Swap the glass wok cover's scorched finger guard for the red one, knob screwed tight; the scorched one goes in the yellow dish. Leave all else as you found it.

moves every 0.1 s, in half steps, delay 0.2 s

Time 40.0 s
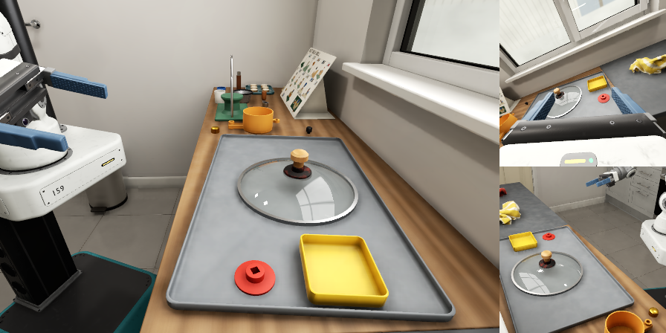C529 R450530335598522504497529404110e374441384

hold
R506500505502496501500
R514502511503490505500
R528504525507482511500
R544504538512472514500
R560506550513464518500
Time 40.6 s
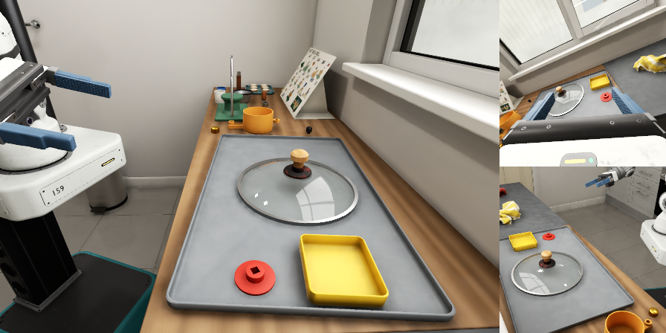C529 R452530336597524509501531405110e375442383

R572508560513458526500
R579510568511460532500
R585514570505464535500
R588518570500470536500
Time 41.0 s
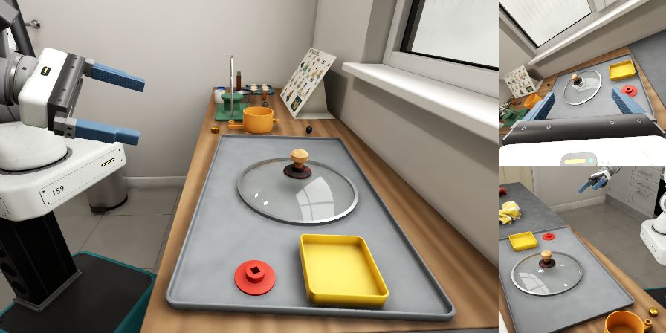C529 R466531348585537537521541411110e380442381

R590520567493474538500
R591524565484480536500
R591528562478482534500
R591532562474484533500
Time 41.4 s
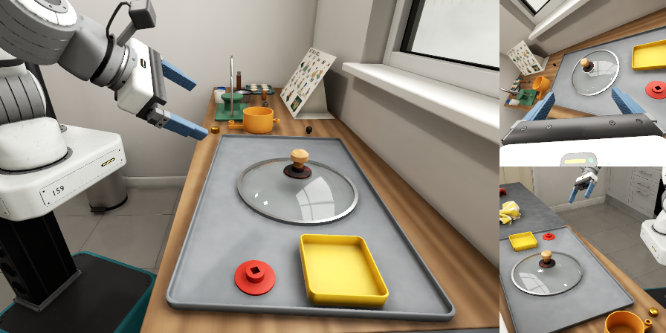C529 R488536365559562552527545415110e393445380

R591536559471484530500
R588538560468484531500
R588540557466486529500
R587544554465488528500
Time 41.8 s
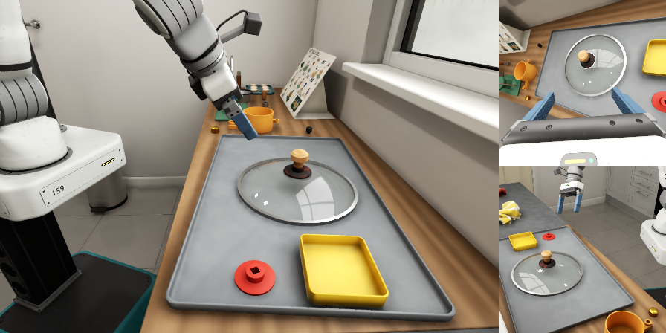C529 R504543377538581544529535411110e405449382

R586546553462490529500
R583546550463492527500
R578546547464494525500
R565544537471496520500
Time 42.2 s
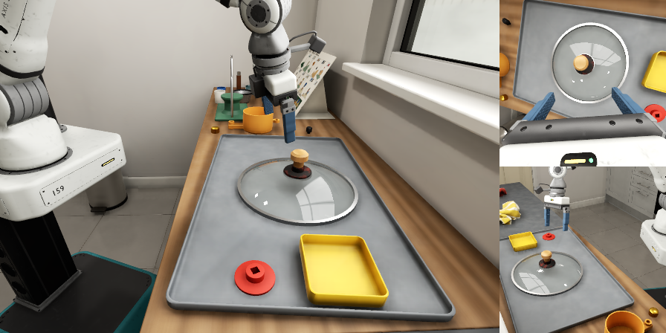C529 R523552389515596522531516406110e426459389

R550540527476498514500
R529530515485500509500
R514520508493500505500
R503510502
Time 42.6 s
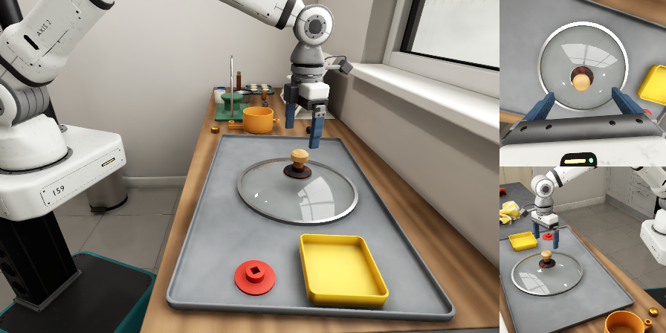C529 R536562397501600502533501405110e445475397

hold
hold
hold
R500500500
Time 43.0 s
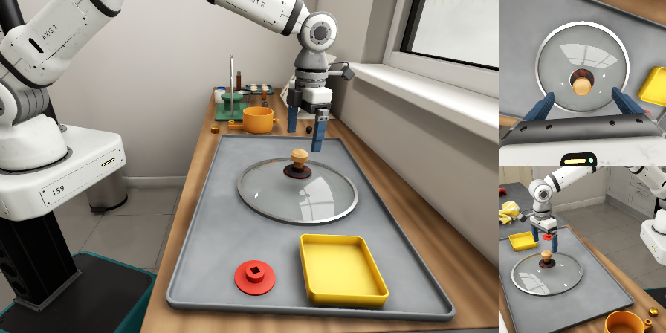C529 R537564397499600500532500405110e448479399

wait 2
R500508500498500499488
R499520502498500499462
R499534502500500500500
R497544500500500500460
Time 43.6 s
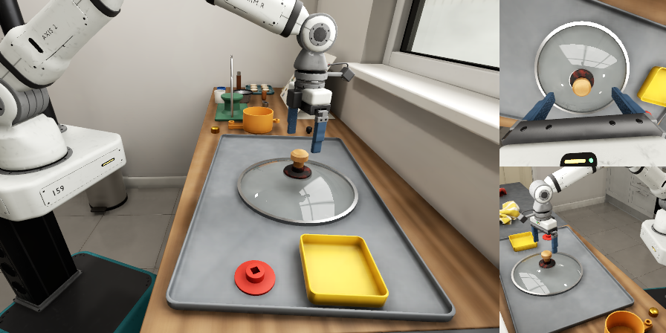C529 R537565397500600500532500405109e448479399

R497544500500500500463
R497536500500500500469
R500524500
R500514500
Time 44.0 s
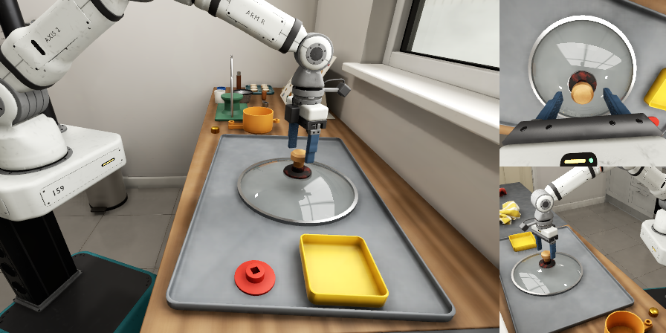C529 R537574398500600500532500405073e450481399

hold
hold
R498500499500500500477
hold
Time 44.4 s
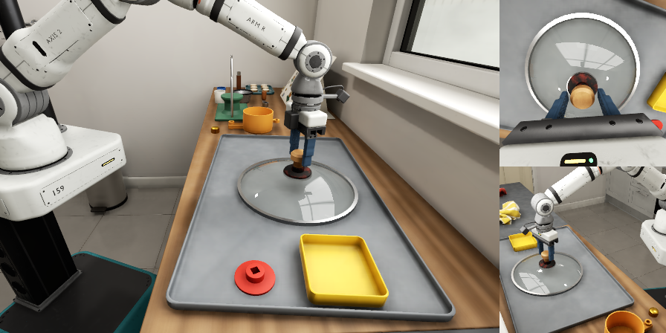C529 R537577398500600500532500405056e451483399

hold
hold
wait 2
R500498500500454500500
R500498500500410500500
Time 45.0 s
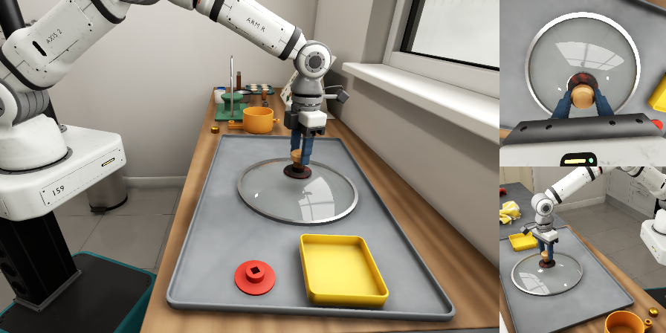C529 R536577398500600500532500405042e451483399

R500498500500394500500
R501498498500392500500
R501498498502392501500
R501498498502392501500
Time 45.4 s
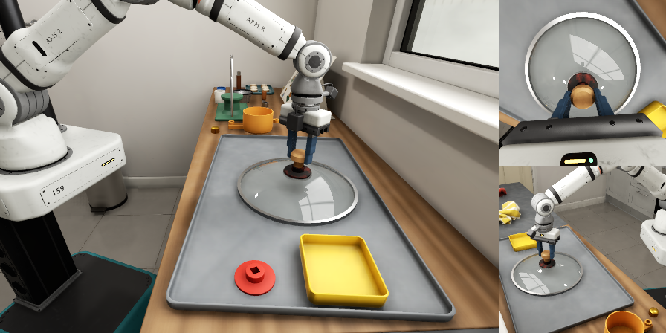C529 R536577398500600500575500434042e450482399

R500498500502392501500
R500498500502392501500
R500498500502392501500
R500498500502392501500
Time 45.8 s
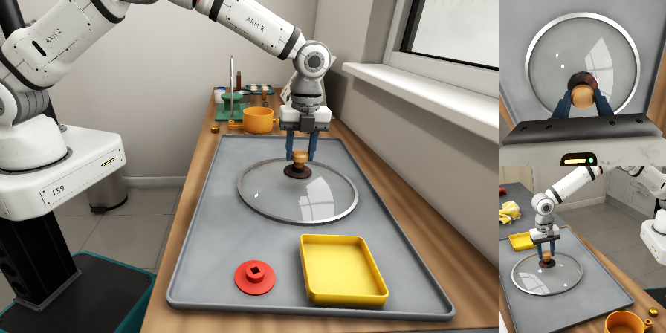C529 R536577398500600500600500509042e450482399

R500498500502392501500
R500498500499390502500
R501498498500390500500
R501498498500392500500
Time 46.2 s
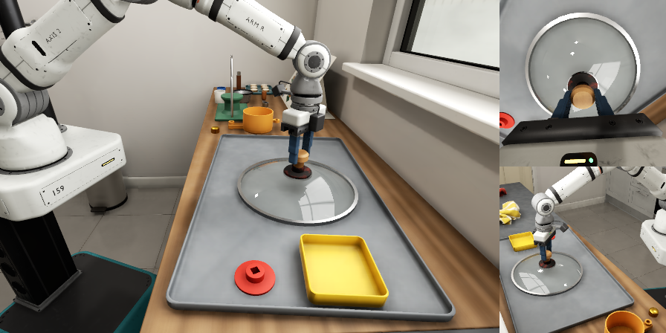C529 R536577398500600500562500578042e450482399

R500498500499392502500
R500498500499392502500
R500498500500392500500
R500498500500392500500
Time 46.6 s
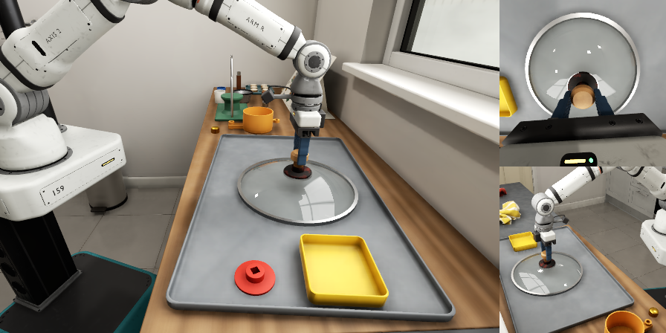C529 R536577398500600500486500599042e450482399

R500498500500392500500
R500498500500392500500
R500498500500392500500
R500498500500392500500
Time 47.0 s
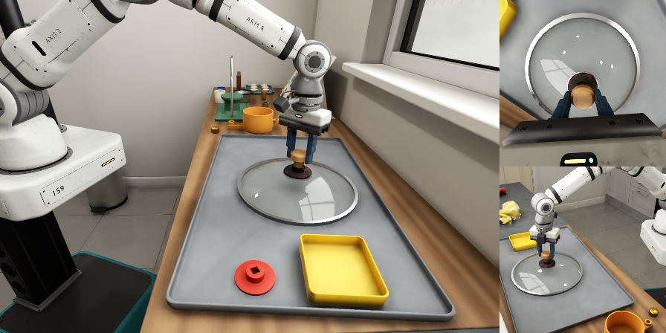C529 R536577398500600500419500559042e450482399

R500498500500392500500
R500498500500392500500
R500498500500392500500
R500498500500392500500
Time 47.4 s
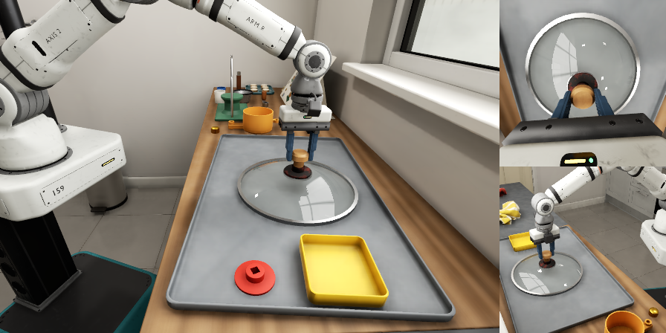C529 R536577398500600500402500482042e450482399

R500498500500390500500
R500498500500398500500
R500498500500436500500
hold
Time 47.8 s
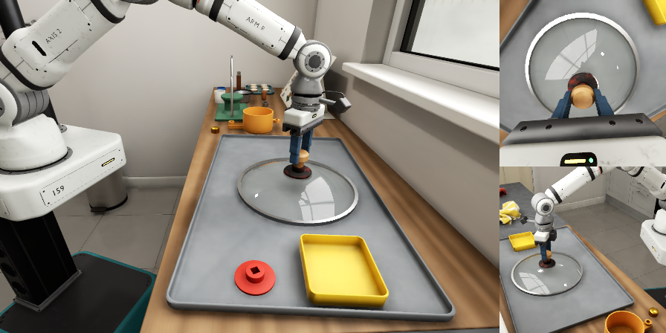C529 R536577398500600500454500411042e450482399

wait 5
R500496500
hold
hold
R500496500500500500510
R500496500500510500500
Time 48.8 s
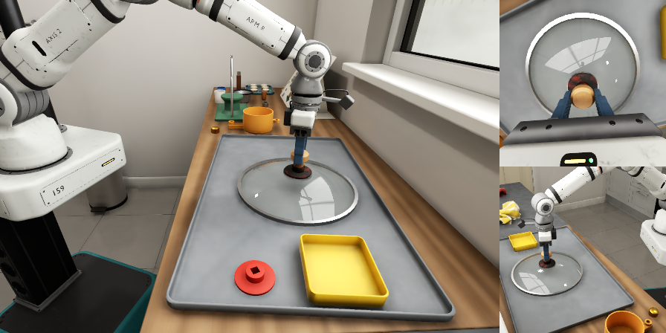C529 R536577398500600500471500404042e450482399

R500496500500546500500
R500500500500582500500
R500502500500600500500
R498500499500604500500
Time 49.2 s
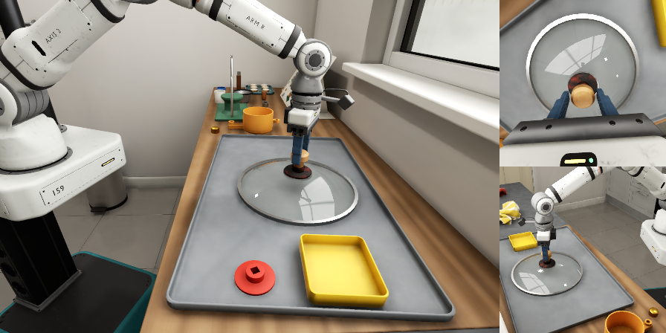C529 R537576398500600500450500414052e450482399

R497500500500604500500
R499500502500604500500
R500500500500604500500
R500498500500604500500
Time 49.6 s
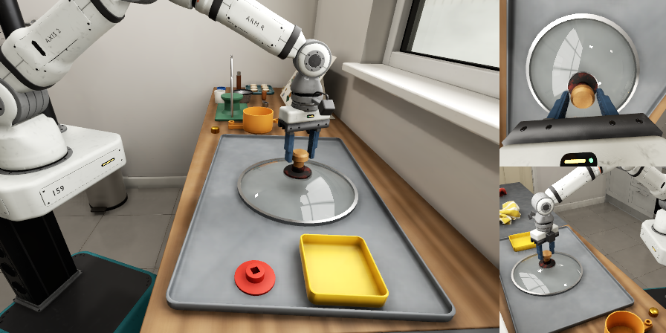C529 R536576398500600500404500473052e450482399

R500498500500604500500
R500500500500604500500
R500500500500604500500
R500500500500604500500
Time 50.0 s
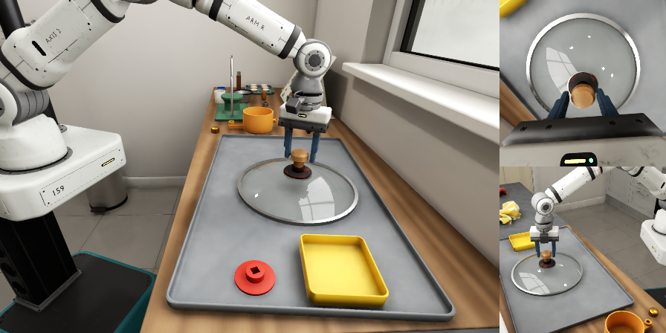C529 R537576398500600500413500549052e450482399

R500500500500604500500
R500500500500604500500
R498500499500604500500
R497500500500604500500
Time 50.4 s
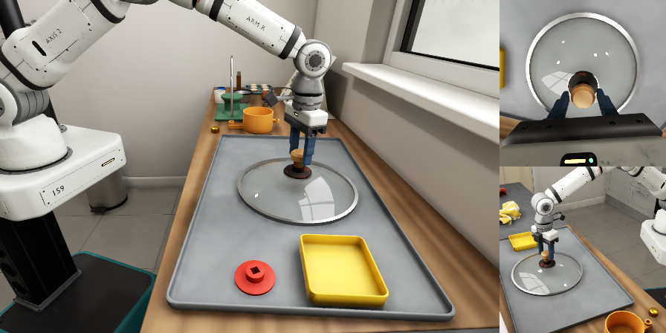C529 R537576398500600500472500596052e450482399

R499498502500606500500
R500498500500606500500
R500500500500604500500
R500500500500604500500
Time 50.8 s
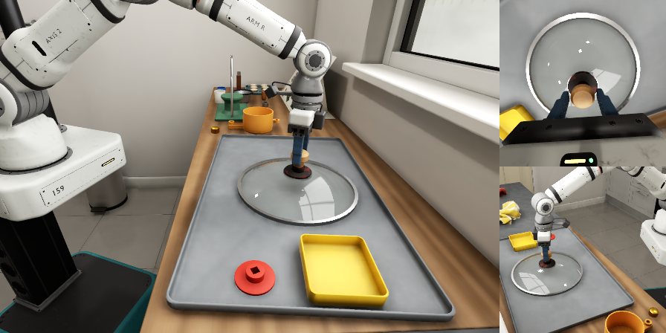C529 R536576398500600500548500588052e450482399

R500500500500604500500
R500500500500604500500
R500500500500604500500
R500498500500604500500
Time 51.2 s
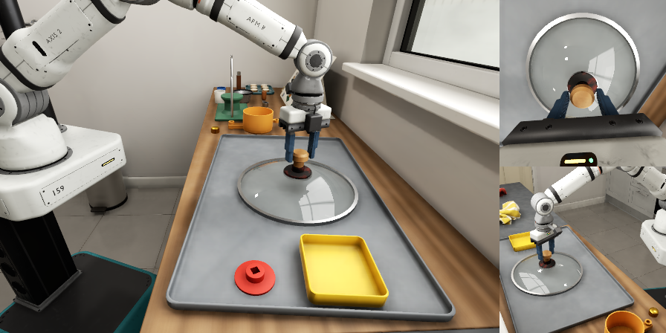C529 R537576398500600500596500529052e451483399

R498498499498604499500
R498500499498598499481
R499500502500562500500
R499500502500516500500
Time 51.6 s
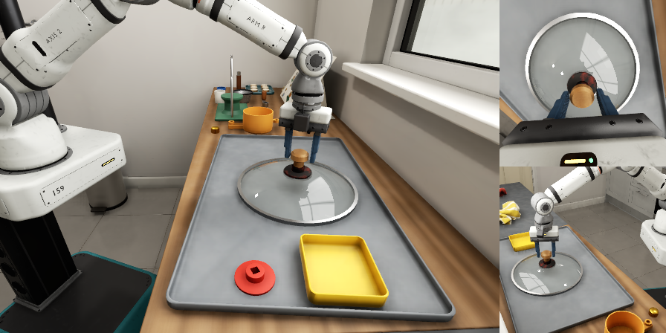C529 R536576397500600500588500453052e451482399

R500500500500462500500
R500498500500418500500
R500498500500398500500
R500498500500394500500
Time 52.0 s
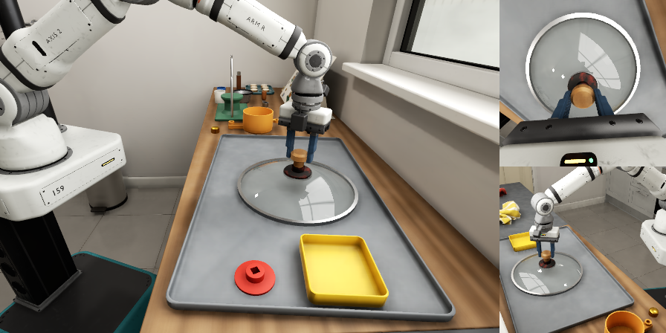C529 R536576398500600500589500455042e451482399

R500498500500394500500
R500498500502396501500
R500498500502396501500
R500498500500394500500
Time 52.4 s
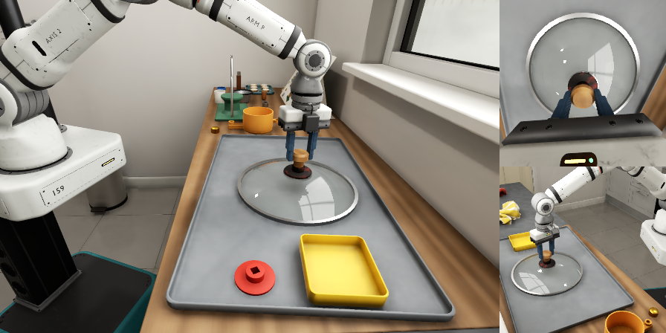C529 R536576398500600500595500532042e450482399

R500498500500394500500
R500498500500396500500
R500498500502396501500
R500498500502396501500
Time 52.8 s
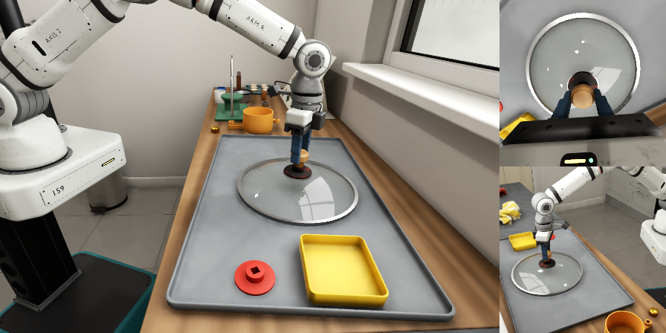C529 R536576398500600500545500589042e450482399

R500498500500394500500
R500498500500394500500
R500498500502396501500
R500498500502396501500
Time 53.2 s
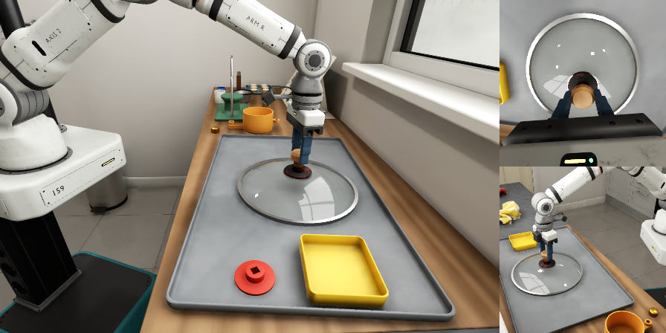C529 R536576398500600500468500595042e450482399

R500498500502396501500
R500498500502394501500
R500498500502394501500
R500498500502396501500
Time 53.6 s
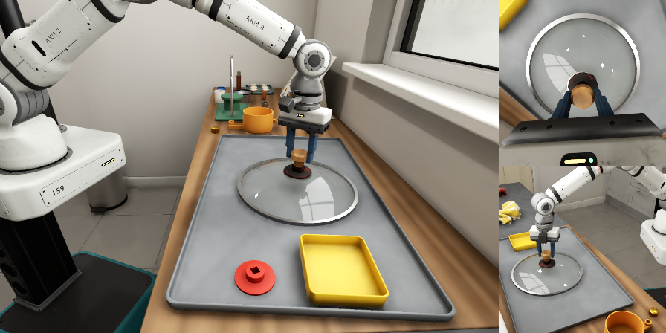C529 R536576398500600500411500546042e450482399

R500498500499396502500
R500498500499396502500
R500498500499394502500
R500498500499394502500
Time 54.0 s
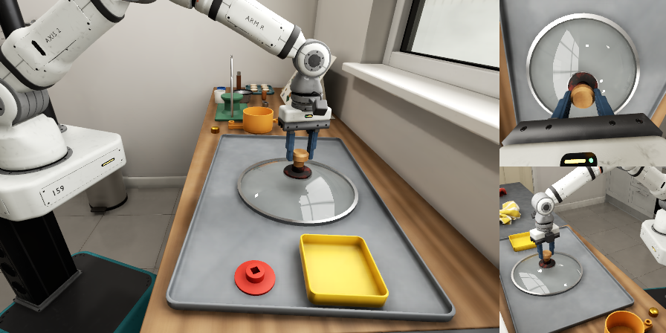C529 R536576398501600500408501460042e450482399

R500498500499396502500
R500498500499402502500
R500498500499438502500
R500498500499478502500
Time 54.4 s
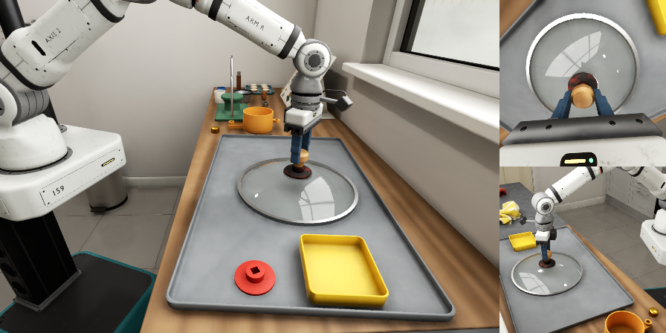C529 R536576398500600500453501411042e450482399

hold
hold
R500498500499502502510
R500498500499510502500
R500500500499546502500
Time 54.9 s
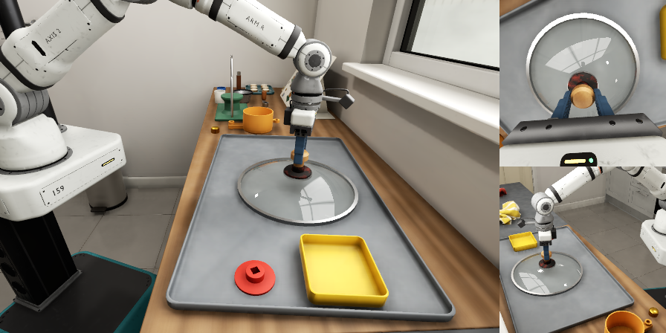C529 R536576398500600501471501404042e450482399

R498502499500584500500
R498500499500600500500
R497500500500604500500
R499500502500604500500
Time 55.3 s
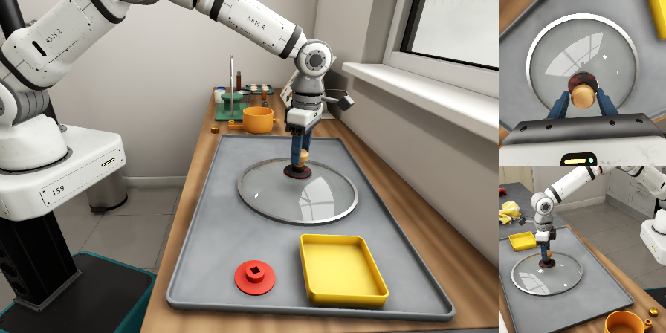C529 R537576398500600500441500419052e450482399

R500500500499604502500
R500498500499604502500
R500500500500604500500
R500500500498604499500
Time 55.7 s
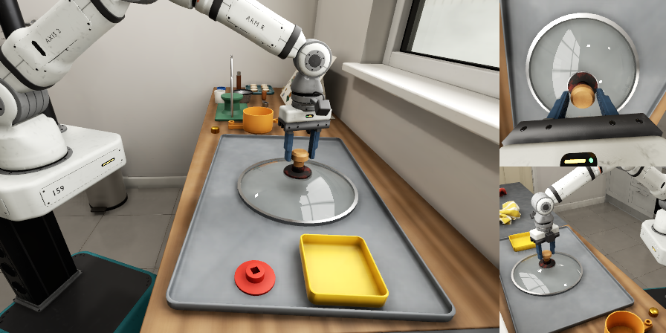C529 R536576397500600500400500493052e450482399

R500500500500604500500
R499500502500604500500
R498498499500606500500
R500498500500604500500
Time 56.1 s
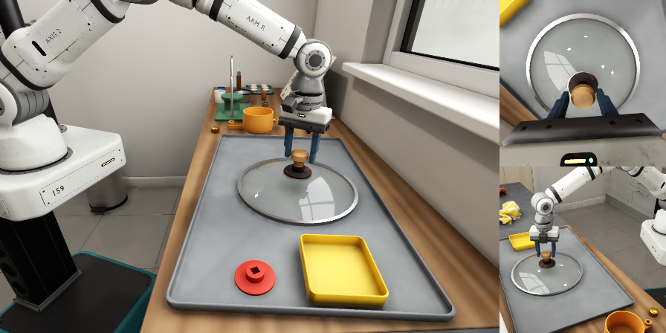C529 R537576398500600500418500557052e450482399

R500500500500604500500
R500500500500604500500
R500500500500604500500
R500498500500604500500
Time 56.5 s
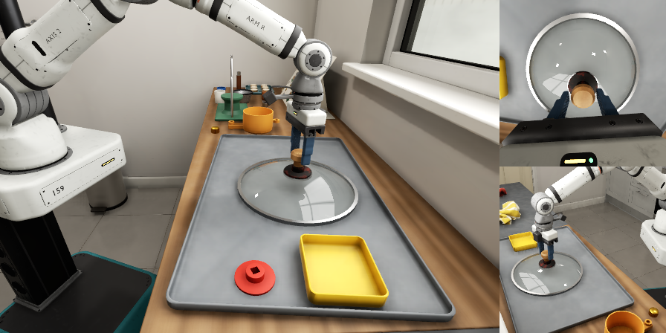C529 R537576398500600500482500598052e450482399

R500500500500604500500
R500500500500604500500
R500500500500604500500
R500500500500604500500
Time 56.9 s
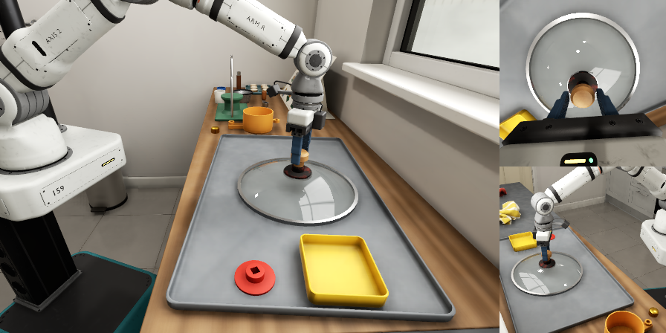C529 R537576398500600500556500583052e450482399

R499498502500604500500
R499498502500606500500
R498500499500606500500
R498500499500604500500
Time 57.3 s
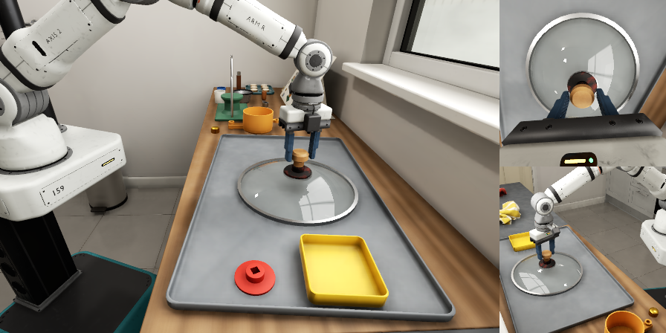C529 R537576398500600500598500519052e450482399

R500500500500596500481
R500498500498562499500
R500500500500518500500
R500498500500462500500
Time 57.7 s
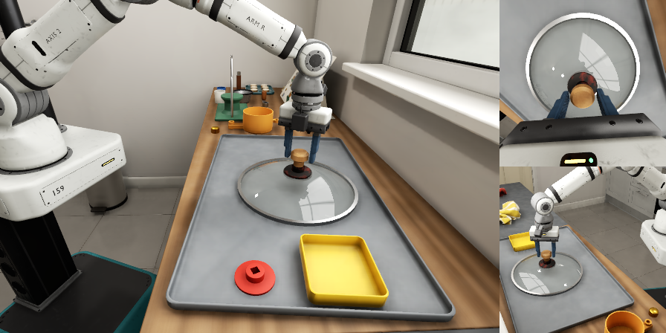C529 R536576397500600500584500446052e450482398

R500498500500418500500
R500498500500398500500
R500498500500394500500
R500498500500394500500
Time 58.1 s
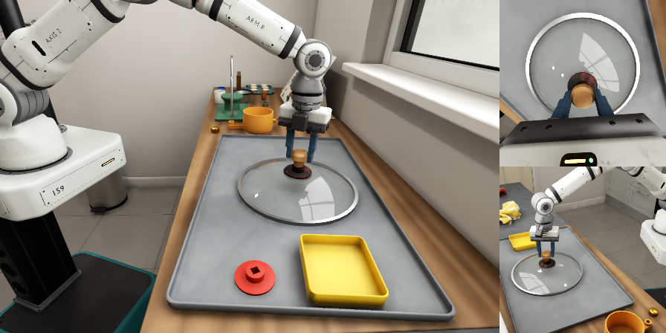C529 R536576397500600500596500473042e450482399

R500498500500394500500
R500498500500396500500
R500498500500396500500
R500498500500396500500
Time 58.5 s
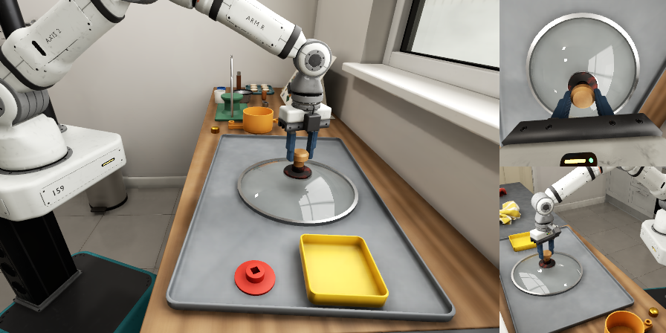C529 R536576397500600500591500541042e450482399

R500498500500394500500
R500498500500394500500
R500498500500396500500
R500498500500396500500
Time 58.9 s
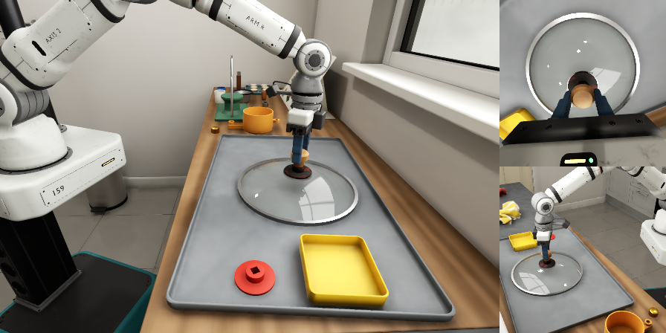C529 R536576398500600500536500593042e450482399

R500498500500394500500
R500498500499394502500
R500498500499396502500
R500498500500396500500
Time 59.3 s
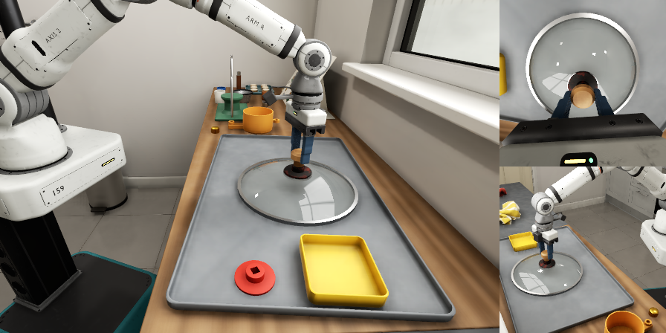C529 R536576398500600500460500592042e450482399

R500498500500396500500
R500498500500394500500
R500498500500394500500
R500498500500396500500
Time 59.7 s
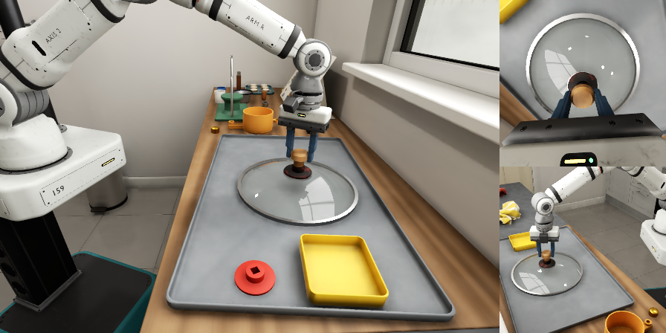C529 R536576398500600500407500537042e450482399

R501498498500396500500
R501498498500396500500
R501498498500394500500
R500498500500394500500
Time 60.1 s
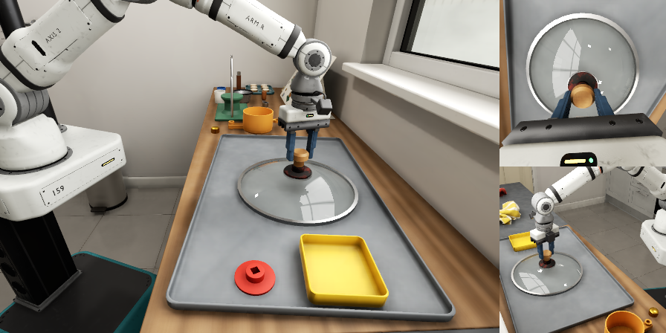C529 R536576398500600500408500461042e450482399

R500498500500402500500
R500498500500440500500
R500500500500478500500
hold
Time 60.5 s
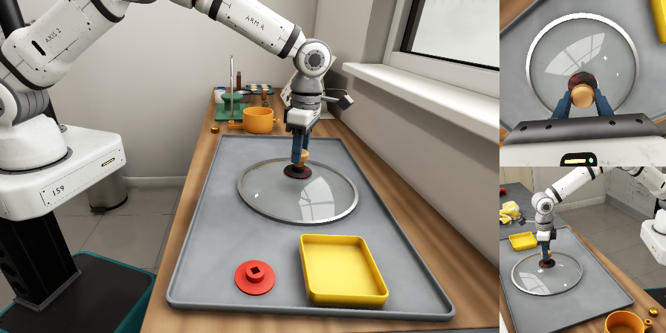C529 R536576398500600500461500408042e450482399

hold
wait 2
R500500500500502500510
R500500500500510500500
R500500500500544500500
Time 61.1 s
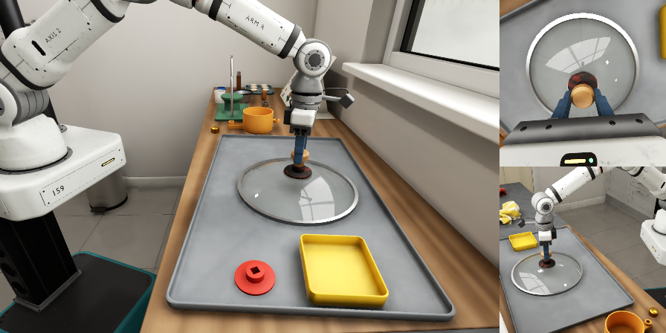C529 R536576398500600500470500405042e450482399

R500498500500582500500
R500498500500600500500
R500500500500604500500
R500500500500604500500
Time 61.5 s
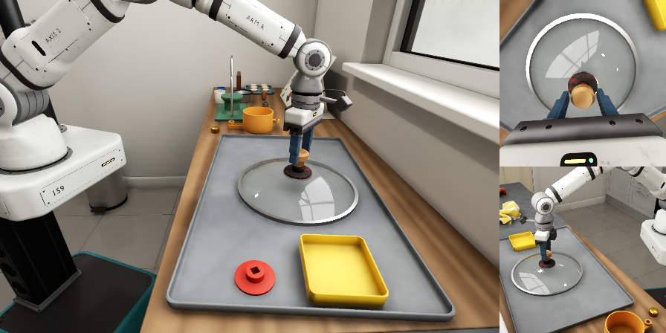C529 R536576398500600500434500425052e450482399

R500500500500604500500
R500500500500604500500
R500500500500604500500
R500498500500604500500
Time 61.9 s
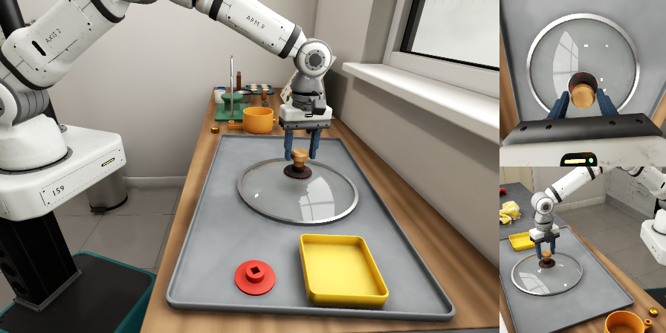C529 R537576398500600500400500493052e450482399

R497498500500604500500
R497500500500604500500
R500500500500604500500
R500500500500604500500
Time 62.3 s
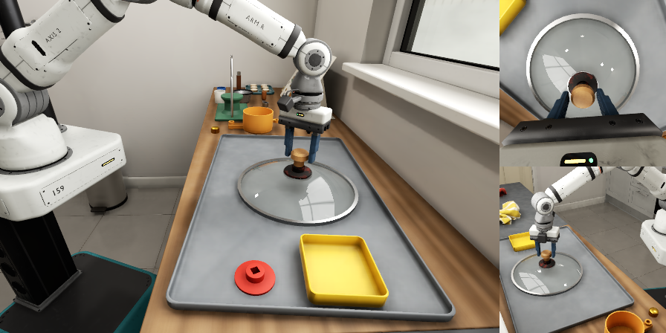C529 R536576398500600500424500565052e450482399

R500500500500604500500
R500498500500604500500
R500498500500604500500
R500500500500604500500
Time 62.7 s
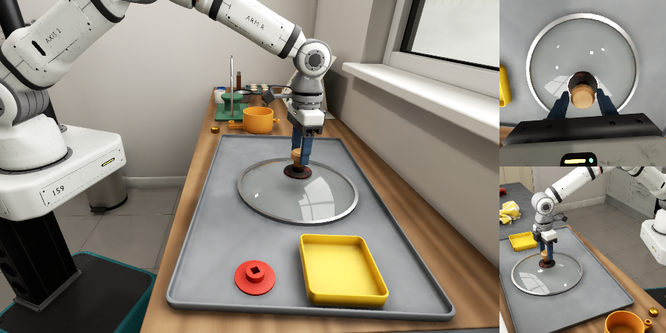C529 R536576398500600500492500600052e450482399

R500500500500604500500
R500500500500604500500
R500500500500606500500
R500500500500606500500
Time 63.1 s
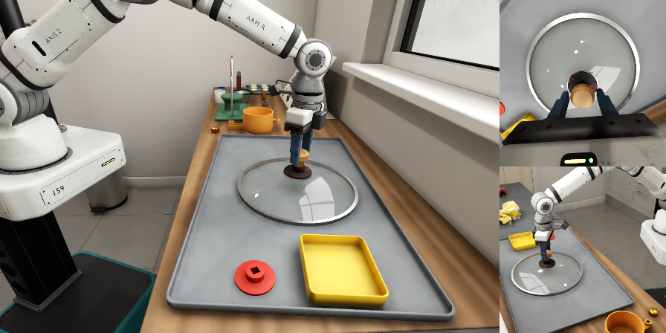C529 R537576398500600500564500577052e450482399

R497500500500604500500
R497498500500604500500
R500498500500604500500
R500500500500604500500
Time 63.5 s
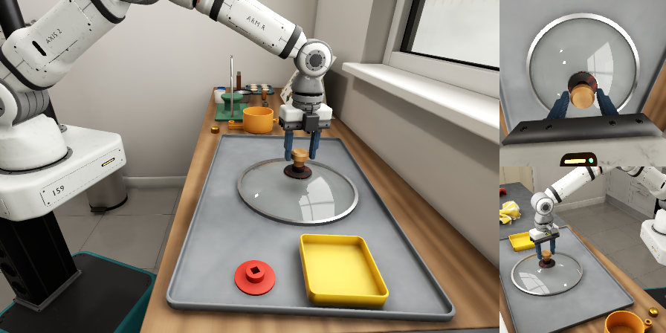C529 R536576398500600500600500509052e450482399

R500500500500596500481
R500498500498562499500
R500500500498518499500
R500500500500462500500
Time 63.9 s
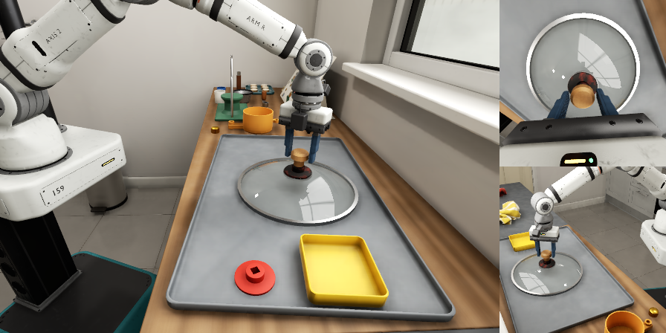C529 R537576398500600500581500441047e450482399

R500500500500418500500
R500500500500398500500
R500500500500394500500
R500500500500394500500
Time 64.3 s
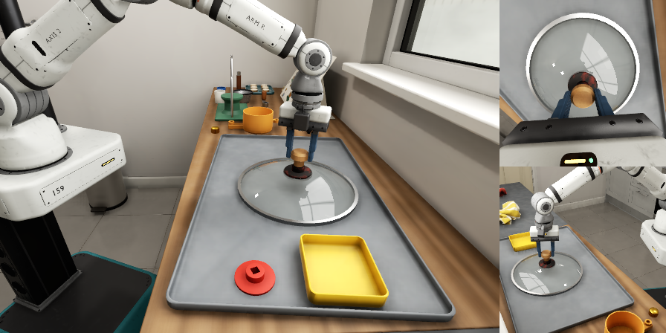C529 R536576398500600500596500473043e450482399

R500500500502394501500
R500500500502396501500
R500500500500396500500
R500500500500396500500
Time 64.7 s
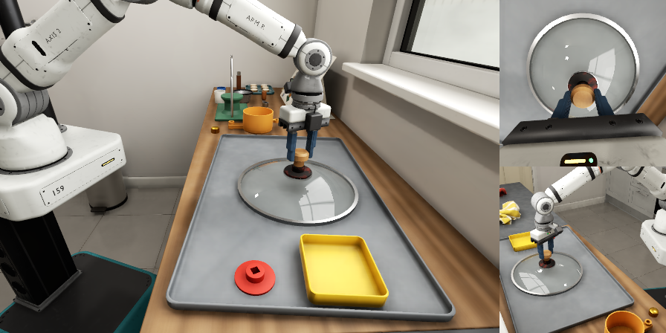C529 R536576398500600500587500549043e450482399

R500500500500394500500
R500500500500394500500
R500500500500396500500
R500500500500396500500
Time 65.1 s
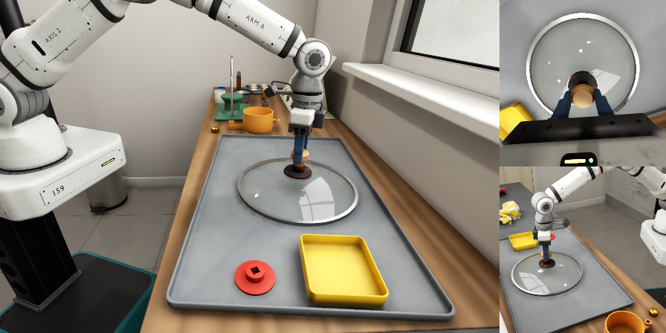C529 R536576398500600500527500596043e450482399

R500500500500396500500
R500500500499394502500
R500500500499394502500
R500500500500396500500
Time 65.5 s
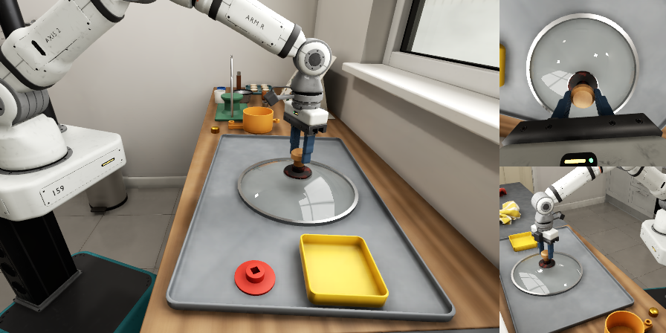C529 R536576398500600500451500587043e450482399

R500500500500396500500
R500500500500394500500
R500500500500394500500
R500500500499396502500
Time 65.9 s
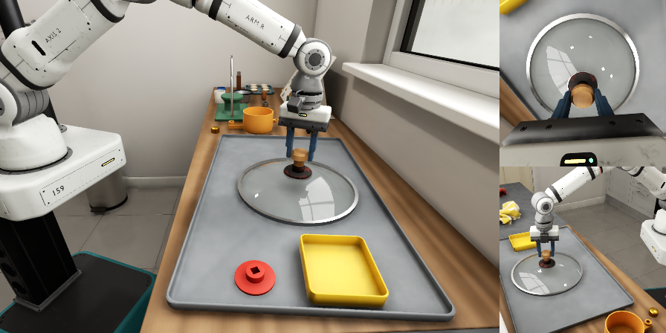C529 R536576398500600500404500527043e450482399

R500500500500396500500
R500500500500396500500
R500500500499394502500
R500500500500394500500
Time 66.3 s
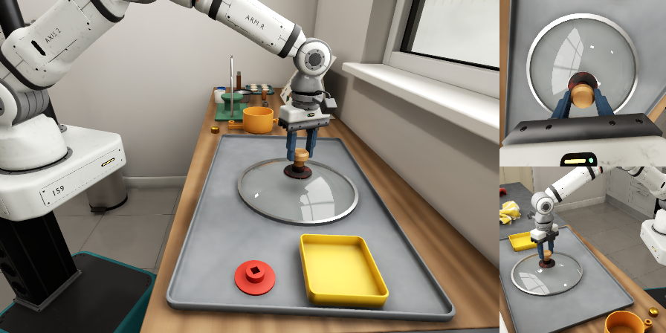C529 R536576398500600500412500452043e450482399

R500500500500402500500
R500500500499440502500
R500500500500478500500
hold
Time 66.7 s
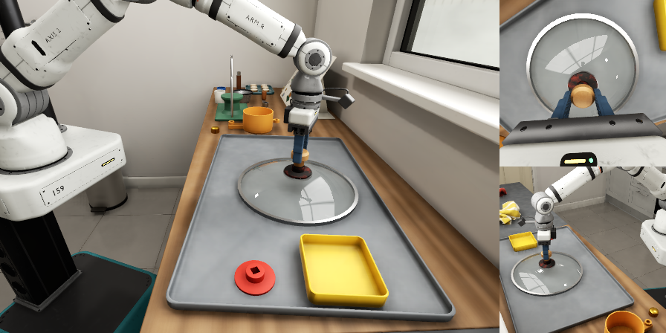C529 R536576398500600500467500406043e450482399

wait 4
R500502500
hold
hold
R500502500500502500510
R500502500500510500500
R500502500500546500500
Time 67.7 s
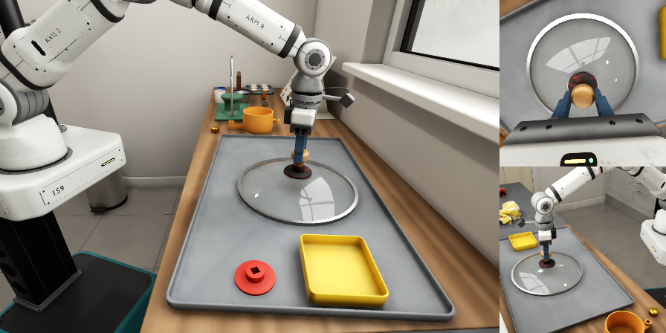C529 R536576398500600500470500405043e450482399

R500502500499582502500
R500500500499600502500
R500500500500604500500
R500500500498604499500
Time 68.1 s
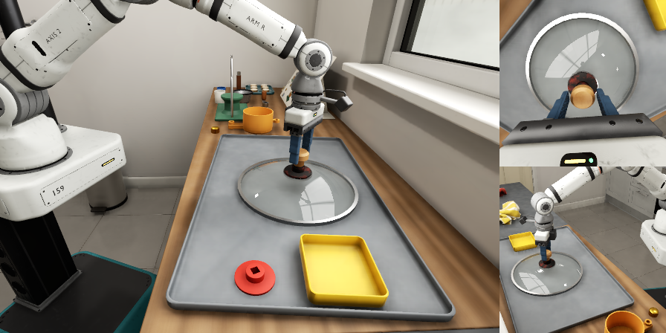C529 R537576398500600500434500425053e450482399

R500498500498604499500
R499498502500604500500
R498500499500604500500
R500500500500606500500
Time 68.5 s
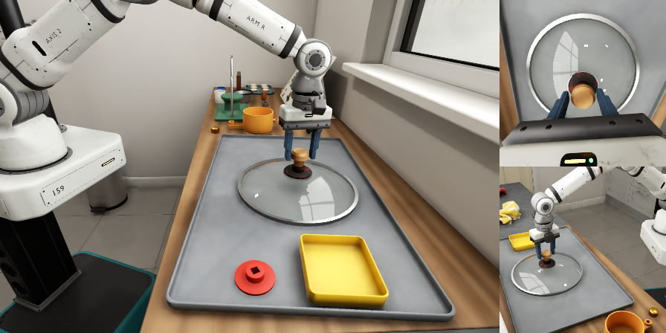C529 R537576398500600500400500493053e450482399

R500500500500606500500
R500498500500604500500
R500500500500604500500
R500500500500604500500
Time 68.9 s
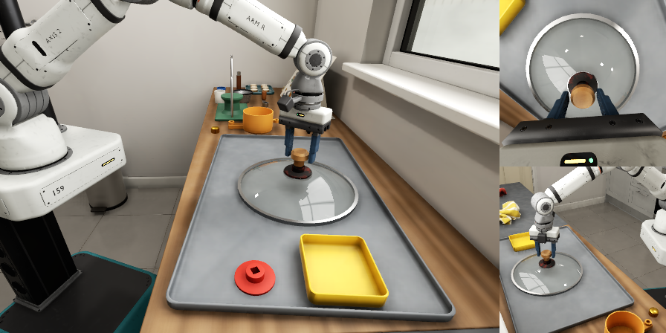C529 R537576398500600500425500566053e450482399

R500500500500604500500
R500498500500604500500
R499500502500604500500
R499500502500604500500
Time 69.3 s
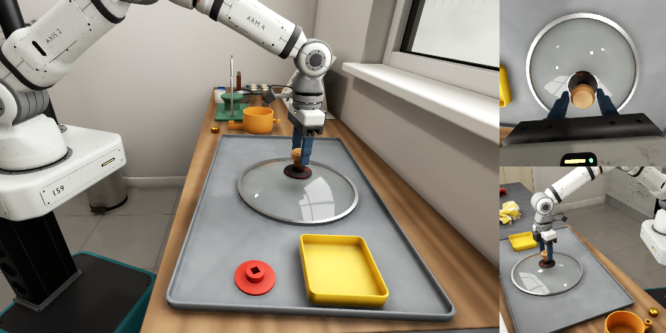C529 R537576398500600500492500600053e450482399

R498500499500604500500
R498498499500604500500
R500498500500604500500
R500500500500604500500
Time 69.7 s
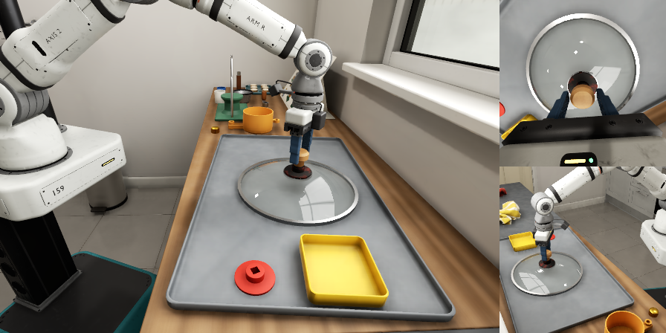C529 R536576397500600500565500576053e450482399

R500500500500604500500
R500500500500604500500
R500500500498604499500
R500500500498604499500
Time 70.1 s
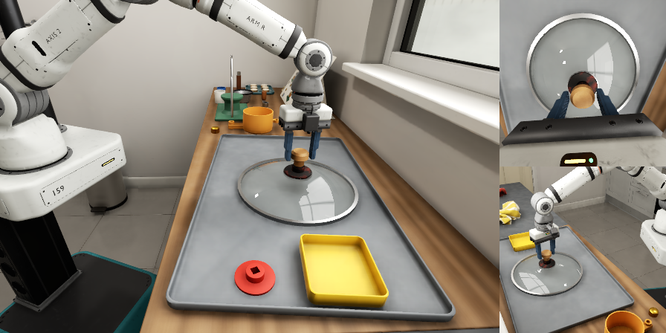C529 R537576397500600500600500509053e450482399

R499498502500598500481
R500498500500562500500
R500500500500518500500
R500500500500462500500
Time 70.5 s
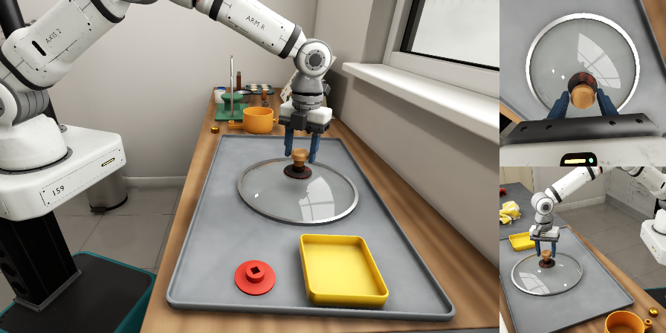C529 R536576398500600500581500441050e450482399

R500500500500418500500
R500500500500398500500
R500500500500394500500
R500500500500394500500
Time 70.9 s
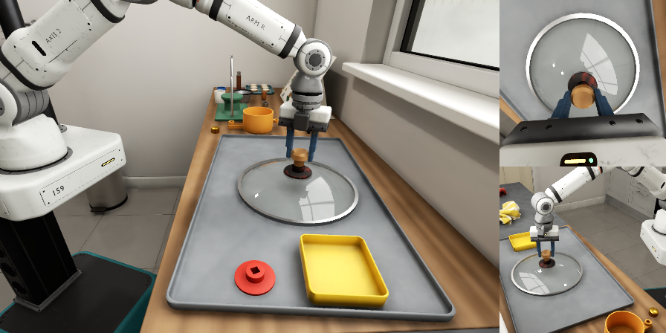C529 R536576398500600500596500473043e450482399

R500500500502396501500
R500500500502396501500
R500500500500396500500
R500500500500396500500
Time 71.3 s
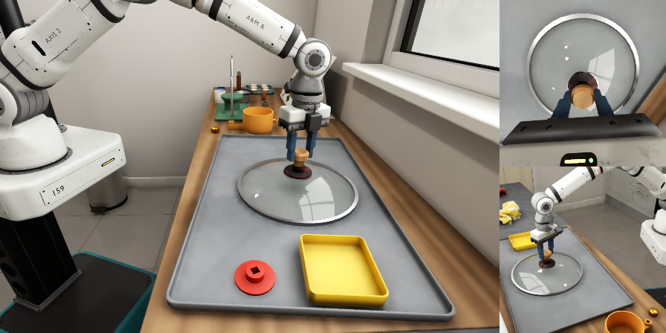C529 R536576398500600500587500549043e450482399

R500500500500394500500
R500500500500394500500
R500500500500396500500
R500500500500396500500
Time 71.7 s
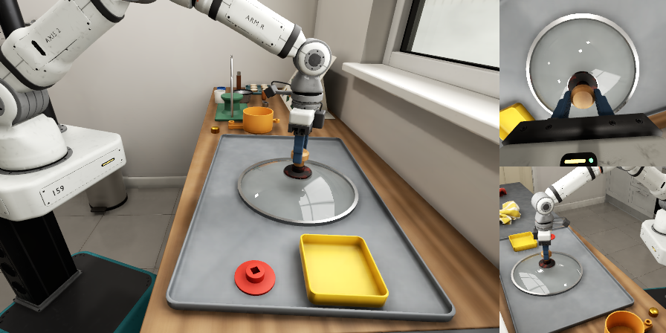C529 R536576398500600500527500596043e450482399

R500500500500394500500
R500500500500394500500
R500500500500396500500
R500500500500396500500
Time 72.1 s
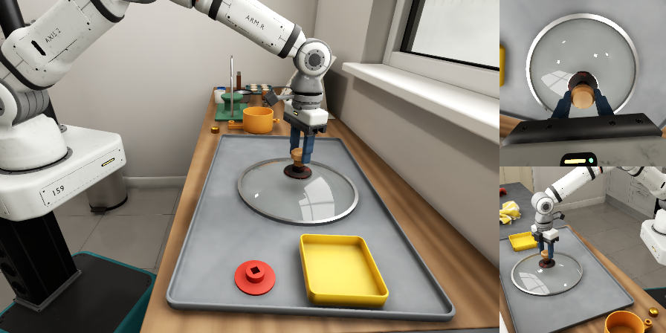C529 R536576398500600500451500587043e450482399

R500500500500396500500
R500500500500394500500
R500500500500394500500
R500500500500396500500
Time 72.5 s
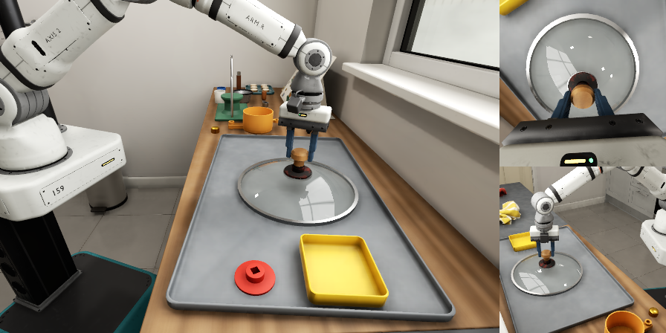C529 R536576398500600500404500528043e450482399

R500498500500396500500
R500498500500394500500
R500496500500394500500
R500496500500396500500
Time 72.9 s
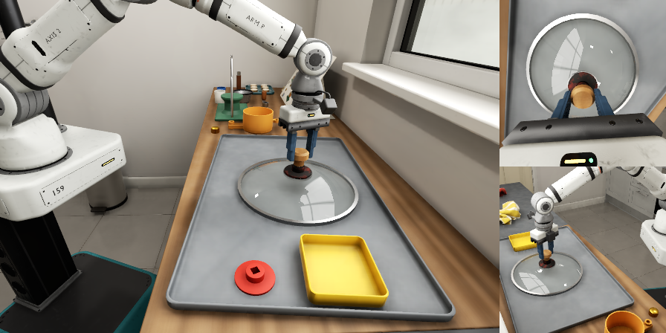C529 R536576398500600500412500452043e450482399

R499498502500404500500
R499498502500438500500
hold
hold
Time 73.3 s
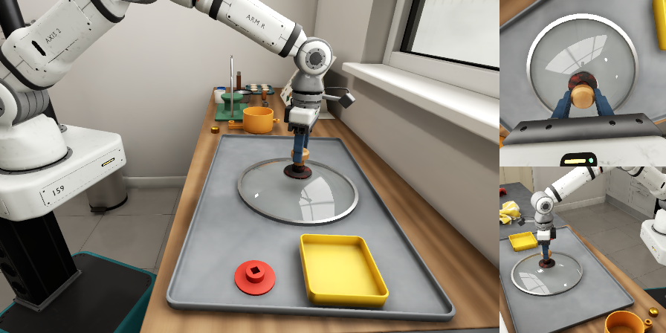C529 R536575398500600500469500405043e450482399

hold
R500498500
R500494500
R500490500
R498488499
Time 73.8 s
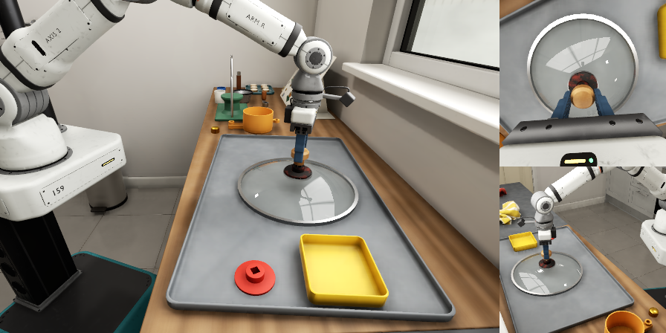C529 R537575398500600500470500405043e450482399

R498490499
hold
hold
hold
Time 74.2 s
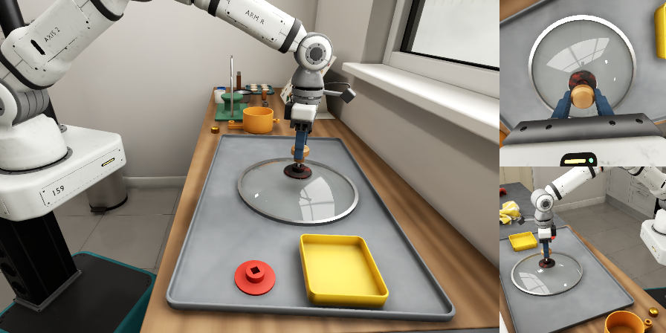C529 R536573398500600500470500405043e450481399

R500492500
R500484503
R497474508500498500500
R491472518500496500500
R480486538500494500500
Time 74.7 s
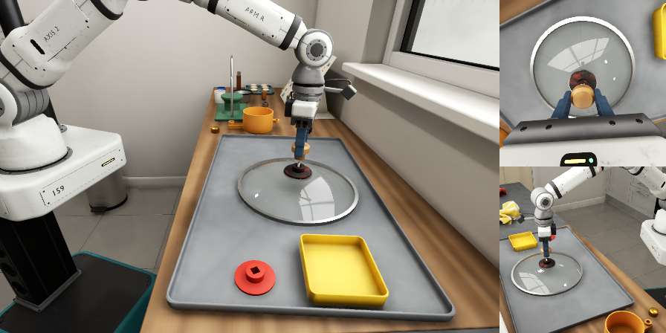C529 R536570398500600500470500405043e449480399

R470502558500490500500
R460518576500486500500
R457524586500486500500
R455528589500486500500
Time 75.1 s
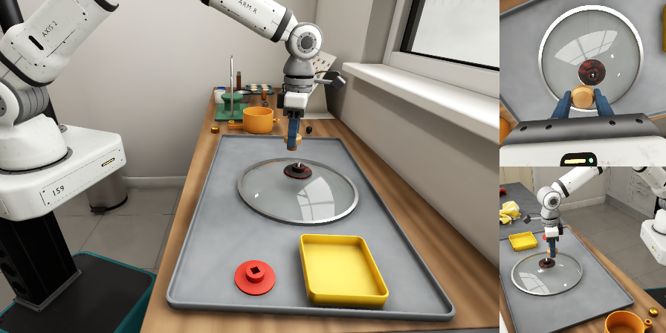C529 R531569407500600500476500403043e446476402

R456528588500486500500
R456532588500486500500
R457536586502488501500
R460544576502492501500
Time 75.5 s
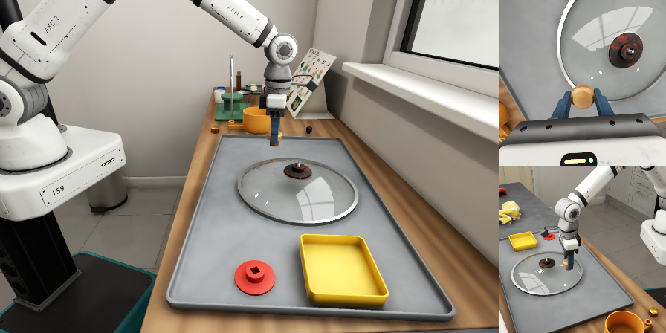C529 R521575426500600500486500401043e441472411

R465550564500496500500
R475552547500498500500
R486548530
R493536512
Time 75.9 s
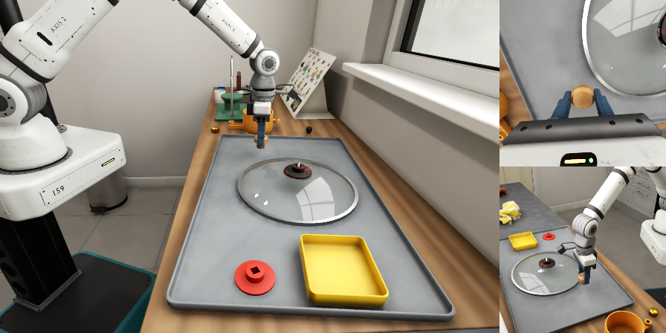C529 R513585442500600499492499400043e440473420

R496524505
R500514500
R501508498
hold
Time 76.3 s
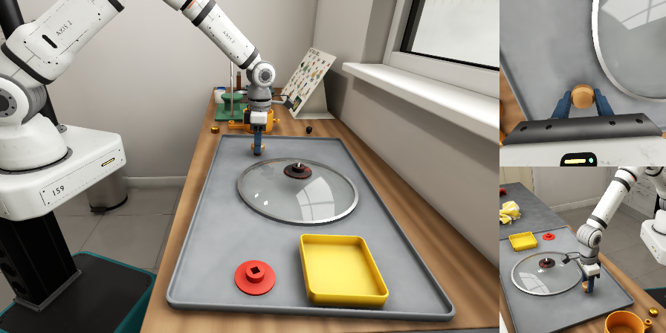C529 R512593445500600500492500400043e442476423

hold
hold
R500500500500500500500
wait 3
R500500500500500500514
hold
hold
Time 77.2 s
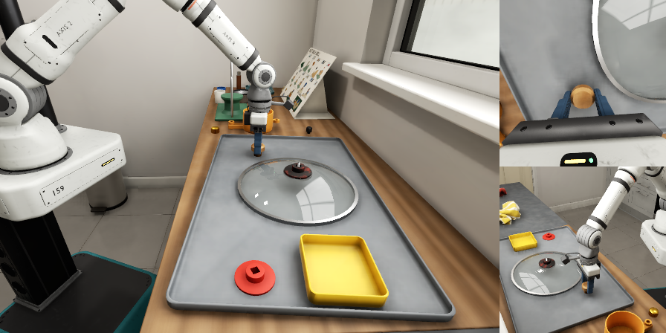C529 R512593445500600500492500400043e442477423

hold
hold
hold
R500496500
R500490500
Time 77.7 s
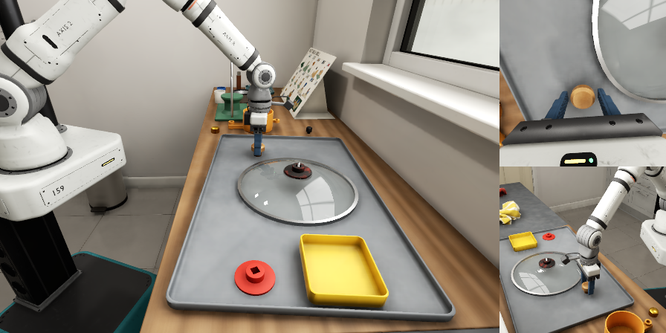C529 R512593445500600500492500400057e442477423

R500480500500500500506
R498464499
R502454494498502499509
R510454485498504493500
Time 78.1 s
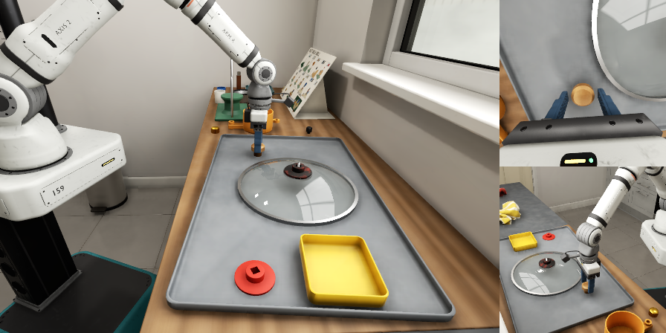C529 R512590445500600500492500400059e442476422

R515460471496506486500
R522468456492510481500
R531474445491514475500
R535480436491516473500
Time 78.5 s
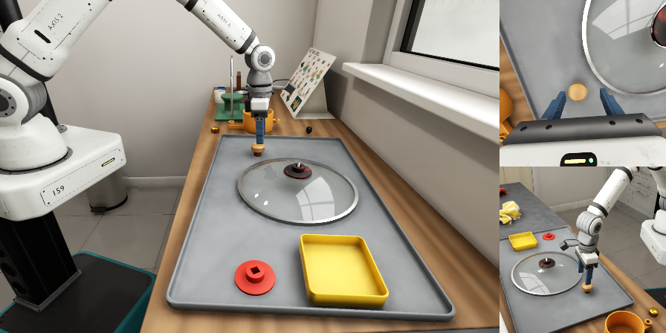C529 R515581440507600498488498401066e437470420

R536482432492516471500
R538482433491516470500
R536482432488516470500
R536482432488516470500
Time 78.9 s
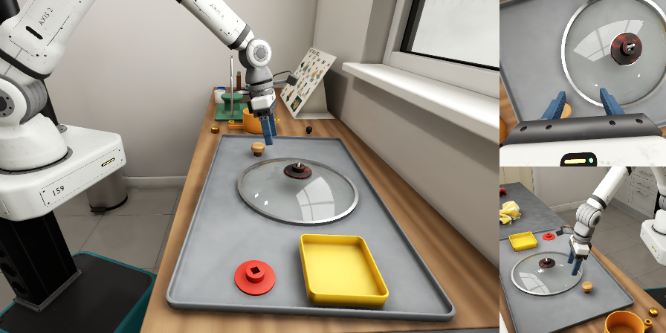C529 R523576424529595489474496403066e433465414

R538480430491516470500
R535480431491518470500
R534482432491518470500
R533486439491514473500
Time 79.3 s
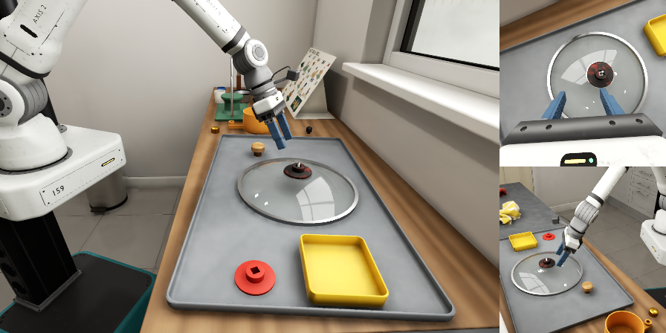C529 R531572409547585477461497408066e432464410

R530492447491512475500
R521504461494510482500
R511512476496506489500
R504514488
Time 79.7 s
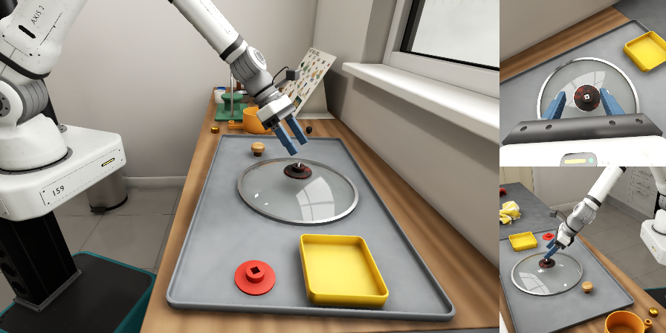C529 R537570399558575469453499412066e433464408

R501510496
hold
hold
R500500500
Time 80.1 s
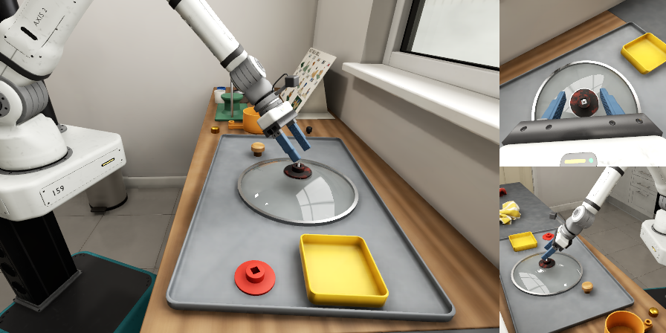C529 R538573397560573467452500412066e436466408

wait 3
R500506500500502500497
R500514500500502500489
R499524502
R497528500498500499486
R498528499
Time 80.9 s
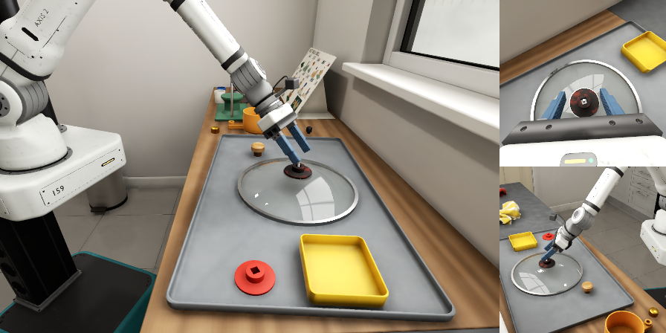C529 R538575397559573466451500413059e437468408

R500526500
R500518500
R499510502
hold
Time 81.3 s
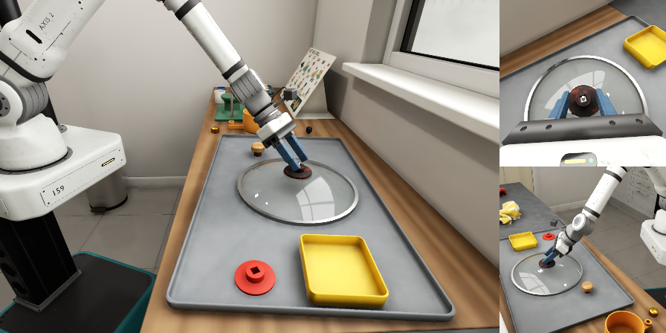C529 R538581397560573466451499413049e440470409

R500500500500500500497
R500500500500500500474
hold
hold
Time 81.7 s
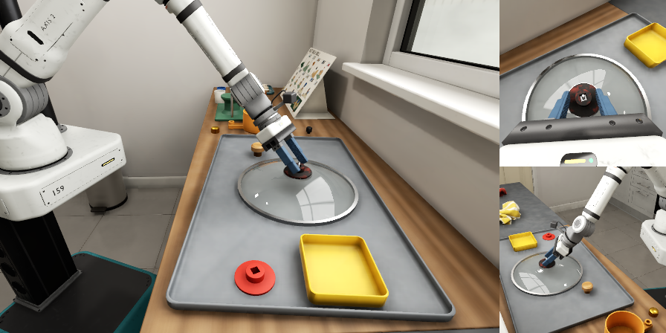C529 R538582397560573466451499413047e440471409

hold
hold
R500500500502498501491
hold
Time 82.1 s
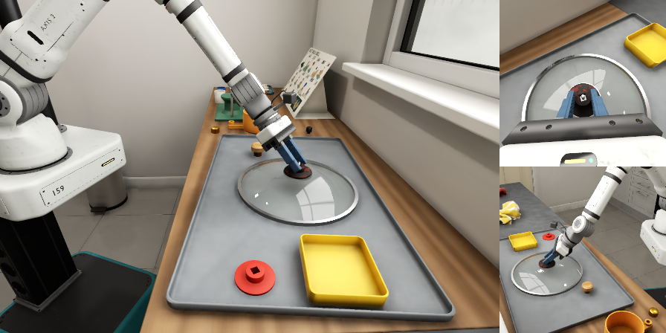C529 R538582397560573466451499413030e440471409

R500500500500500500500
hold
hold
R500496500
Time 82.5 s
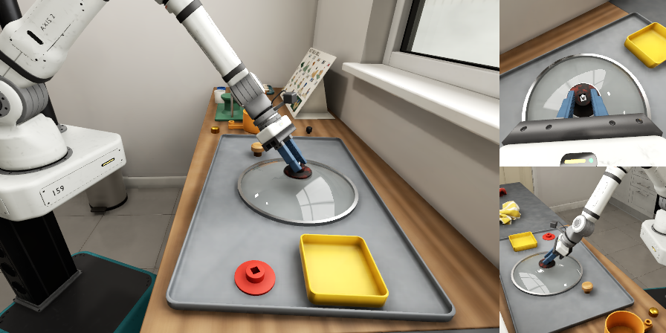C529 R538582397560573466451499413030e440471409

R500490500
R500480500
R500470500
R500460500
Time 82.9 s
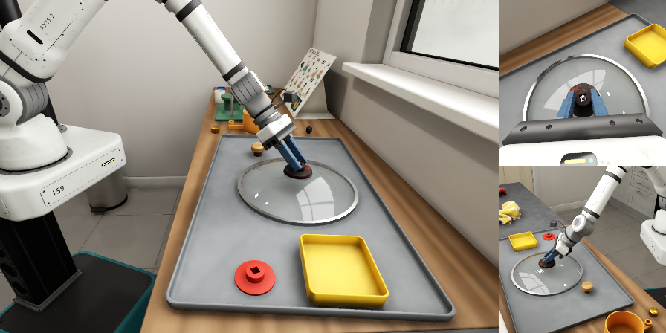C529 R538581397559573466451499413030e440470409

R500454497
R500458487500502500500
R502466468500504500500
R506484438500508500500
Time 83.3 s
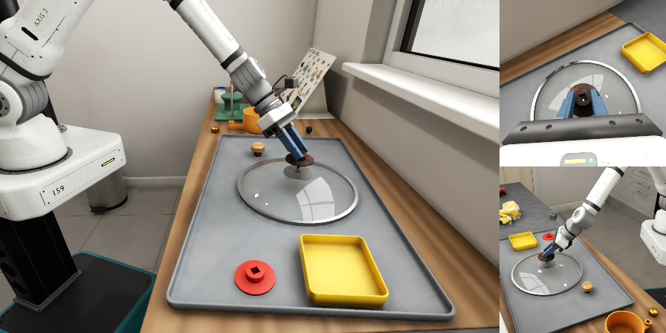C529 R538572396560573466451499413030e436467408

R507498414500512500500
R508510399500514500500
R509512392501514498500
R509514389500516500500
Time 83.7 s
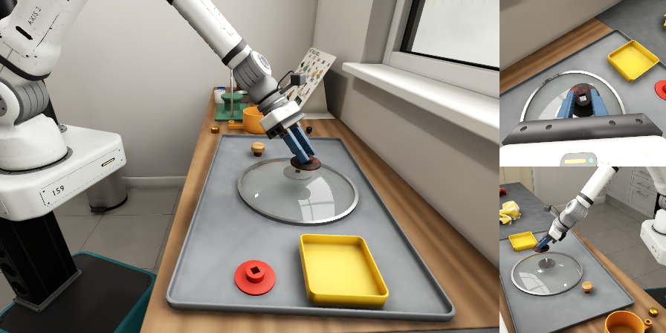C529 R539570382557573463445500416030e435466403

R509516389498516499500
R510516391498514499500
R509514389500514500500
R509514389500516500500
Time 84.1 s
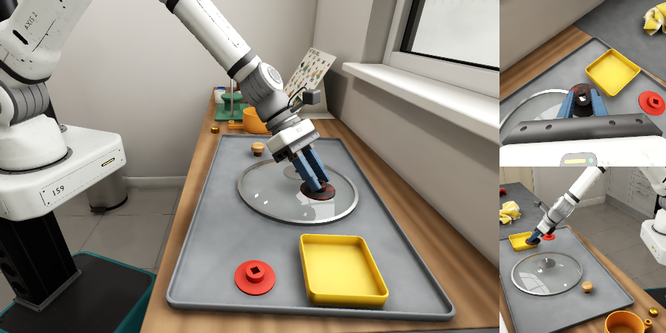C529 R542573355552573456435500424030e441471390

R509516395500514500500
R507522414500512500500
R505526435498510499500
R503526464
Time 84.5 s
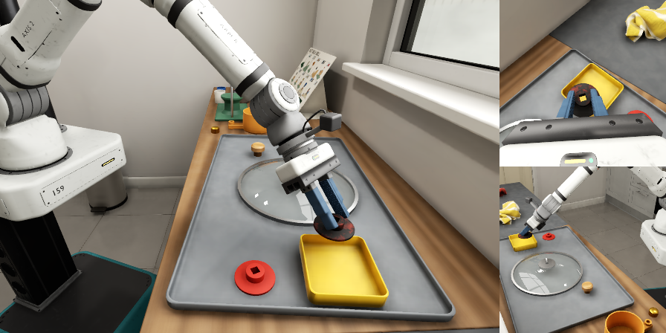C529 R544577335548573452429500430030e444476382

R501522486
hold
R499502502
hold
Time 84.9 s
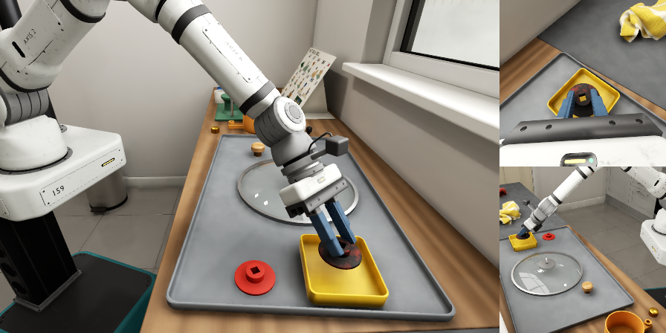C529 R545582328546573449426500432030e447482377

hold
hold
R501506498
R502516497
R502530497
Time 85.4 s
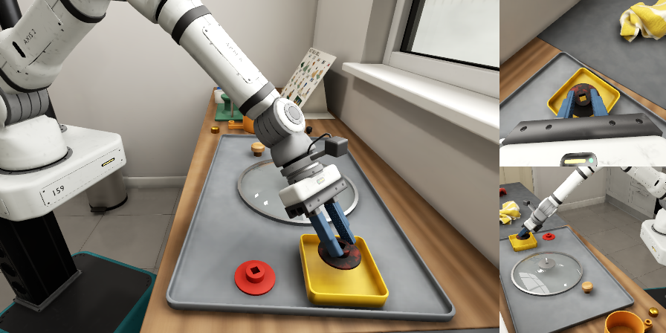C529 R545582328546573449426500432030e447482378

R502536497
R501534498
R498528499
R500518500
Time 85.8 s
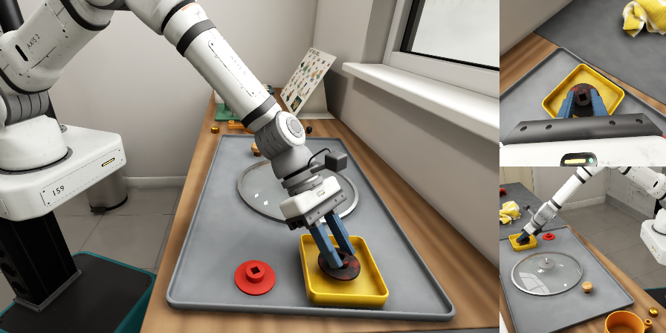C529 R546589327546573449426500432030e450486377

R500510500500500500517
hold
hold
hold
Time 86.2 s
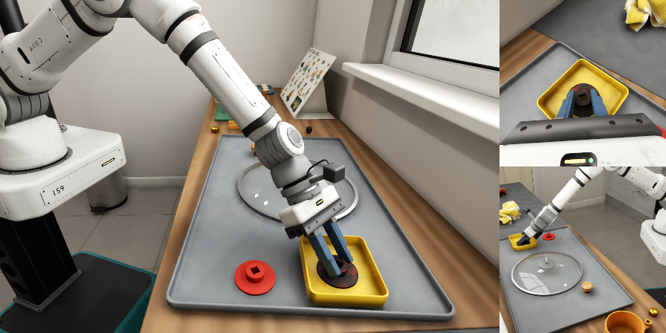C529 R546593327546573450426500432034e451488376

hold
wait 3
R500492500
R500482500500500500503
R498466499
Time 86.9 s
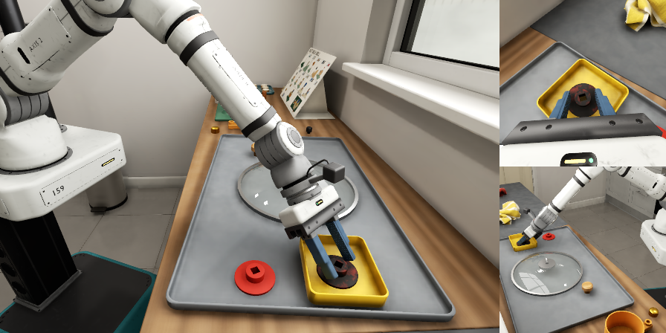C529 R545593327546573449426500432047e451488376

R496456499500502500506
R486454499500504500500
R470460499502508501504
R446472498502514501500
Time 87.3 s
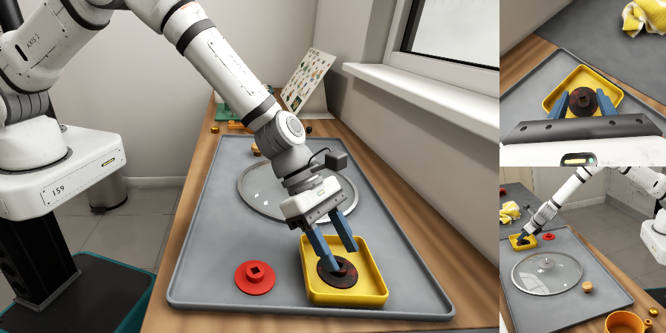C529 R545586327546573449426500433053e449484377

R423484497502520501505
R407494498502524501500
R401500496502526501503
R406506497502524501500
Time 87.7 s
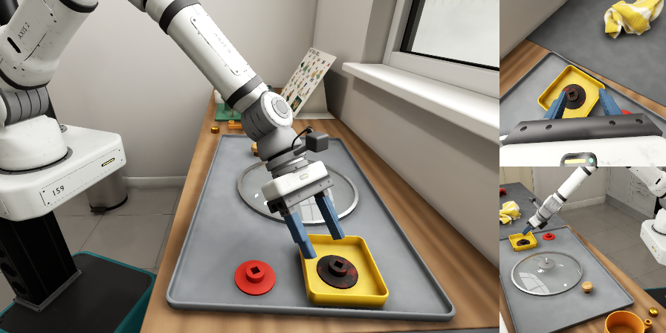C529 R534580327541574446420500440062e443476378

R416510497502522501500
R438518497500516500500
R463522499500510500500
R482522501
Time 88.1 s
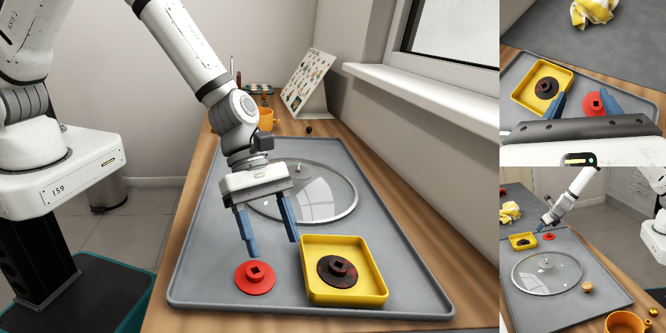C529 R513581326530574440410501457065e436469379

R494518501
hold
hold
hold
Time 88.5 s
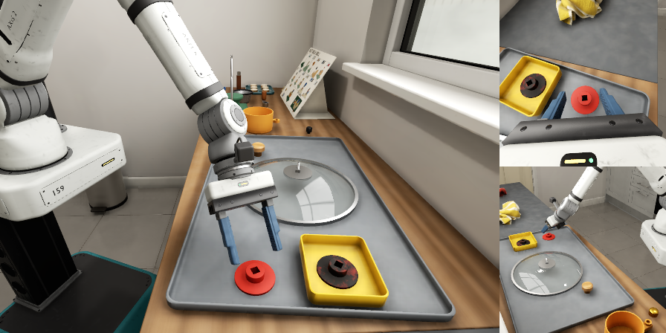C529 R509585325528574439409501459065e437470379

hold
R500500500
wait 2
R498506499500500500497
R500512497
R499520494
R501526493500498500487
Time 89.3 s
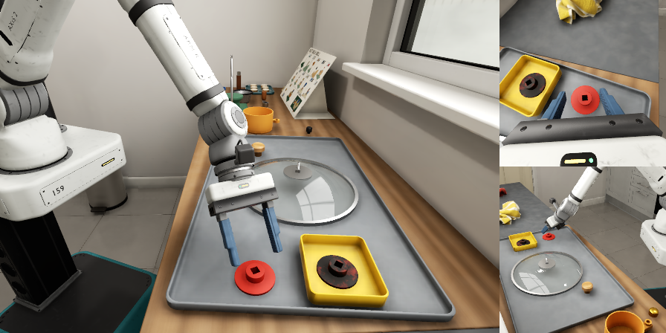C529 R509586325528574439409500459065e437470378

R499528494
R500522497500498500494
R498516499
R498508499
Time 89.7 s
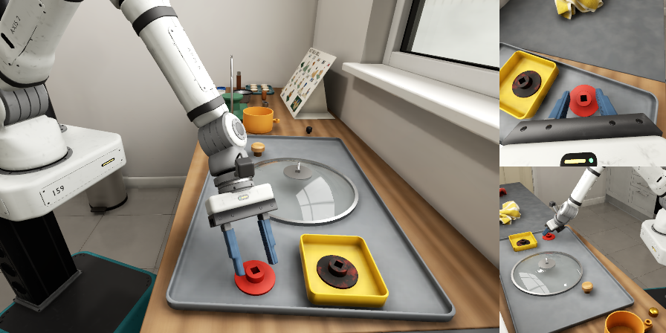C529 R509591324528574439409500458049e440473377

R500504500
R500500500
hold
R500498500500500500476
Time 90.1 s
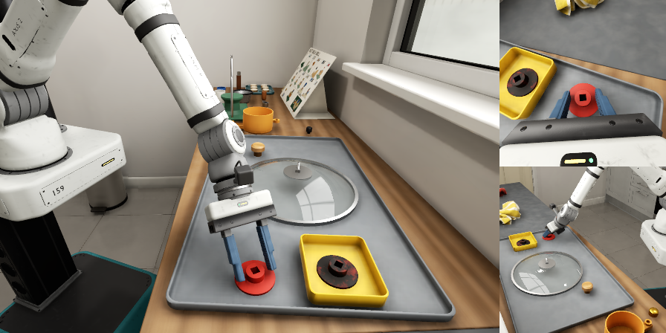C529 R509594324528574439409500458047e441475376

R500500500
hold
hold
hold
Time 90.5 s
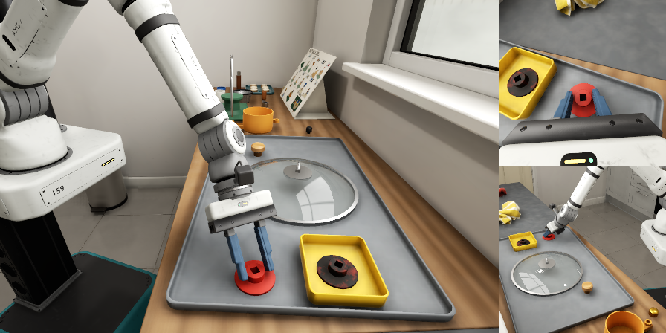C529 R509594324528574439409500458032e441475376

hold
hold
R500500500500500500490
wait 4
R500490500
R499476502
R499460502
R502448507500498500500
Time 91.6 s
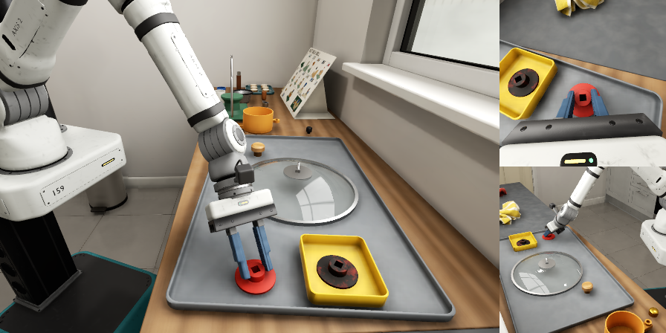C529 R509592324528574439409500458031e441474376

R510446523500492500500
R519450543499486502500
R528462568499478502500
R536474587500472500500
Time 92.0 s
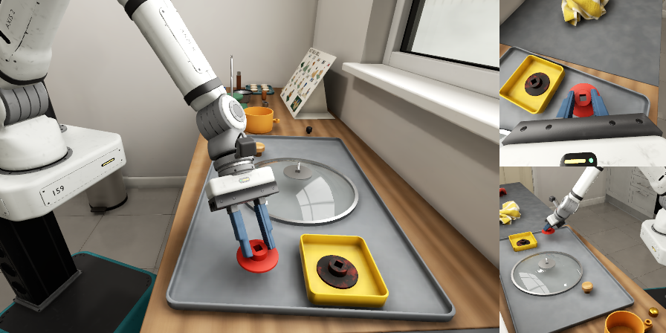C529 R511581329532574441412500453031e434467381

R541480599501468498500
R543482603502466501500
R543482603502464501500
R543482603501464498500
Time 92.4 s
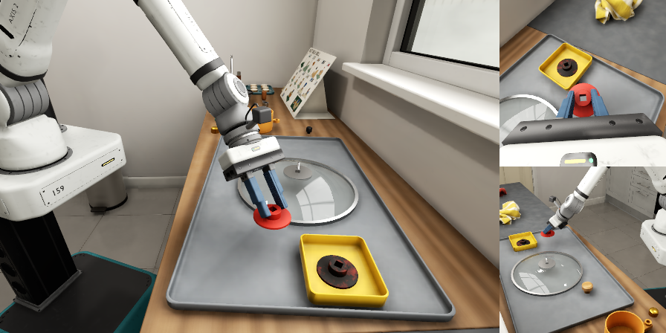C529 R518576347542574448423500436031e432464387

R542482605501464498500
R542484605500466500500
R542482605500466500500
R540484604500466500500
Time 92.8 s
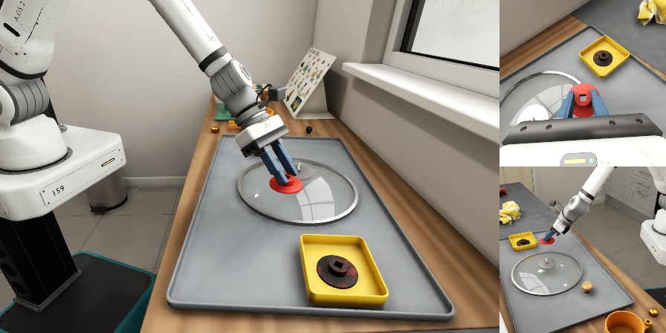C529 R527572369554574461442500418031e431462395

R536488593501468498500
R532496579503472500500
R522508556502480501500
R514516534500488500500
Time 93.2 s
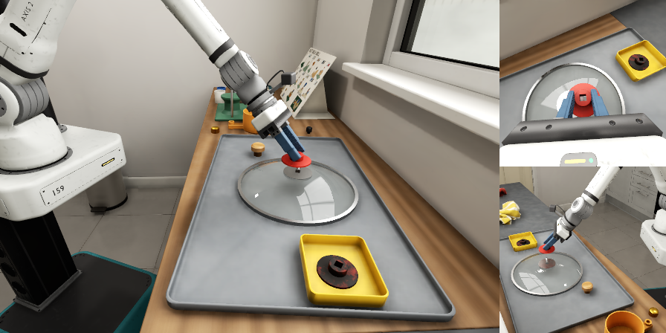C529 R535570391562574475463500407031e431462402

R506518515
R500514503
hold
hold
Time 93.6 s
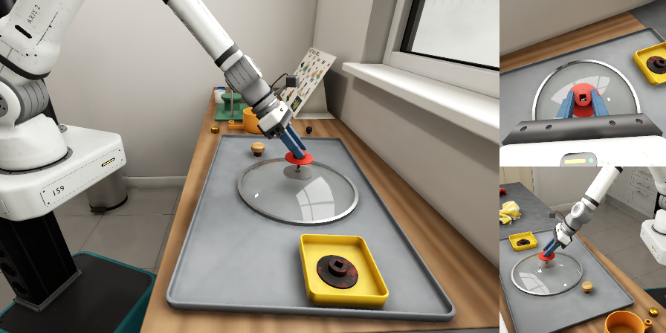C529 R538573397564575480471500404031e434464404

hold
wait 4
R500502500
R502506501
R502510501500498500500
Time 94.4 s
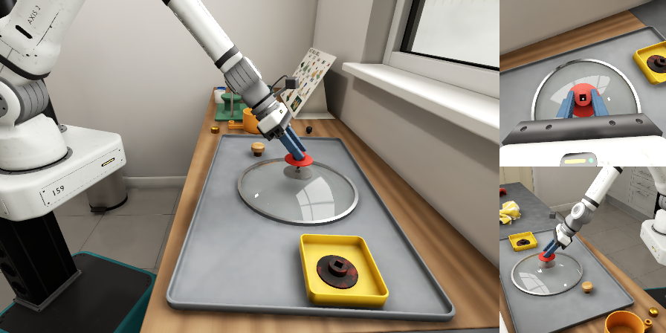C529 R538574397564575480470500404031e434465404

R503510500
R501510498
R500510500
R499510502
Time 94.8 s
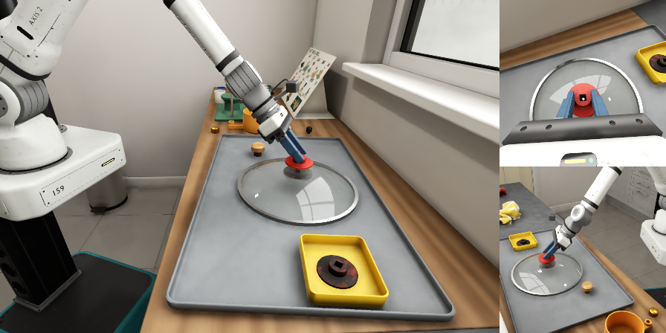C529 R538576397564575481471500404031e435466404

R500510500
R500510500
R500510500
R500510500
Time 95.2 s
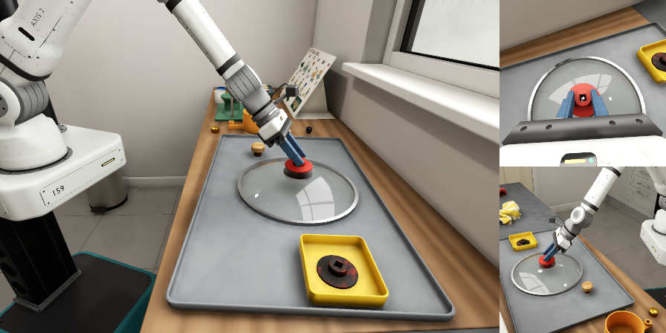C529 R538578397564575481471500404031e437467404

R500510500
R498510499
R498510499
R500512500
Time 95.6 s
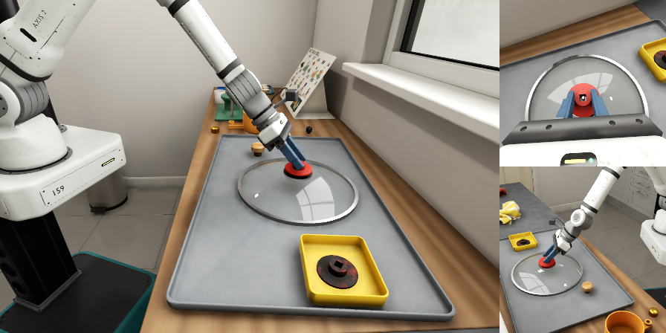C529 R538580397564575481471500404031e438468404

R500510500
R499510502
R500514500
R500516500
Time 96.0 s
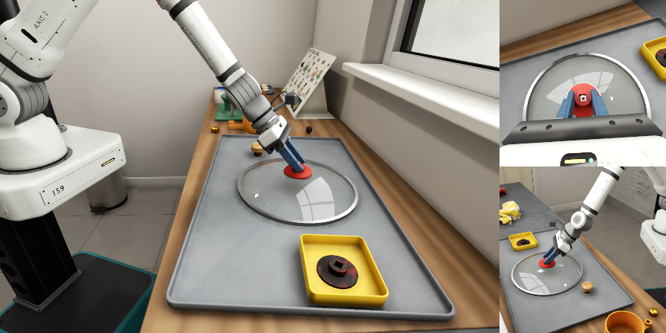C529 R538582397564574481471500404031e439469404

R503502500500500500500
R500502500
hold
hold
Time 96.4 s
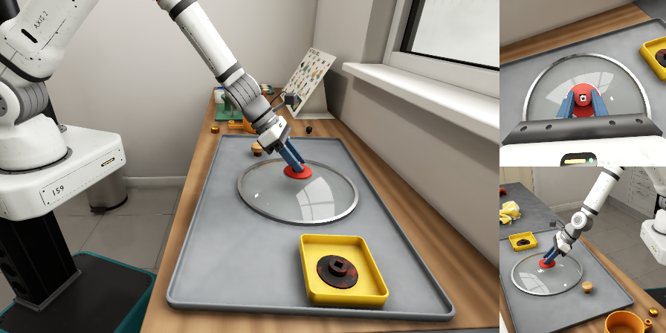C529 R538582397565574481471500404031e439469404

hold
hold
R500502500500500503517
hold
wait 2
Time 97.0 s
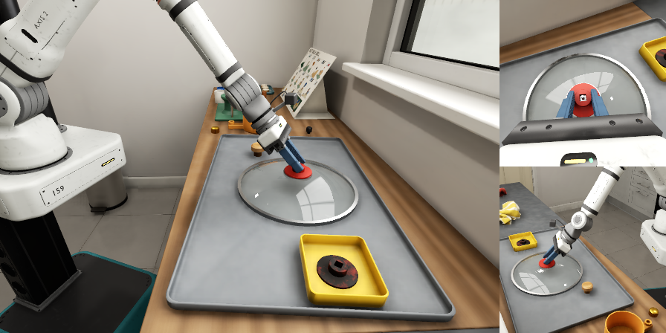C529 R538582397564574481471500404031e439469404

R499498502500500500504
R499494502
R500486500500498500504
R500474500
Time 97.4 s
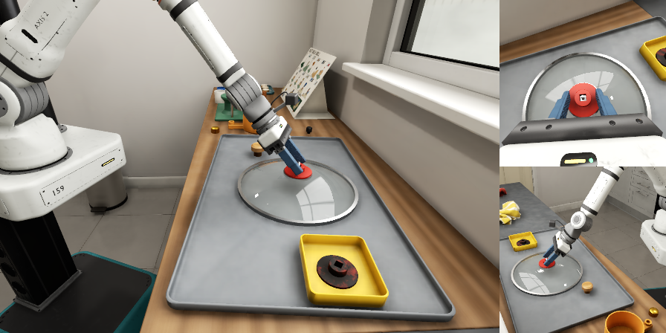C529 R538582397564575481471500404049e439469404

R497462500500500500504
R495460509502500504500
R488464521503498510500
R484474533503496515500
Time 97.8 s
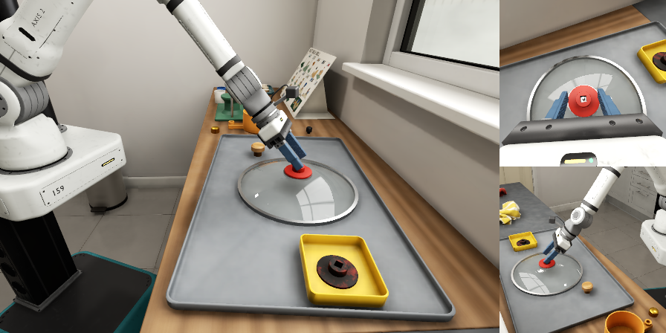C529 R538576397564575481472500404057e435465404

R478486544502494520500
R474496548504494524505
R467500558506492528500
R464500568508490532500
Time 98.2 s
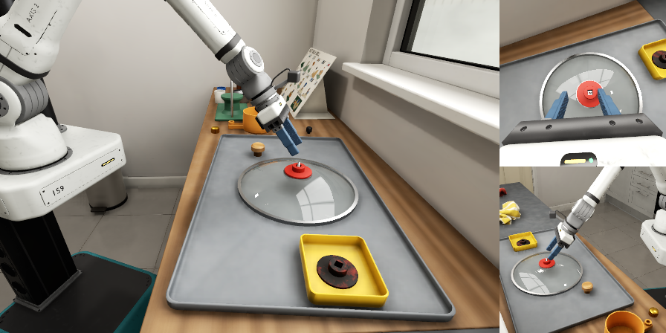C529 R534571405555582485475499403061e431463407

R460502573508490535500
R460502576507490536504
R457504576508490535500
R457506576507490533500
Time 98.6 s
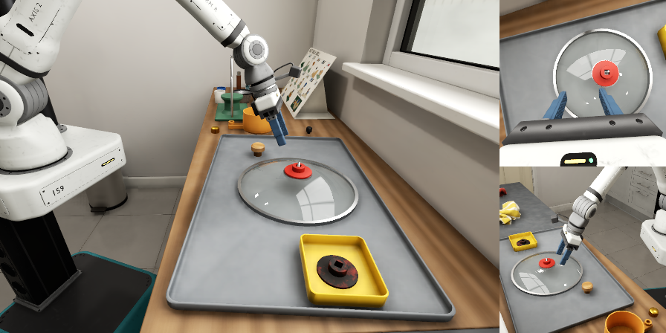C529 R527571417537592491481498402062e431463410

R459516574505492532500
R460530573506492531500
R466538562506494525500
R474540546503496518500
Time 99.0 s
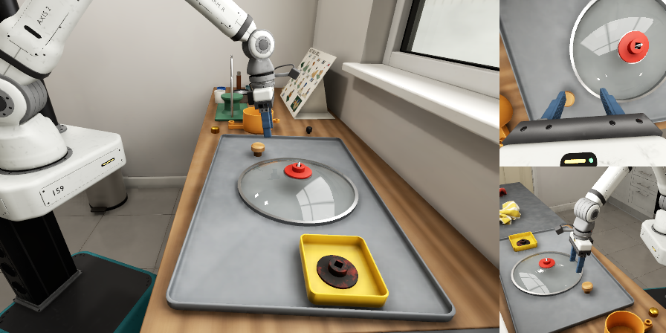C529 R518573434514599497488498401066e433466416

R484532526503498510500
R493522512502498504500
R498510503
hold
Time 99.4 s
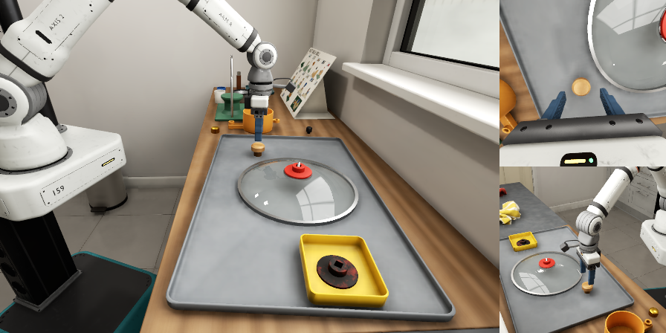C529 R512581444500600500492500400066e438471421

R500500500
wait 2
R500508500
R500516500500500500494
R500528500
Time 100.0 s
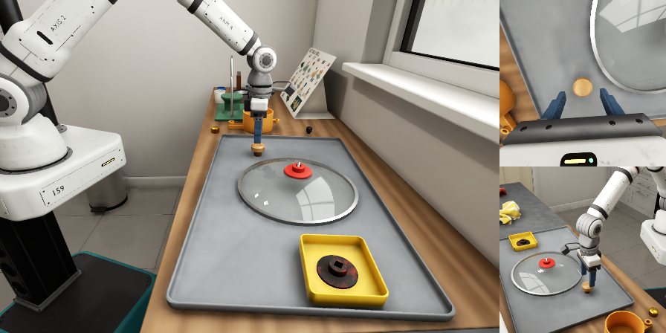C529 R512582445499600500492500400066e438472421

R500536500500500500489
R500536500
R500528500
R498520499
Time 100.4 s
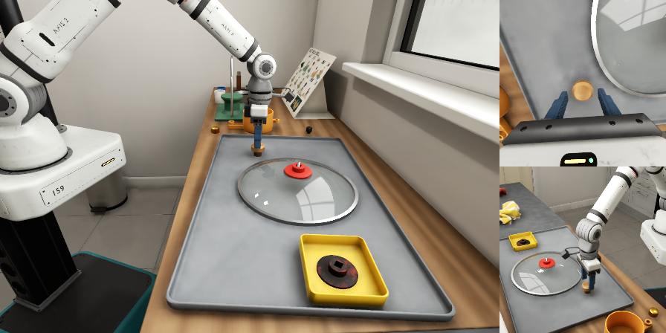C529 R512588445499600500492500400055e441475422

R500512500
hold
hold
R500500500500500500478
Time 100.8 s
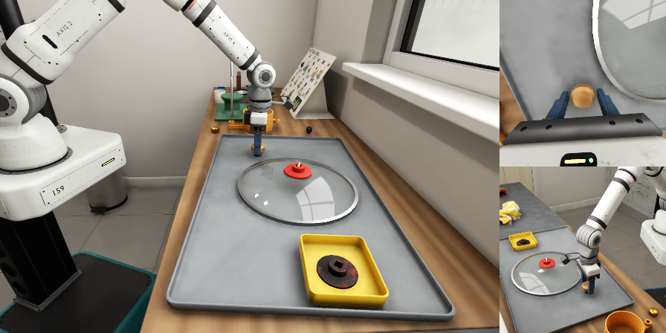C529 R512593445499600500492500400055e442477423

hold
hold
hold
hold
hold
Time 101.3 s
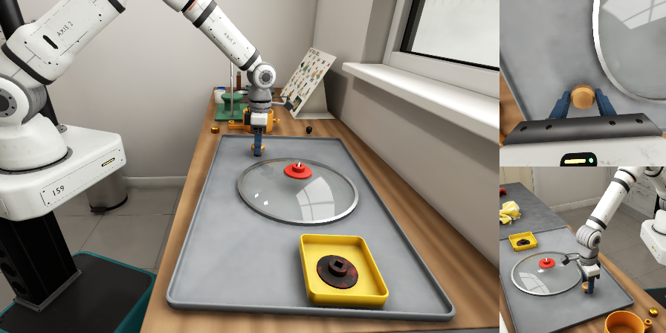C529 R512593445499600500492500400044e443477423

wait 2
R500488500
R498476499
R501460496
R505450491500502500500
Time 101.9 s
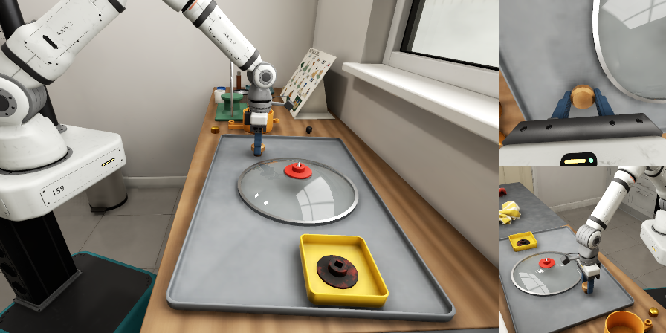C529 R512592445499600500492500400043e442477423

R514446473500504500500
R525450453500506500500
R535460431500510500500
R543468417500512500500
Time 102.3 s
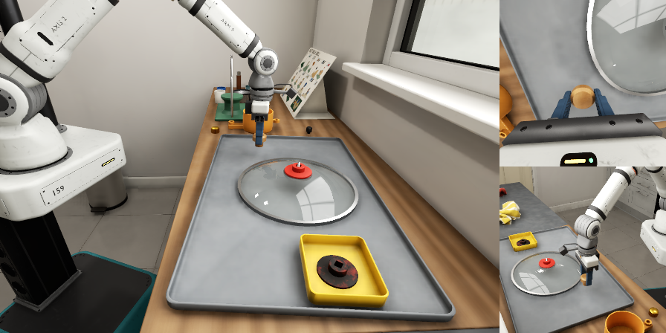C529 R514581440499600500490500400043e439472418

R548472408500512500500
R548474405500512500500
R548476405498512499500
R546476406498512499500
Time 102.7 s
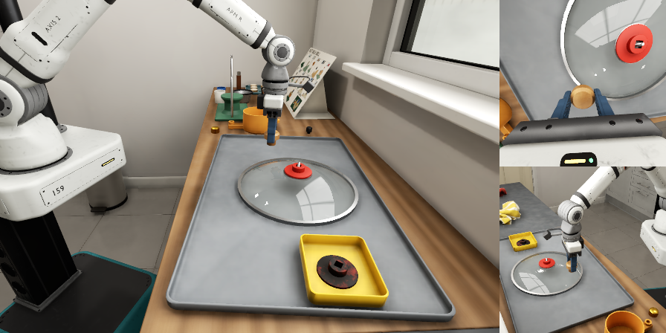C529 R522575425499600501483500401043e442473411

R544482415500512500500
R537490427500510500500
R525504449498508499500
R514514470
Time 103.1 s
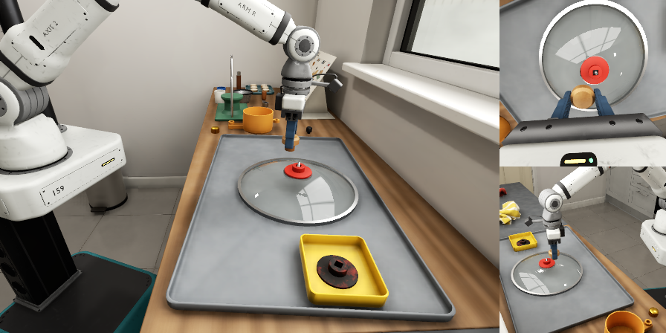C529 R533570405499600501474501403043e447477402

R506516487
R502514497
hold
hold
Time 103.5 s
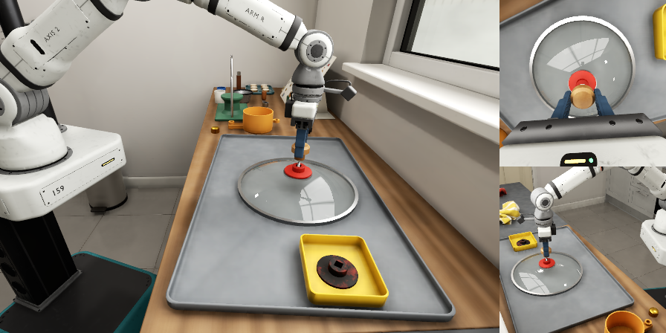C529 R537573397500600500470500404043e450481398

hold
hold
R499500502
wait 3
R500500500
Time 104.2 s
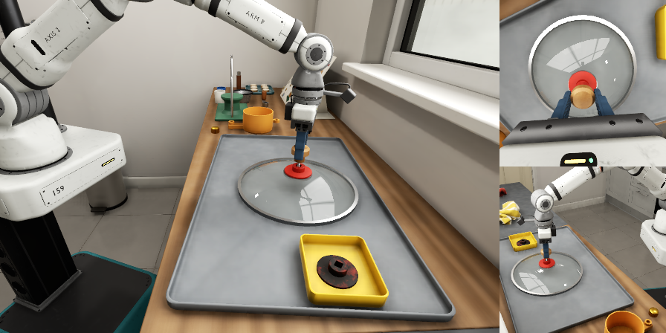C529 R537573398500600500471500404043e450481399

R500504500
R500508500
R500510500
R500510500
R500514500
R500510500
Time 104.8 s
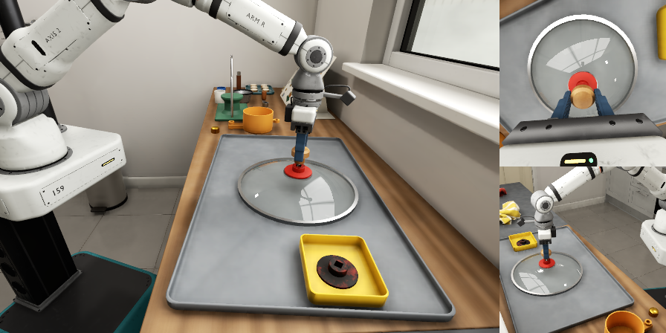C529 R537574398500600500471500404043e450482399

R500500500
hold
hold
hold
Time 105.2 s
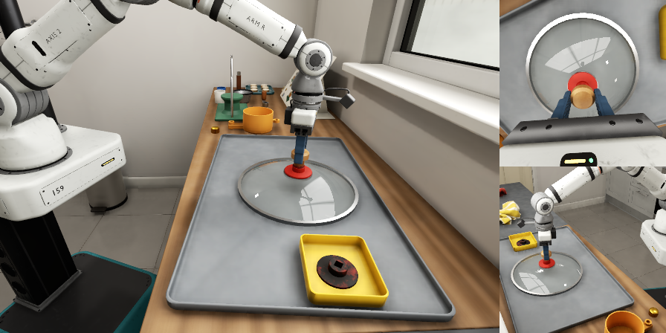C529 R537576398500600500471500404043e450482399

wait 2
R500500500500546500500
R500500500500590500500
R500500500500606500500
R500500500500608500500
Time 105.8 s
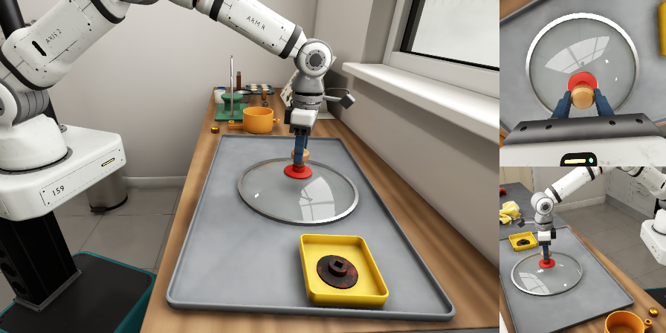C529 R537576398500600500458500409043e450482399

R500500500500608500500
R500500500500608500500
R500500500500608500500
R500500500499608502500
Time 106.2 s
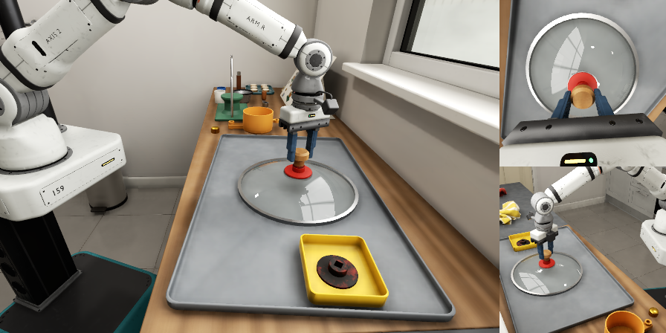C529 R537576398500600500406500466043e450482399

R500500500499608502500
R500500500499608502500
R500500500499608502500
R500500500499608502500
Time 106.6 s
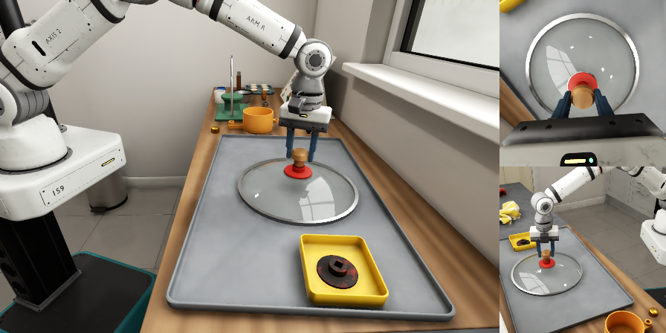C529 R537576398500600501411500545043e450482398

R500500500499608502500
R500500500499608502500
R500500500500608500500
R500500500500608500500
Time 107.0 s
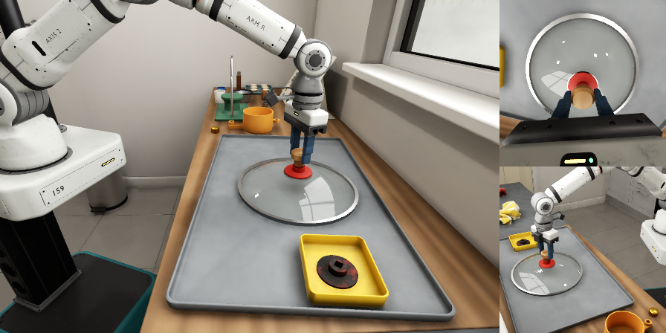C529 R537576398500600500471500596043e450482399

R500500500499608502500
R500500500499608502500
R500500500499608502500
R500500500499608502500
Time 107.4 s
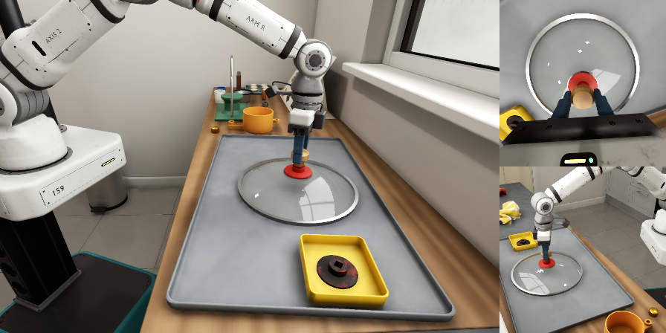C529 R537576398500600500557500582043e450482399

R500500500499608502500
R500500500499608502500
R500500500499608502500
R500500500499608502500
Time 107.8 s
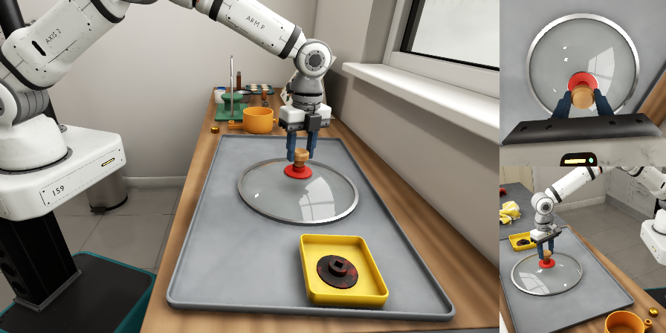C529 R537576398500600500597500525043e450482399

R500500500499608502500
R500500500500606500500
R500500500500608500500
R500500500500602500500
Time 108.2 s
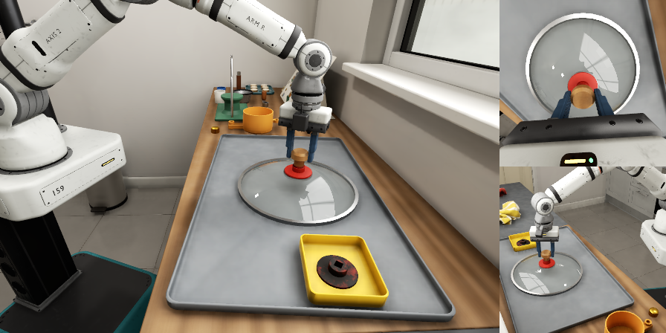C529 R537576398500600500585500448043e450482399

R500500500500564500500
hold
hold
hold
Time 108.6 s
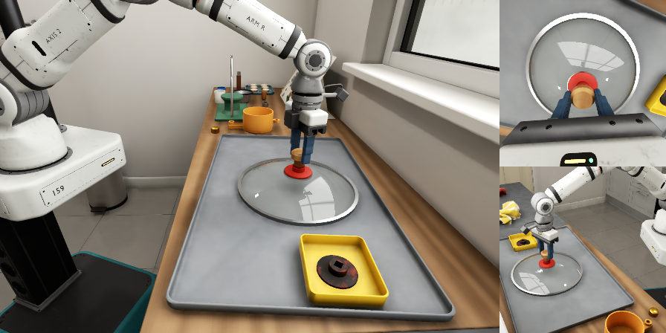C529 R537576398500600500534500406043e450482399

R500500500500498500510
R500500500500490500500
R500500500502454501500
R500500500502414501500
R500500500500396500500
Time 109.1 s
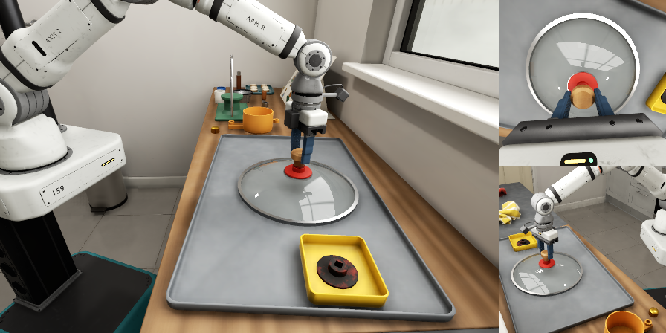C529 R537576398500600500540500408043e451482399

R500500500502392501500
R500498500502392501500
R500500500500394500500
R500500500500394500500
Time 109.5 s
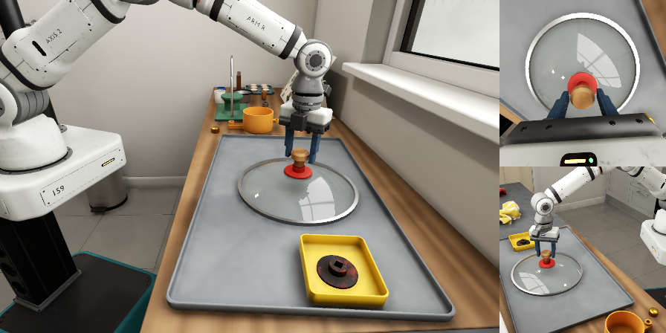C529 R537576398500600500588500453053e451483399

R499498502500392500500
R500500500502392501500
R500500500502392501500
R500500500500392500500
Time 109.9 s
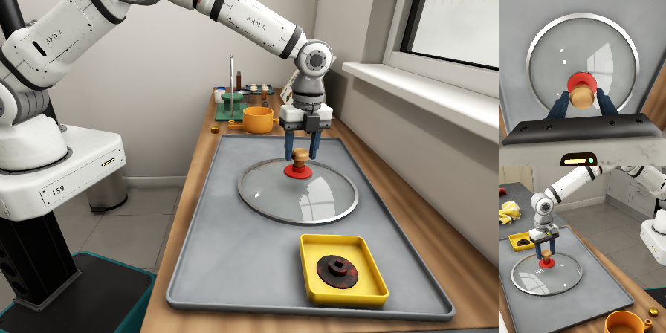C529 R537576398500600500595500530053e451483399

R498498499501394498500
R497498500500394500500
R500500500500392500500
R502500501500392500500
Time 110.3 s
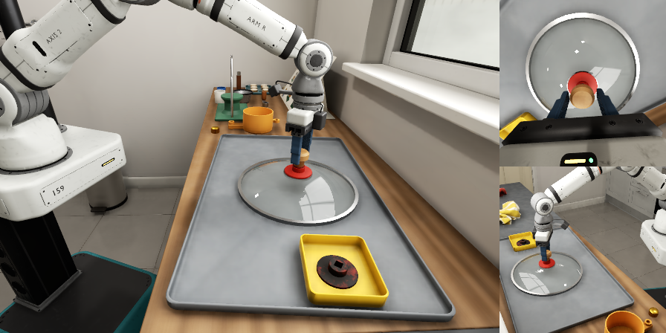C529 R537576398500600500545500590053e451483399

R500500500500394500500
R498500499500392500500
R499500502500392500500
R500498500500394500500
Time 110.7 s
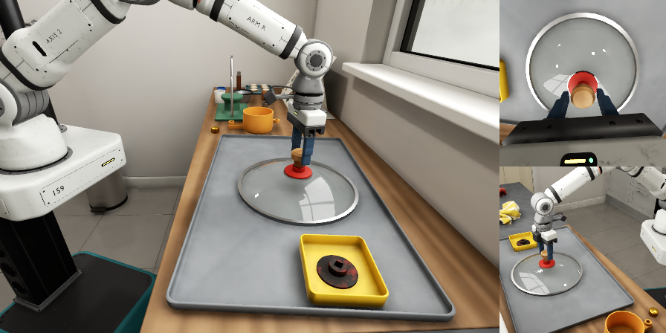C529 R537576398500600500458500591053e451483399

R500498500500394500500
R500500500500392500500
R500500500502392501500
R500500500502392501500
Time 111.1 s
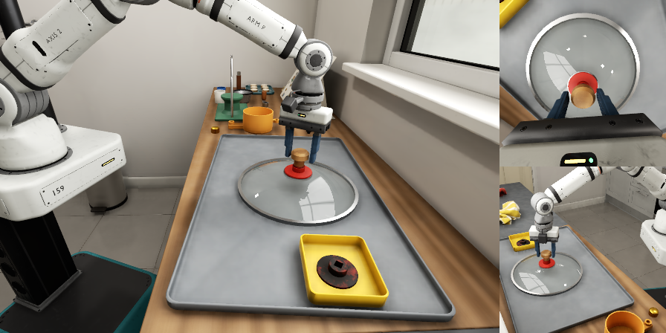C529 R537576398500600500409500542053e451482399

R498500499500392500500
R498498499501392498500
R499498502501394498500
R500500500500394500500
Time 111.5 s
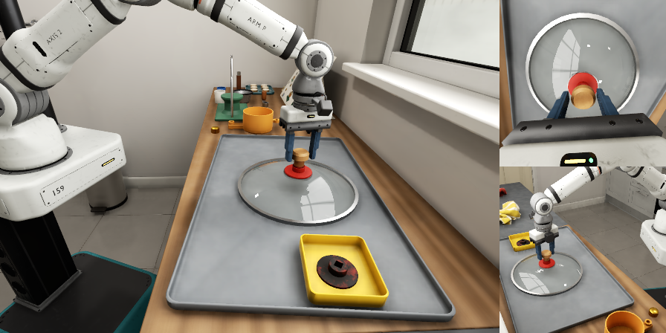C529 R537576397499600500407499463053e451483399

R500500500500400500481
R500500500500436500500
R500500500500482500500
R500500500500540500500
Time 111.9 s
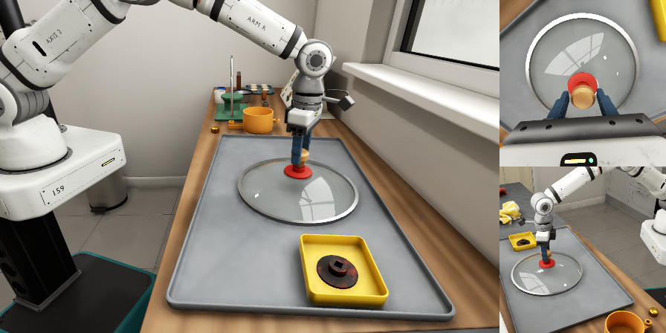C529 R537576398500600500465500406047e451483399

R500500500500586500500
R499500502500604500500
R499500502500608500500
R499500502500608500500
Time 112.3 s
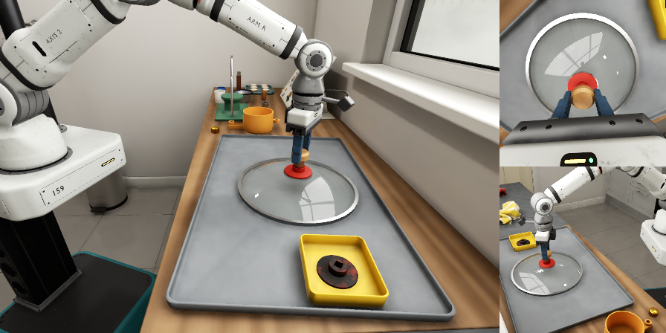C529 R537576397500600500441500419042e451483399

R500500503500608500500
R500500503499608502500
R502500501499608502500
R502500501499610502500
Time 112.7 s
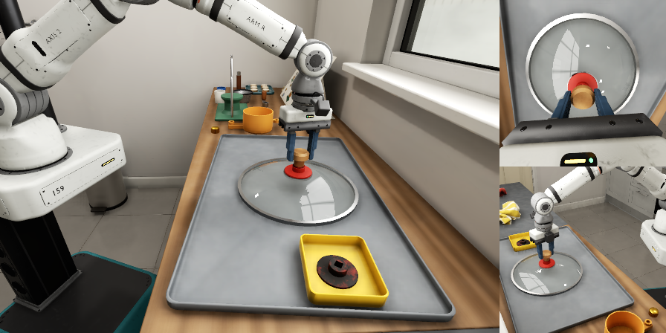C529 R537576397500600501401500486042e451482398

R502500501499610502500
R502500501499608502500
R502500501499608502500
R502500501500608500500
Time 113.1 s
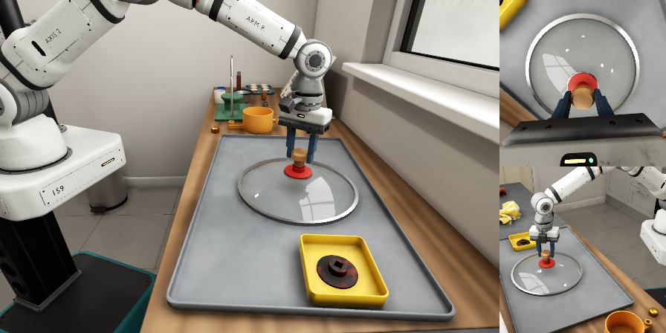C529 R536576397500600500422500563042e450482398

R502500501500608500500
R503500500500608500500
R503500500500608500500
R503500500500610500500
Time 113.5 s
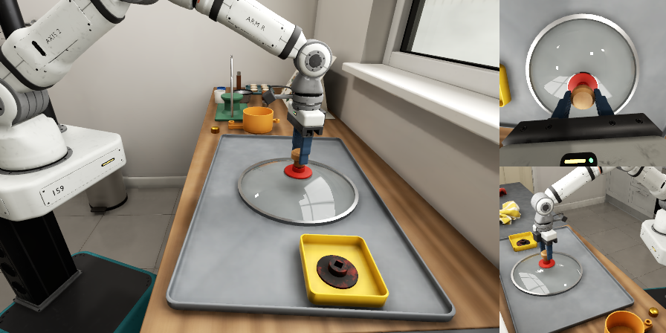C529 R536576398500600500491500600042e451482399

R503500500500610500500
R503500500499608502500
R501500498499608502500
R501500498499608502500
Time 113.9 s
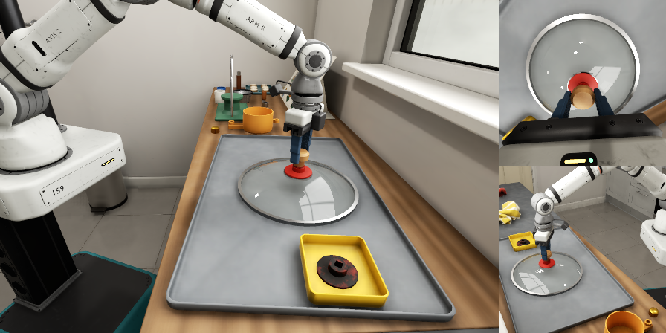C529 R536576398500600501566500575042e451482399

R501500498497608500500
R501500498499608502500
R501500498499610502500
R501500498499610502500
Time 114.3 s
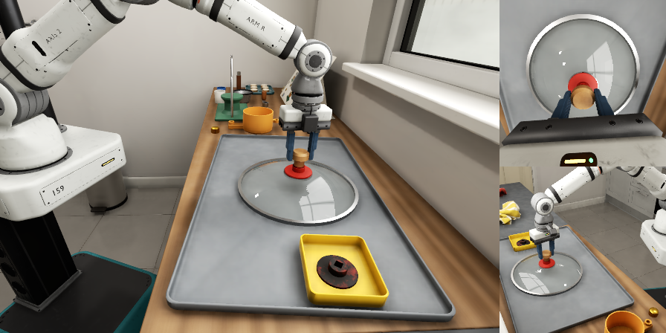C529 R537576398500600501600500504042e451482399

R500500497499608502500
R498500499499608502500
R498500499499602502500
R498500499499564502500
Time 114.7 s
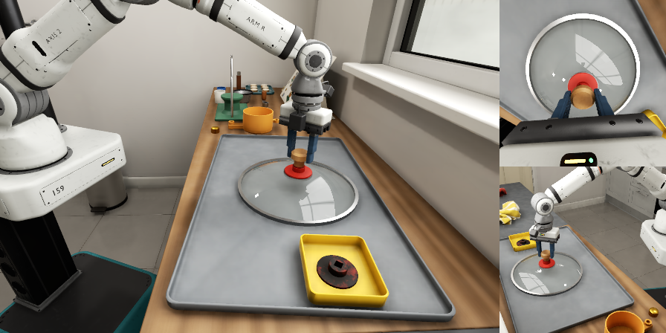C529 R537576398500600500572500430042e451482399

hold
hold
hold
R498500499500500500510
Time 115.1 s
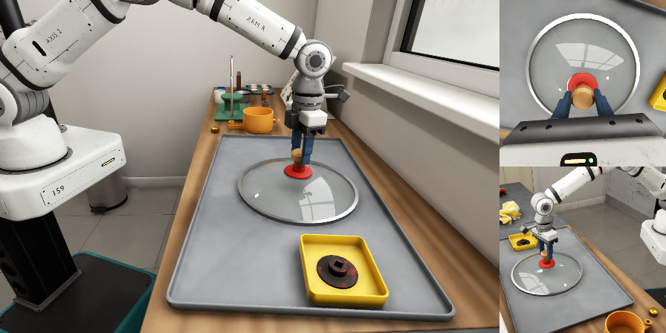C529 R537576398500600500531500405042e451482399

R498500499500490500500
R498500499500452503500
R500498500502414501500
R502500501500396500500
R499498502500392500500
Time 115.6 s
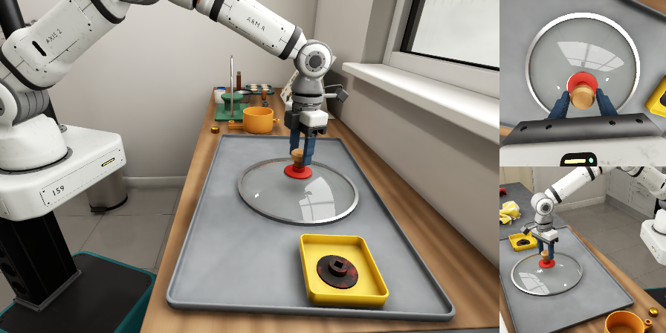C529 R537576397500600500545500410052e451483399

R499500502500392500500
R500500500501392498500
R500500500500392500500
R500498500500392500500
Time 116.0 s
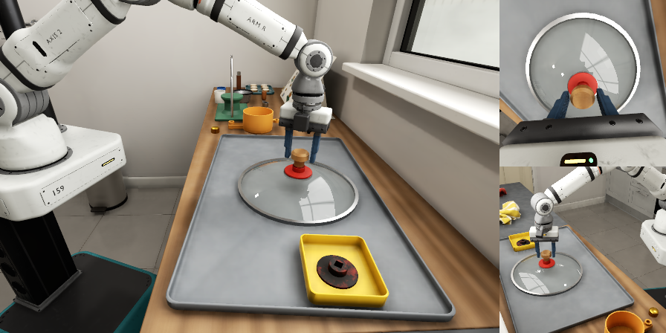C529 R537576398500600500595500469052e451483399

R500500500502392501500
R498500499502394501500
R500500500500394500500
R500498500500392500500
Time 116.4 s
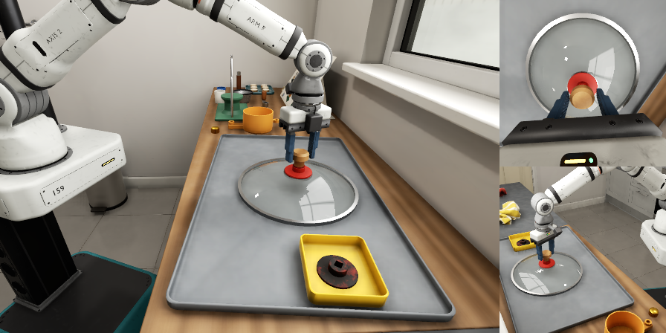C529 R537576398500600500588500547052e451483399

R500498500500392500500
R500500500500392500500
R499500502500392500500
R499500502500392500500
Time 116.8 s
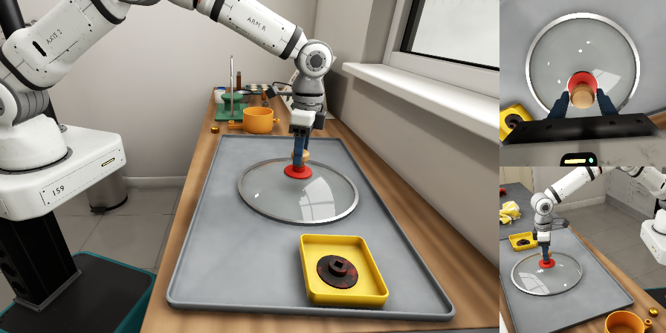C529 R537576398500600500528500596052e451483399

R498498499502392501500
R500498500502392501500
R500500500500392500500
R500500500500392500500
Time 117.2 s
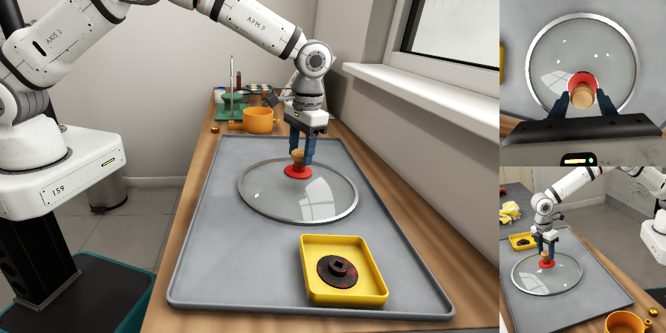C529 R537576398500600500450500586052e451483399

R500500500501392498500
R500500500501392498500
R498498499500392500500
R500498500500392500500
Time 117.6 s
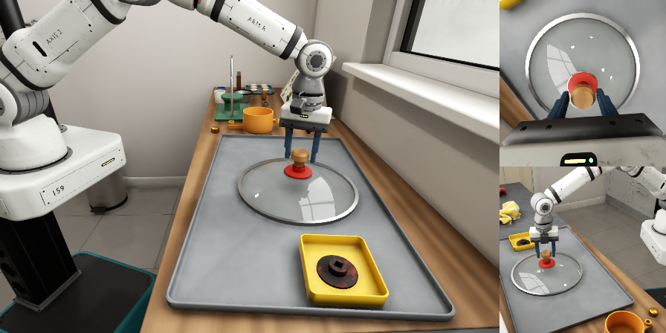C529 R537576398500600500403500523052e451483399

R500500500500392500500
R500500500500392500500
R499500502500392500500
R499500502500400500481
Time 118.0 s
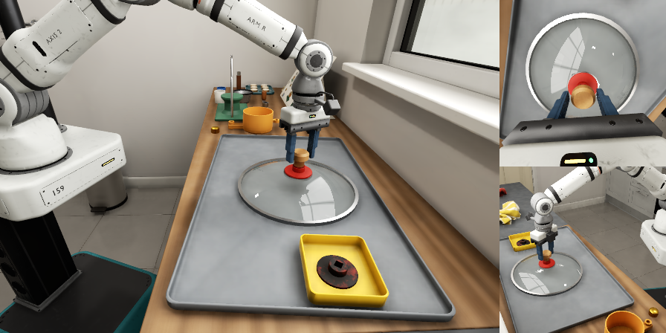C529 R537576397500600500416500446052e451483399

R500500500500436500500
R500498500500482500500
R500500500500540500500
R500500500500586500500
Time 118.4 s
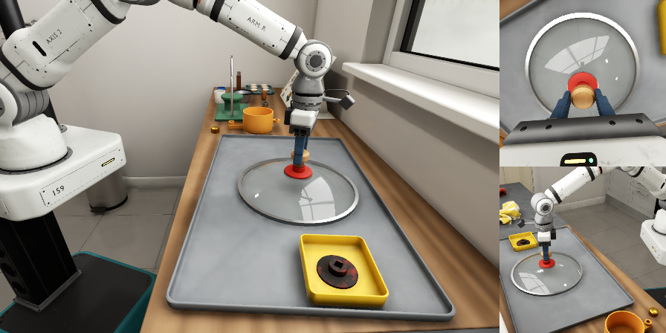C529 R537576398500600500468500405043e451483399

R500500500500606500500
R500500500500610500500
R500500500500610500500
R500500500500608500500
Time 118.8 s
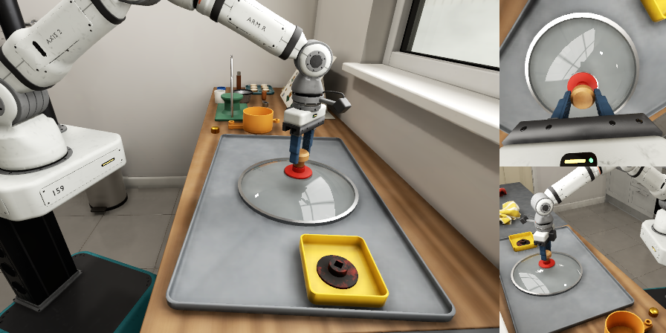C529 R537576398499600500426500433043e451483399

R500500500498608499500
R500500500498610499500
R500500500500610500500
R500500500500608500500
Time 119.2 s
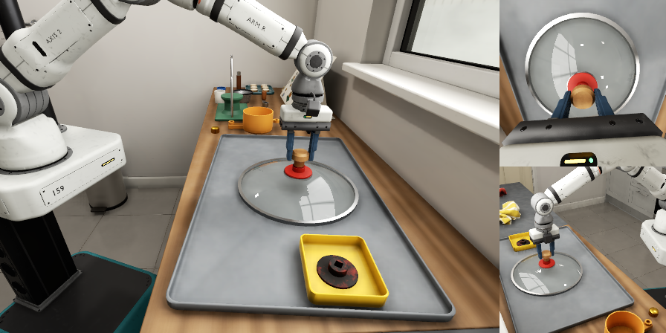C529 R537576398500600500400500507043e451483399

R500500500497608500500
R500500500499610502500
R500500500499610502500
R500500500500610500500
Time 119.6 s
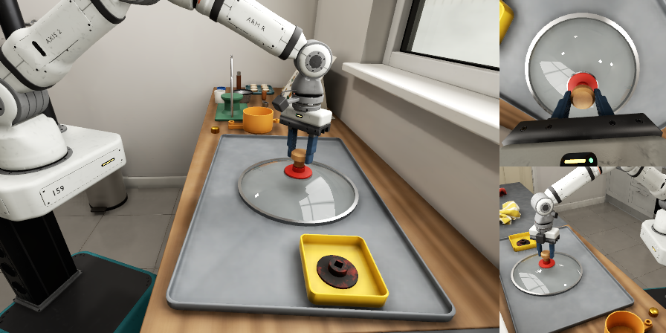C529 R537576398500600501437499577043e451483399

R500500500499608502500
R500500500499608502500
R500500500497610500500
R500500500497610500500
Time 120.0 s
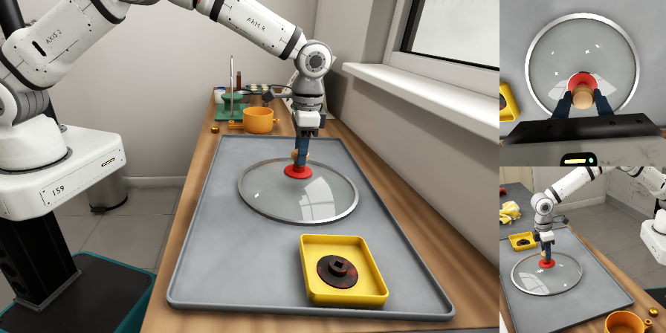C529 R537577398500600501513499599043e451483398

R500500500499608502500
R500500500499608502500
R500500500499610502500
R500500500499610502500
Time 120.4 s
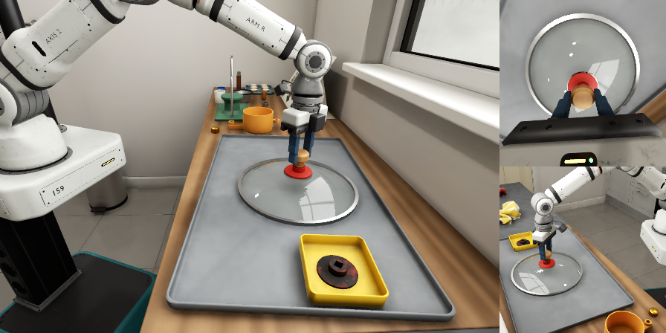C529 R537577398500600501581499558043e451483398

R500500500499608502500
R500500500499608502500
R500500500499610502500
R500500500500610503500
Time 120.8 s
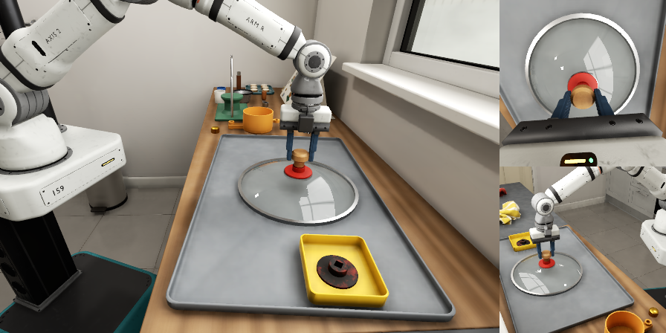C529 R537577398501600501598499481043e450482398

R500500500500608503500
R500500500500602503500
R500500500500564503500
R500500500502524501500
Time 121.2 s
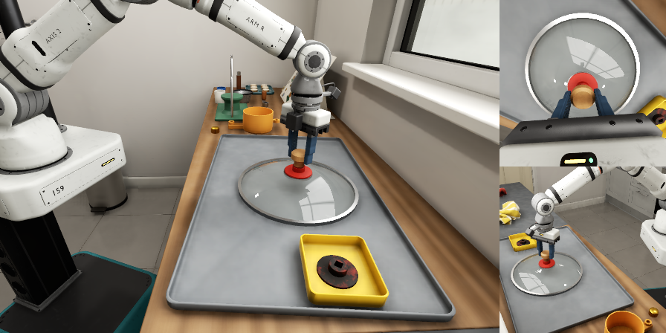C529 R537577398501600500554500416043e450482399

hold
hold
R500500500502498501510
R500500500502490501500
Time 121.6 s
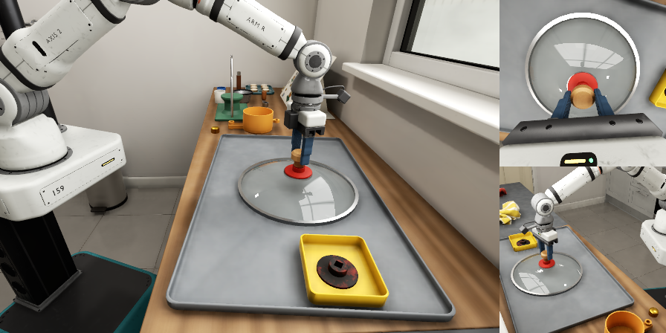C529 R537577398500600500527500404043e451483399

R500500500502452501500
R500500500502412501500
R500500500502396501500
R500498500500392500500
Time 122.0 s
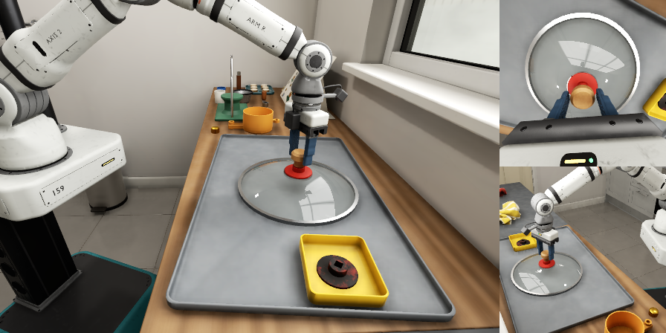C529 R537577398500600500550500413053e451483399

R500500500500390500500
R499500502502392501500
R499500502502392501500
R498498499500392500500
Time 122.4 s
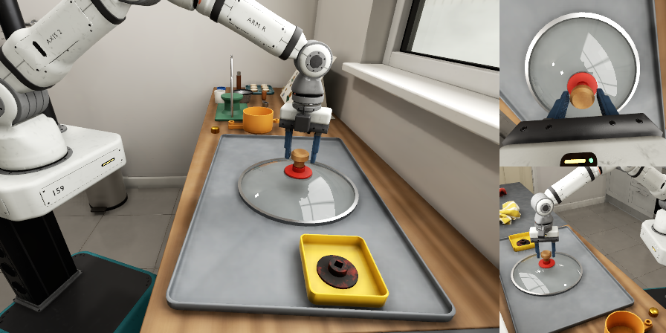C529 R537577398500600500597500476053e451483399

R498498499501392498500
R500500500502390501500
R500500500500390500500
R500500500500392500500
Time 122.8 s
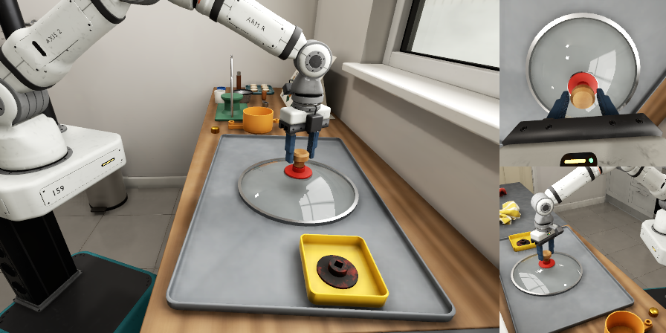C529 R537577398500600500584500554053e451483399

R499498502500392500500
R500500500500392500500
R500500500500392500500
R500498500502392501500
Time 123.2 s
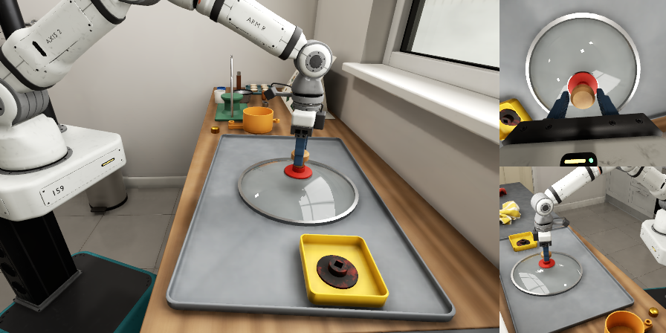C529 R537577398500600500519500598053e451483399

R500500500502390501500
R500500500500390500500
R498500499500392500500
R499498502500392500500
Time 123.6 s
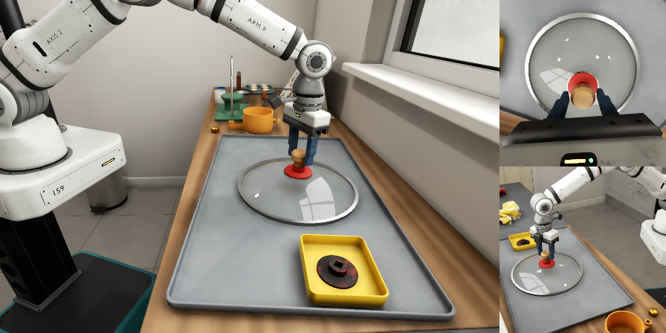C529 R537577398499600500441499581053e451483399

R500500500501392498500
R500500500501392498500
R498500499500392500500
R500500500500390500500
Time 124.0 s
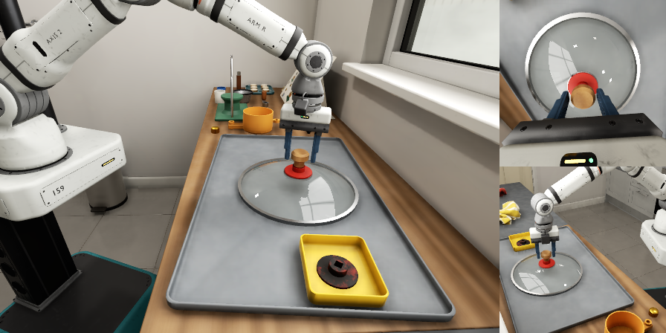C529 R537577398500600500401500514053e451483399

R500498500500390500500
R500498500500392500500
R500500500500392500500
R499500502500398500481
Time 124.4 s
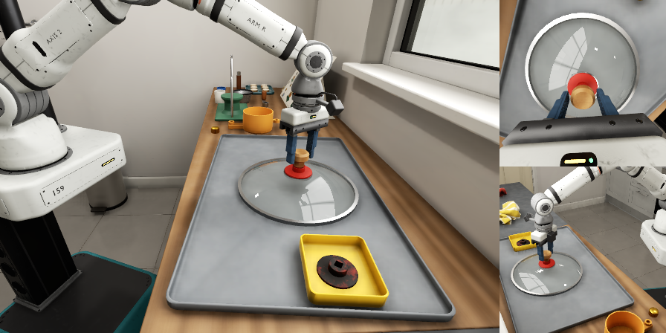C529 R537577397500600500422500437053e451483399

R500500500500436500500
R500498500500482500500
R500500500500540500500
R500500500500586500500
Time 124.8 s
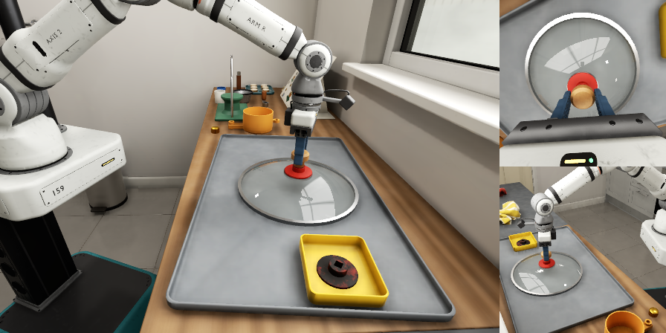C529 R537577398500600500469500405043e451483399

R500500500500606500500
R500500500500610500500
R500500500500610500500
R500500500500610500500
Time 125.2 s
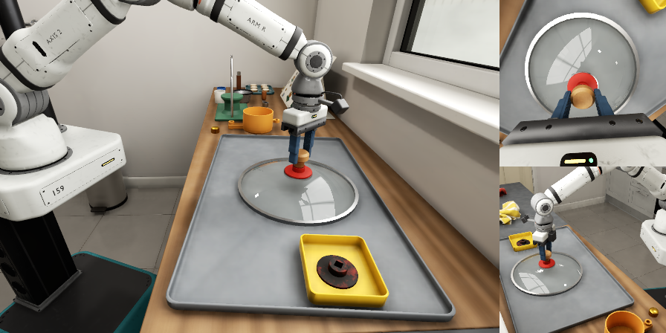C529 R537577398500600500420500440042e451483399

R500500500500610500500
R500500500500610500500
R500500500500610500500
R500500500499610502500
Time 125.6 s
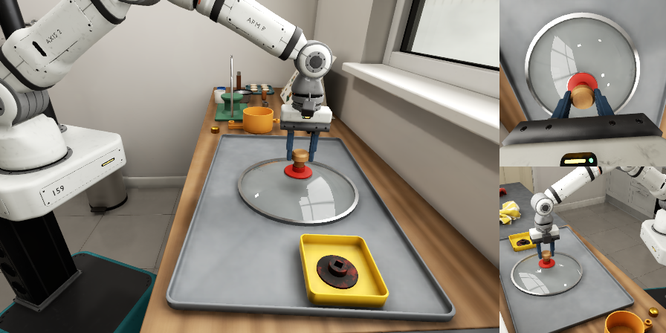C529 R537577398500600501402500518042e451483399

R500500500499610502500
R500500500499610502500
R500500500500610500500
R500500500500610500500
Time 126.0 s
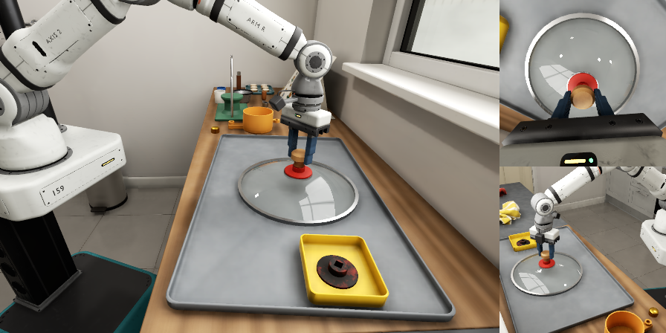C529 R537577398500600501455499589042e451483399

R500500500499610502500
R500500500499610502500
R500500500499610502500
R500500500497610500500
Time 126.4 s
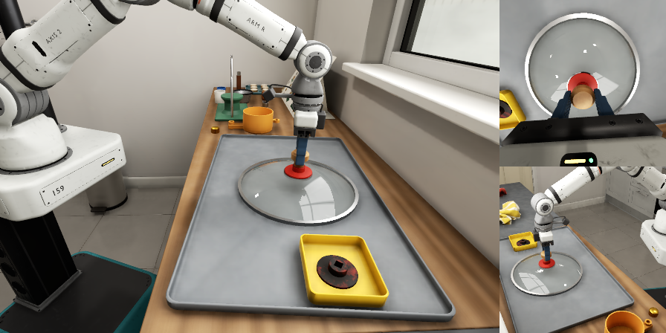C529 R537577398500600501534499594042e451483398

R500500500499610502500
R500500500499610502500
R500500500499610502500
R500500500499608502500
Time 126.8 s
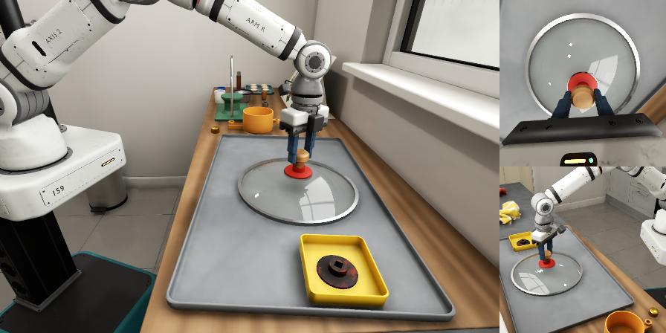C529 R537577398500600501592499539042e451482398

R500500500499608502500
R500500500499610502500
R500500500500610503500
R500500500500610503500
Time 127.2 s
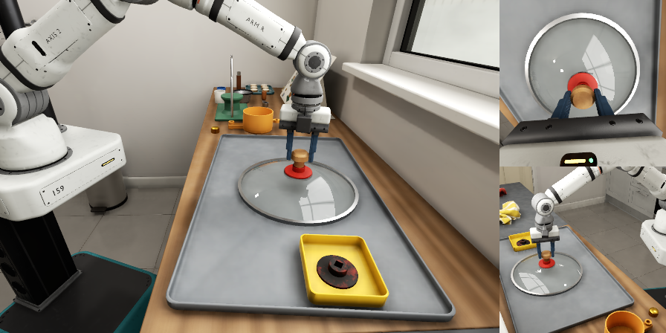C529 R537577398501600500591500460042e450482399

R500500500500610503500
R500500500500602503500
R500500500502564501500
R500500500500524500500
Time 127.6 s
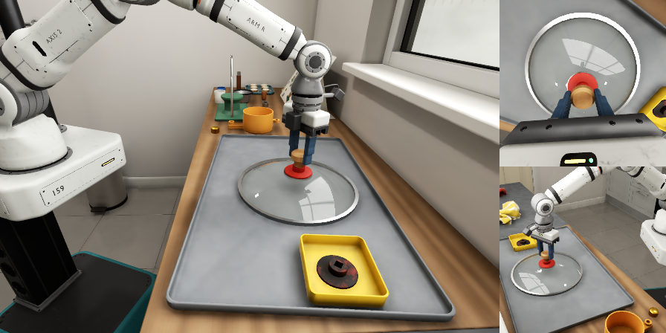C529 R537577398500600500535500406042e451483399

hold
hold
R500500500500498500510
R500500500500490500500
R500500500500456500500
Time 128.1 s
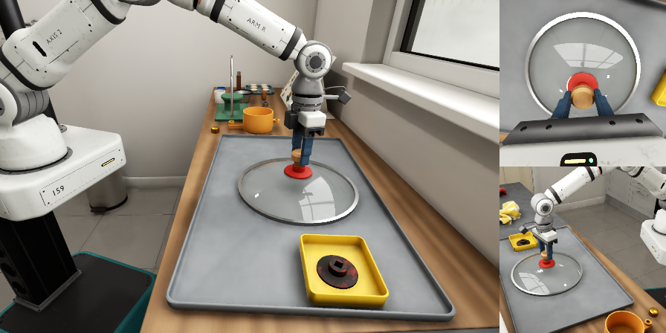C529 R537577398500600500525500403042e451483399

R500500500500420500500
R500498500502402501500
R500498500502400501500
R498500499500400500500
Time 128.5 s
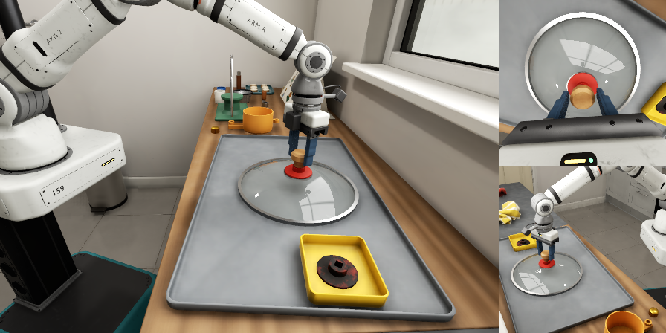C529 R537577398500600500554500416052e451483399

R497500500501398498500
R499498502501398498500
R500500500500400500500
R500500500500400500500
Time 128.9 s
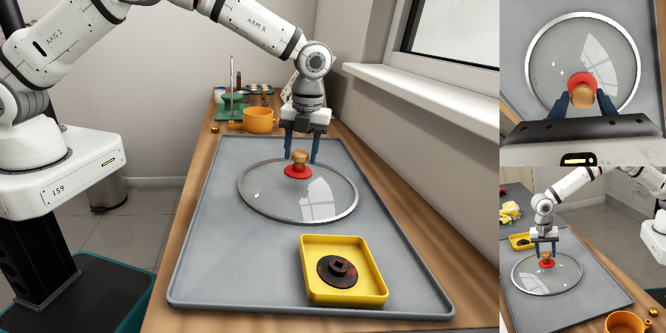C529 R537577398500600500597500476052e451483399

R500500500502398501500
R500498500500398500500
R500500500500400500500
R500500500500400500500
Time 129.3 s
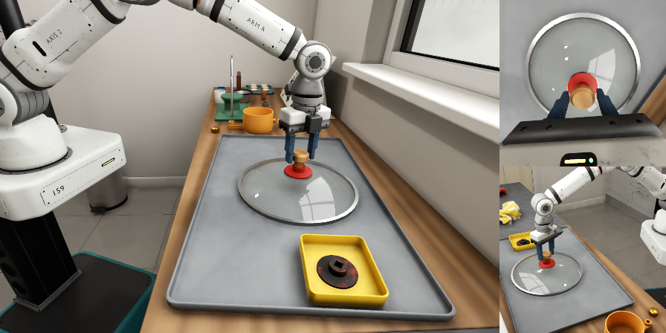C529 R537577398500600500587500549052e451483399

R500500500500398500500
R500500500500398500500
R499498502500398500500
R498498499500400500500
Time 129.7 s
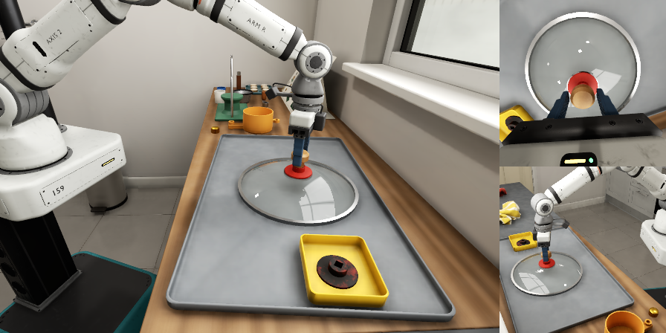C529 R537577398500600500530500595052e451483399

R500500500500400500500
R500500500500398500500
R500500500500406500478
R500498500500440500500
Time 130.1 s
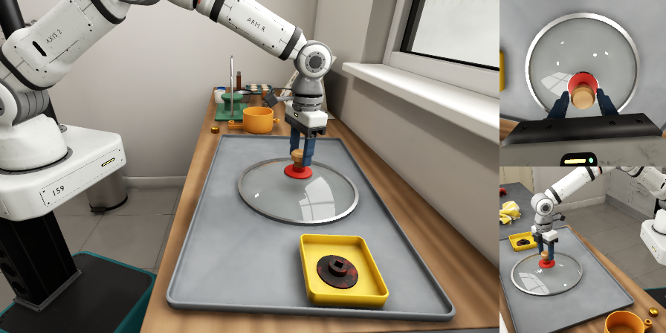C529 R537577398500600500457500590052e451483399

R500500500500476500500
hold
hold
hold
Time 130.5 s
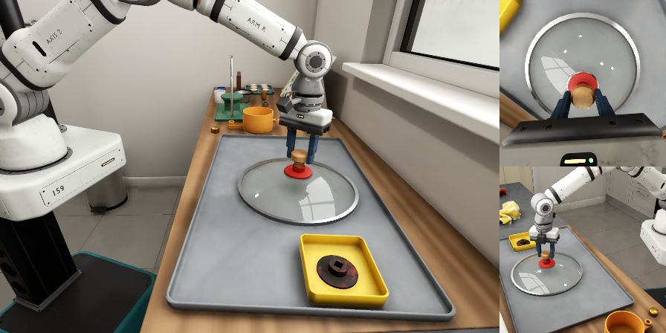C529 R537577398500600500421500561043e451483399

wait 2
R500502500500542500500
R500502500500584500500
R500504500500600500500
R500504500500602500500
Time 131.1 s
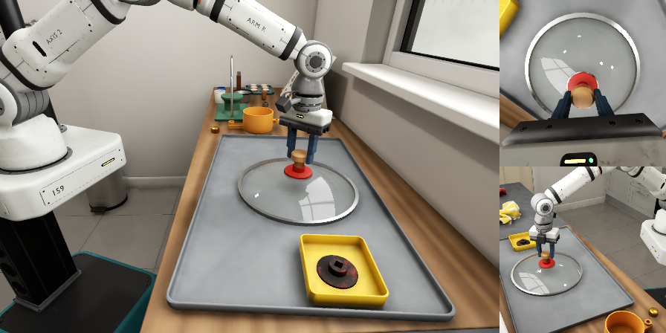C529 R537577398500600500428500570043e451483399

R500506500500602500500
R500506500500602500500
R500506500499604502500
R500506500499604502500
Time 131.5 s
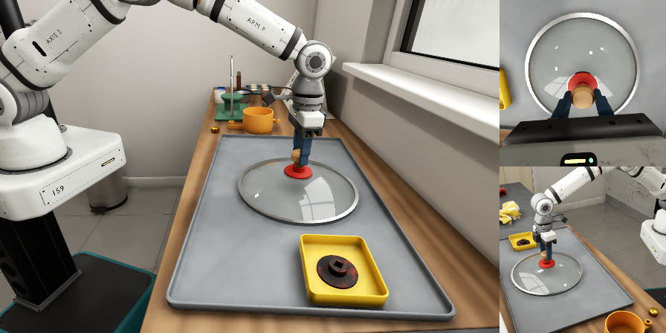C529 R537577398500600500495500600043e451483399

R500506500499602502500
R500506500499602502500
R500506500499602502500
R500506500499598502500
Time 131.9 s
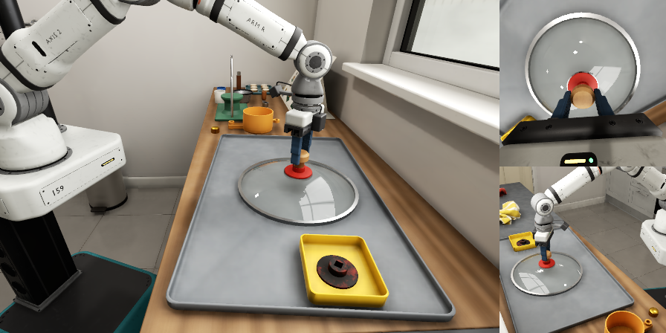C529 R537577398500600501572500569043e451483398

R500506500499572502500
R500506500499544502500
R500506500499532502500
R500506500499530502500
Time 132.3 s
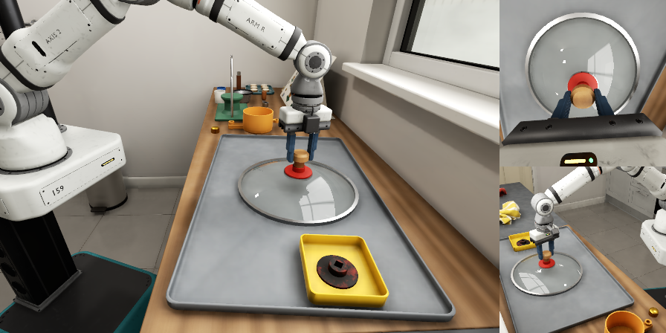C529 R537577398500600501598500519043e451483398

R500506500499530502500
R500506500499528502500
R500506500499528502500
R500506500499530502500
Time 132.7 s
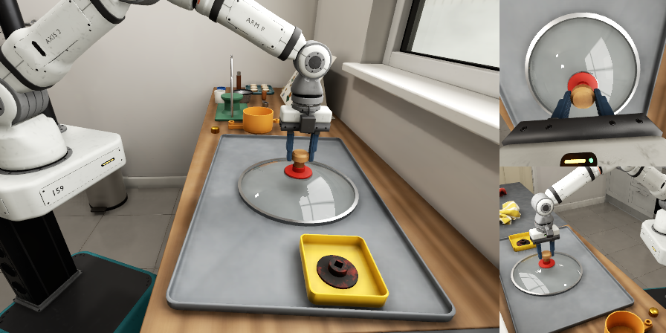C529 R537577398500600500600500496043e451483399

R500506500499530502500
R500506500500528503500
R500506500500530503500
R500506500499530502500
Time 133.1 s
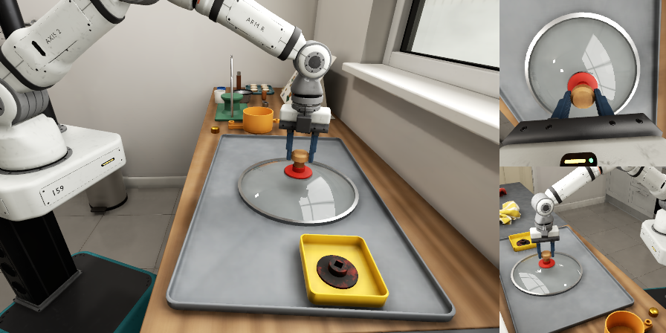C529 R537577398500600500596500473043e451483399

R500506500499530502500
R500506500502530501500
R500506500502524501500
R500500500500492500500
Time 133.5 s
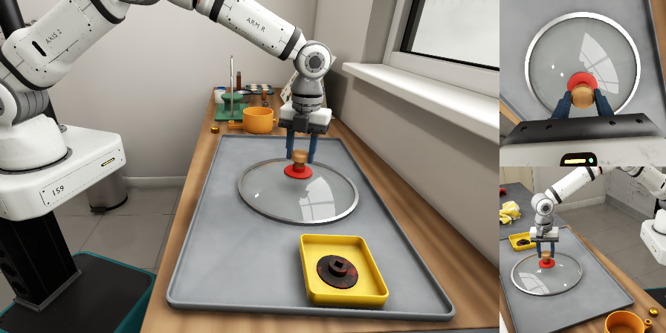C529 R537577397500600500590500456043e451483399

hold
hold
hold
hold
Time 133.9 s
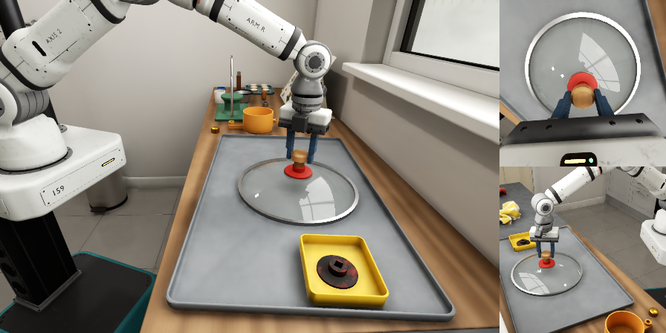C529 R537577398500600500589500454043e451483399

R500500500500498500512
hold
hold
hold
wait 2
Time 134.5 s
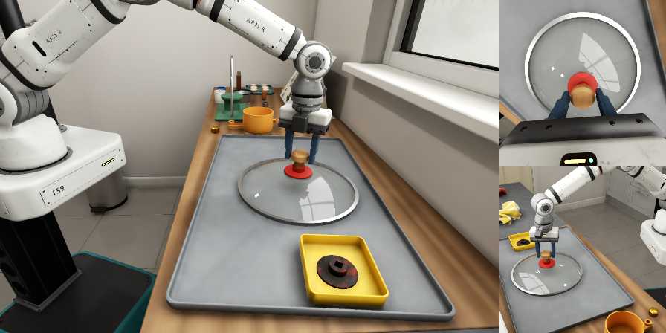C529 R537577397500600500589500455055e451483399

R500496500500500500506
R500486500
R500474500500500500513
R497460500501500498500
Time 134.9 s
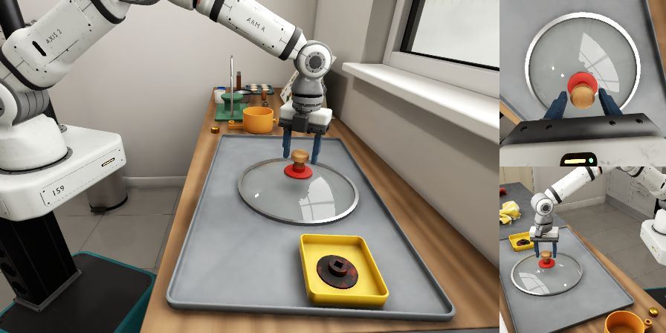C529 R537576397500600500589500455061e451483399

R490452503503500492513
R480452502508500486500
R472458503513500480504
R468466505517500475500
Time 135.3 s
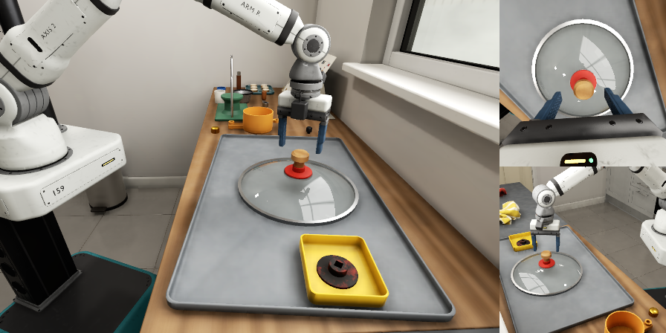C529 R535568398504600502589498455082e447478398

R464470507520498472504
R462470506521498471500
R462468506521500471505
R462468506520500472500
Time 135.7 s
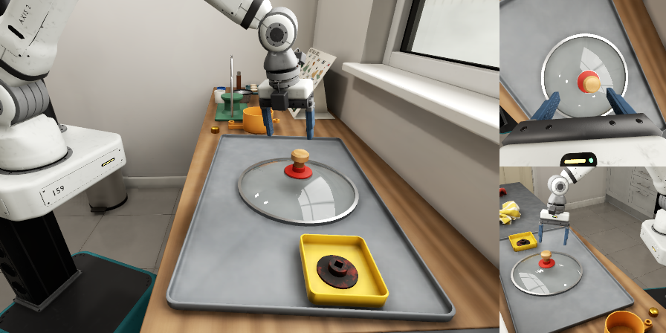C529 R528561399523596516588487454090e434464396

R462470506520500472503
R463470504520500472500
R468474502517500475500
R478480503511500483500
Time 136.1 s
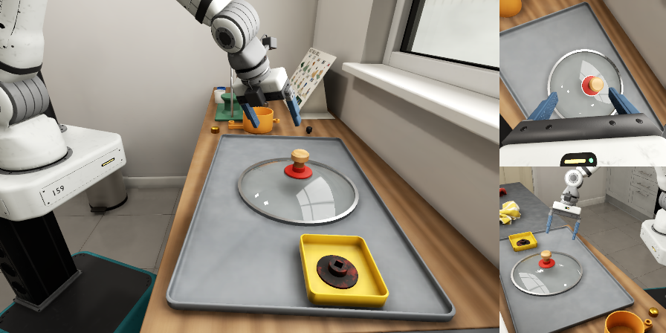C529 R519553400545584531583474451098e416452393

R488488503507500491500
R494496501504500495500
R499498502501500498503
hold
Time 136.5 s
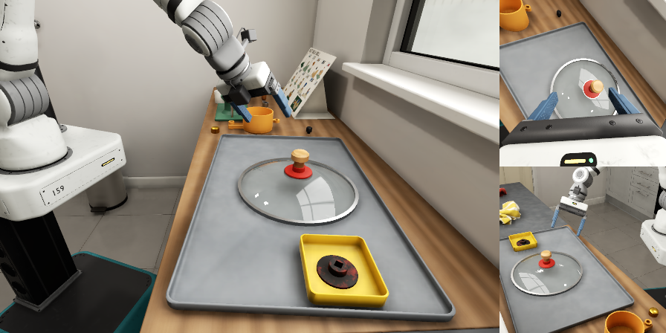C529 R516550400552578535580470449098e411450392

hold
R500500500
hold
hold
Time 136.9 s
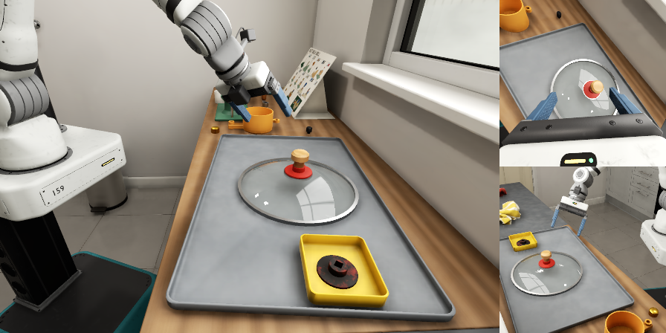C529 R516550400552578536580470449101e411450392

hold
hold
hold
hold
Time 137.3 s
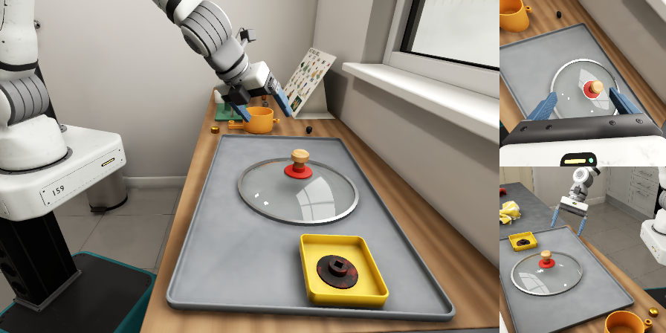C529 R516550400552578536580470449101e411450392

hold
hold
hold
hold
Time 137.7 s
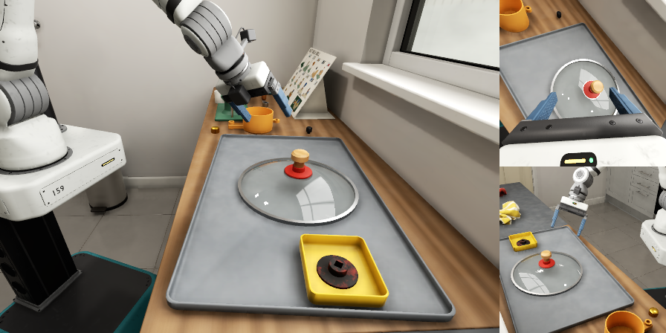C529 R516550400552578536580470449101e411450392

done
